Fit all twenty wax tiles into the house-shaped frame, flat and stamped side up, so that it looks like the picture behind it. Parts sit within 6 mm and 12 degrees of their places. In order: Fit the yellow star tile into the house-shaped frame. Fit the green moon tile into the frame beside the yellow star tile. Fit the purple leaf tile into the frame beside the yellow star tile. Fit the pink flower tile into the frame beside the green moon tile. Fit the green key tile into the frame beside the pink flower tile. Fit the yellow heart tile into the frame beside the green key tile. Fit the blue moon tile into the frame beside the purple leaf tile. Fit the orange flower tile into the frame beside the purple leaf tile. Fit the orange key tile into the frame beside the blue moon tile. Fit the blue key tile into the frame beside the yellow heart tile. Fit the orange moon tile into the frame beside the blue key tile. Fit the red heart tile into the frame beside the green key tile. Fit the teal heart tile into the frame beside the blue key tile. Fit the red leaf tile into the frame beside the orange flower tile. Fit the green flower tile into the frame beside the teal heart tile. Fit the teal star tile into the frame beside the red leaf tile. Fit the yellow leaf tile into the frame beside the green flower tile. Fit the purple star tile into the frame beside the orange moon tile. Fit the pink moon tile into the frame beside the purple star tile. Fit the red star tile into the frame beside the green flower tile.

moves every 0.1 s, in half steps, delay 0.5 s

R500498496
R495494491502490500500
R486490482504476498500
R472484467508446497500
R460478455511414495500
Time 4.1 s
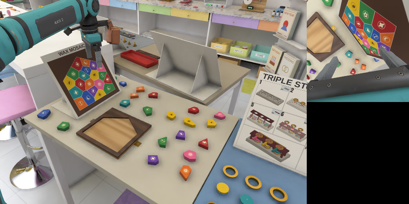C534 R438596472500600500444500583110

R449472442514386496500
R440468435516370498500
R433468428516364502500
R430466426519360504500
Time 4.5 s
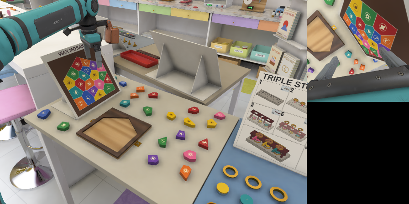C534 R436595470501600501436500577110

R430466424517360508500
R430466424515360510500
R433470428512362515500
R437474433510364515500
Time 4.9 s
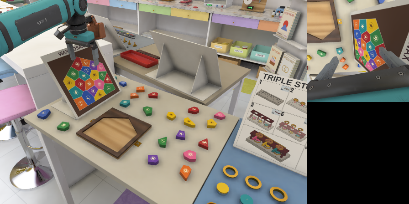C534 R427591461499600509402497521110

R449476442506380515500
R460480453504406514500
R474484467501438510500
R485490480
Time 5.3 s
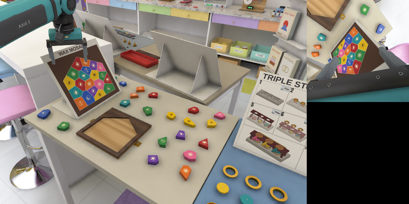C534 R416586450486598512415494447110

hold
hold
hold
hold
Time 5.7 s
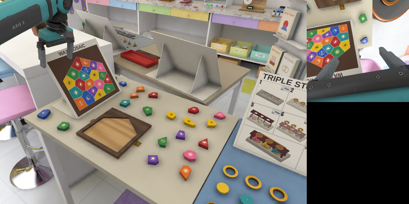C534 R409583442475597504458492410110

hold
hold
R497496494
hold
hold
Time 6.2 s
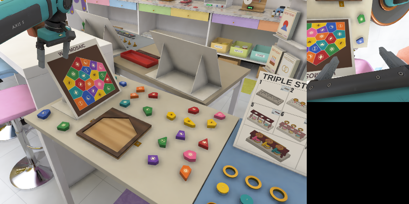C534 R408583441473596502463492407110

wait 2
R522506497500502500470
R548516496500504498460
R586532493500506496460
R612542492500510496476
R630548490499516494500
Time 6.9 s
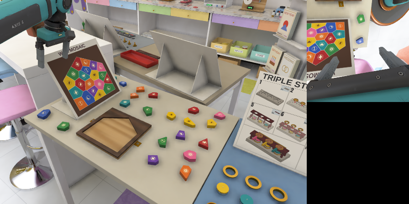C534 R408582441473596502463492407110

R638552491499520492500
R642554491499524490500
R644554490499524490500
R644554488499526488500
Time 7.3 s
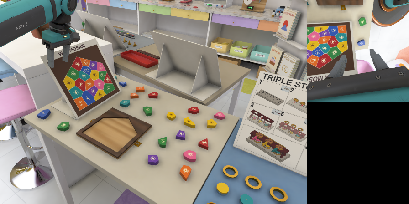C534 R416585440474597502461492408050

R644554490497524488500
R644552488497526488500
R642554491497524490500
R644554490497526488500
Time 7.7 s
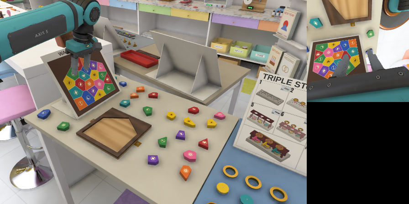C534 R435593439477597504453492412050

R644554490497526488500
R644552490497526488500
R644552490497524490500
R642552489495524491500
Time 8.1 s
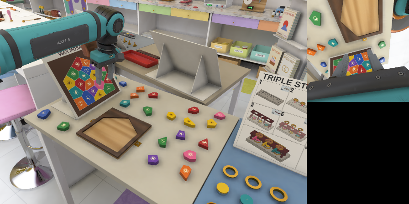C534 R460603438483598505440494420050

R644554488495524491500
R644554488495526489500
R644554490495526491500
R642554491495526491500
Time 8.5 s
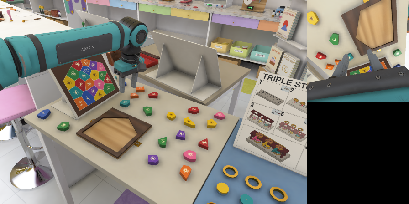C534 R480610436488599505430496429050

R642552491495524491500
R636552489495520493500
R628546490495516493500
R606540493497512494500
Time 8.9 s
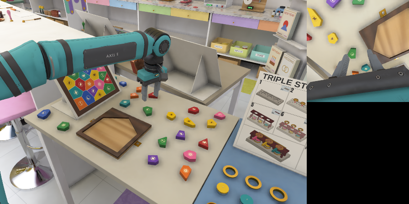C534 R503619435493600504421497438050

R582530494497508494500
R550518496500506496500
hold
R508500499
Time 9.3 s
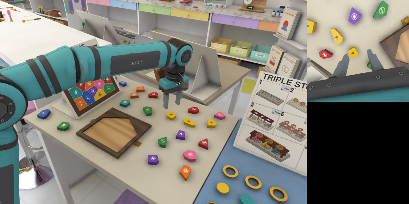C534 R525628433497600502414499450050

hold
hold
hold
hold
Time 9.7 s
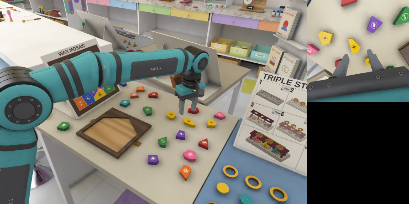C534 R540634432500600500411500455050

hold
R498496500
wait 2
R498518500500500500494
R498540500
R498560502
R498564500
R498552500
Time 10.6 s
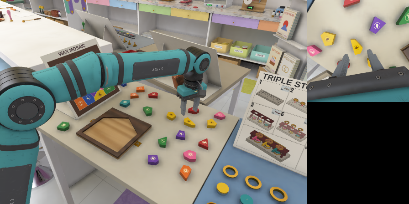C534 R541634432500600500411500455050

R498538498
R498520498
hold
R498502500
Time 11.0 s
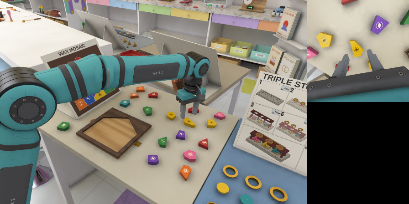C534 R541641432500600500411500455050

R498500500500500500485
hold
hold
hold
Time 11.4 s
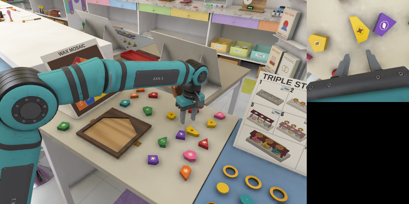C534 R541647432500600500411500455044

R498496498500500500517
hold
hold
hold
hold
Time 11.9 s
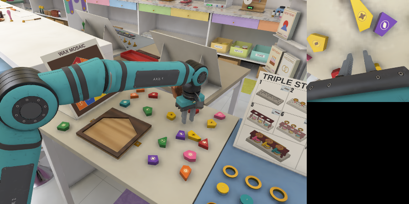C534 R541647432500600500411500455029

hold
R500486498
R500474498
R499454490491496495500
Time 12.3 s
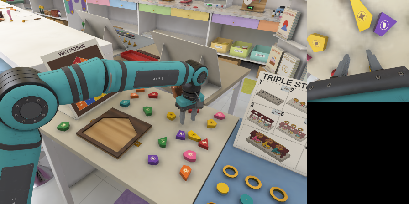C534 R541647432500600500411500455046

R497444478483492490500
R496444454470486484500
R494454436461482477503
R495468426456480471500
R495480428454478469500
R498490438458480471500
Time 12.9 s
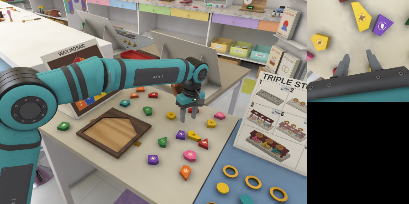C534 R541642431502600497411500454046

R498494450465482476500
R498496468478488483500
R498496482
R497496492496498497500
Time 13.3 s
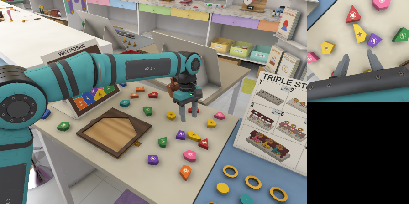C534 R540636422514597479416500446049

R500498498
hold
hold
hold
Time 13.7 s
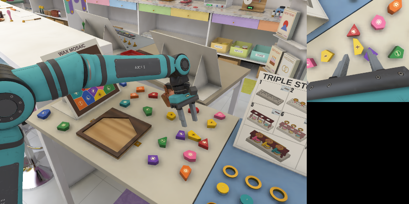C534 R540635415528589464421500439049

R499496510509504505500
R499496524518508512500
R499494544529514521500
R501494558538518528500
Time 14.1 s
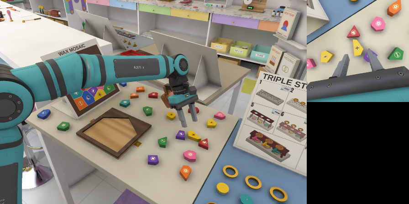C534 R540636415529589463421500439049

R502492566542522529500
R502492566546522529500
R501492558541520525500
R500492546537516522500
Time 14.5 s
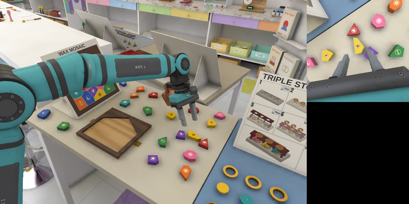C534 R540635418523592469419500441049

R502494530
R500496514515506508500
hold
hold
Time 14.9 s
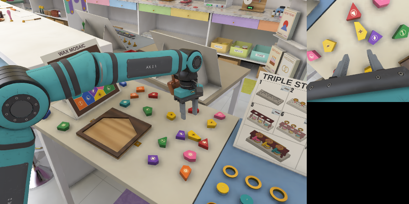C534 R540635427508599487413500450049

R498498500500500500500
hold
hold
hold
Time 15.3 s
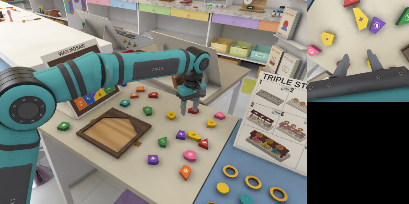C534 R541634432500600500411500455049

R501496476500476500504
R504496451500452500508
R506496419500424500500
R508498402502410500500
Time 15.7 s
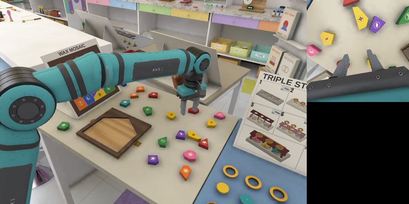C534 R541634432500600500411500455049

R507500406500408500500
R506498421500416500500
R504498449500442498500
hold
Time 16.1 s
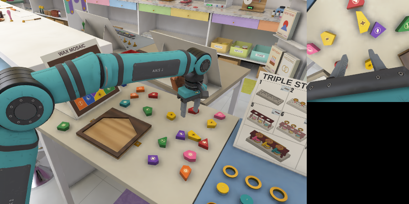C534 R541634428500600500418500443057

hold
hold
R498496498498500500500
hold
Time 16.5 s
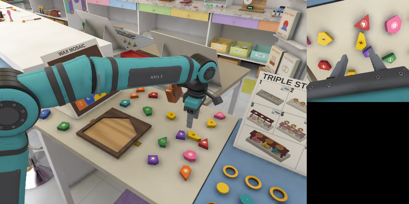C534 R542634414500600501454500411057

hold
hold
R498522498500500500494
R498546498
R498566500
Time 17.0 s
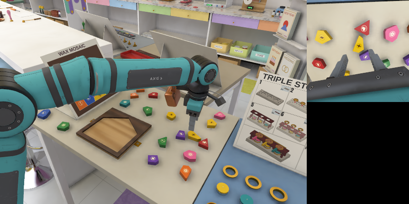C534 R542634412500600500462500408057

R498570500
R498558500
R498542498
hold
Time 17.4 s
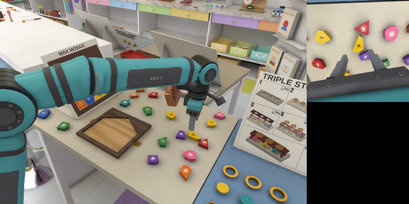C534 R542634412500600500462500408051

hold
hold
R498500500500500500486
hold
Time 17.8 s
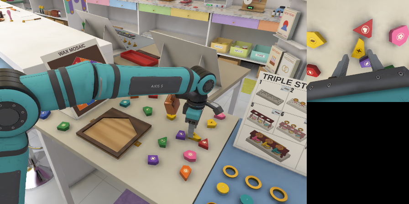C534 R542646412500600500462500408051

hold
R500498500
hold
R500498500500500500495
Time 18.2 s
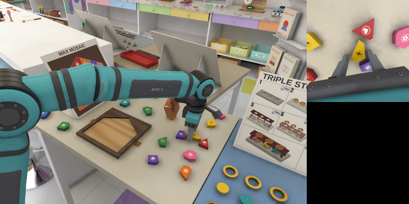C534 R542648412500600500462500408051

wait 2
R496476499
R490454501
R461434511
R426432523
R394450535
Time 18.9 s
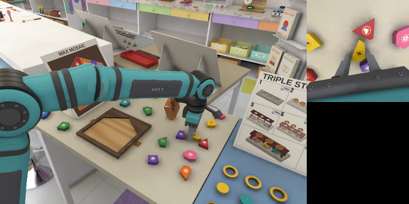C534 R542648412500600500462500408041

R374474542
R376502541
R390524536
R424542523
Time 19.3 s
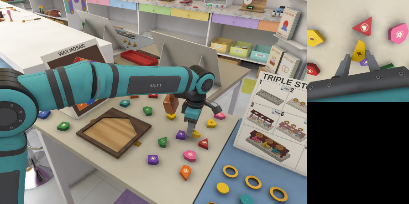C534 R538641413500600500462500408041

R457548513
R484538504
hold
hold
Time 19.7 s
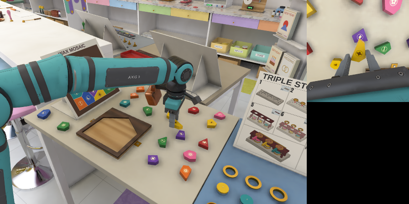C534 R520639420500600499462500408041

R498500498
hold
hold
hold
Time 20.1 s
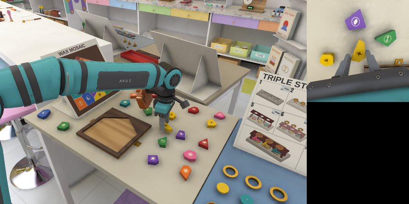C534 R515645422500600500462500408041

hold
R500502498
R500506498
R500512498
R498510500
R498506500
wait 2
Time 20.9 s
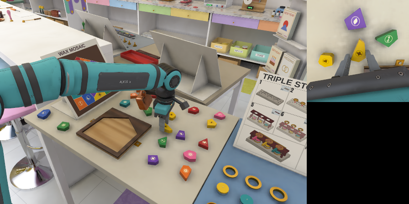C534 R515646422500600500462500408041

R500498498
hold
hold
hold
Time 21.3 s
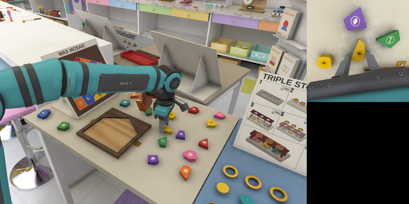C534 R515648422500600500462500408041

R498498498502500500515
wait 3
R500492500
R500476500
R500456498500514500500
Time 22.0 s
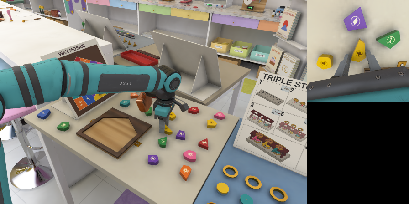C534 R515648422500600500462500408056

R498434496500544500500
R497426494500578500494
R499434490500602500500
R499452488500598500500
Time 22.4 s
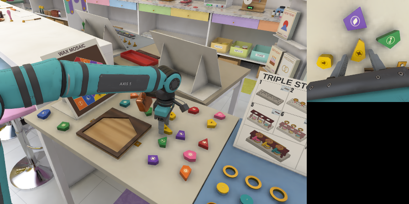C534 R515648422500600500462500408056

R499472490500570500500
hold
hold
hold
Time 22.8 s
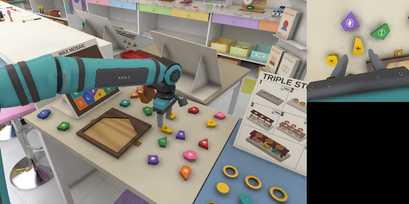C534 R515637422500600500434500425050

hold
hold
hold
R500518498500498500494
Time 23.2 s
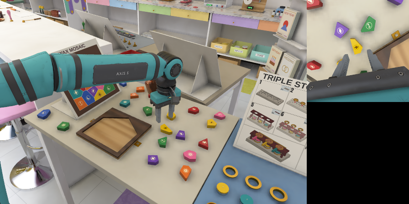C534 R515634420500600500415500448050

R500540496
R500558496
R500562496500498500500
R498552498
R498538498
R498522500
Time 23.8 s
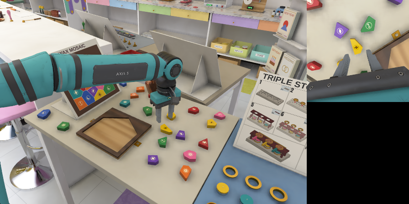C534 R515636420500600500415500447044

hold
hold
R500498498500500500486
hold
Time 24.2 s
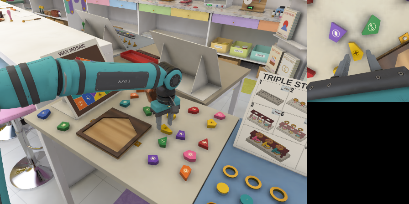C534 R515645420500600500415500447044

hold
hold
hold
R498498498500500500495
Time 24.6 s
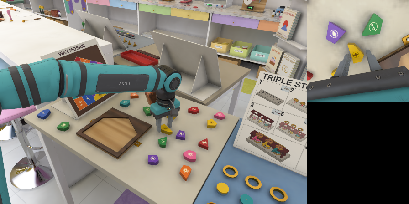C534 R515647420500600500415500447037

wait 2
R498484500
R498468498500502500500
R485448496500512500500
R470436488500526500500
R445440481500556500500
R422452473500586500500
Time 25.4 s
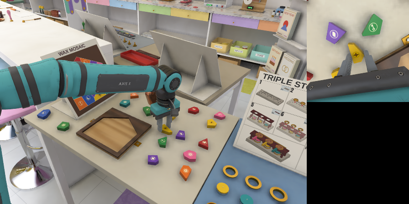C534 R515647420500600500415500447033

R408472469500612500500
R401484468500628500500
R401492466500634500500
R403496466500638500500
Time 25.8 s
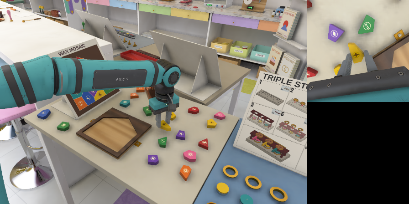C534 R512640419500600500411500454033

R403496466500638500500
R401498466500638500500
R401498466500638500500
R401498466500638502500
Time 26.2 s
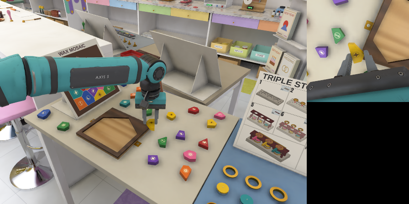C534 R497635414500600500402500520033

R403498466500638502500
R405500467500638502500
R410504469500632500500
R418508472500618500500
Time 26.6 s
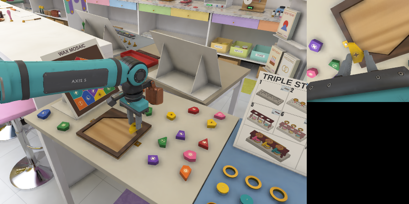C534 R483635410500600500435500576033

R433512478500592500500
R452518484500560502500
R470520490500532502500
hold
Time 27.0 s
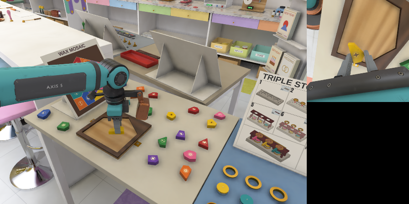C534 R466635405500600500514500599033

hold
hold
hold
hold
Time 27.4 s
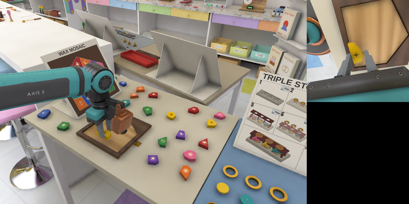C534 R458637402500600500552500586033

R500502498
R500506500
R500510500
R500512500
R498512498
R498514498
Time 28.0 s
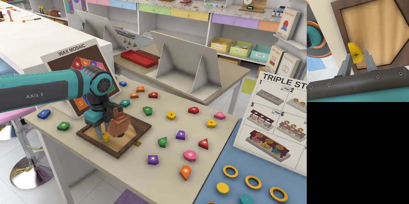C534 R457639402500600500555500584033

R498514498
R498512498
R498510498
R498508496
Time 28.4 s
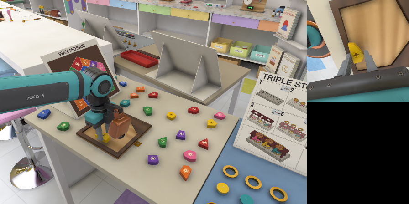C534 R457641402500600500555500584033

R498508498
hold
R500502498
hold
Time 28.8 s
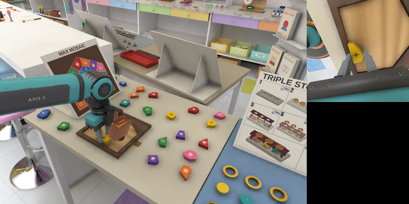C534 R457643402500600500555500584033

hold
hold
R498498498500502500510
R498498500500502500505
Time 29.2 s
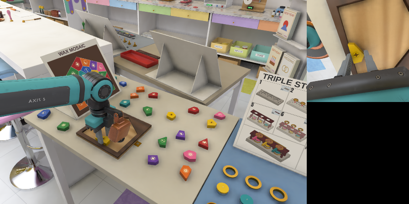C534 R457645401500600500555500584033

hold
hold
R500496498
R500482498500498498500
R502466502500496498500
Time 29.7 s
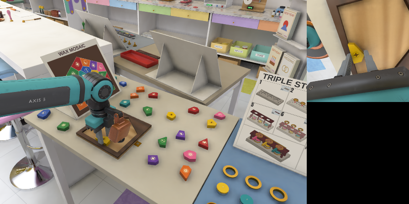C534 R457645401500600500555500584043

R515450520500480500500
R531442542500458500505
R550448566500426500500
R561460583500398500512
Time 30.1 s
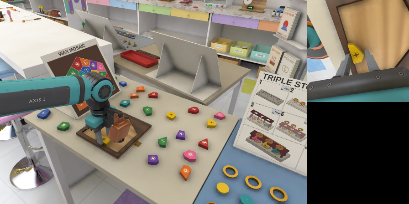C534 R457644401500600500555500583038

R568474592500378500500
R570484596500366500505
R572492596500362500500
R572496596502360500500
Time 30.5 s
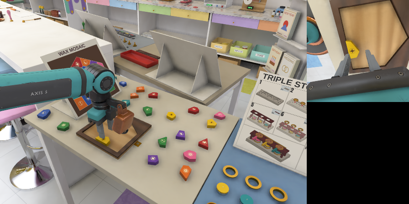C534 R461636406500600500539500592043

R572500596502360500500
R573500598502360500500
R573502598502360500500
R572502596502360500500
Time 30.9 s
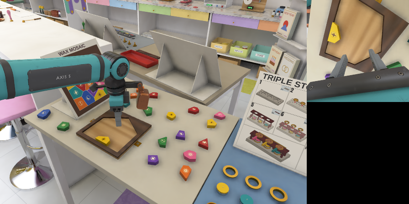C534 R471633419500600500481500598058

R567502588502366500500
R562500579502374500500
R550500564502398500500
R538500550502424500500
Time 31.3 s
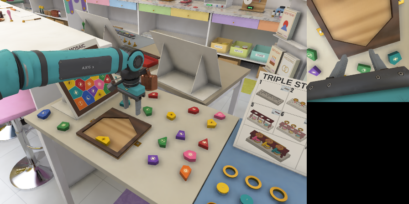C534 R484633437500600499413500549058

R524498531502456500500
R512498515500478500500
hold
hold
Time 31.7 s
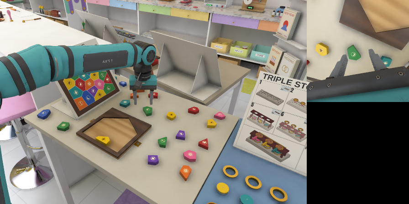C534 R493634449500600500401500488058

hold
hold
hold
hold
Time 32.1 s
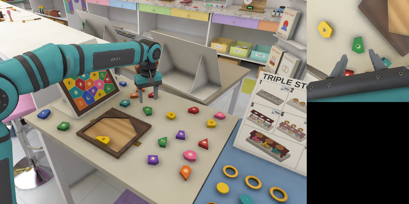C534 R497634454500600500407500462058

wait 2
R500518496502500500494
R500538496502502500500
R500558496
R500562498
R500552498
R500538498
R500520496
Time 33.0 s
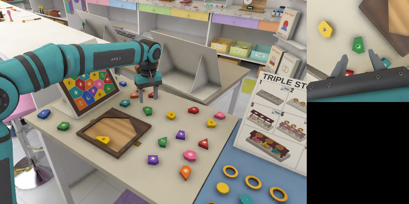C534 R497635454500600500407500462052

hold
hold
R498498498500500500486
hold
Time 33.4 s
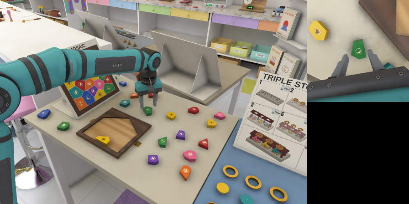C534 R498645454500600500407500463052

hold
R500498498
R500498498500500500495
hold
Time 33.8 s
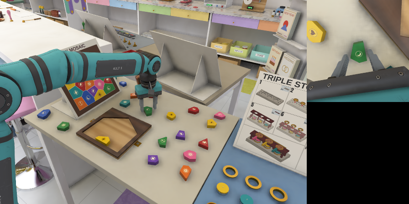C534 R498647454500600501407500463050

hold
R500476496
R497454490
R484434468500494498500
R468430437500486498500
R452444407500476500500
R442462386500470500500
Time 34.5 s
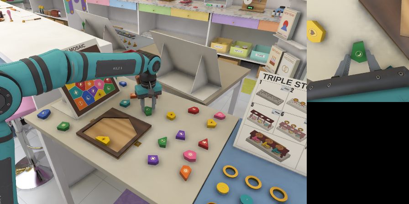C534 R498647454500600500407500463042

R438482377500464500500
R436492373500462500500
R436496371498462500500
R436498371498462500500
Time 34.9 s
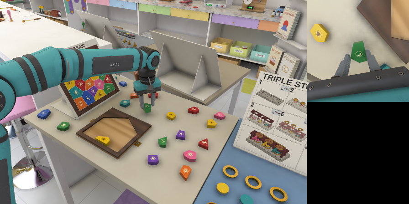C534 R496640450500600500408500461042

R434498373498462500500
R434500375500460500500
R439502379500462500500
R444508390500466500500
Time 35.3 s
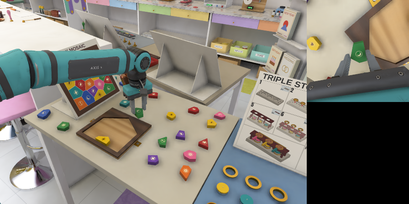C534 R485635430500600501418501442042

R457516413498476500500
R468524439498484500500
R482520466
hold
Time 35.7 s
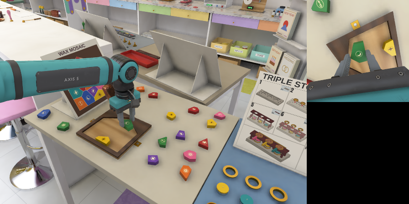C534 R475635410500600501432501426042

hold
R498498498
hold
hold
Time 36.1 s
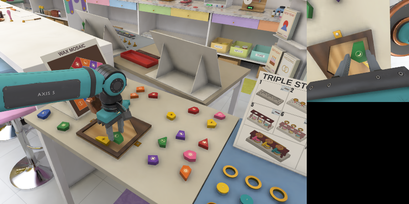C534 R468638397500600501443501418042

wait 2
R498502500
R498506500
R498510500
R498512498
R498512498
R494510501
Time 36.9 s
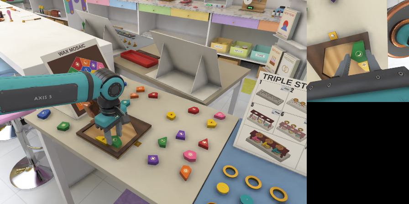C534 R467639396500600500444500417042

R494510501
R494510501
R498510498
R500510498
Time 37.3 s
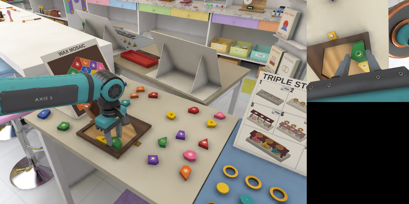C534 R467641396500600500444500417042

R500508498
R500506498
R498504498
hold
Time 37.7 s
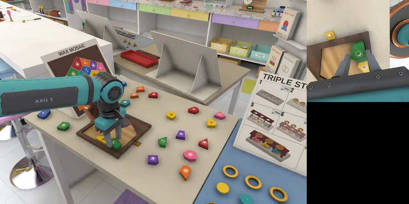C534 R467643396500600500444500417042

hold
hold
R500498498500500500510
R500498498500500500505
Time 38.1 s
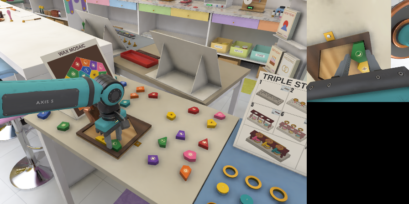C534 R467645396500600500444500417042

R500496498
R500480500
R506460501500498500500
R533444508500496500500
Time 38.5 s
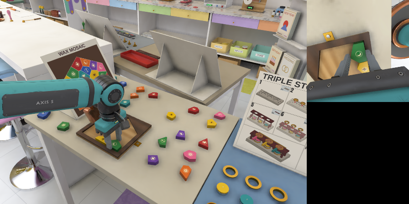C534 R467645396500600500444500417052

R568440516500492500500
R600450524500486500503
R619464530500482500506
R629478532500480500500
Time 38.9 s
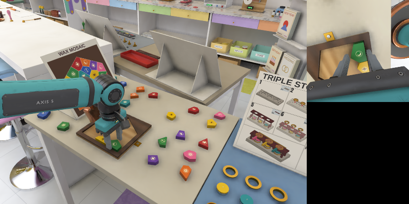C534 R467643396500600500444500417047

R631488532500478500500
R633496532500478500500
R633500532500478498500
R633500532500478498500
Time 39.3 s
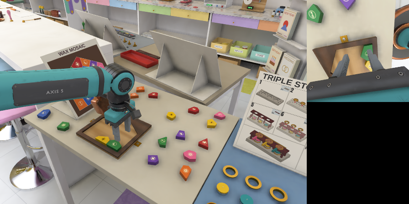C534 R477635399500600500448500415053

R633502532500478498503
R627502531500478498500
R617502530500478498500
R598502524500482498500
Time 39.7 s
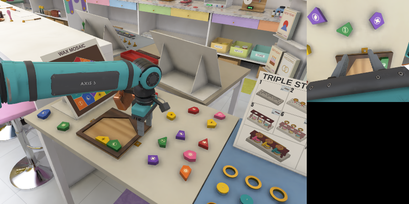C534 R498633404499600500458500409053

R575500519
R546500512500492498500
R523498505
hold
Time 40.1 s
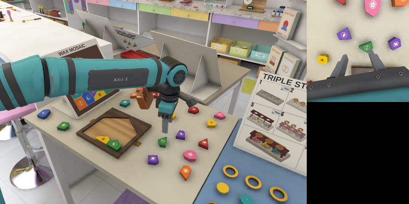C534 R519634409499600500470500405056

hold
hold
hold
hold
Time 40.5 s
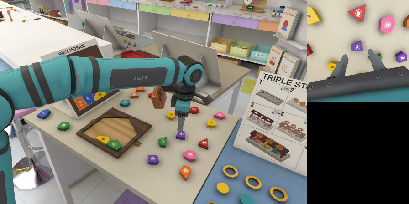C534 R531634412500600500477500403056

hold
hold
R498498500
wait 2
R498518500500500500493
R498538498
R498558498
R498562500
R498552500
R498538500
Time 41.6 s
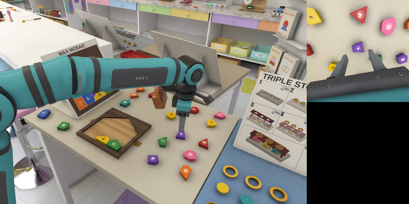C534 R532634412500600500477500403056

R498520498
hold
hold
R498498500500500500485
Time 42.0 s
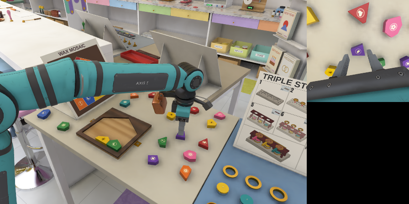C534 R532642412500600500477500403049

hold
hold
hold
R500498498500500500495
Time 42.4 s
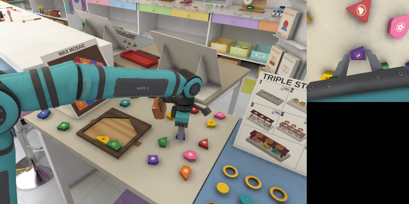C534 R531647412500600500477500403049

hold
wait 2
R498476500
R492456499500502500500
R464434498502512500500
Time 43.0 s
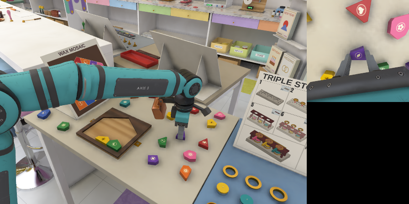C534 R531647412500600500477500403038

R431432496502528500500
R395444495500548500500
R374464493500568500500
R364482493500580502500
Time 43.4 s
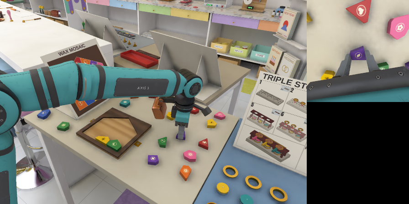C534 R531645412500600500477500403038

R360492491500588502500
R358496491500590502500
R358498493500592502500
R358498493502592500500
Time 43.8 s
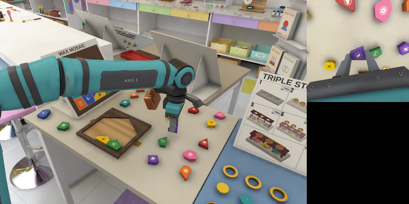C534 R521636412500600500462500408038

R358498493502592500500
R358498491502592500500
R360498491500590502500
R366502492500586502500
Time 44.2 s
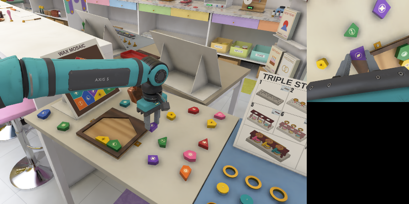C534 R497635411500600500420500440038

R378506493500576502500
R405516494502556502500
R433522494502536502500
R463520496
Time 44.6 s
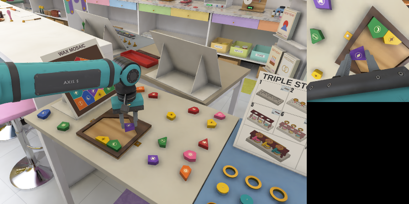C534 R474635410501600500401501487038

hold
R494504499500502500500
hold
hold
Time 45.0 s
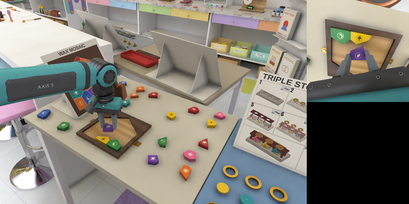C534 R459637409500600500402500520038

hold
R498500500
R498504500
R498508500
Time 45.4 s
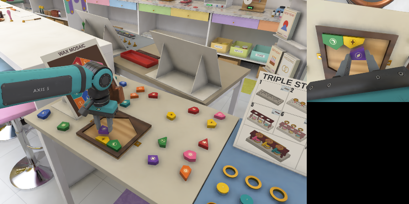C534 R456639409500600501403500525038

R500510498
R500512498
R500512498
R498514498
R498514498
R498512498
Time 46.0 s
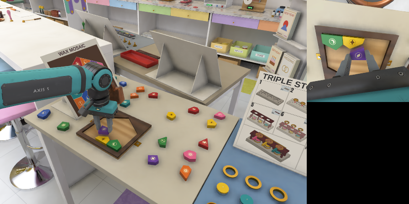C534 R456640410500600500403500525038

R500510496
R500508496
R500506496
hold
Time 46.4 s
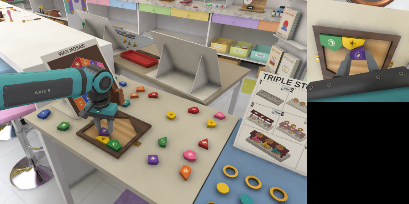C534 R456642409500600500403500525038

hold
hold
R498498500500500500510
R498498500500500500505
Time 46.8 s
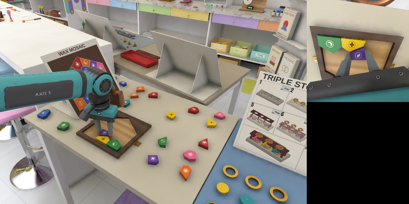C534 R456644409500600500403500525038

hold
hold
R500496498
R503478496
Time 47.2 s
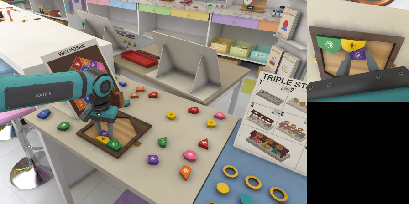C534 R456645409500600500403500525038

R509456495
R541440487
R574438477500500500506
R609450468500498500500
R628466462500498500510
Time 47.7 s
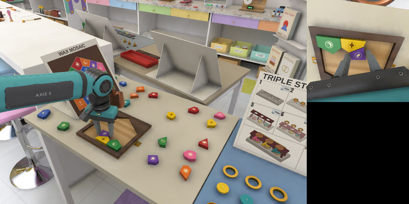C534 R456645409500600500403500525043

R636480459
R642490456498498498504
R642496456
R642500456
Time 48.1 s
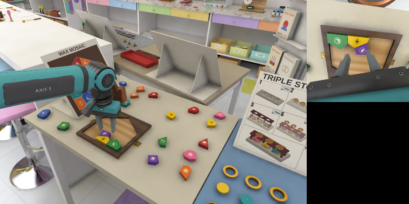C534 R462636407500600501403499525049

R642502456500498498500
R642502456
R642502456500498498500
R642502458
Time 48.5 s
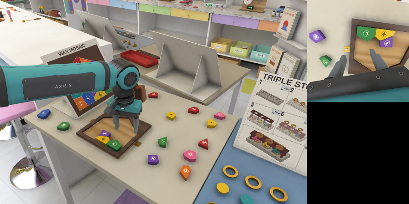C534 R484633401499600501403499524063

R636502459498498498500
R628502462
R607502467500498498500
R583500474500498498500
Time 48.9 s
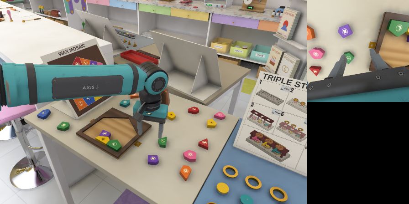C534 R506634394499600501403499523063

R552498483
hold
hold
hold
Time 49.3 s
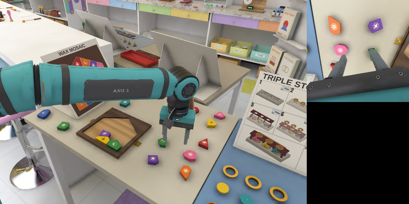C534 R525634388499600500403499522063

hold
R498518500500500500494
R498538500
R498556500
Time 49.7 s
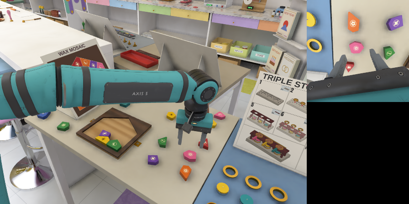C534 R536634385500600500402500521063

R498560500
R498550500
R498538498
R498520500
R498510498
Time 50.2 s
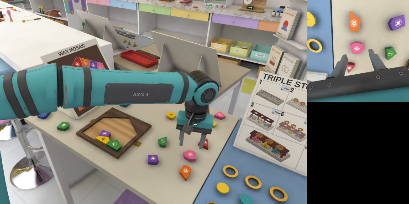C534 R536638385500600500402500521057

hold
R498498500500500500485
hold
hold
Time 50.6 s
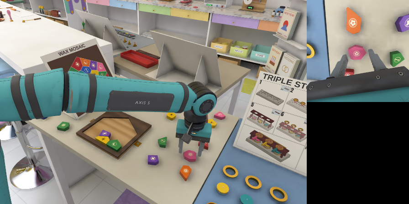C534 R536646385500600500402500521057

hold
R498498498500500500495
hold
hold
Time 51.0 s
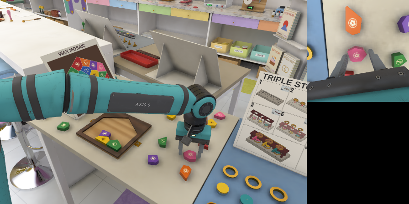C534 R536647385500600500402500521047

R496472500
R488448503500504500500
R455430514500514500500
R418432524500528500500
R381450535500546500500
R362468541500560500500
R352486542500570500500
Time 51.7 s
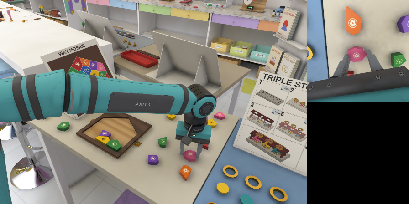C534 R536646385500600500402500521046

R350494543500574500500
R350496543500576500500
R350498543502576500500
R350498543502578502500
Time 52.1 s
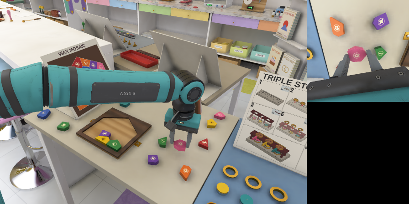C534 R521636390500600500409500541046

R352498542502576502500
R356500542502574502500
R368506538500566502500
R393516531500550502500
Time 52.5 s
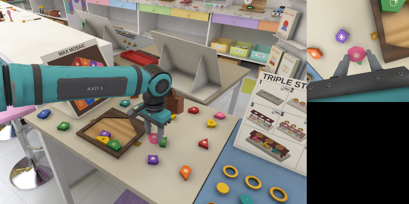C534 R498635397501600500433501574046

R424524521500532502500
R457522511
R480512504502508500500
R492504501
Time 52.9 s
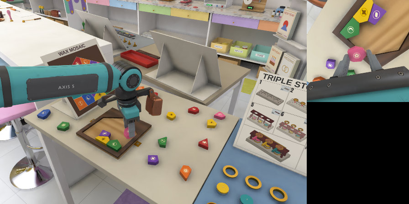C534 R475635404501600500468500595046

R498500500500502500500
R498498500
hold
hold
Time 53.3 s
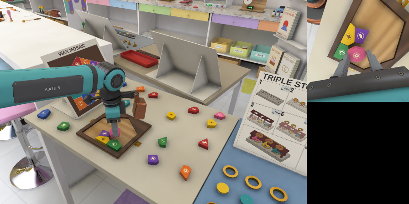C534 R466639407500600500481500598046

R500500498
R500504498
R500508500
R500510500
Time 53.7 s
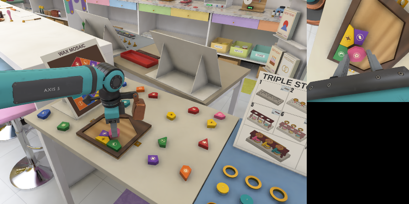C534 R466639407500600500482500598046

R498510498
R496510497
R493508493
R493510495
R496512497
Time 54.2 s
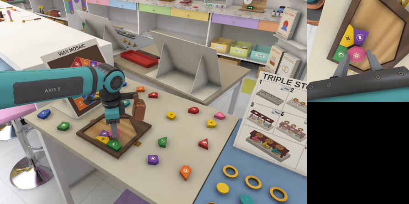C534 R466640407500600500482500598046

R498510498
hold
hold
hold
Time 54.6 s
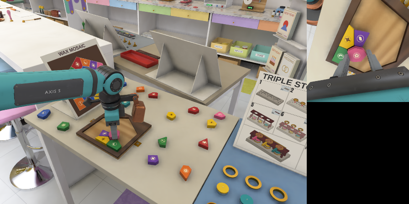C534 R465642407500600500482500598046

R498498498500500500510
R500498498500500500504
R500496498
R502480498500498500500
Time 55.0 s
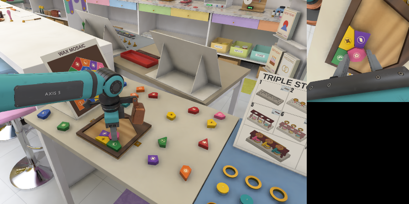C534 R465644407500600500482500598046

R506460497500494500500
R534444496500476500500
R570442493500454500500
R606454491500430500500
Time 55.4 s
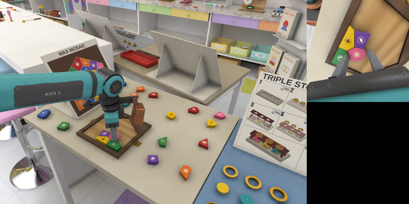C534 R465644407500600500482500598050

R628470490500412500500
R637484487500402500500
R639494487500398498500
R635500487502398498500
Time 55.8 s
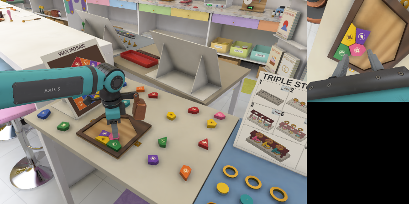C534 R469637406500600500472500596050

R625504487502398498500
R605504489500410498500
R583504490500428498500
R554500493500454498500
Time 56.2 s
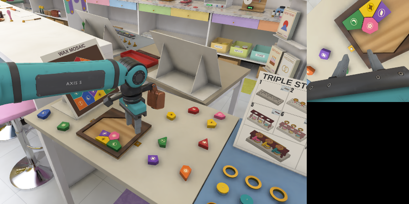C534 R490633404499600500430500571050

R528500497500476500500
hold
hold
hold
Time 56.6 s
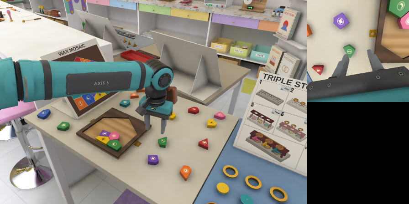C534 R507634403500600500405500532050

hold
R498518498500500500494
R498540498
R498558498500498500500
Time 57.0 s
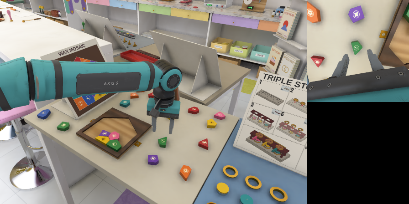C534 R512634402500600500402500517050

R498562498
R498552498
R498538498
hold
R498508500
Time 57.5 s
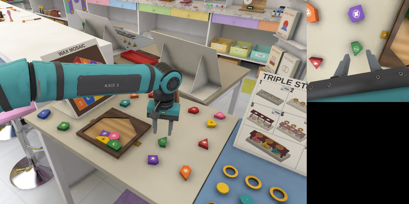C534 R512638402499600500402499517044

hold
R498498500500500498485
hold
hold
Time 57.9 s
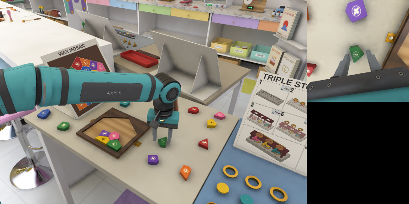C534 R512646402499600500401499517044

R500498498500500500500
hold
R500498498500500500495
hold
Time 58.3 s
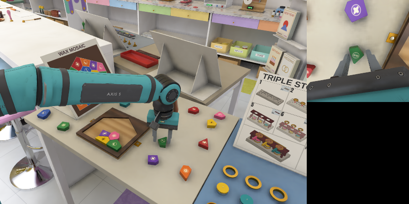C534 R512647402500600500401500517035

hold
R498480500
R494460501500504500500
R472440503500526500500
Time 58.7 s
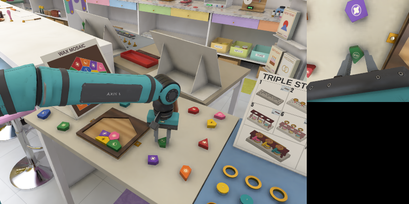C534 R512647402500600500401500517033

R446432507500552500500
R415444511500584500500
R395460513500606500500
R381480517500622502500
R379492517502628500500
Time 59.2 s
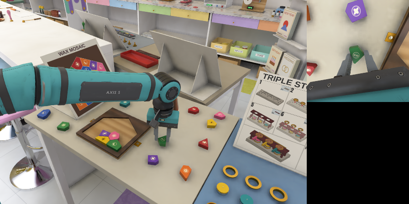C534 R511643402500600500402500519033

R385502516502628502500
R397508515500622500500
R421516510500596502500
R446522507500566502500
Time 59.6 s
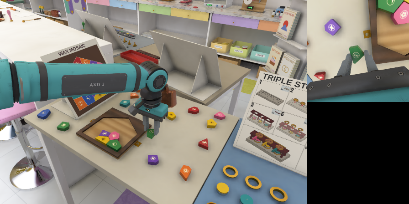C534 R497635405500600500424500565033

R470518504
R486510500500516500500
hold
hold
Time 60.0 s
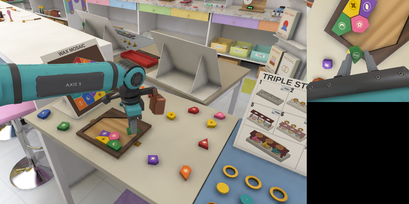C534 R482636407500600500474500597033

hold
hold
R498500500
R498504500
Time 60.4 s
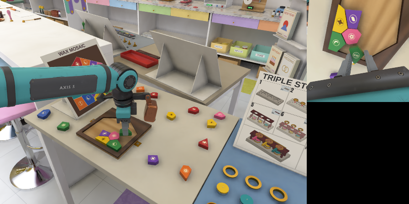C534 R477639408500600500495500600033

R498508498
R500512498
R500512498
R498512498
R494510499
R494510499
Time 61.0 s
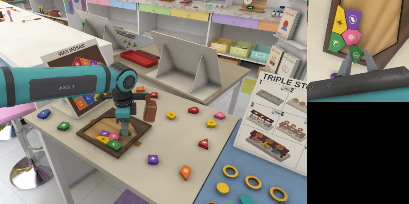C534 R476640408500600500496500600033

R496510499
R500510498
R500508498
R500506498
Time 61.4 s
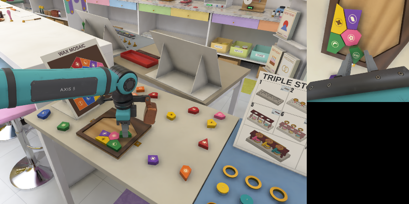C534 R476642408500600500496500600033

R500506498
hold
hold
hold
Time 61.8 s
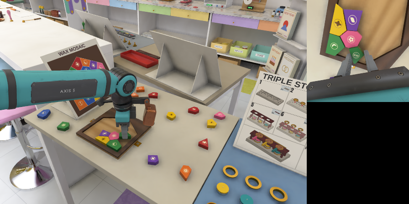C534 R476644408500600500496500600033

hold
R498498498500500500510
R498498498500500500505
hold
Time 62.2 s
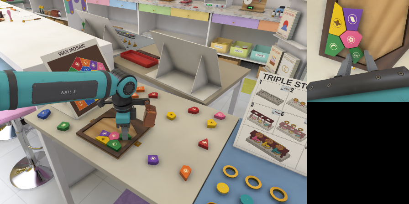C534 R476645408500600500496500600033

hold
R500488500
R504468501
R520448514500498500500
R549438534500496500500
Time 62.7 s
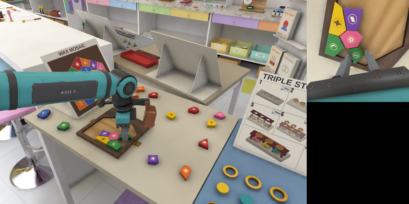C534 R476645408500600500496500600038

R578442557500494500507
R600458574500492500500
R609474583500492500517
R613486585500490500500
R615494587502490500505
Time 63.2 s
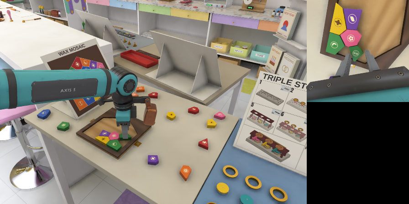C534 R477642408500600500496500600038

R617498586502490500500
R615500585502490500500
R609502581500490498500
R596502573500490498500
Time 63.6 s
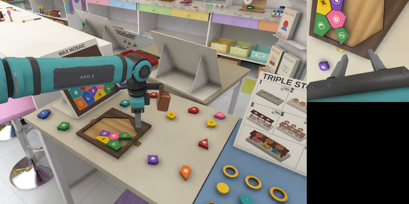C534 R491634418500600500492500600057

R578500559
R555500542
R531498522502498500500
R513498508
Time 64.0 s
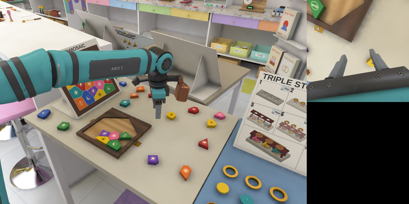C534 R511634433499600500486500599062

hold
hold
hold
R500518498500500500494
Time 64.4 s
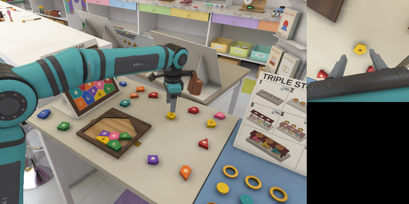C534 R523634442500600500482500598062

R500540498
R500558498
R500562500
R498552498
R500538498
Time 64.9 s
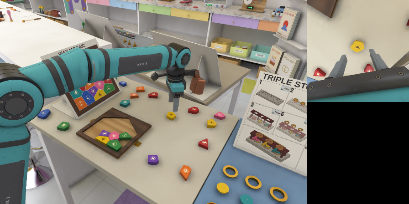C534 R525634443500600500482500598061

hold
R500508498
hold
R498498498500500500485
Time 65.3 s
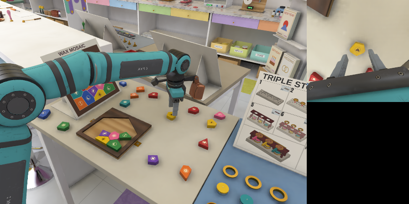C534 R525643443500600500482500598056

hold
hold
hold
hold
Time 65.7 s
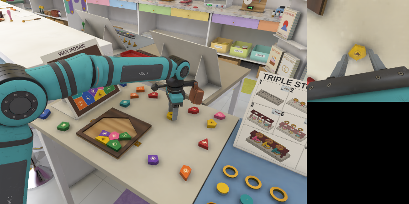C534 R525647443500600500482500598056

R500498500500500500495
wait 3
R498472496
R489450493500496500500
R461430479500480498500
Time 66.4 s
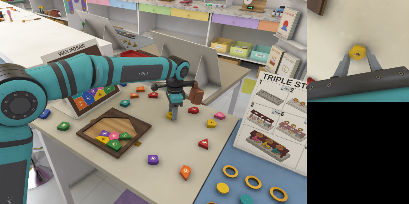C534 R525647443500600500482500598045

R427430461500460498500
R394448444500436500500
R375468435500420500500
R369486432500410502500
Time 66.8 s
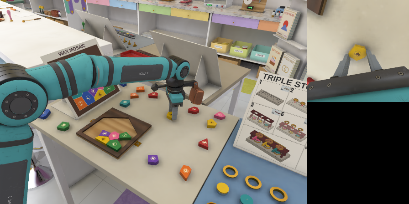C534 R525646443499600500482500598045

R364494430500406500500
R364496428500404502500
R364498428500404500500
R370502429500406502500
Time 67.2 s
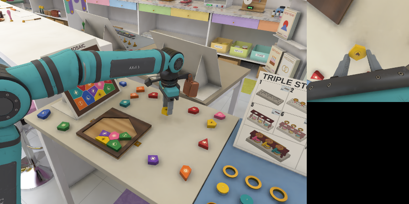C534 R514636438500600500460500592045

R379508436500414502500
R403516449500432502500
R433524464500454500500
R461520481
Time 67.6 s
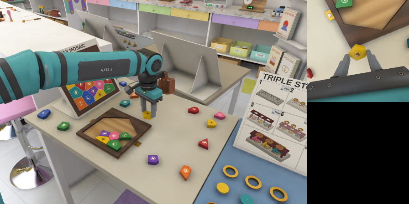C534 R493635427501600500420500560045

hold
hold
R498498496
hold
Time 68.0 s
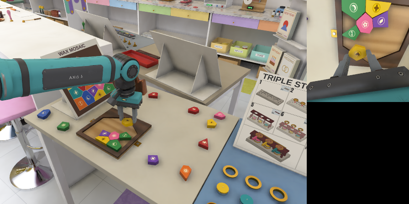C534 R475637418500600500402500519045

hold
hold
hold
R498502498
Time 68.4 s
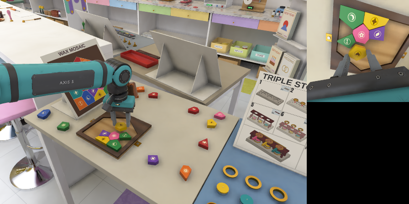C534 R471639416500600500401500512045

R496506499
R496510499
R498512500
R500512498
R499510494
R499508492
R499510494
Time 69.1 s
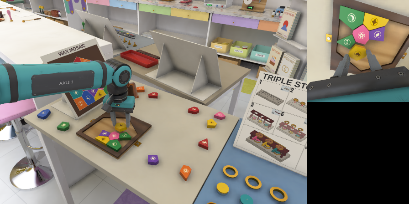C534 R471640416500600500401500512045

R500510496
R500510498
R498508500
R498506500
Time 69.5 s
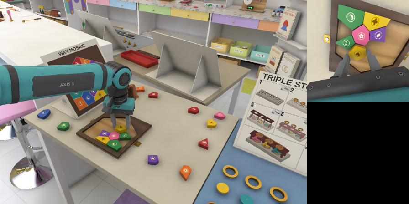C534 R471642416500600500401500512045

R498504500
R500502498
hold
hold
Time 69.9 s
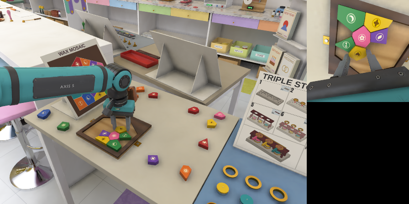C534 R471644416500600500401500512045

hold
hold
R498498498500500500510
R498498498500500500505
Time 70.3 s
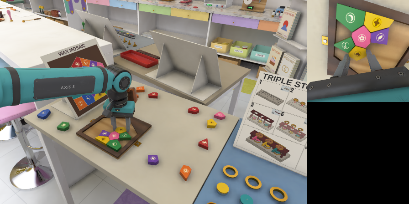C534 R471645416500600500401500512045

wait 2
R498488498500498500500
R496464499500496500500
R477442495498484500500
R444428489492464501500
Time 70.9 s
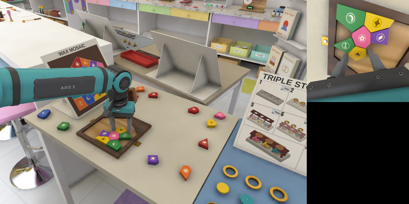C534 R471645416500600500401500512050

R405434479488440499506
R376452475484418498500
R361472471481406494511
R355488471479400493500
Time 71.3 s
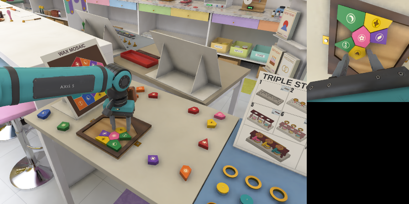C534 R470641416500600500401500510050

R353496472481398490504
R354498474482398488500
R357498481484404488500
R358500495488414487500
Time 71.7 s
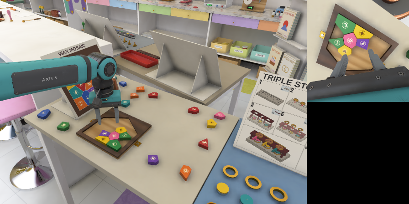C534 R457633413502600494402501479065

R361502517491430491500
R362504541495454495500
R367504563498474498500
R371506580
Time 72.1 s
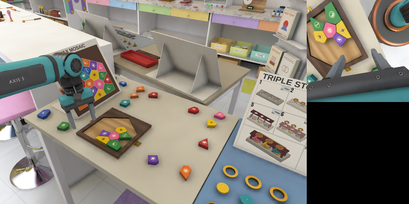C534 R434632410514598488428501431070

R379506594
R384506603
R390508606
R396506605
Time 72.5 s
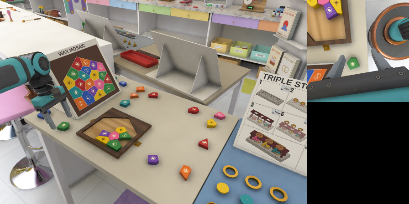C534 R410632414524596490459500409070

R409506598
R425506582
R445504559
R468502534
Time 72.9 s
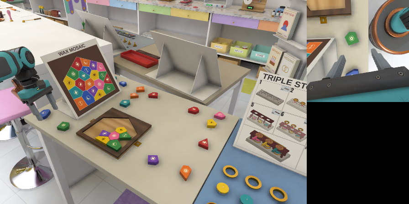C534 R394633427525596490461500408070

hold
hold
hold
hold
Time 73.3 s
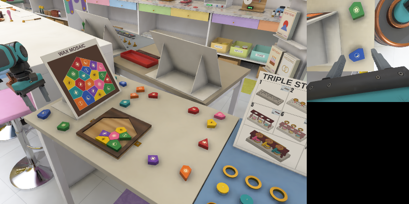C534 R379634444524596490460500408070

hold
hold
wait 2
R505516495500502500494
R511534493
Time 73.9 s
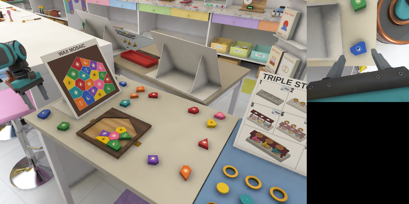C534 R378635446524597490460500408070

R515552490
R515556492
R511548493
R509536495
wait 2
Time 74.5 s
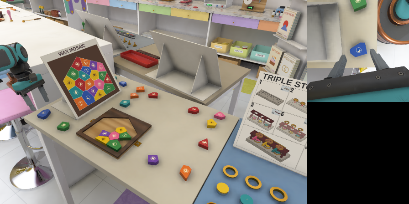C534 R379639445524597490460500409064

hold
R500498496500500500485
hold
hold
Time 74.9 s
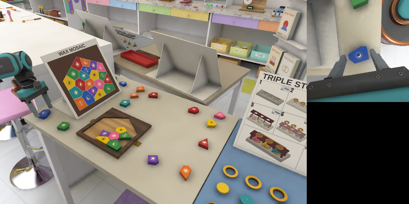C534 R381646445524597489460500409064

R500498498
hold
R500498498500500500495
hold
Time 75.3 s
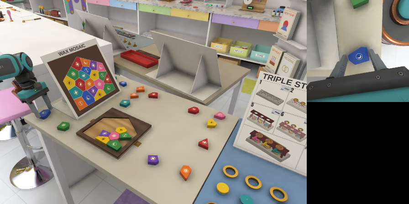C534 R381646445524597490460500409054

hold
R494474499
R489450495
R497430472500502500500
R513428440500504500500
R546446412500506500500
R576468398500508500500
R602488399500508500500
R617496405500510500500
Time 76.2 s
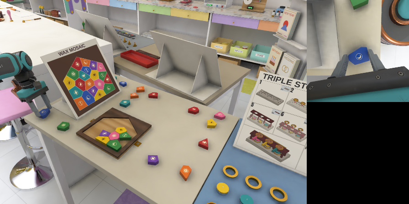C534 R380642445524597489460500409053

R626498410500510498500
R628498414500510498500
R633498421500510498500
R637498431500510498500
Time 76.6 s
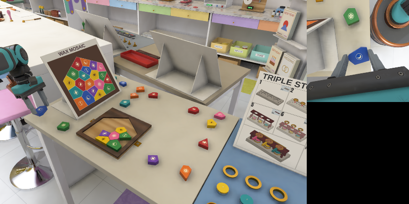C534 R387635432523597489457500410053

R645498450500510498500
R647498470500510496500
R646502490500510496500
R635506503500508496500
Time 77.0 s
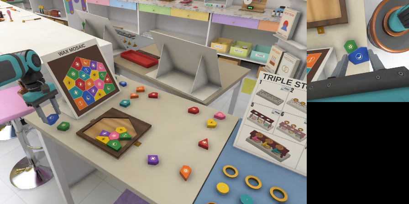C534 R404634420522597488453500412053

R610516509500506498500
R578524509
R545522505500502498500
hold
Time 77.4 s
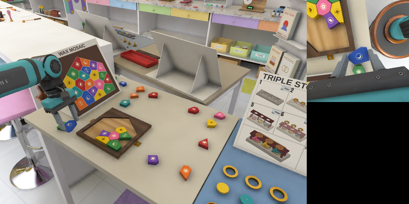C534 R429634410521597487447500415053

hold
hold
hold
R498500498
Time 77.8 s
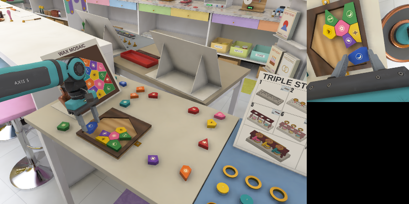C534 R445637411521597486444500417053

R498504498
R498508498
R500510498
R500512500
R502510500
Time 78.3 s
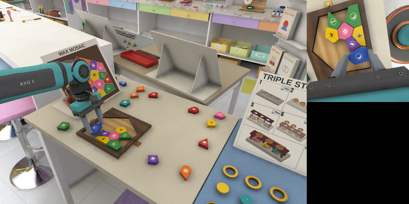C534 R447639411521597486444500417053

R502508500
R502508500
R502510498
R500510498
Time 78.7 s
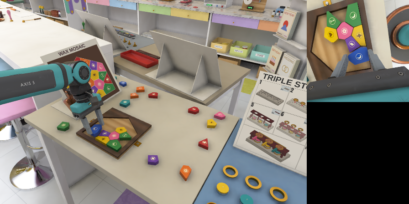C534 R447640411521597486444500417053

R498510496
R498508496
R498506496
hold
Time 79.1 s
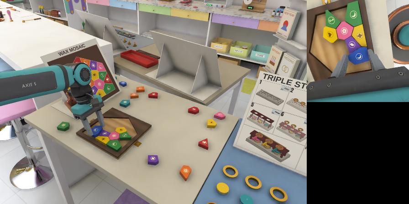C534 R448642411521597486444500417053

hold
hold
R500500498500500500510
R500498498500500500505
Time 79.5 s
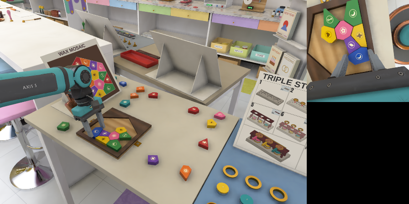C534 R448644411521597486444500417053

hold
hold
R498496498
R502478498
R509456493
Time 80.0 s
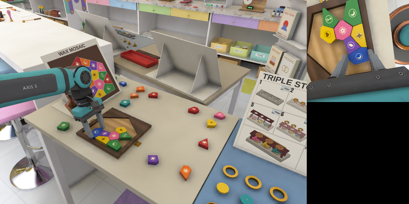C534 R448644411521597486444500417057

R538440479500496502500
R570438461502494504503
R600450445503488506500
R617466435505484507505
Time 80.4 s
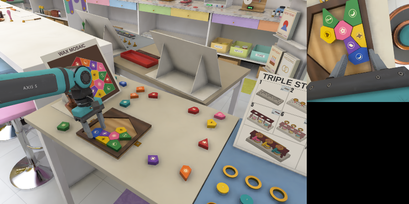C534 R448644411521597486444500417058

R625482432505482507500
R627492432505480509500
R629498432505480509500
R629500432505478509500
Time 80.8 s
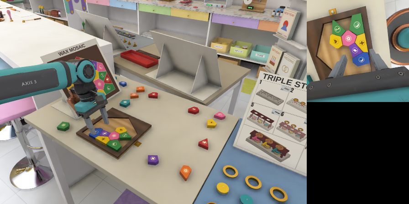C534 R456635406520597487446500416061

R628502430503478510500
R628502430503478510503
R628502430503480510500
R628502430503480510500
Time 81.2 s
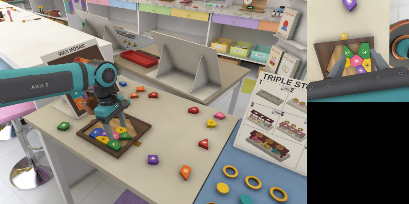C534 R476633396515599492456500410067

R628504430503480510500
R628504430503478510500
R625504432501480510500
R615502435501482510500
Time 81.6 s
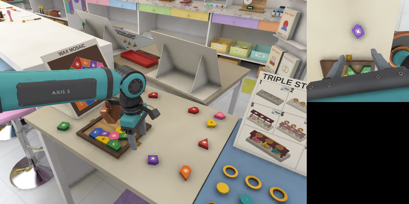C534 R496633385510599497467500406070

R596502446499486508500
R575502456501490506500
R547500474500494502500
R525498487
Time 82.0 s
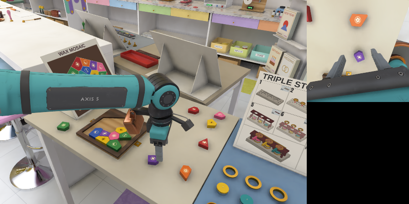C534 R516634374504600500478501403070

hold
hold
hold
hold
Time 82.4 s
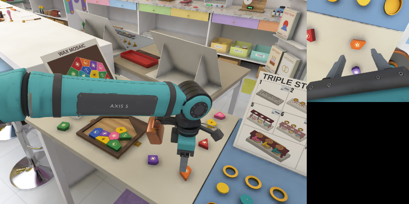C534 R529634367500600501484500401070

hold
R496498500
R496498502
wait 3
R496516500500500500493
R494536499
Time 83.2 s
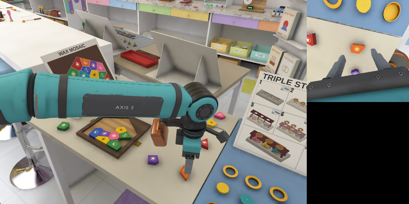C534 R531634365500600500485500401070

R494554499500498500500
R496560499
R498550498
R498538500
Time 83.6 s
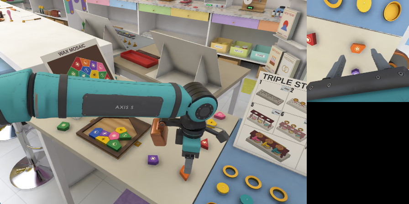C534 R531635366500600500485500401064

R498520500
hold
R498502500
R498500500500500500486
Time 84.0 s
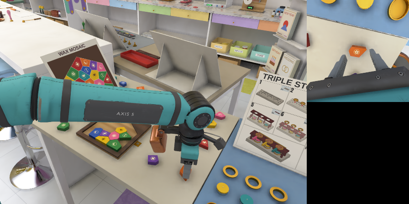C534 R530643366500600500485500401063

hold
hold
hold
R498498500500500500496
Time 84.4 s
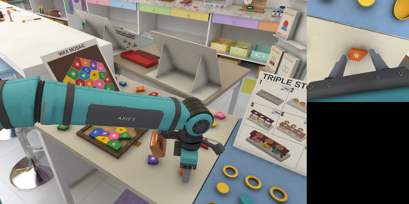C534 R530647366500600500485500401063

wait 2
R496476500
R492454503500502500500
R468434520500510498500
R440430540500522500500
R411444559500538500500
R394464573500554500500
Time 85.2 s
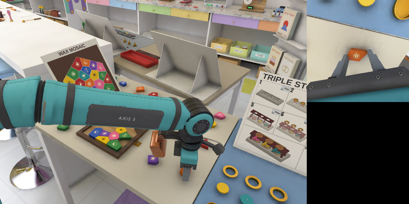C534 R530647366500600500485500401052

R385484579500566500500
R381494581500574500500
R381498581502578500500
R381498581502580502500
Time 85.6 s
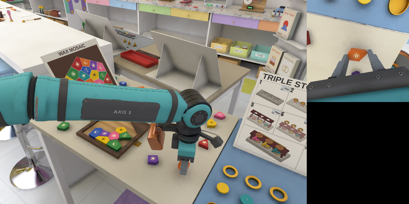C534 R525638369500600500479500402052

R381498581502580502500
R379498581502580502500
R379498581502578500500
R379498581502578500500
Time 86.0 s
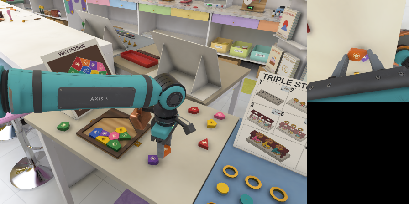C534 R508635382500600499446500416052

R381500581502578500500
R381500581502578502500
R386504576502572502500
R396508571502562502500
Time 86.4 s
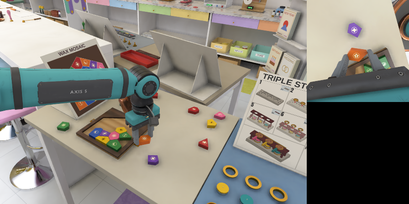C534 R492635393500600499419500442052

R418518554502544502500
R442524537502528502500
R466520520
hold
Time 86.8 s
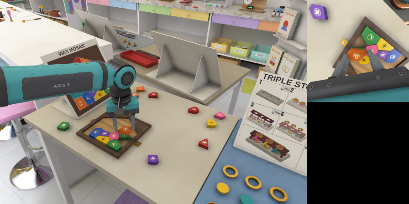C534 R472635408501600499401501486052

R494502503500502500500
hold
hold
hold
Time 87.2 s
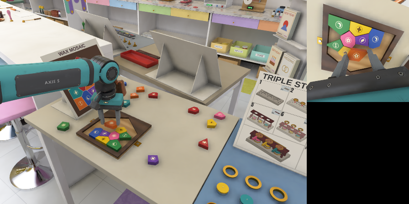C534 R459638417500600500401500510052

R498498498
hold
R498500496
hold
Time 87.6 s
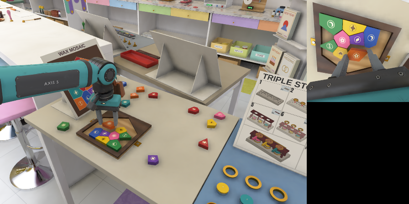C534 R458639418500600500401500512052

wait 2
R500498498
R500500498
R500504498
R500510498
R500512498
R500512496
R501508492
R501506488
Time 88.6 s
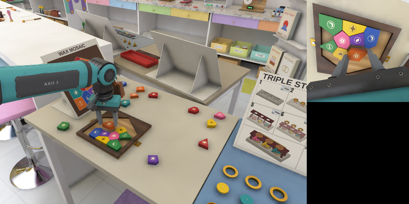C534 R458639417500600500401500512052

R501506488
R501508492
R500508496
R500506498
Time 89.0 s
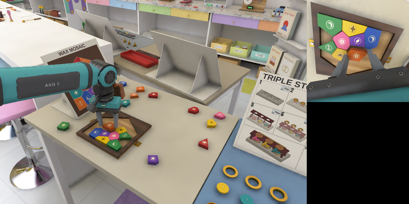C534 R458641417500600500401500512052

hold
hold
hold
R498498498500500500510
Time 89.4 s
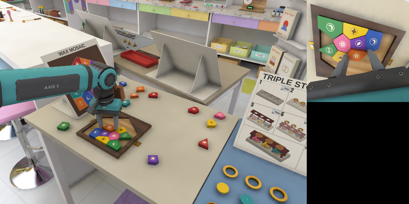C534 R458643416500600500401500512052

R498498498500500500505
R498496498
R500478502
R503454512
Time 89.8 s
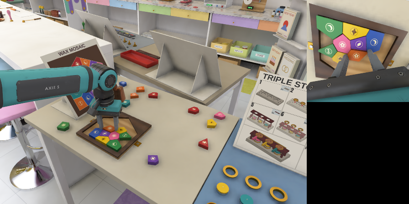C534 R458644416500600500401500512052

R513440543
R526438579500498500500
R536454612500496500500
R542468632500494500504
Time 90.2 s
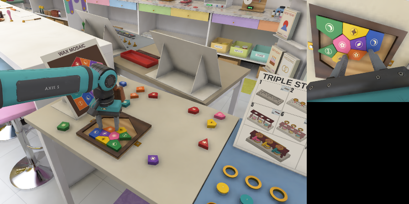C534 R458643416500600500401500512057

R543482640500492500500
R544492644500492500500
R546500643502492500500
R546502643502492500500
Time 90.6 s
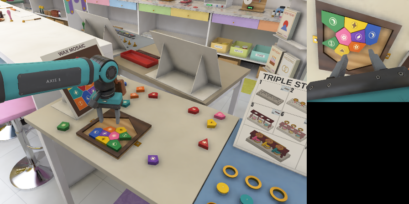C534 R460636421500600500401500512057

R546504641502492500500
R546504641502492500500
R544504644502492500500
R544504642502492500500
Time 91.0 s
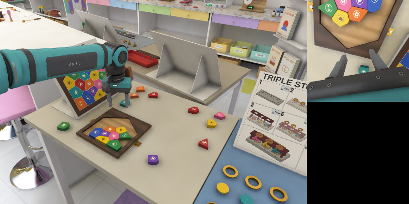C534 R468632445500600499400500507061

R543502638
R542504628500494500500
R536502608
R527502585500496500500
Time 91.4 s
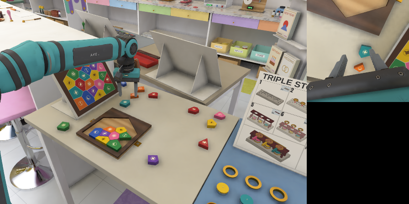C534 R475633465500600500400500504061

R517500552
R509498525502498500500
hold
hold
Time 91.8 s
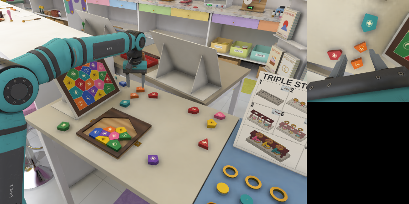C534 R482634487500600500400500500061

hold
hold
hold
hold
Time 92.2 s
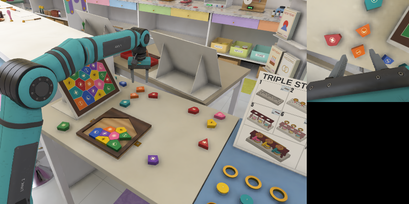C534 R486635498500600499400500498061

R501494496
hold
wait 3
R498518498500500500494
R498538498500502500500
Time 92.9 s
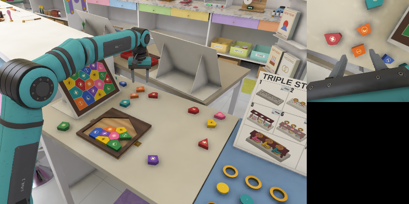C534 R486634498500600500400500498061

R498558498
R498562498
R500552498
R498538496
R500520498
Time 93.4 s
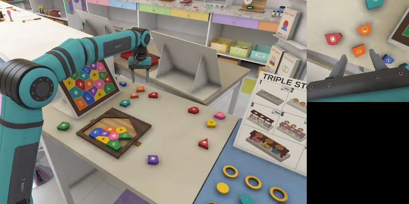C534 R486636498500600500400500498061

hold
hold
R500498498500500500486
hold
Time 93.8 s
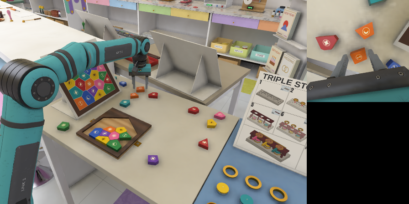C534 R486645499500600500400500499055

hold
hold
hold
R500496496502500500495
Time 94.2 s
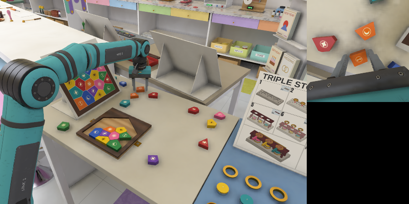C534 R486647499500600500400500499051

hold
hold
R500496498500500500500
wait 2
R498474496
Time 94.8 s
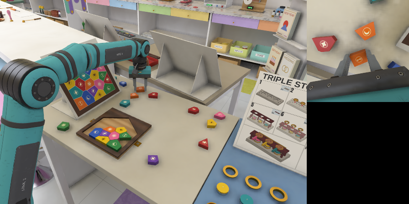C534 R486647498500600500400500499044

R495450489500504500500
R477430463500516500500
R459428428500534500500
R439446399500560500500
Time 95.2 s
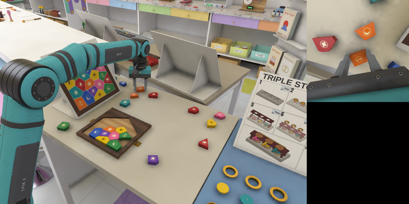C534 R486647499500600500400500499044

R429466380500582500500
R422484373500600500500
R421494369500610500500
R421496369500616500500
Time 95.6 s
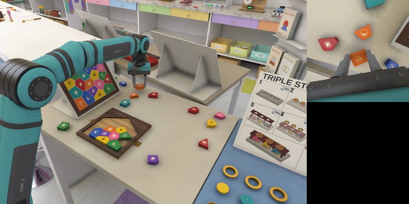C534 R484639495500600500400500506044

R421496367500618500500
R421496369500618500500
R419498367498616500500
R419498367498616502500
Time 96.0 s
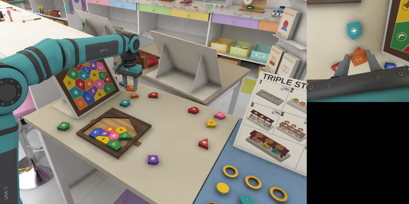C534 R473635478500600500411500545044

R419498369498616502500
R421498369500618500500
R422498371500616500500
R424500374500606500500
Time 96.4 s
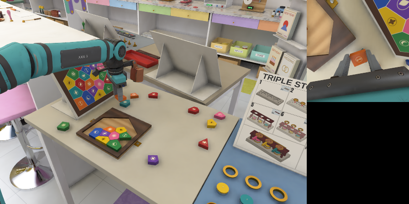C534 R461635458500600501456500590044

R429506384498590502500
R444516408498564502500
R462524434498542500500
R477520463
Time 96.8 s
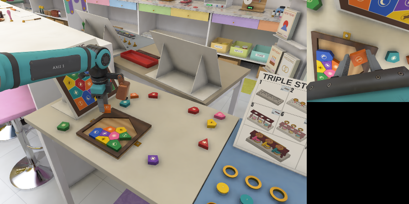C534 R448635438500600500519499598044

hold
hold
hold
hold
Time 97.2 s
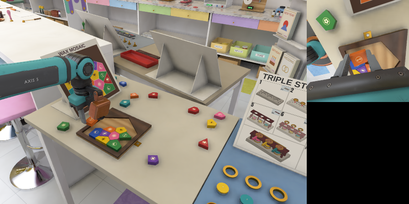C534 R437637420500600501562500579044

R500498498
hold
R502502498
R502506500
R502510500
R500512500
R500512498
R500510498
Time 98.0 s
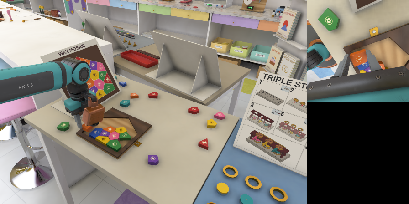C534 R436639417500600500566500575044

R502510498
R500510498
R500510498
R496510497
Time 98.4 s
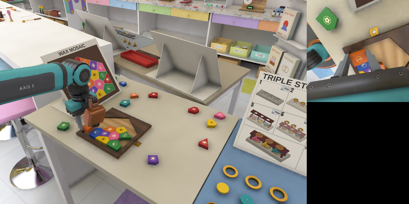C534 R436641417500600500566500575044

R496508497
R496506497
R498504498
hold
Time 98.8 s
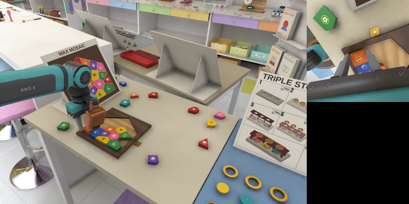C534 R436643417500600500566500575044

hold
hold
hold
hold
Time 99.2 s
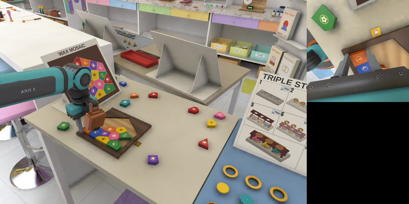C534 R436644417500600500566500575044

R498498498500500500510
R498498498500500500505
hold
hold
R500488500
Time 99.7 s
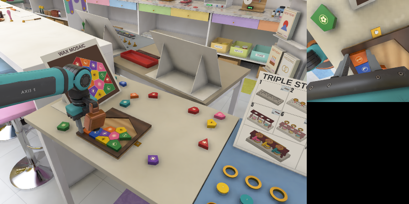C534 R436645417500600500566500575044

R500466502
R509444521502500502500
R519432554505502505500
R533438591507502509500
R541460622510502513500
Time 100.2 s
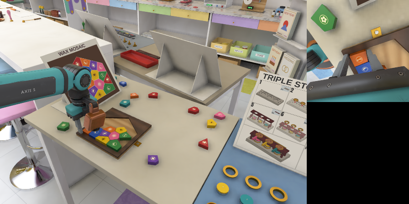C534 R436645417500600500566500575049

R547480637514502514500
R548496643516502516500
R548502645518504518500
R548504645518504518500
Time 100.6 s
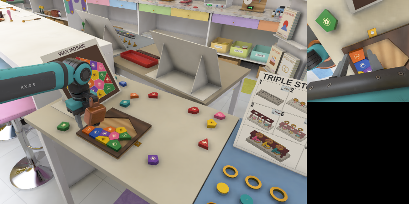C534 R437638420500600501566500575049

R550504645518504518500
R550504645518504518500
R550504645518502518500
R550504645518502518500
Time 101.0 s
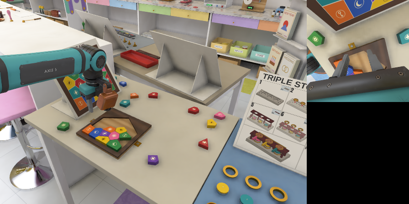C534 R444633440492599506567500574049

R550504645518504518500
R548502647518504518500
R542502646518504518500
R533500641518502516500
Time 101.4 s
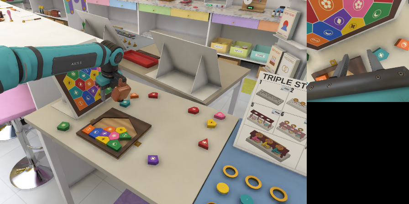C534 R453635466482597517569500573049

R524500626516502514500
R513498603513502510500
R505496574509502507500
R501496542
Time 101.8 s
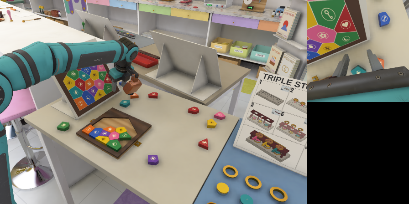C534 R461635489473593526570501572049

R498496518
hold
hold
hold
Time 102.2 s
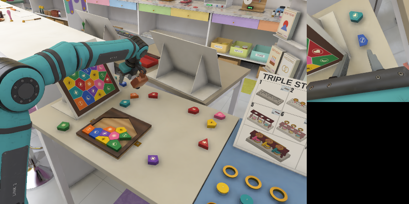C534 R465636508467588533570500571049

R493510505500500500493
R485526512
R478540519
R476546521
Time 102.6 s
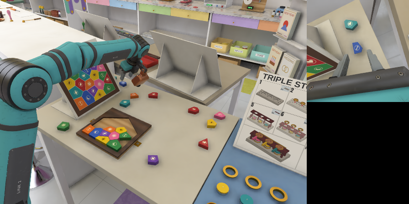C534 R465636512466588534571500571049

R480540517
R485530512
R491518505
hold
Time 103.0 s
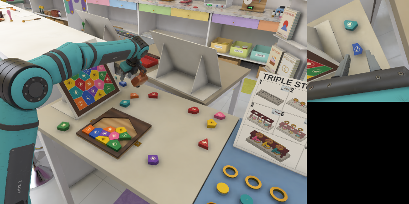C534 R464639514466588534571500571042

hold
R500496498500498500485
R500496498
hold
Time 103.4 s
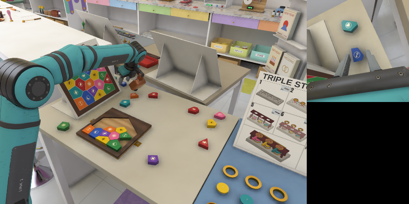C534 R461645517466588534571500571042

hold
hold
R500496498502500500496
hold
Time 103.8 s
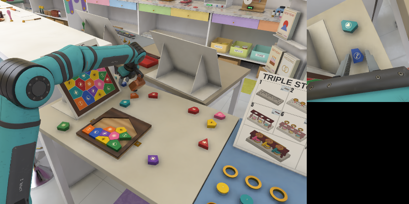C534 R461646517466588534570500571030

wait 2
R507476489
R517454478500502500500
R532432452500506500500
R543426424500510500500
R546442396500518500500
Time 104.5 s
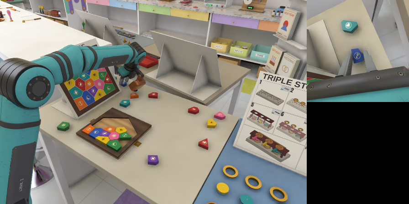C534 R461646517466587534570500571030

R541464374500526500500
R529484361500532500500
R518494353500536500500
R510496350498536500500
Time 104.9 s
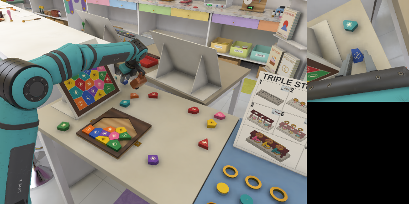C534 R464639513466587535571500570030

R504498350498538498500
R502498351498536498500
R502498351498538498500
R502498349500536500500
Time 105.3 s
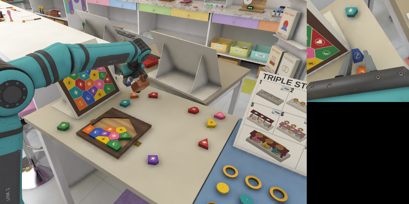C534 R470634491472587540582500558030

R502498351500538500500
R502498349500536500500
R502498351498536500500
R502502357498534500500
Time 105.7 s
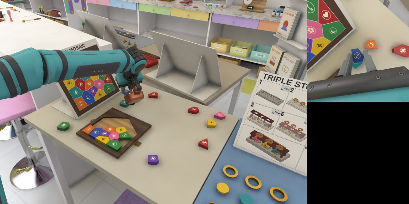C534 R471634471479587544591500542030

R502506369498530498500
R501516395498522498500
R499524426
R499522458498506500500
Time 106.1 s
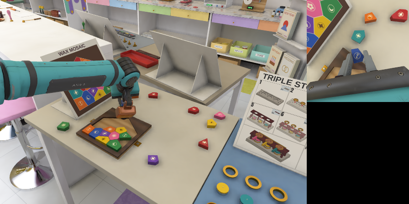C534 R471634445490587548598500521030

hold
hold
hold
hold
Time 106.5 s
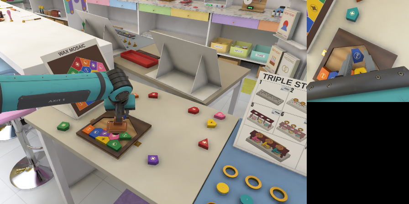C534 R471635428496587549600500508030

hold
hold
hold
R498498500
hold
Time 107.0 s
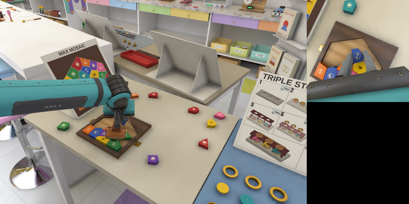C534 R471638424497588548600500506030

hold
R498500500
R498504498
R498508498
R498512498
R500512498
R500510498
R501508496
R500510496
R500510496
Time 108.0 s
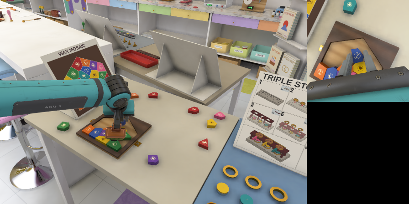C534 R471639424497588548600500506030

R498510498
R498508498
R498508498
R498506498
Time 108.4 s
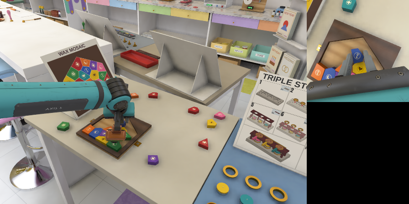C534 R471641424497588548600500506030

R500504498
hold
hold
hold
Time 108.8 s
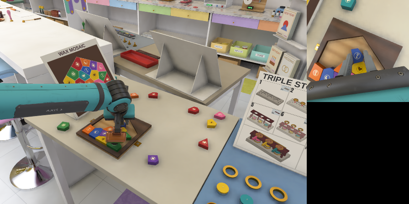C534 R471643424497588548600500506030

R498498500500500500510
R498498500500500500505
hold
hold
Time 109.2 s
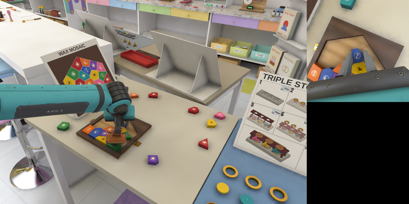C534 R471644424497588548600500506030

R498496498
R498478502
R499454510498498498500
R503440544492490499500
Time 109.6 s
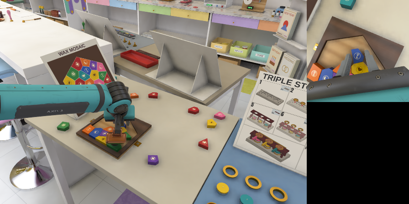C534 R471644424497588548600500506035

R506440580486482498507
R508456616477474497500
R510472634471468493511
R509484642467464492500
R511494642467462490504
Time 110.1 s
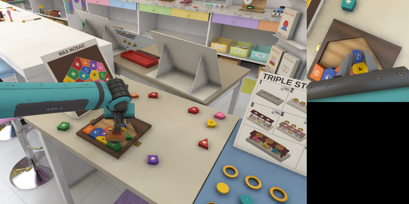C534 R471639426497588547600500507035

R512500644467462490500
R513504641468460488500
R515504637468462486500
R514504629470462484500
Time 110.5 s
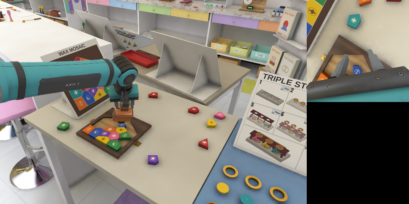C534 R473633445493594533597500523052

R511502609476468485500
R509502586482476488500
R507498554491486493500
hold
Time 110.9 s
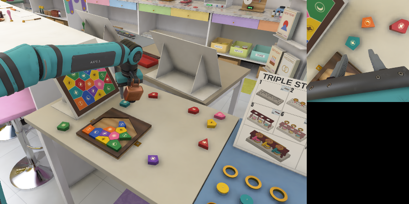C534 R476634467494599513590500543056

hold
hold
R500498498
hold
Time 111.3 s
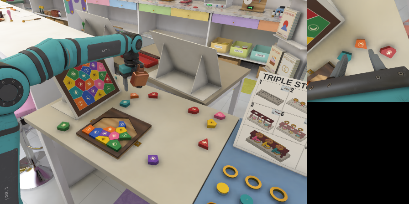C534 R477634483500600500583500556056

hold
hold
R501496496
hold
hold
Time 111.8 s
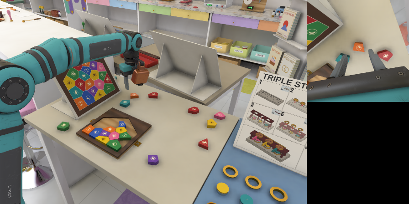C534 R478634484500600500582500557056

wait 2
R500518496500500500494
R500538496
R500558496500498500500
R500562498
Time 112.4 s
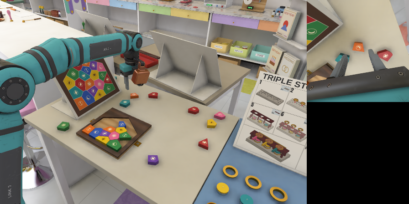C534 R478634484500600500582500557056

R500552498
R500538498
R500520498
hold
hold
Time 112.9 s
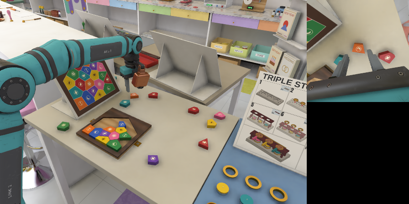C534 R478640484500600500582500557050

R500498496500500500485
hold
hold
hold
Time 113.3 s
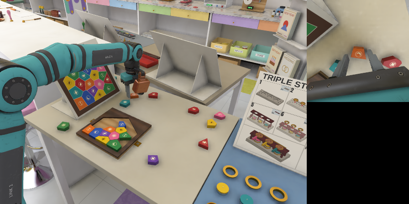C534 R478647484500600500582500558050

R498496498500500500495
hold
hold
R500498498
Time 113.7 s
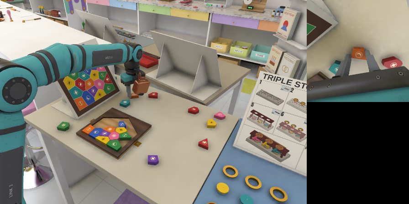C534 R478647484500600500582500558039

R500494498
R500474496
R501452490500494500500
R501434460500474500500
R501432425500446500500
R500446389502414500500
R500464369502388500500
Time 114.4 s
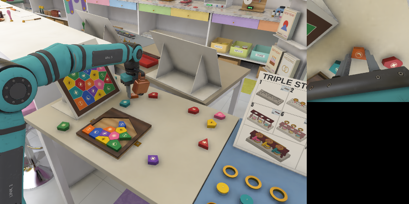C534 R478647484500600500582500558039

R501482359500372500500
R502492355500366498500
R502496355500366498500
R502498357500368498500
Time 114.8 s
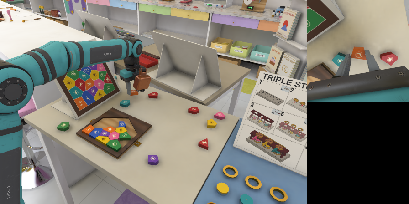C534 R478639480500600500575500566039

R501502363500370498500
R500506373498376500500
R499516397498402500500
R501522425500432500500
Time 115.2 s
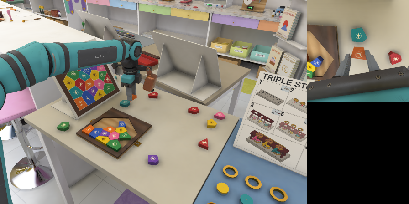C534 R478635456500600500511500599039

R501520458500464500500
R499512478
hold
hold
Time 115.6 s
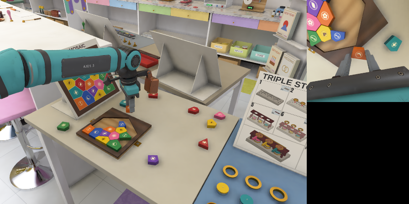C534 R478636435500600500444500583039

hold
hold
hold
hold
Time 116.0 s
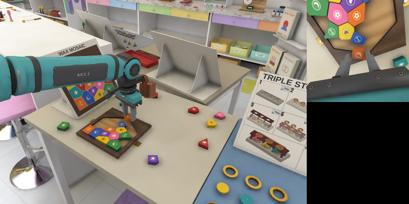C534 R478639428500600500428500569039

R498498500
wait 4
R500500498
R500504498
R500508498
R500512498
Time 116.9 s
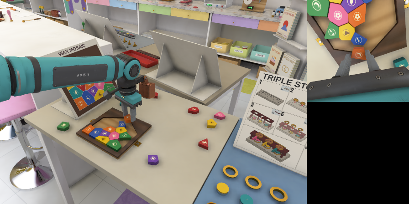C534 R478639428500600500427500569039

R498512498
R496510497
R493508495
R495508495
R498510496
R500510498
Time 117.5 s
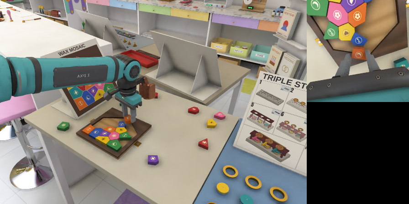C534 R478641428500600500427500569039

R500508498
R500506498
R500504498
hold
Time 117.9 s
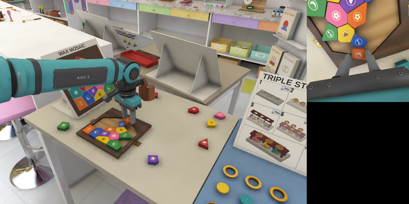C534 R477643428500600500427500569039

hold
hold
R500498498500500500510
R500498498500500500505
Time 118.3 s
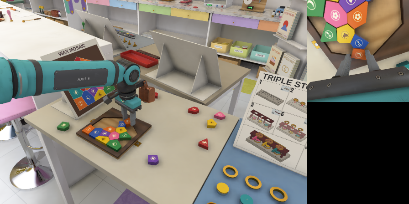C534 R478645427500600500427500569039

hold
R502480498
R505460495
R533442486500502500500
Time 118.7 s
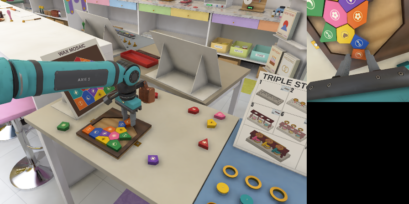C534 R478645427500600500427500569039

R565438474500504500504
R598448462500508500500
R619462453500512500507
R627476448500516498500
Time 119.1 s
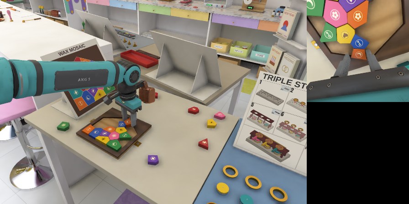C534 R478645427500600500427500569044

R630488446500516498500
R632494445500516498500
R633498447500516498500
R635500447500516498500
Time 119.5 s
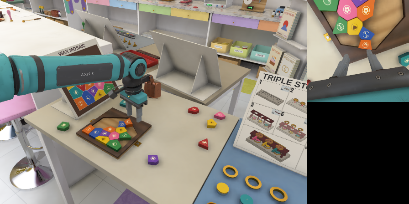C534 R488635424499600500429500571055

R633502447500518498503
R633502447498518500500
R633502447498516500500
R629502450498516500500
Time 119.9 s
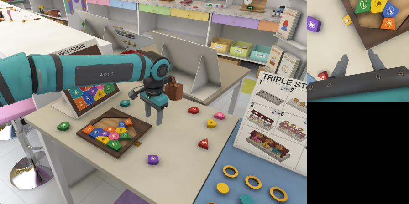C534 R509633415500600500435499576055

R619502453500514498500
R600500459500512498500
R579500468500510498500
R550498480
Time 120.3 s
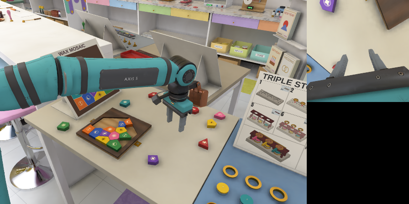C534 R530634407500600500443499582058

R525498489
hold
hold
hold
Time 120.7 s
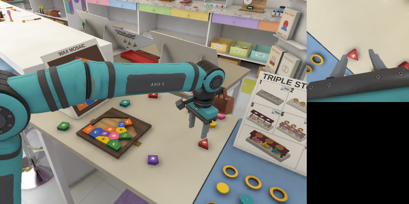C534 R548634400499600500449499586058

hold
hold
hold
R498496502
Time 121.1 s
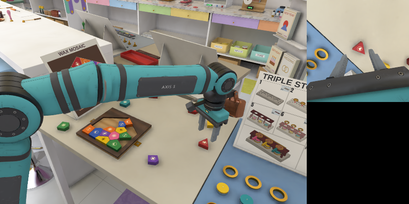C534 R553634398500600500451500587058

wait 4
R496518500500500500493
R496538500
R498556500
R498560500
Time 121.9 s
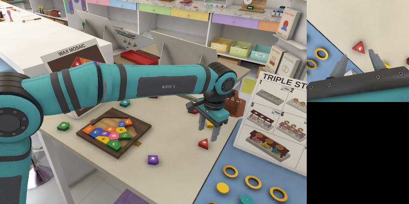C534 R553634398500600500451500587058

R498550498
R498536498
R498520498
R498508500
hold
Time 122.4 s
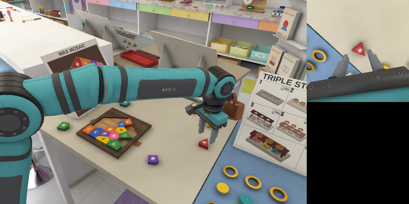C534 R553639398500600500451500587051

R498498500500500500486
hold
hold
hold
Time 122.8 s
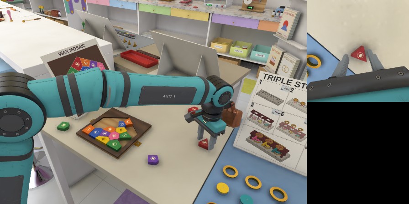C534 R553646398500600500451500587051

hold
R498498500500500498496
hold
hold
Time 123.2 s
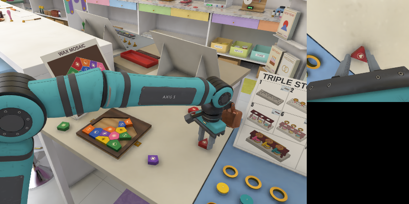C534 R553647398500600500451500587040

hold
R496476500
R490454499
R462432499500504500500
R427428499500508500500
R391444497500514500500
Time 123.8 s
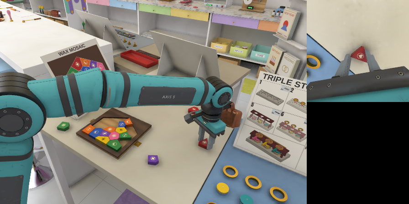C534 R553647398500600500451500587040

R371466498500520500500
R359484497500524502500
R357494498500526502500
R355496498500526502500
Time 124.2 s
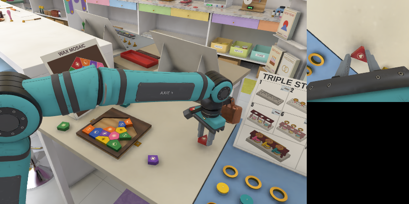C534 R550640398500600500452500588040

R354498496500526500500
R354498496500526500500
R354498496500528500500
R354498496500528502500
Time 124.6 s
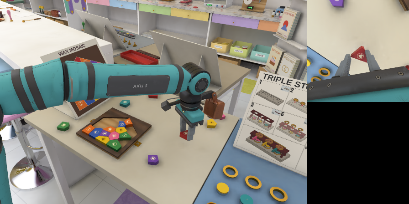C534 R528635398500600500463500593040

R356498496500526502500
R363502497500524502500
R373506498500522500500
R401516498500516500500
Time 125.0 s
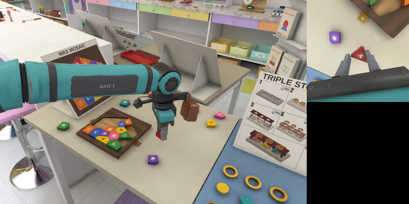C534 R508635398501600500475500597040

R429524497502510502500
R462520499
R482512498
R494502499500500500500
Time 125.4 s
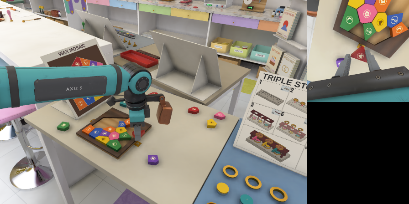C534 R484635398500600500491500600040

R498500498
hold
hold
hold
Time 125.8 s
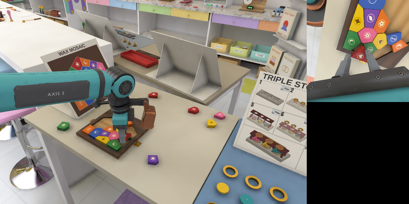C534 R475639398500600500495500600040

hold
R500498498
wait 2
R500500498
R498504498
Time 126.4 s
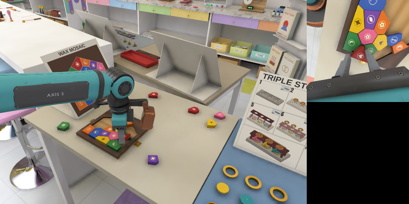C534 R475639397500600500495500600040

R498508498
R498510498
R498512500
R496510500
R494510503
R494510501
R496510500
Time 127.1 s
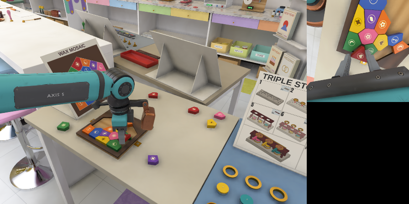C534 R475640397500600500495500600040

R498508498
R500506498
hold
hold
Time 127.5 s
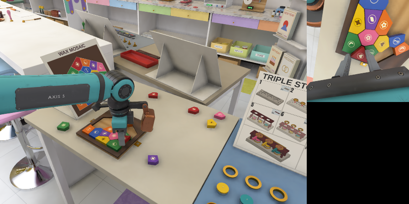C534 R474642398500600500495500600040

hold
hold
R498498498500500500510
R498498498500500500505
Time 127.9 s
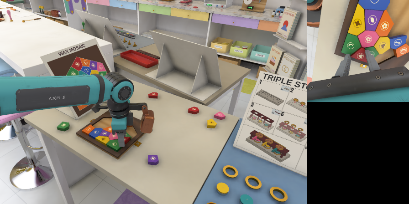C534 R474643398500600500495500600040

hold
hold
R500488500
R498466502
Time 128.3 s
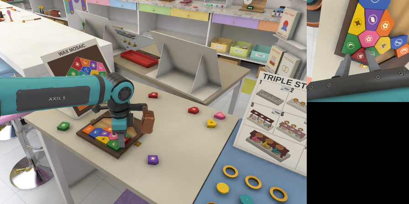C534 R474644398500600500495500600050

R496444519
R492430551
R491436588500498502500
R486456619500496504500
R484478633499494506500
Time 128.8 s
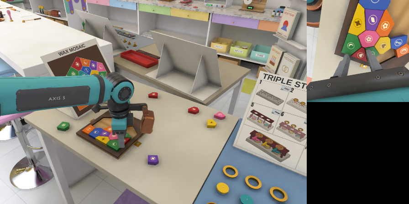C534 R474642398500600500495500600045

R481492641499494508500
R481500643499492510500
R482502645501492510500
R482504645501490510500
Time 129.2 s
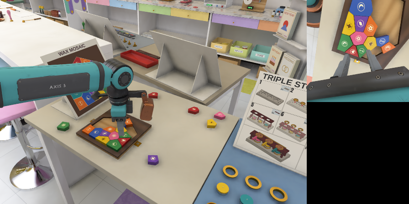C534 R473633406500600500495500600045

R482504645501492510500
R481502643501492510500
R481502643499492510500
R481502643499492508500
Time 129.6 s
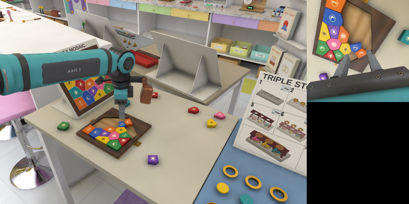C534 R471632431495600499491501600045

R482504645499490508500
R482504645501490508500
R481502643501492510500
R481502643499492510500
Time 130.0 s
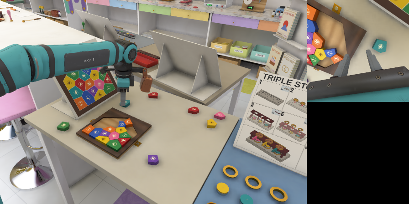C534 R469633454490599498486500599045

R483502641499492510500
R481502641499492510500
R477502640499492510500
R467502639499492508500
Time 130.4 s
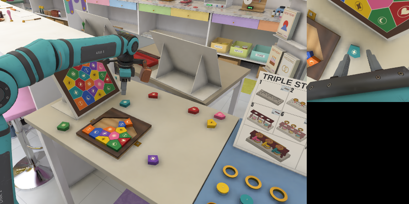C534 R466634477486599497481501598045

R454502635499492508500
R439500624499492508500
R427498610499494508500
R425498592501494506500
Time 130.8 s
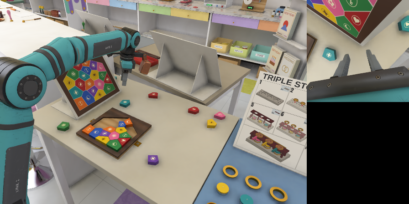C534 R464634500481598495477501597045

R432498569500496504500
R447498547
R469496524
R485496508500500502500
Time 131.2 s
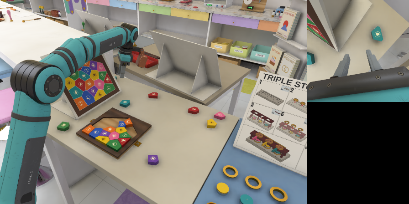C534 R456635521477597493472501596045

hold
hold
hold
hold
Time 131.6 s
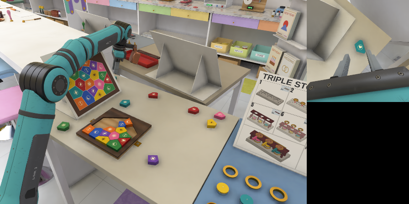C534 R447635530476597492470500596045

hold
hold
R500496496
hold
hold
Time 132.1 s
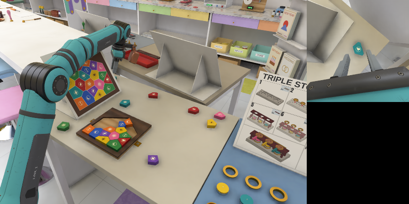C534 R446635531475597492470500596045

R495514495500498500495
R489532493
R485550494
R485554492502498500500
R487546494
R489534493
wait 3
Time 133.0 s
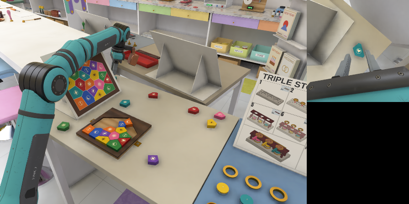C534 R445639531475597492470500595040

R500498496500500500485
hold
hold
hold
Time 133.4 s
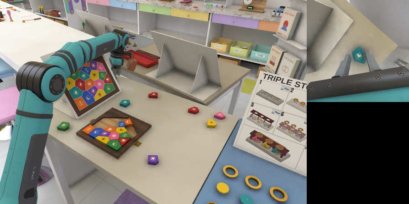C534 R443646530475597492469500595040

hold
hold
R506474499
R516452498500506500500
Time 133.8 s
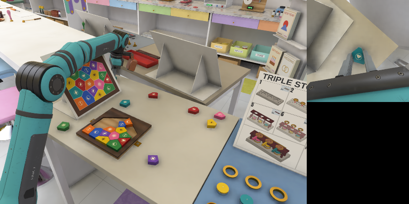C534 R443646530475597492469500595029

R542432481500528500500
R568428459500556500500
R591444434500592500500
R599462417500618500500
R594482400500634500500
R585490387500640500500
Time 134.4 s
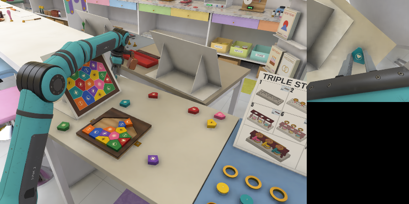C534 R444643530475597493470500595029

R567494373500642498500
R550496363500642498500
R531498357500640498500
R516496353500632500500
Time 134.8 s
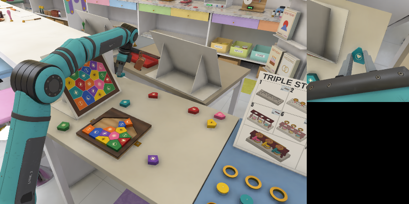C534 R460634518475596507528500596029

R508498350500604500500
R502496349500572500500
R500498349498540500500
R498498349
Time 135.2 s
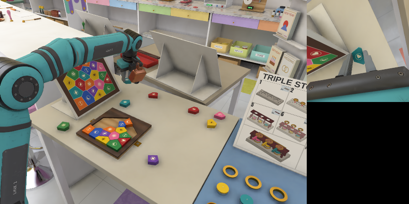C534 R468634501485597521582500557029

R493498348498506500500
R489498348
R481496347
R477498350
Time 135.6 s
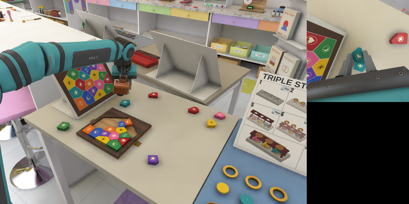C534 R469634478499596527600500505029

R472500358
R472506370
R475516398
R483524428
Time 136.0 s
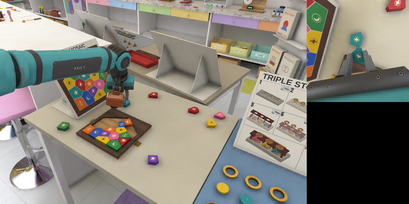C534 R468634451500596527600500500029

R489522459
hold
hold
hold
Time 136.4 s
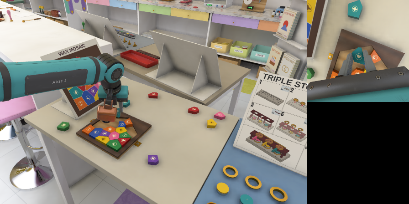C534 R463635430500596527600500500029

hold
hold
hold
R498498500
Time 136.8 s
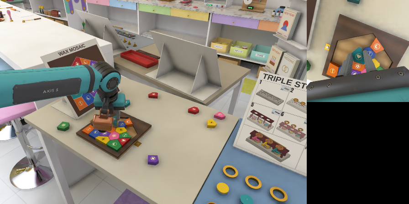C534 R462638425500597526600500500029

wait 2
R500500498
R500504498
R500508498
R500512498
R500512498
R501510496
R501508494
R501510494
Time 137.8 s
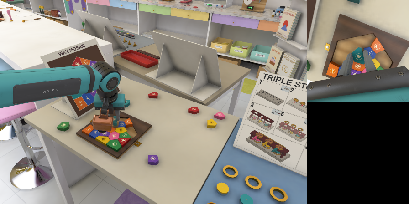C534 R462639426500597526600500500029

R499510494
R500508496
R500504498
hold
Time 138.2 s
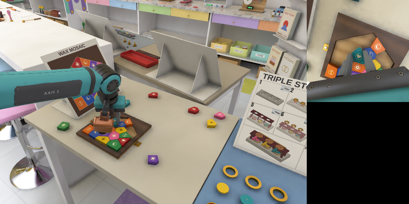C534 R462641425500597526600500500029

hold
hold
R498498498500500500510
R498498498500500500505
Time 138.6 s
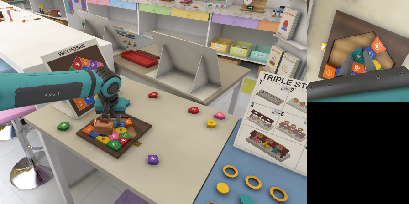C534 R463643425500597526600500500029

R498496498
R502478500
R508458503
R538442511498498500500
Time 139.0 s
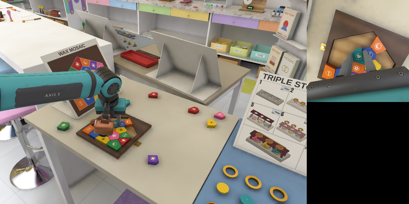C534 R463643425500597526600500500031

R569440524496496499509
R603452536494494499500
R622468541492492499518
R630482544490490499500
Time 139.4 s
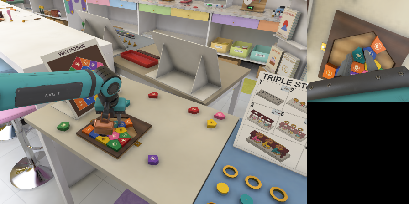C534 R463641425500597526600500500034

R632492544488490499506
R635498546488488497500
R634502544488488497500
R634504544488488497500
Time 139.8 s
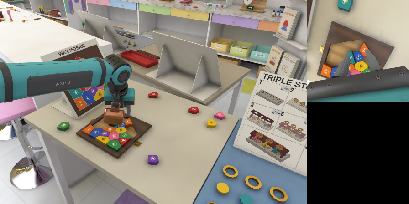C534 R476633430499597523600500503060

R634504544488488497500
R634504544488490497500
R635504546488488497500
R633504546488488497500
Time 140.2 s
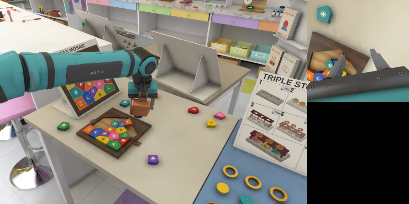C534 R497632437498599516600500509066

R632504544489488495500
R628504541489490495500
R620504540491490495500
R601502534492492497500
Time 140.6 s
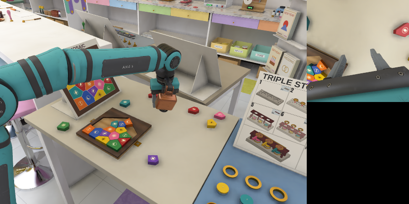C534 R519633443498600509599501516066

R578502527
R548500514
R523498505
hold
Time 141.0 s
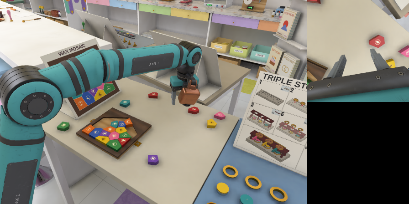C534 R540634450499600503598500522066

R502496500
hold
hold
R500518500500500500494
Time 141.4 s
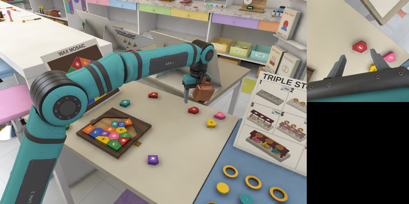C534 R550634454499600500597500524066

R500536500
R500556500
R500560500
R500550498
R498536498
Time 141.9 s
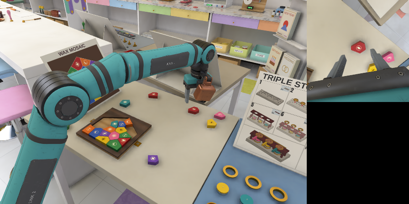C534 R550635454500600500597500524060

R498520498
hold
hold
R500498498500502500486
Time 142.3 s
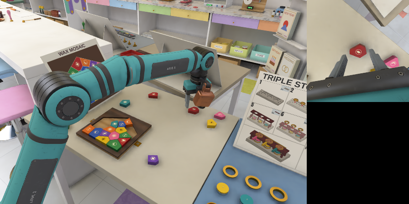C534 R551643454500600500597500524060

hold
hold
hold
R498498498500500500496
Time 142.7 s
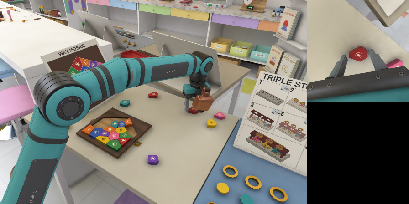C534 R550647454500600500597500524060

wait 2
R498476498
R492452497500498500500
R464432488500494498500
R431428476500488498500
R397444464500480500500
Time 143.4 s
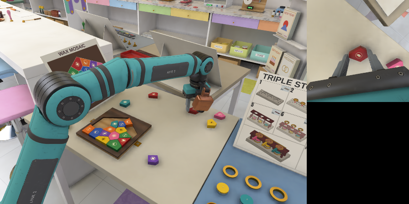C534 R551647454500600500597500523050

R376464457500472500500
R366484456500466500500
R363494454500460500500
R361496453500458500500
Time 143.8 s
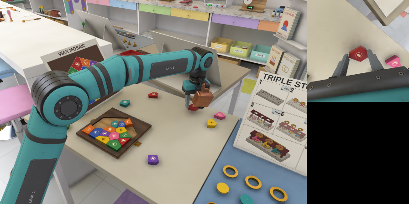C534 R547639453500600500597500526050

R361496453500456502500
R361496453500458502500
R361498453500458502500
R361498453500458500500
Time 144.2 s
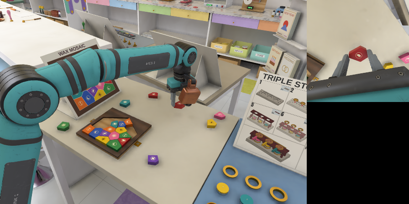C534 R527635447501600500591499541050

R361498453500456500500
R361496453500456500500
R361498453498456500500
R361498453500458500500
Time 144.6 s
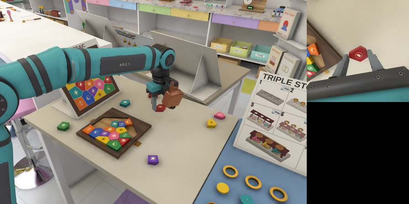C534 R508635441500600500581500559050

R363498452500458502500
R369502454500464502500
R380506458500470502500
R405516467500478500500
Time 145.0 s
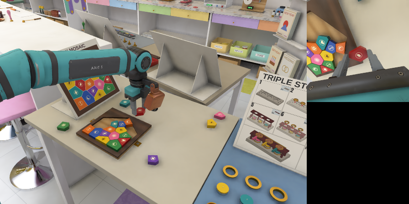C534 R483635433501600500562499579050

R433522476500486500500
R462520487
hold
hold
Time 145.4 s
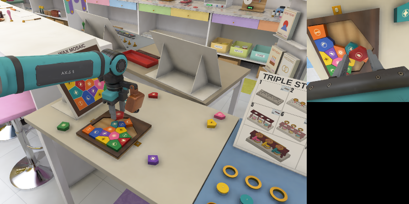C534 R462635426500600500544500590050

hold
hold
R500500498
R500504498
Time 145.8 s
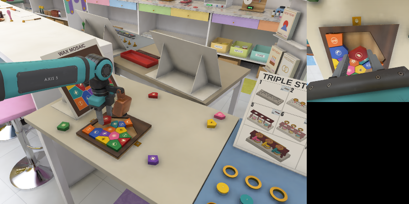C534 R454638423500600500539500592050

R500508498
R498512498
R498512496
R501510494
R503508492
R503510492
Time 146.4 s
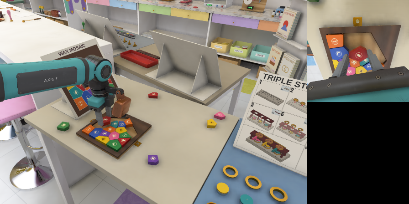C534 R453639423500600500539500592050

R501512494
R500510496
hold
hold
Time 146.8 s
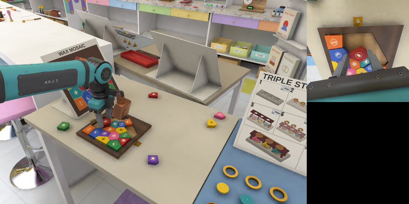C534 R454641423500600500539500592050

hold
R498498498500500500510
R498498498500500500505
hold
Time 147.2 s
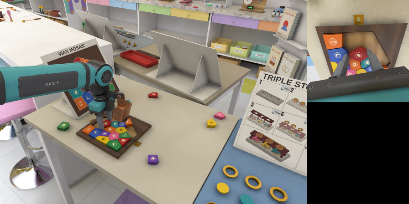C534 R454643422500600500539500592050

hold
R500496500
R498480498
R490460499500498500500
R462446499500496500500
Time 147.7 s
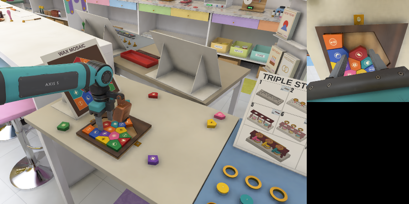C534 R454643422500600500539500592054

R428442501500492500500
R393454501500490500500
R375468501500488500503
R365484501500486502500
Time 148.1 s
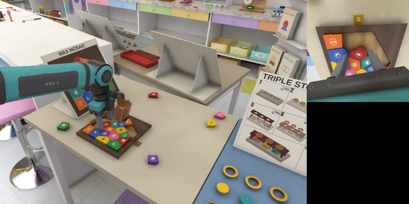C534 R454642422500600500539500592055

R363494501500484502500
R369502500500484502500
R377504499500484502500
R397506501500488502500
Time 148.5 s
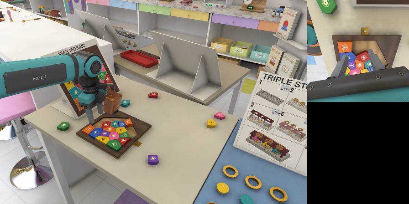C534 R440634423501600500534500594058

R419504500500490502500
R447502498
hold
hold
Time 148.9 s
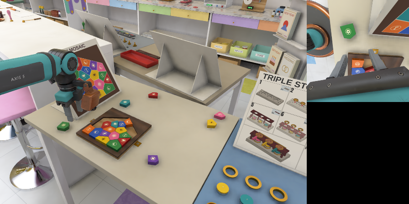C534 R422633424501600500527500596058

hold
hold
R500520500500500500493
R500540500
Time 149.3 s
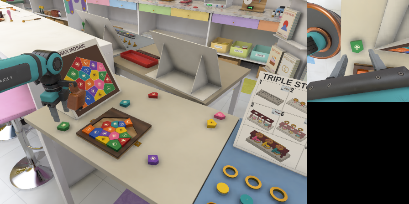C534 R410634424501600500522500598058

R500558498
R500562498
R500552498
R500540498
R500522498
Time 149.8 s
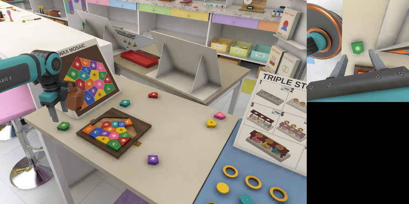C534 R409635424500600500522500598052

hold
hold
R498498498502500500486
hold
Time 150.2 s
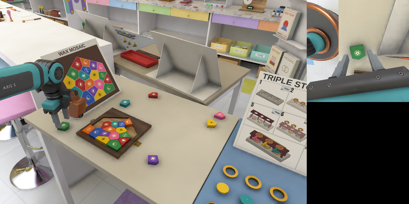C534 R409644424500600500522500598051

hold
hold
hold
R500498500500500500496
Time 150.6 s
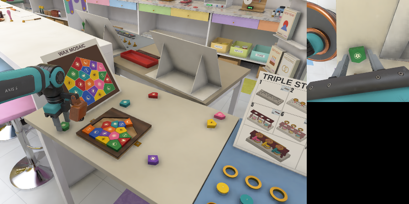C534 R409647424500600500522500598051

hold
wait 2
R500478498
R504456500500502500500
R529436505500518500500
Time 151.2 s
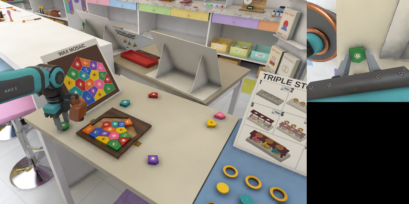C534 R409647424500600500522500598040

R558432509500538500500
R593446519500564500500
R614464522500582500500
R626482525498594500500
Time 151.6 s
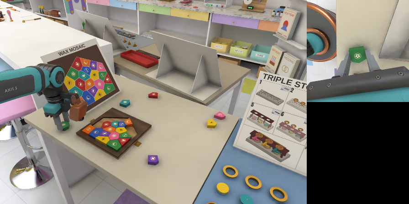C534 R409645424500600500522500598040

R630492526498600498500
R632498526498604498500
R630500524500604498500
R624504523500600498500
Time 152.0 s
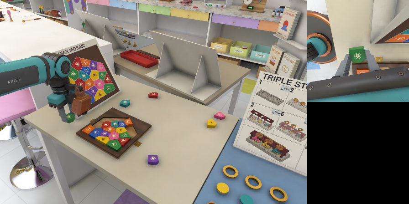C534 R421636426499600501548500588040

R613508520500592498500
R587518516500572498500
R560524511500548500500
R533520506
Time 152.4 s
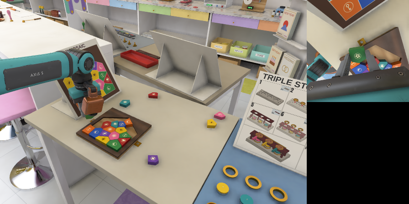C534 R439635430499600500583501556040

R514512502500510500500
hold
R500498498
hold
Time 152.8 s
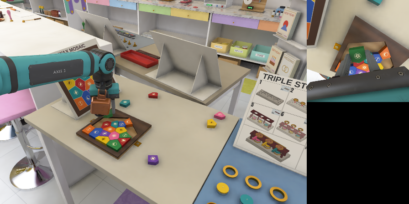C534 R457638433500600500600500508040

hold
R500500498
R500504498
R500508498
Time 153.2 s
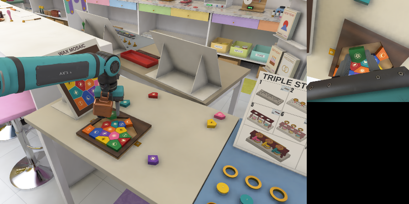C534 R459639434500600500600500504040

R498510498
R500510496
R499510494
R501508492
R501508494
R500510496
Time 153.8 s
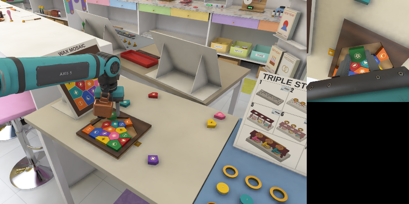C534 R459640434500600500600500504040

R500510498
R500510498
R500508498
R500506498
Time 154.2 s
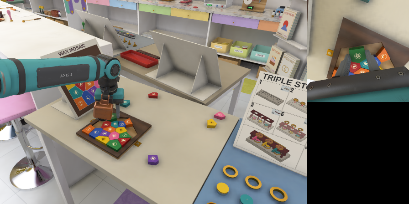C534 R459642433500600500600500504040

hold
hold
hold
R498498500500500500510
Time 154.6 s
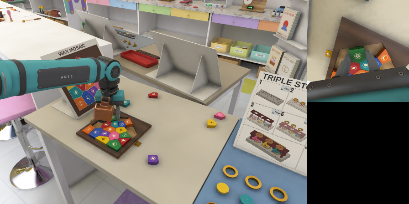C534 R459644433500600500600500504040

R498498500500500500505
R498496498
R500484498
R500466502502496500500
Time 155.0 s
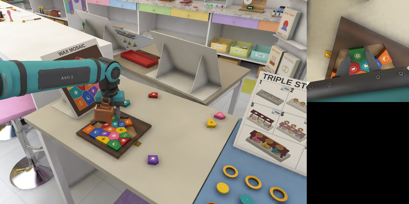C534 R459645433500600500600500504040

R507450521502472500500
R514444547500444500504
R521450574500410498500
R528464593500386498510
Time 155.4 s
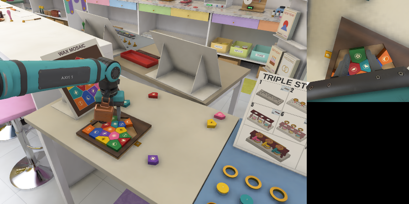C534 R459645433500600500600500504045

R529476603500372500500
R531484607500366500506
R529492603500366500500
R527496591502368500500
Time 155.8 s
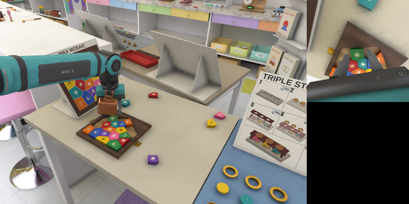C534 R460638437500600500598500521049

R521498574502384500500
R515498557502408500500
R510498535502440500500
hold
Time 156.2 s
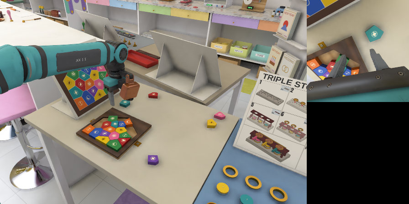C534 R466634455500600499555501584064

hold
hold
hold
hold
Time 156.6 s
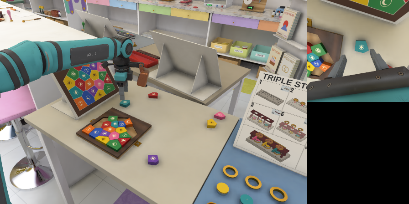C534 R469634465500600499506501600064

hold
hold
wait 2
R500516496500498500494
R500536496
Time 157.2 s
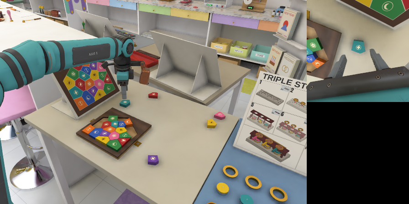C534 R470634467500600500497500600064

R500554496500496500500
R500560498
R500550498
R500538498
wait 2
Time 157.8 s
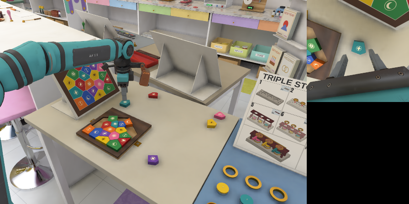C534 R470638467500600500496500600058

hold
R500498498500500500485
hold
hold
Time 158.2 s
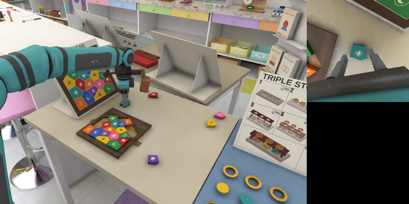C534 R470646467500600500495500600058

hold
hold
R498498498502500500496
hold
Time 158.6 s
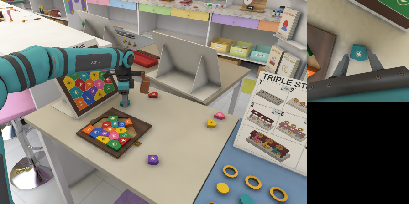C534 R470647467500600500495500600047

hold
R500498498500500500500
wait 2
R500478496
R497458492500504500500
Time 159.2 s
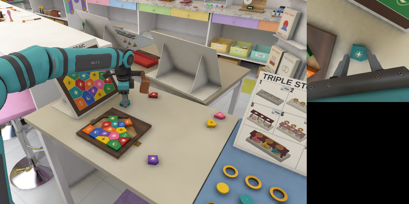C534 R470647467500600500495500600047

R484436470500524500500
R469430445500548500500
R451442415500582500500
R441460396500606500500
R434480387500624500500
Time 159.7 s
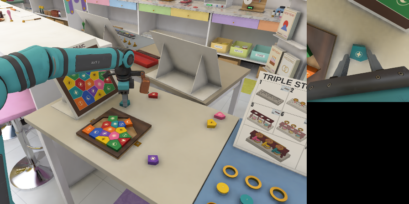C534 R470646467500600500495500600046

R433490383500630500500
R431496382500632502500
R433498381500632502500
R436504387500628502500
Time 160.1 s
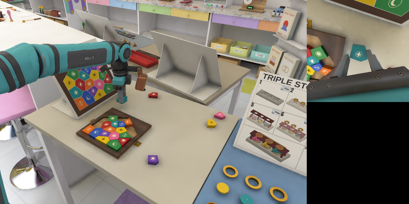C534 R465636459500600500523500597047

R441508398498620502500
R454518423498592502500
R469524445498562500500
R482520470498532500500
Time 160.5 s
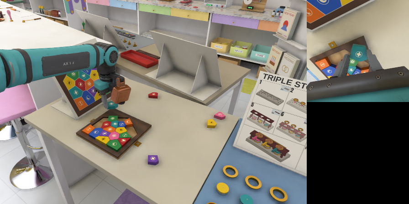C534 R454635441500600501581499559047

hold
hold
hold
hold
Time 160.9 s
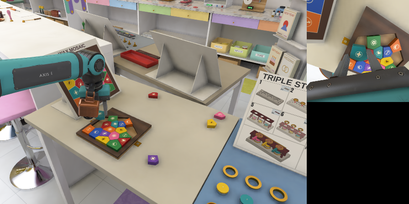C534 R446636427500600501600500506047

R500498498
R500502498
R500506498
R500510500
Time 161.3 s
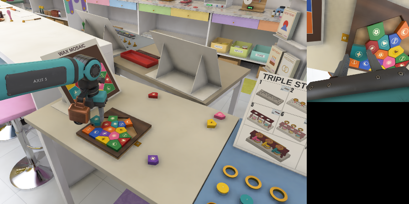C534 R444639423500600500600500492046

R498512500
R500512498
R501510494
R501508492
R501510494
R500510496
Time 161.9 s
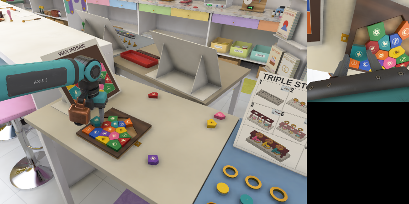C534 R444640423500600500600500492047

R498508498
hold
R496502499
R498500498
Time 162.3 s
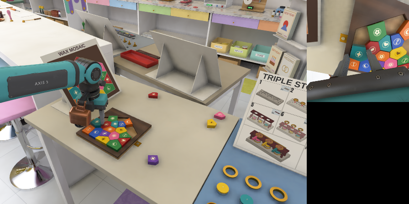C534 R444642423500600500600500492047

hold
hold
R500498500502500500510
R500498500502500500505
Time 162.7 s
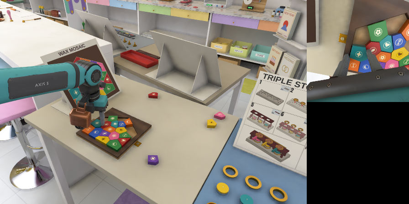C534 R444643423500600500600500492047

hold
R498498498500500500500
R500494498
R502476498
R512454499500496500500
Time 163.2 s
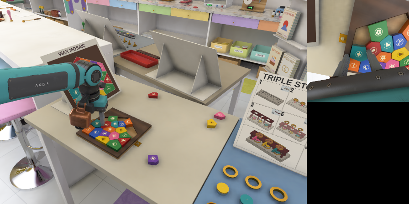C534 R444644423500600500600500492054

R544440501500484500500
R583438504500468500500
R620452507500444500500
R638466507500424500504
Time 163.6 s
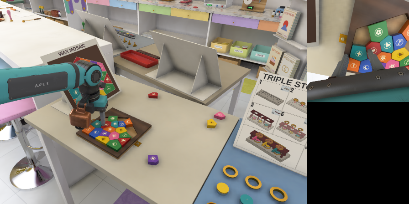C534 R444643423500600500600500492051

R646480506500404498500
R650490508500390498500
R652496507500382498500
R654500507500380498500
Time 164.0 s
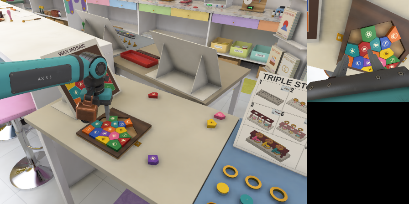C534 R454634424500600500600500506051

R652502507500378498500
R652504507502378498500
R652504507502378498500
R652504507502378498500
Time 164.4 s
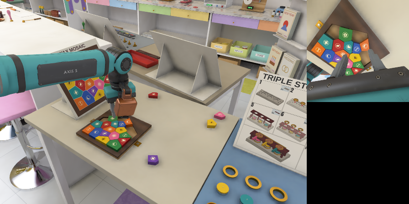C534 R477632425499600500582501558055

R652502507500380498500
R652502507500380498500
R652502507500378498500
R652502507502378498500
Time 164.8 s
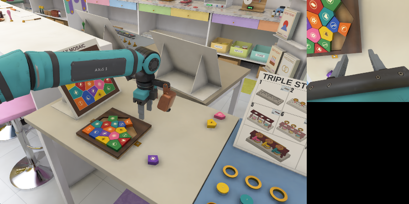C534 R501632426499600500529500596055

R652502507502380498500
R650502508502382498500
R646504506500392498500
R636502507500406498500
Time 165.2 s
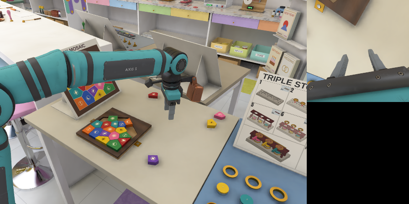C534 R525633427499600500464500593055

R616502506500428500500
R589500505500450500500
R557500501500472500500
hold
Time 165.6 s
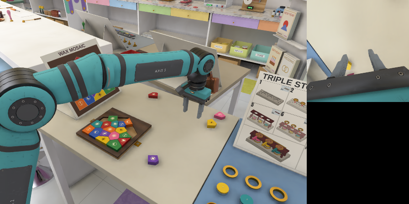C534 R546634428500600500419500559055

hold
hold
hold
hold
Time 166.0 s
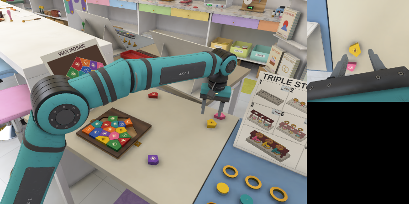C534 R566634429499600500402499521055

hold
R496496502
hold
R496496502
hold
R498498500
hold
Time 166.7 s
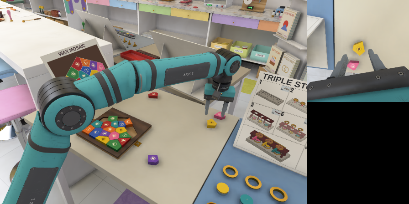C534 R567634429500600500402500520055

hold
R498518500500498500494
R498536500
R498556500
R498560500
R498550498
R498536498
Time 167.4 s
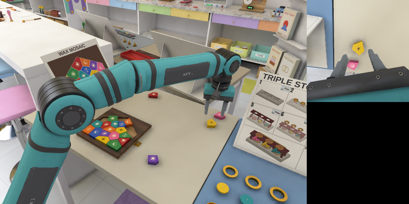C534 R567634429500600500402500520055

R498520498
hold
hold
R498498500500500500486
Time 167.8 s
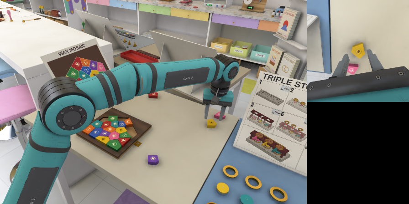C534 R567643430500600500402500519049

hold
hold
hold
hold
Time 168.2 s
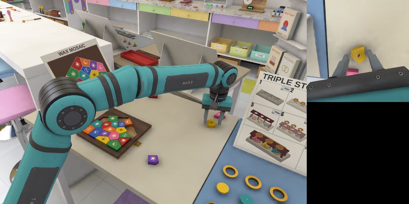C534 R567647429500600500402500519049

R498498498500500500495
hold
hold
hold
R498474500
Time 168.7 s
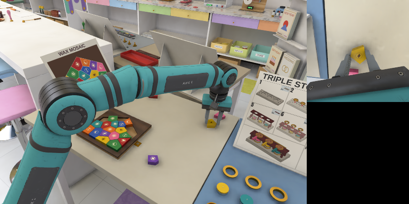C534 R567647429500600500402500519039

R490452499
R460432501500502498500
R421428500502504498500
R385444500502508498500
R363466501500510500500
R353484502500512502500
R351494502500514502500
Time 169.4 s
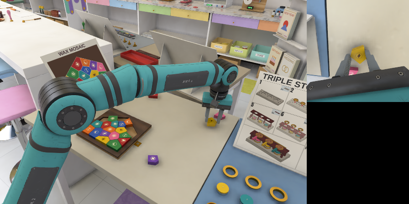C534 R565642430500600500402500519039

R349496502500516502500
R349496500500516500500
R349498500500516500500
R351498500500516500500
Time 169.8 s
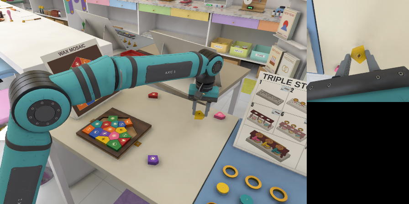C534 R549635430501600500403501523039

R349498500500518502500
R349498500500518502500
R349498500500518502500
R351498500500516500500
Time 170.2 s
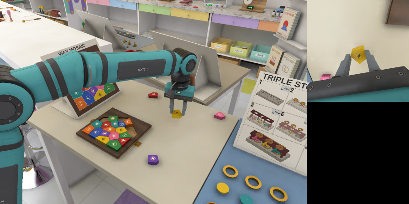C534 R526635431500600500405500531039

R351496500502516500500
R351496500502516502500
R349496500502516502500
R351498500500516502500
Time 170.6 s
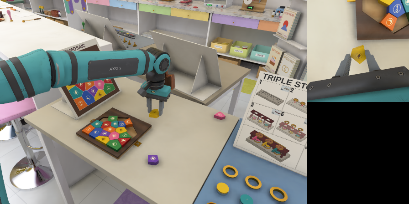C534 R499635432500600500409500541039

R357502501500514502500
R367508500500512502500
R395516501
R425522499
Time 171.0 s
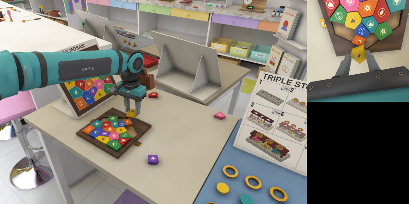C534 R476635432501600500413500549039

R460520499
hold
hold
hold
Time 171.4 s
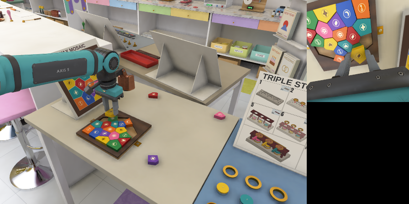C534 R457636433500600500416500555039

R498498498
hold
hold
hold
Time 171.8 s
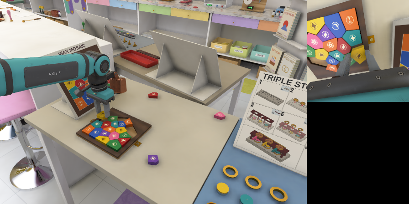C534 R450639433500600500417500555039

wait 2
R500500498
R502504498
R502508498
R502510498
R500512496
R501510494
R503508492
R503508494
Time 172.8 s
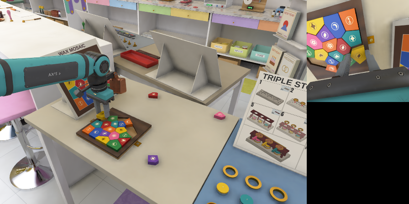C534 R450639433500600500417500555039

R501510496
R500510498
R498506500
hold
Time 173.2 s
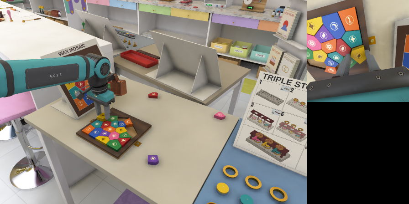C534 R450642433500600500417500555039

hold
R498498498
hold
hold
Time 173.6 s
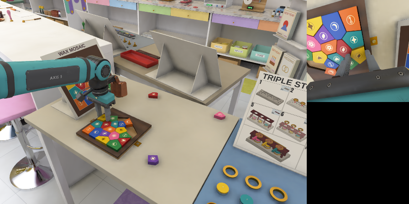C534 R450643432500600500417500555039

R498498498500500500510
R500498498500500500505
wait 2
R500486496
R503464494500498500500
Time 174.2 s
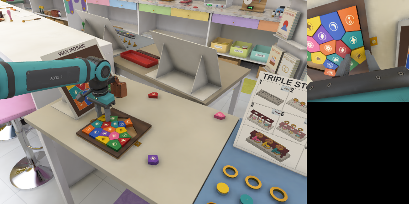C534 R450644432500600500417500555039

R519444477500486500500
R548438452500462500500
R576446426500434500500
R592462410500410500500
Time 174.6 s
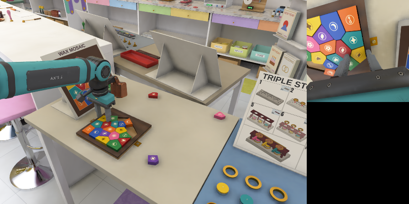C534 R450644432500600500417500555044

R599476403500394498504
R601488403500386498500
R601496401500382498500
R601500401500380498500
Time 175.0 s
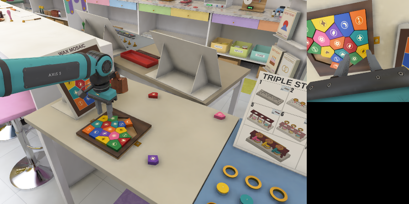C534 R456635427500600500409500542044

R601502401500380498500
R603504401500380498500
R603504401498380498500
R601504403498380498500
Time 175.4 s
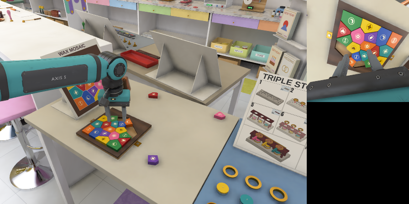C534 R469633414500600500400500492048

R599504405498380498500
R588504415498394498500
R574504428498418498500
R550502449498446498500
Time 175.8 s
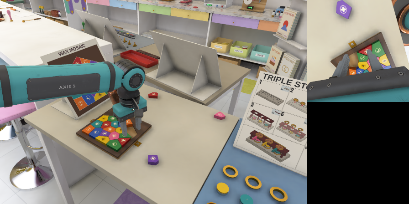C534 R487633396500600501432501427048

hold
R510500487
hold
hold
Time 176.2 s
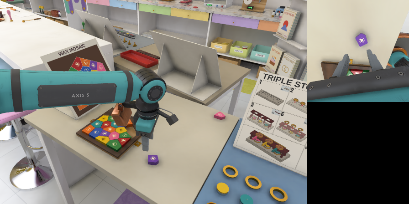C534 R500634384499600501480501402048

hold
R498518500500500500495
R498538500500498500500
R498556500
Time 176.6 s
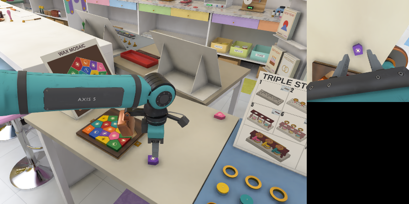C534 R505634379500600500497500400048

R498560500
R498550498
R498538500
hold
R498510500
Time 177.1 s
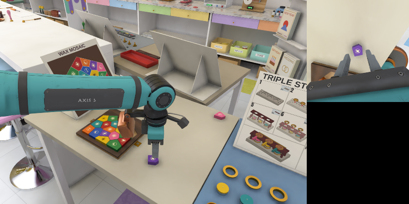C534 R505638379500600500498500400043

hold
R498498498500500500486
hold
hold
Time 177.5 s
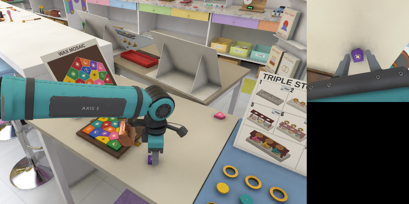C534 R505646379500600500498500400043

hold
hold
R498498500500500500496
hold
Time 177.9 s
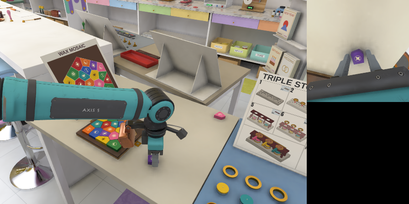C534 R505647379500600500498500400033

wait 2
R498488500
R498478500
R496462502500504500500
R493452507500512500500
R484448520500534500500
R472450536500558500500
R464460549500586498500
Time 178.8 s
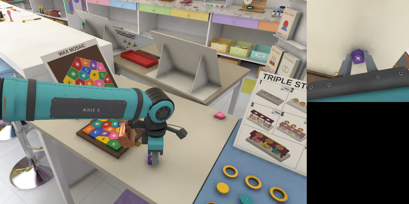C534 R505646379500600500498500400032

R457472558502608500500
R455484560502620500500
R455490562502626500500
R453494562502628500500
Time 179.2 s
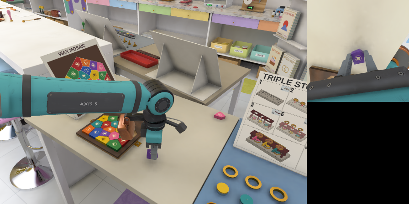C534 R503639381500600500484500401032

R453496564502630500500
R453498564502632500500
R453498564502632500500
R453498564502630500500
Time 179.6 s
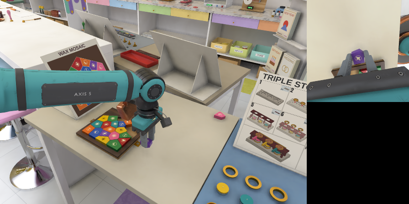C534 R497635391500600500430500428032

R453498562502630500500
R453500560502630500500
R457502558500632502500
R460506553500622502500
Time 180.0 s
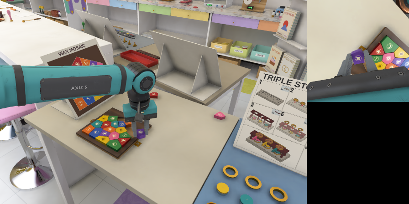C534 R491635400500600500401500483032

R467510546500604500500
R474514535502576500500
R483516522502546500500
R489514511502524500500
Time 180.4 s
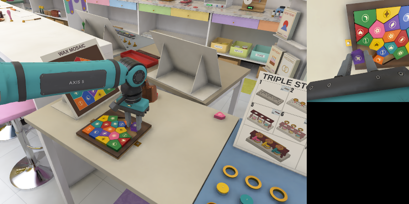C534 R483635411500600500419500559032

R494510503
hold
hold
hold
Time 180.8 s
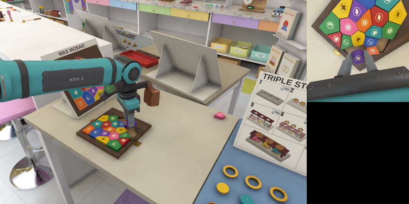C534 R479638418500600500456500590032

hold
R498500498
R498504498
R498510498
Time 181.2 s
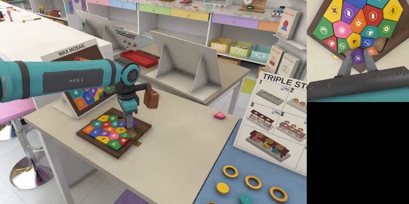C534 R478639418500600500460500592032

R500512500
R498512500
R494508501
R490508501
R490508501
R494510499
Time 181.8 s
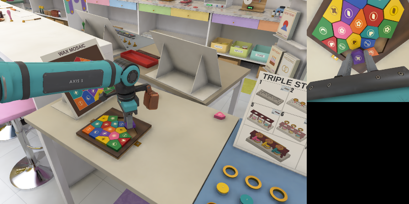C534 R478641418500600500460500592032

R498508498
R500504498
hold
hold
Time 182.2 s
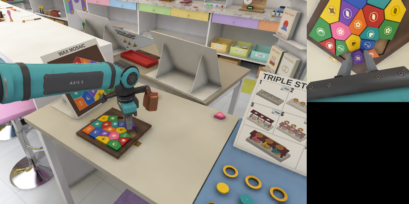C534 R477642419500600500460500592032

R500498498500500500510
R500498498500500500505
hold
R502484500
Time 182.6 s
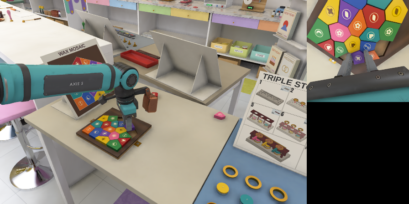C534 R477644419500600500460500592032

R506462501
R531444506
R564436516500500500505
R600446526
R625462533500500500509
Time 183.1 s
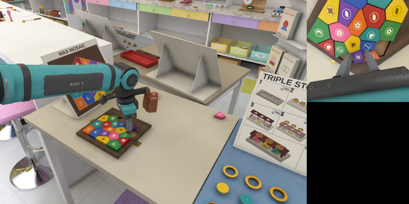C534 R477644419500600500460500592037

R635478534500498500500
R639488535500498500504
R641496535
R642500537500498498500
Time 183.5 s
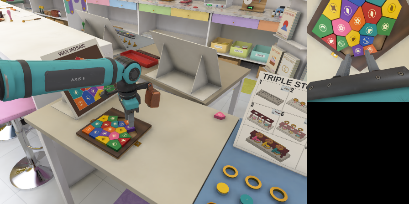C534 R483636420500600500460500592042

R641502535
R641502535500498498500
R641502535
R642502537500498500500
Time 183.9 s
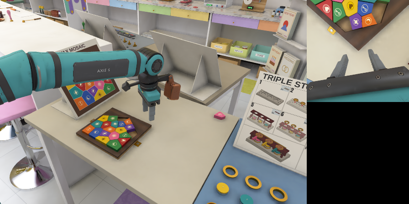C534 R504632425499600500460499591055

R640502537
R640502537500498498500
R639504535500498498500
R639502535
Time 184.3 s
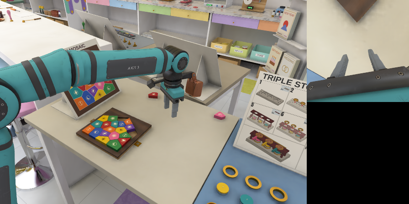C534 R527633431500600500459500591055

R637504533500498500500
R631502534
R612502528
R590502523
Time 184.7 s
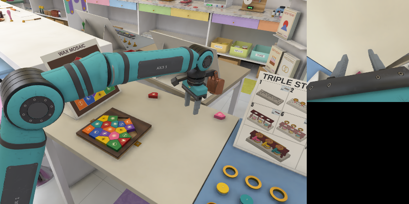C534 R549633437499600500458500591055

R560500515
R531498508502498498500
hold
hold
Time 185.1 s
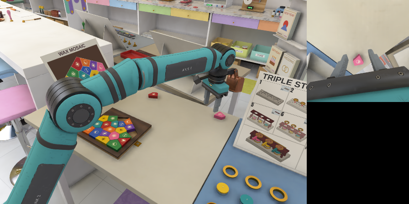C534 R568634442499600500457500590055

hold
hold
hold
hold
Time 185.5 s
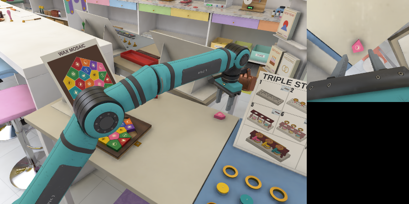C534 R581635445500600500457500590055

R498496500
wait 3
R498516500500500500494
R498536502
R498556502
R498560502
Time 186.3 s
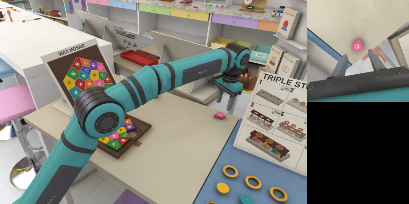C534 R581634445500600500456500590055

R498550500
R498536498
R498520498
hold
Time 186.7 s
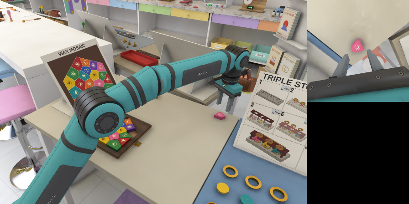C534 R581638445500600500456500590049

hold
R498498500500502500485
hold
hold
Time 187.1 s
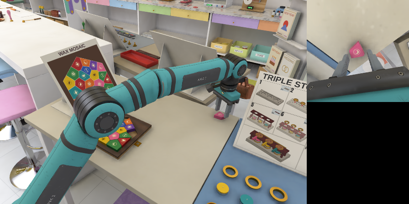C534 R581646445500600500456500590049

hold
hold
R500498498500500500495
hold
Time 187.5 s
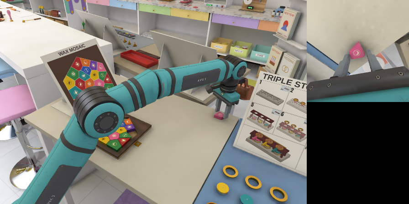C534 R581647445500600500456500590038

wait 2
R496474499
R490452497500498500500
R460432487500490500500
R426428475500482500500
R393444463500466500500
R374464457500454500500
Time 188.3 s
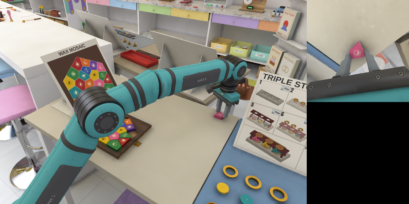C534 R581646445500600500457500590038

R363484454500442500500
R361494453500436500500
R359496451500432500500
R357496451500430500500
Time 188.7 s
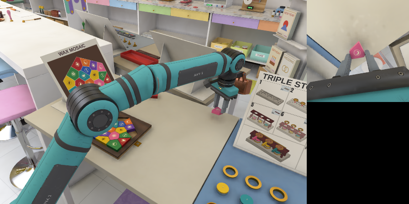C534 R575638443500600500452500588038

R357496451500430500500
R359496451500430500500
R359498451500430502500
R359498453500430502500
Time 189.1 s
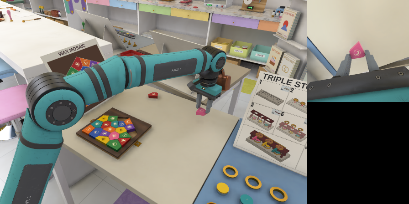C534 R551635435500600500424500565038

R359498453500430502500
R359496451500430500500
R357496451500430500500
R359498451500432500500
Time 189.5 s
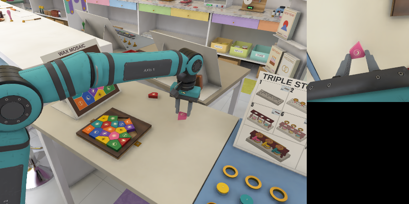C534 R532635429501600500407501536038

R365502454500440502500
R376508459498450502500
R403516466498466502500
R431522476500478502500
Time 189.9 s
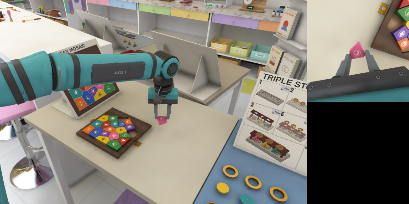C534 R509635422501600500400501498038

R462520487
hold
hold
hold
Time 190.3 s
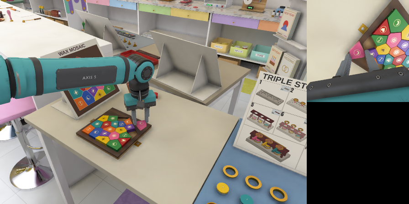C534 R487636415500600500407500464038

hold
R498500498
R498504498
R498508498
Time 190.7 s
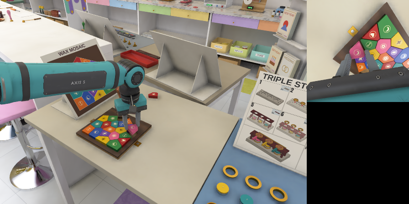C534 R482639413500600500409500460038

R500510498
R498512498
R496510500
R492508501500500498500
R492508501
R494510499
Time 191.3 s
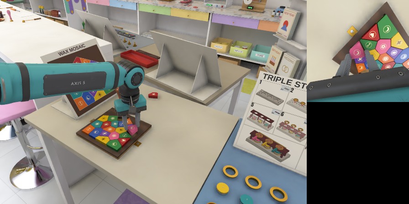C534 R482640413500600500409500460038

R498510498
hold
hold
R500500498
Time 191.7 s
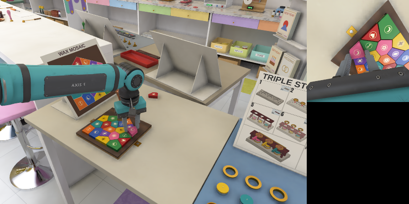C534 R481641413500600500409500460038

hold
hold
hold
hold
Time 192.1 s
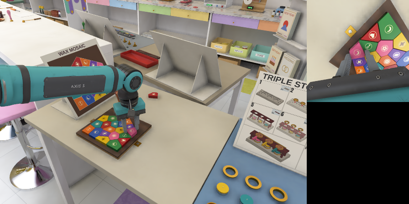C534 R481643414500600500409500460038

R500498498
hold
hold
R500498498500500500510
R500498498500500500505
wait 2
R498486500
R499464504
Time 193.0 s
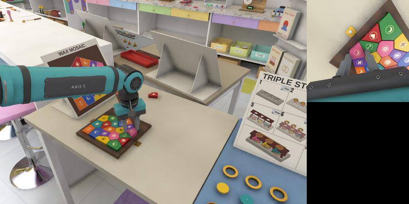C534 R481644413500600500409500460039

R505446526500504500500
R518438562500508500500
R529446601500516500507
R536462629500522500500
R537478640500526500516
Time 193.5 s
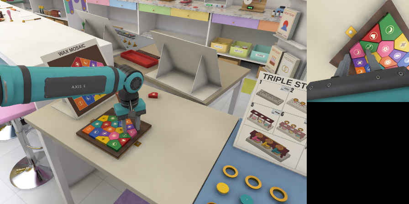C534 R481643413500600500409500460043

R540490644500528500500
R540496646502528500504
R540500646502530500500
R540502646502530500500
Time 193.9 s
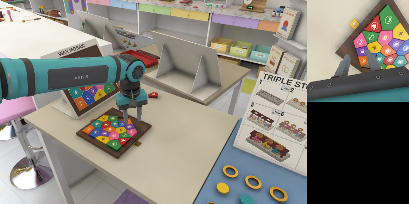C534 R483635421500600500407500463047

R540504646502530500500
R540506644502528500500
R539506638502528500500
R533504623500526500500
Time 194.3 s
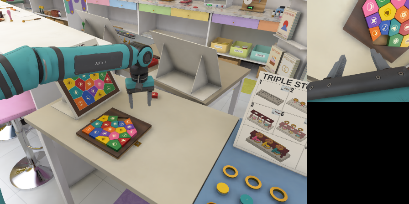C534 R491633446500600500402500479067

R528502599500520500500
R519500570502514500500
R511498539
hold
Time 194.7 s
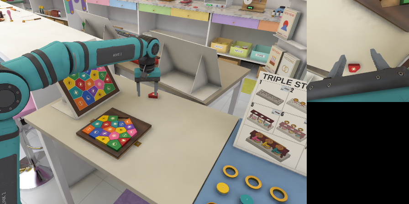C534 R498633469500600500400500495067

hold
hold
hold
R500518498500498500494
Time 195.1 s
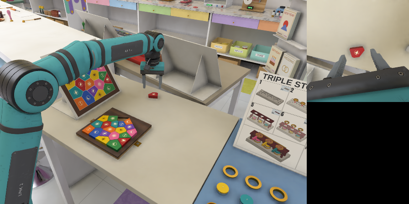C534 R502634485500600499400500506067

R500538496
R500556496
R500560496500498500500
R500550496
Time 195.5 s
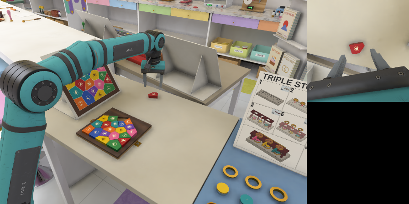C534 R503634487500600500400500507067

R500536498
R500520498
hold
hold
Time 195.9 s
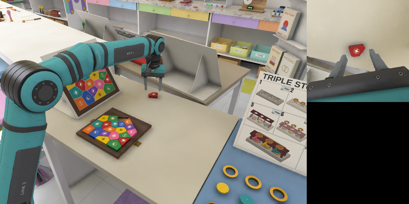C534 R503642486500600500400500506061

R500496498500500500485
hold
hold
hold
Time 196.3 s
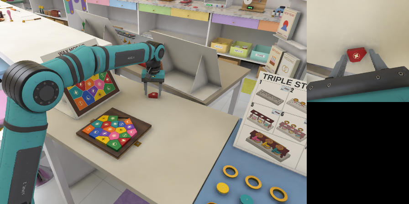C534 R503647486500600500400500505061

hold
R500496496500500500496
hold
hold
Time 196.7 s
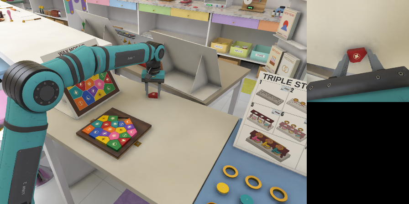C534 R503647486500600500400500505050

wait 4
R500484496
R500470496
R495452489502508500500
R489442479500520500500
R477444461500548500500
R467452442500574500500
R457466427500606500500
R452478419500626500500
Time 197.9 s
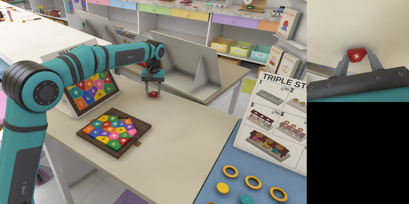C534 R503644486500600500400500506050

R450486418500640500500
R449494416500646500500
R449496416500648500500
R449496414500648500500
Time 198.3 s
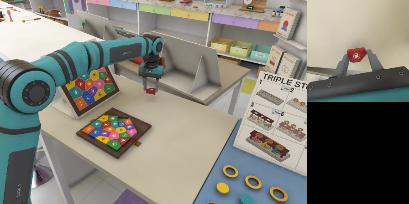C534 R499637480500600500405500532050

R449496414500648500500
R449496414498648500500
R449498416498648500500
R451498415498648502500
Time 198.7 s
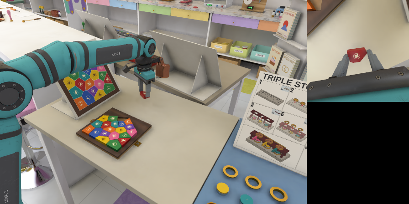C534 R491635466500600501462500592050

R452500417500646502500
R454502421500642502500
R459506428500626500500
R464510440498602500500
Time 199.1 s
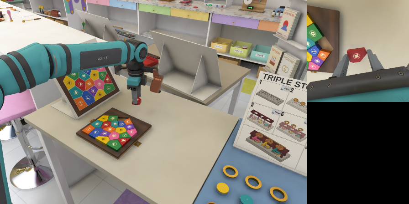C534 R482635453500600500541500591050

R475516457498570500500
R484518472500540500500
R492516485
hold
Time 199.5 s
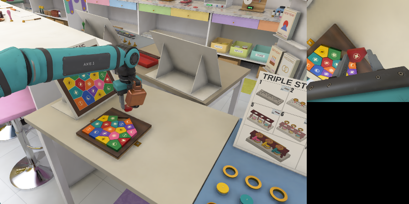C534 R476635442500600501590500544050

R498500496500502500500
R498498498
hold
hold
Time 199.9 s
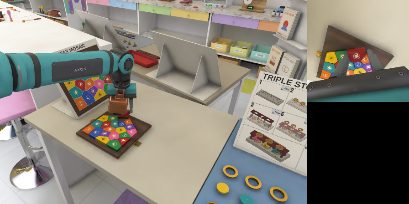C534 R472638436500600500600500507050

R500500498
R500504498
R500508498
R498510498
R498510496
R497508494
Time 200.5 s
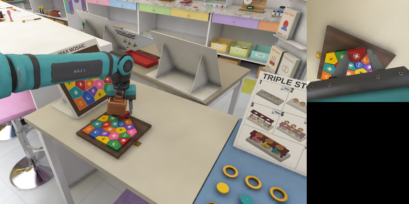C534 R472639435500600500600500505050

R497506490
R494504487
R494506487
R497508490
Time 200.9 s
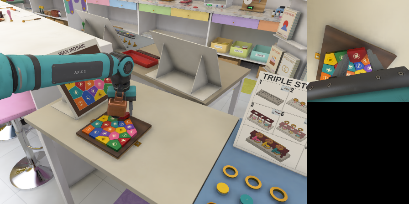C534 R472640435500600500600500505050

R500508496
R500506500
R500502500
hold
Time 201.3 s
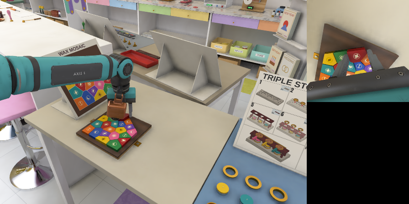C534 R471642434500600500600500505050

R500498498
hold
hold
R500498498500500500510
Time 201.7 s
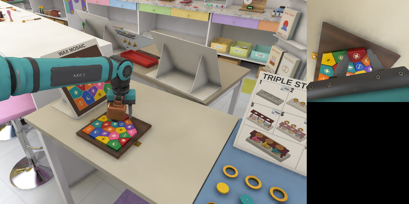C534 R471643434500600500600500505050

R500498498500500500505
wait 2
R498492498
R498470498
R497442494
R496408484
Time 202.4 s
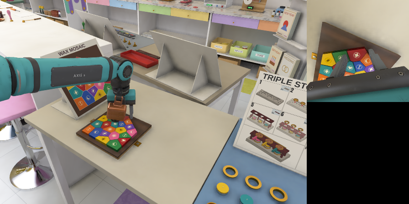C534 R471644434500600500600500505055

R492388469500500500516
R485388443
R479406424500500500540
R478438418500500500540
R479466428
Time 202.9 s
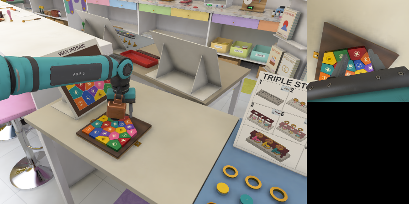C534 R471639433500600500600500505055

R486486453
hold
R497496490
hold
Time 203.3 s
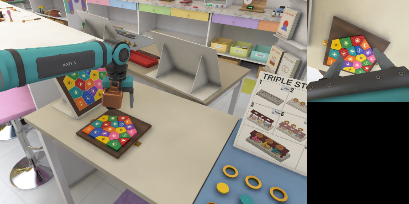C534 R469622425500600500600500505103

hold
hold
hold
hold
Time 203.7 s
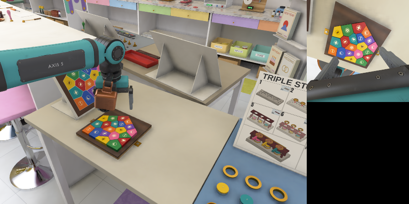C534 R467620418500600500600500505110

hold
hold
hold
hold
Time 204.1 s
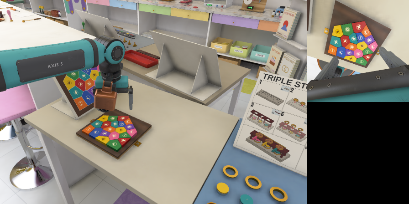C534 R466620418500600500600500505110

hold
hold
hold
hold
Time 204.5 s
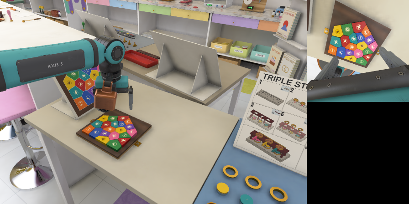C534 R466620418500600500600500505110

hold
hold
hold
hold
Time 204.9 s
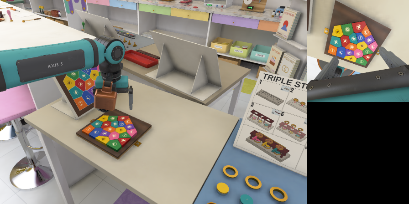C534 R466620418500600500600500505110

done
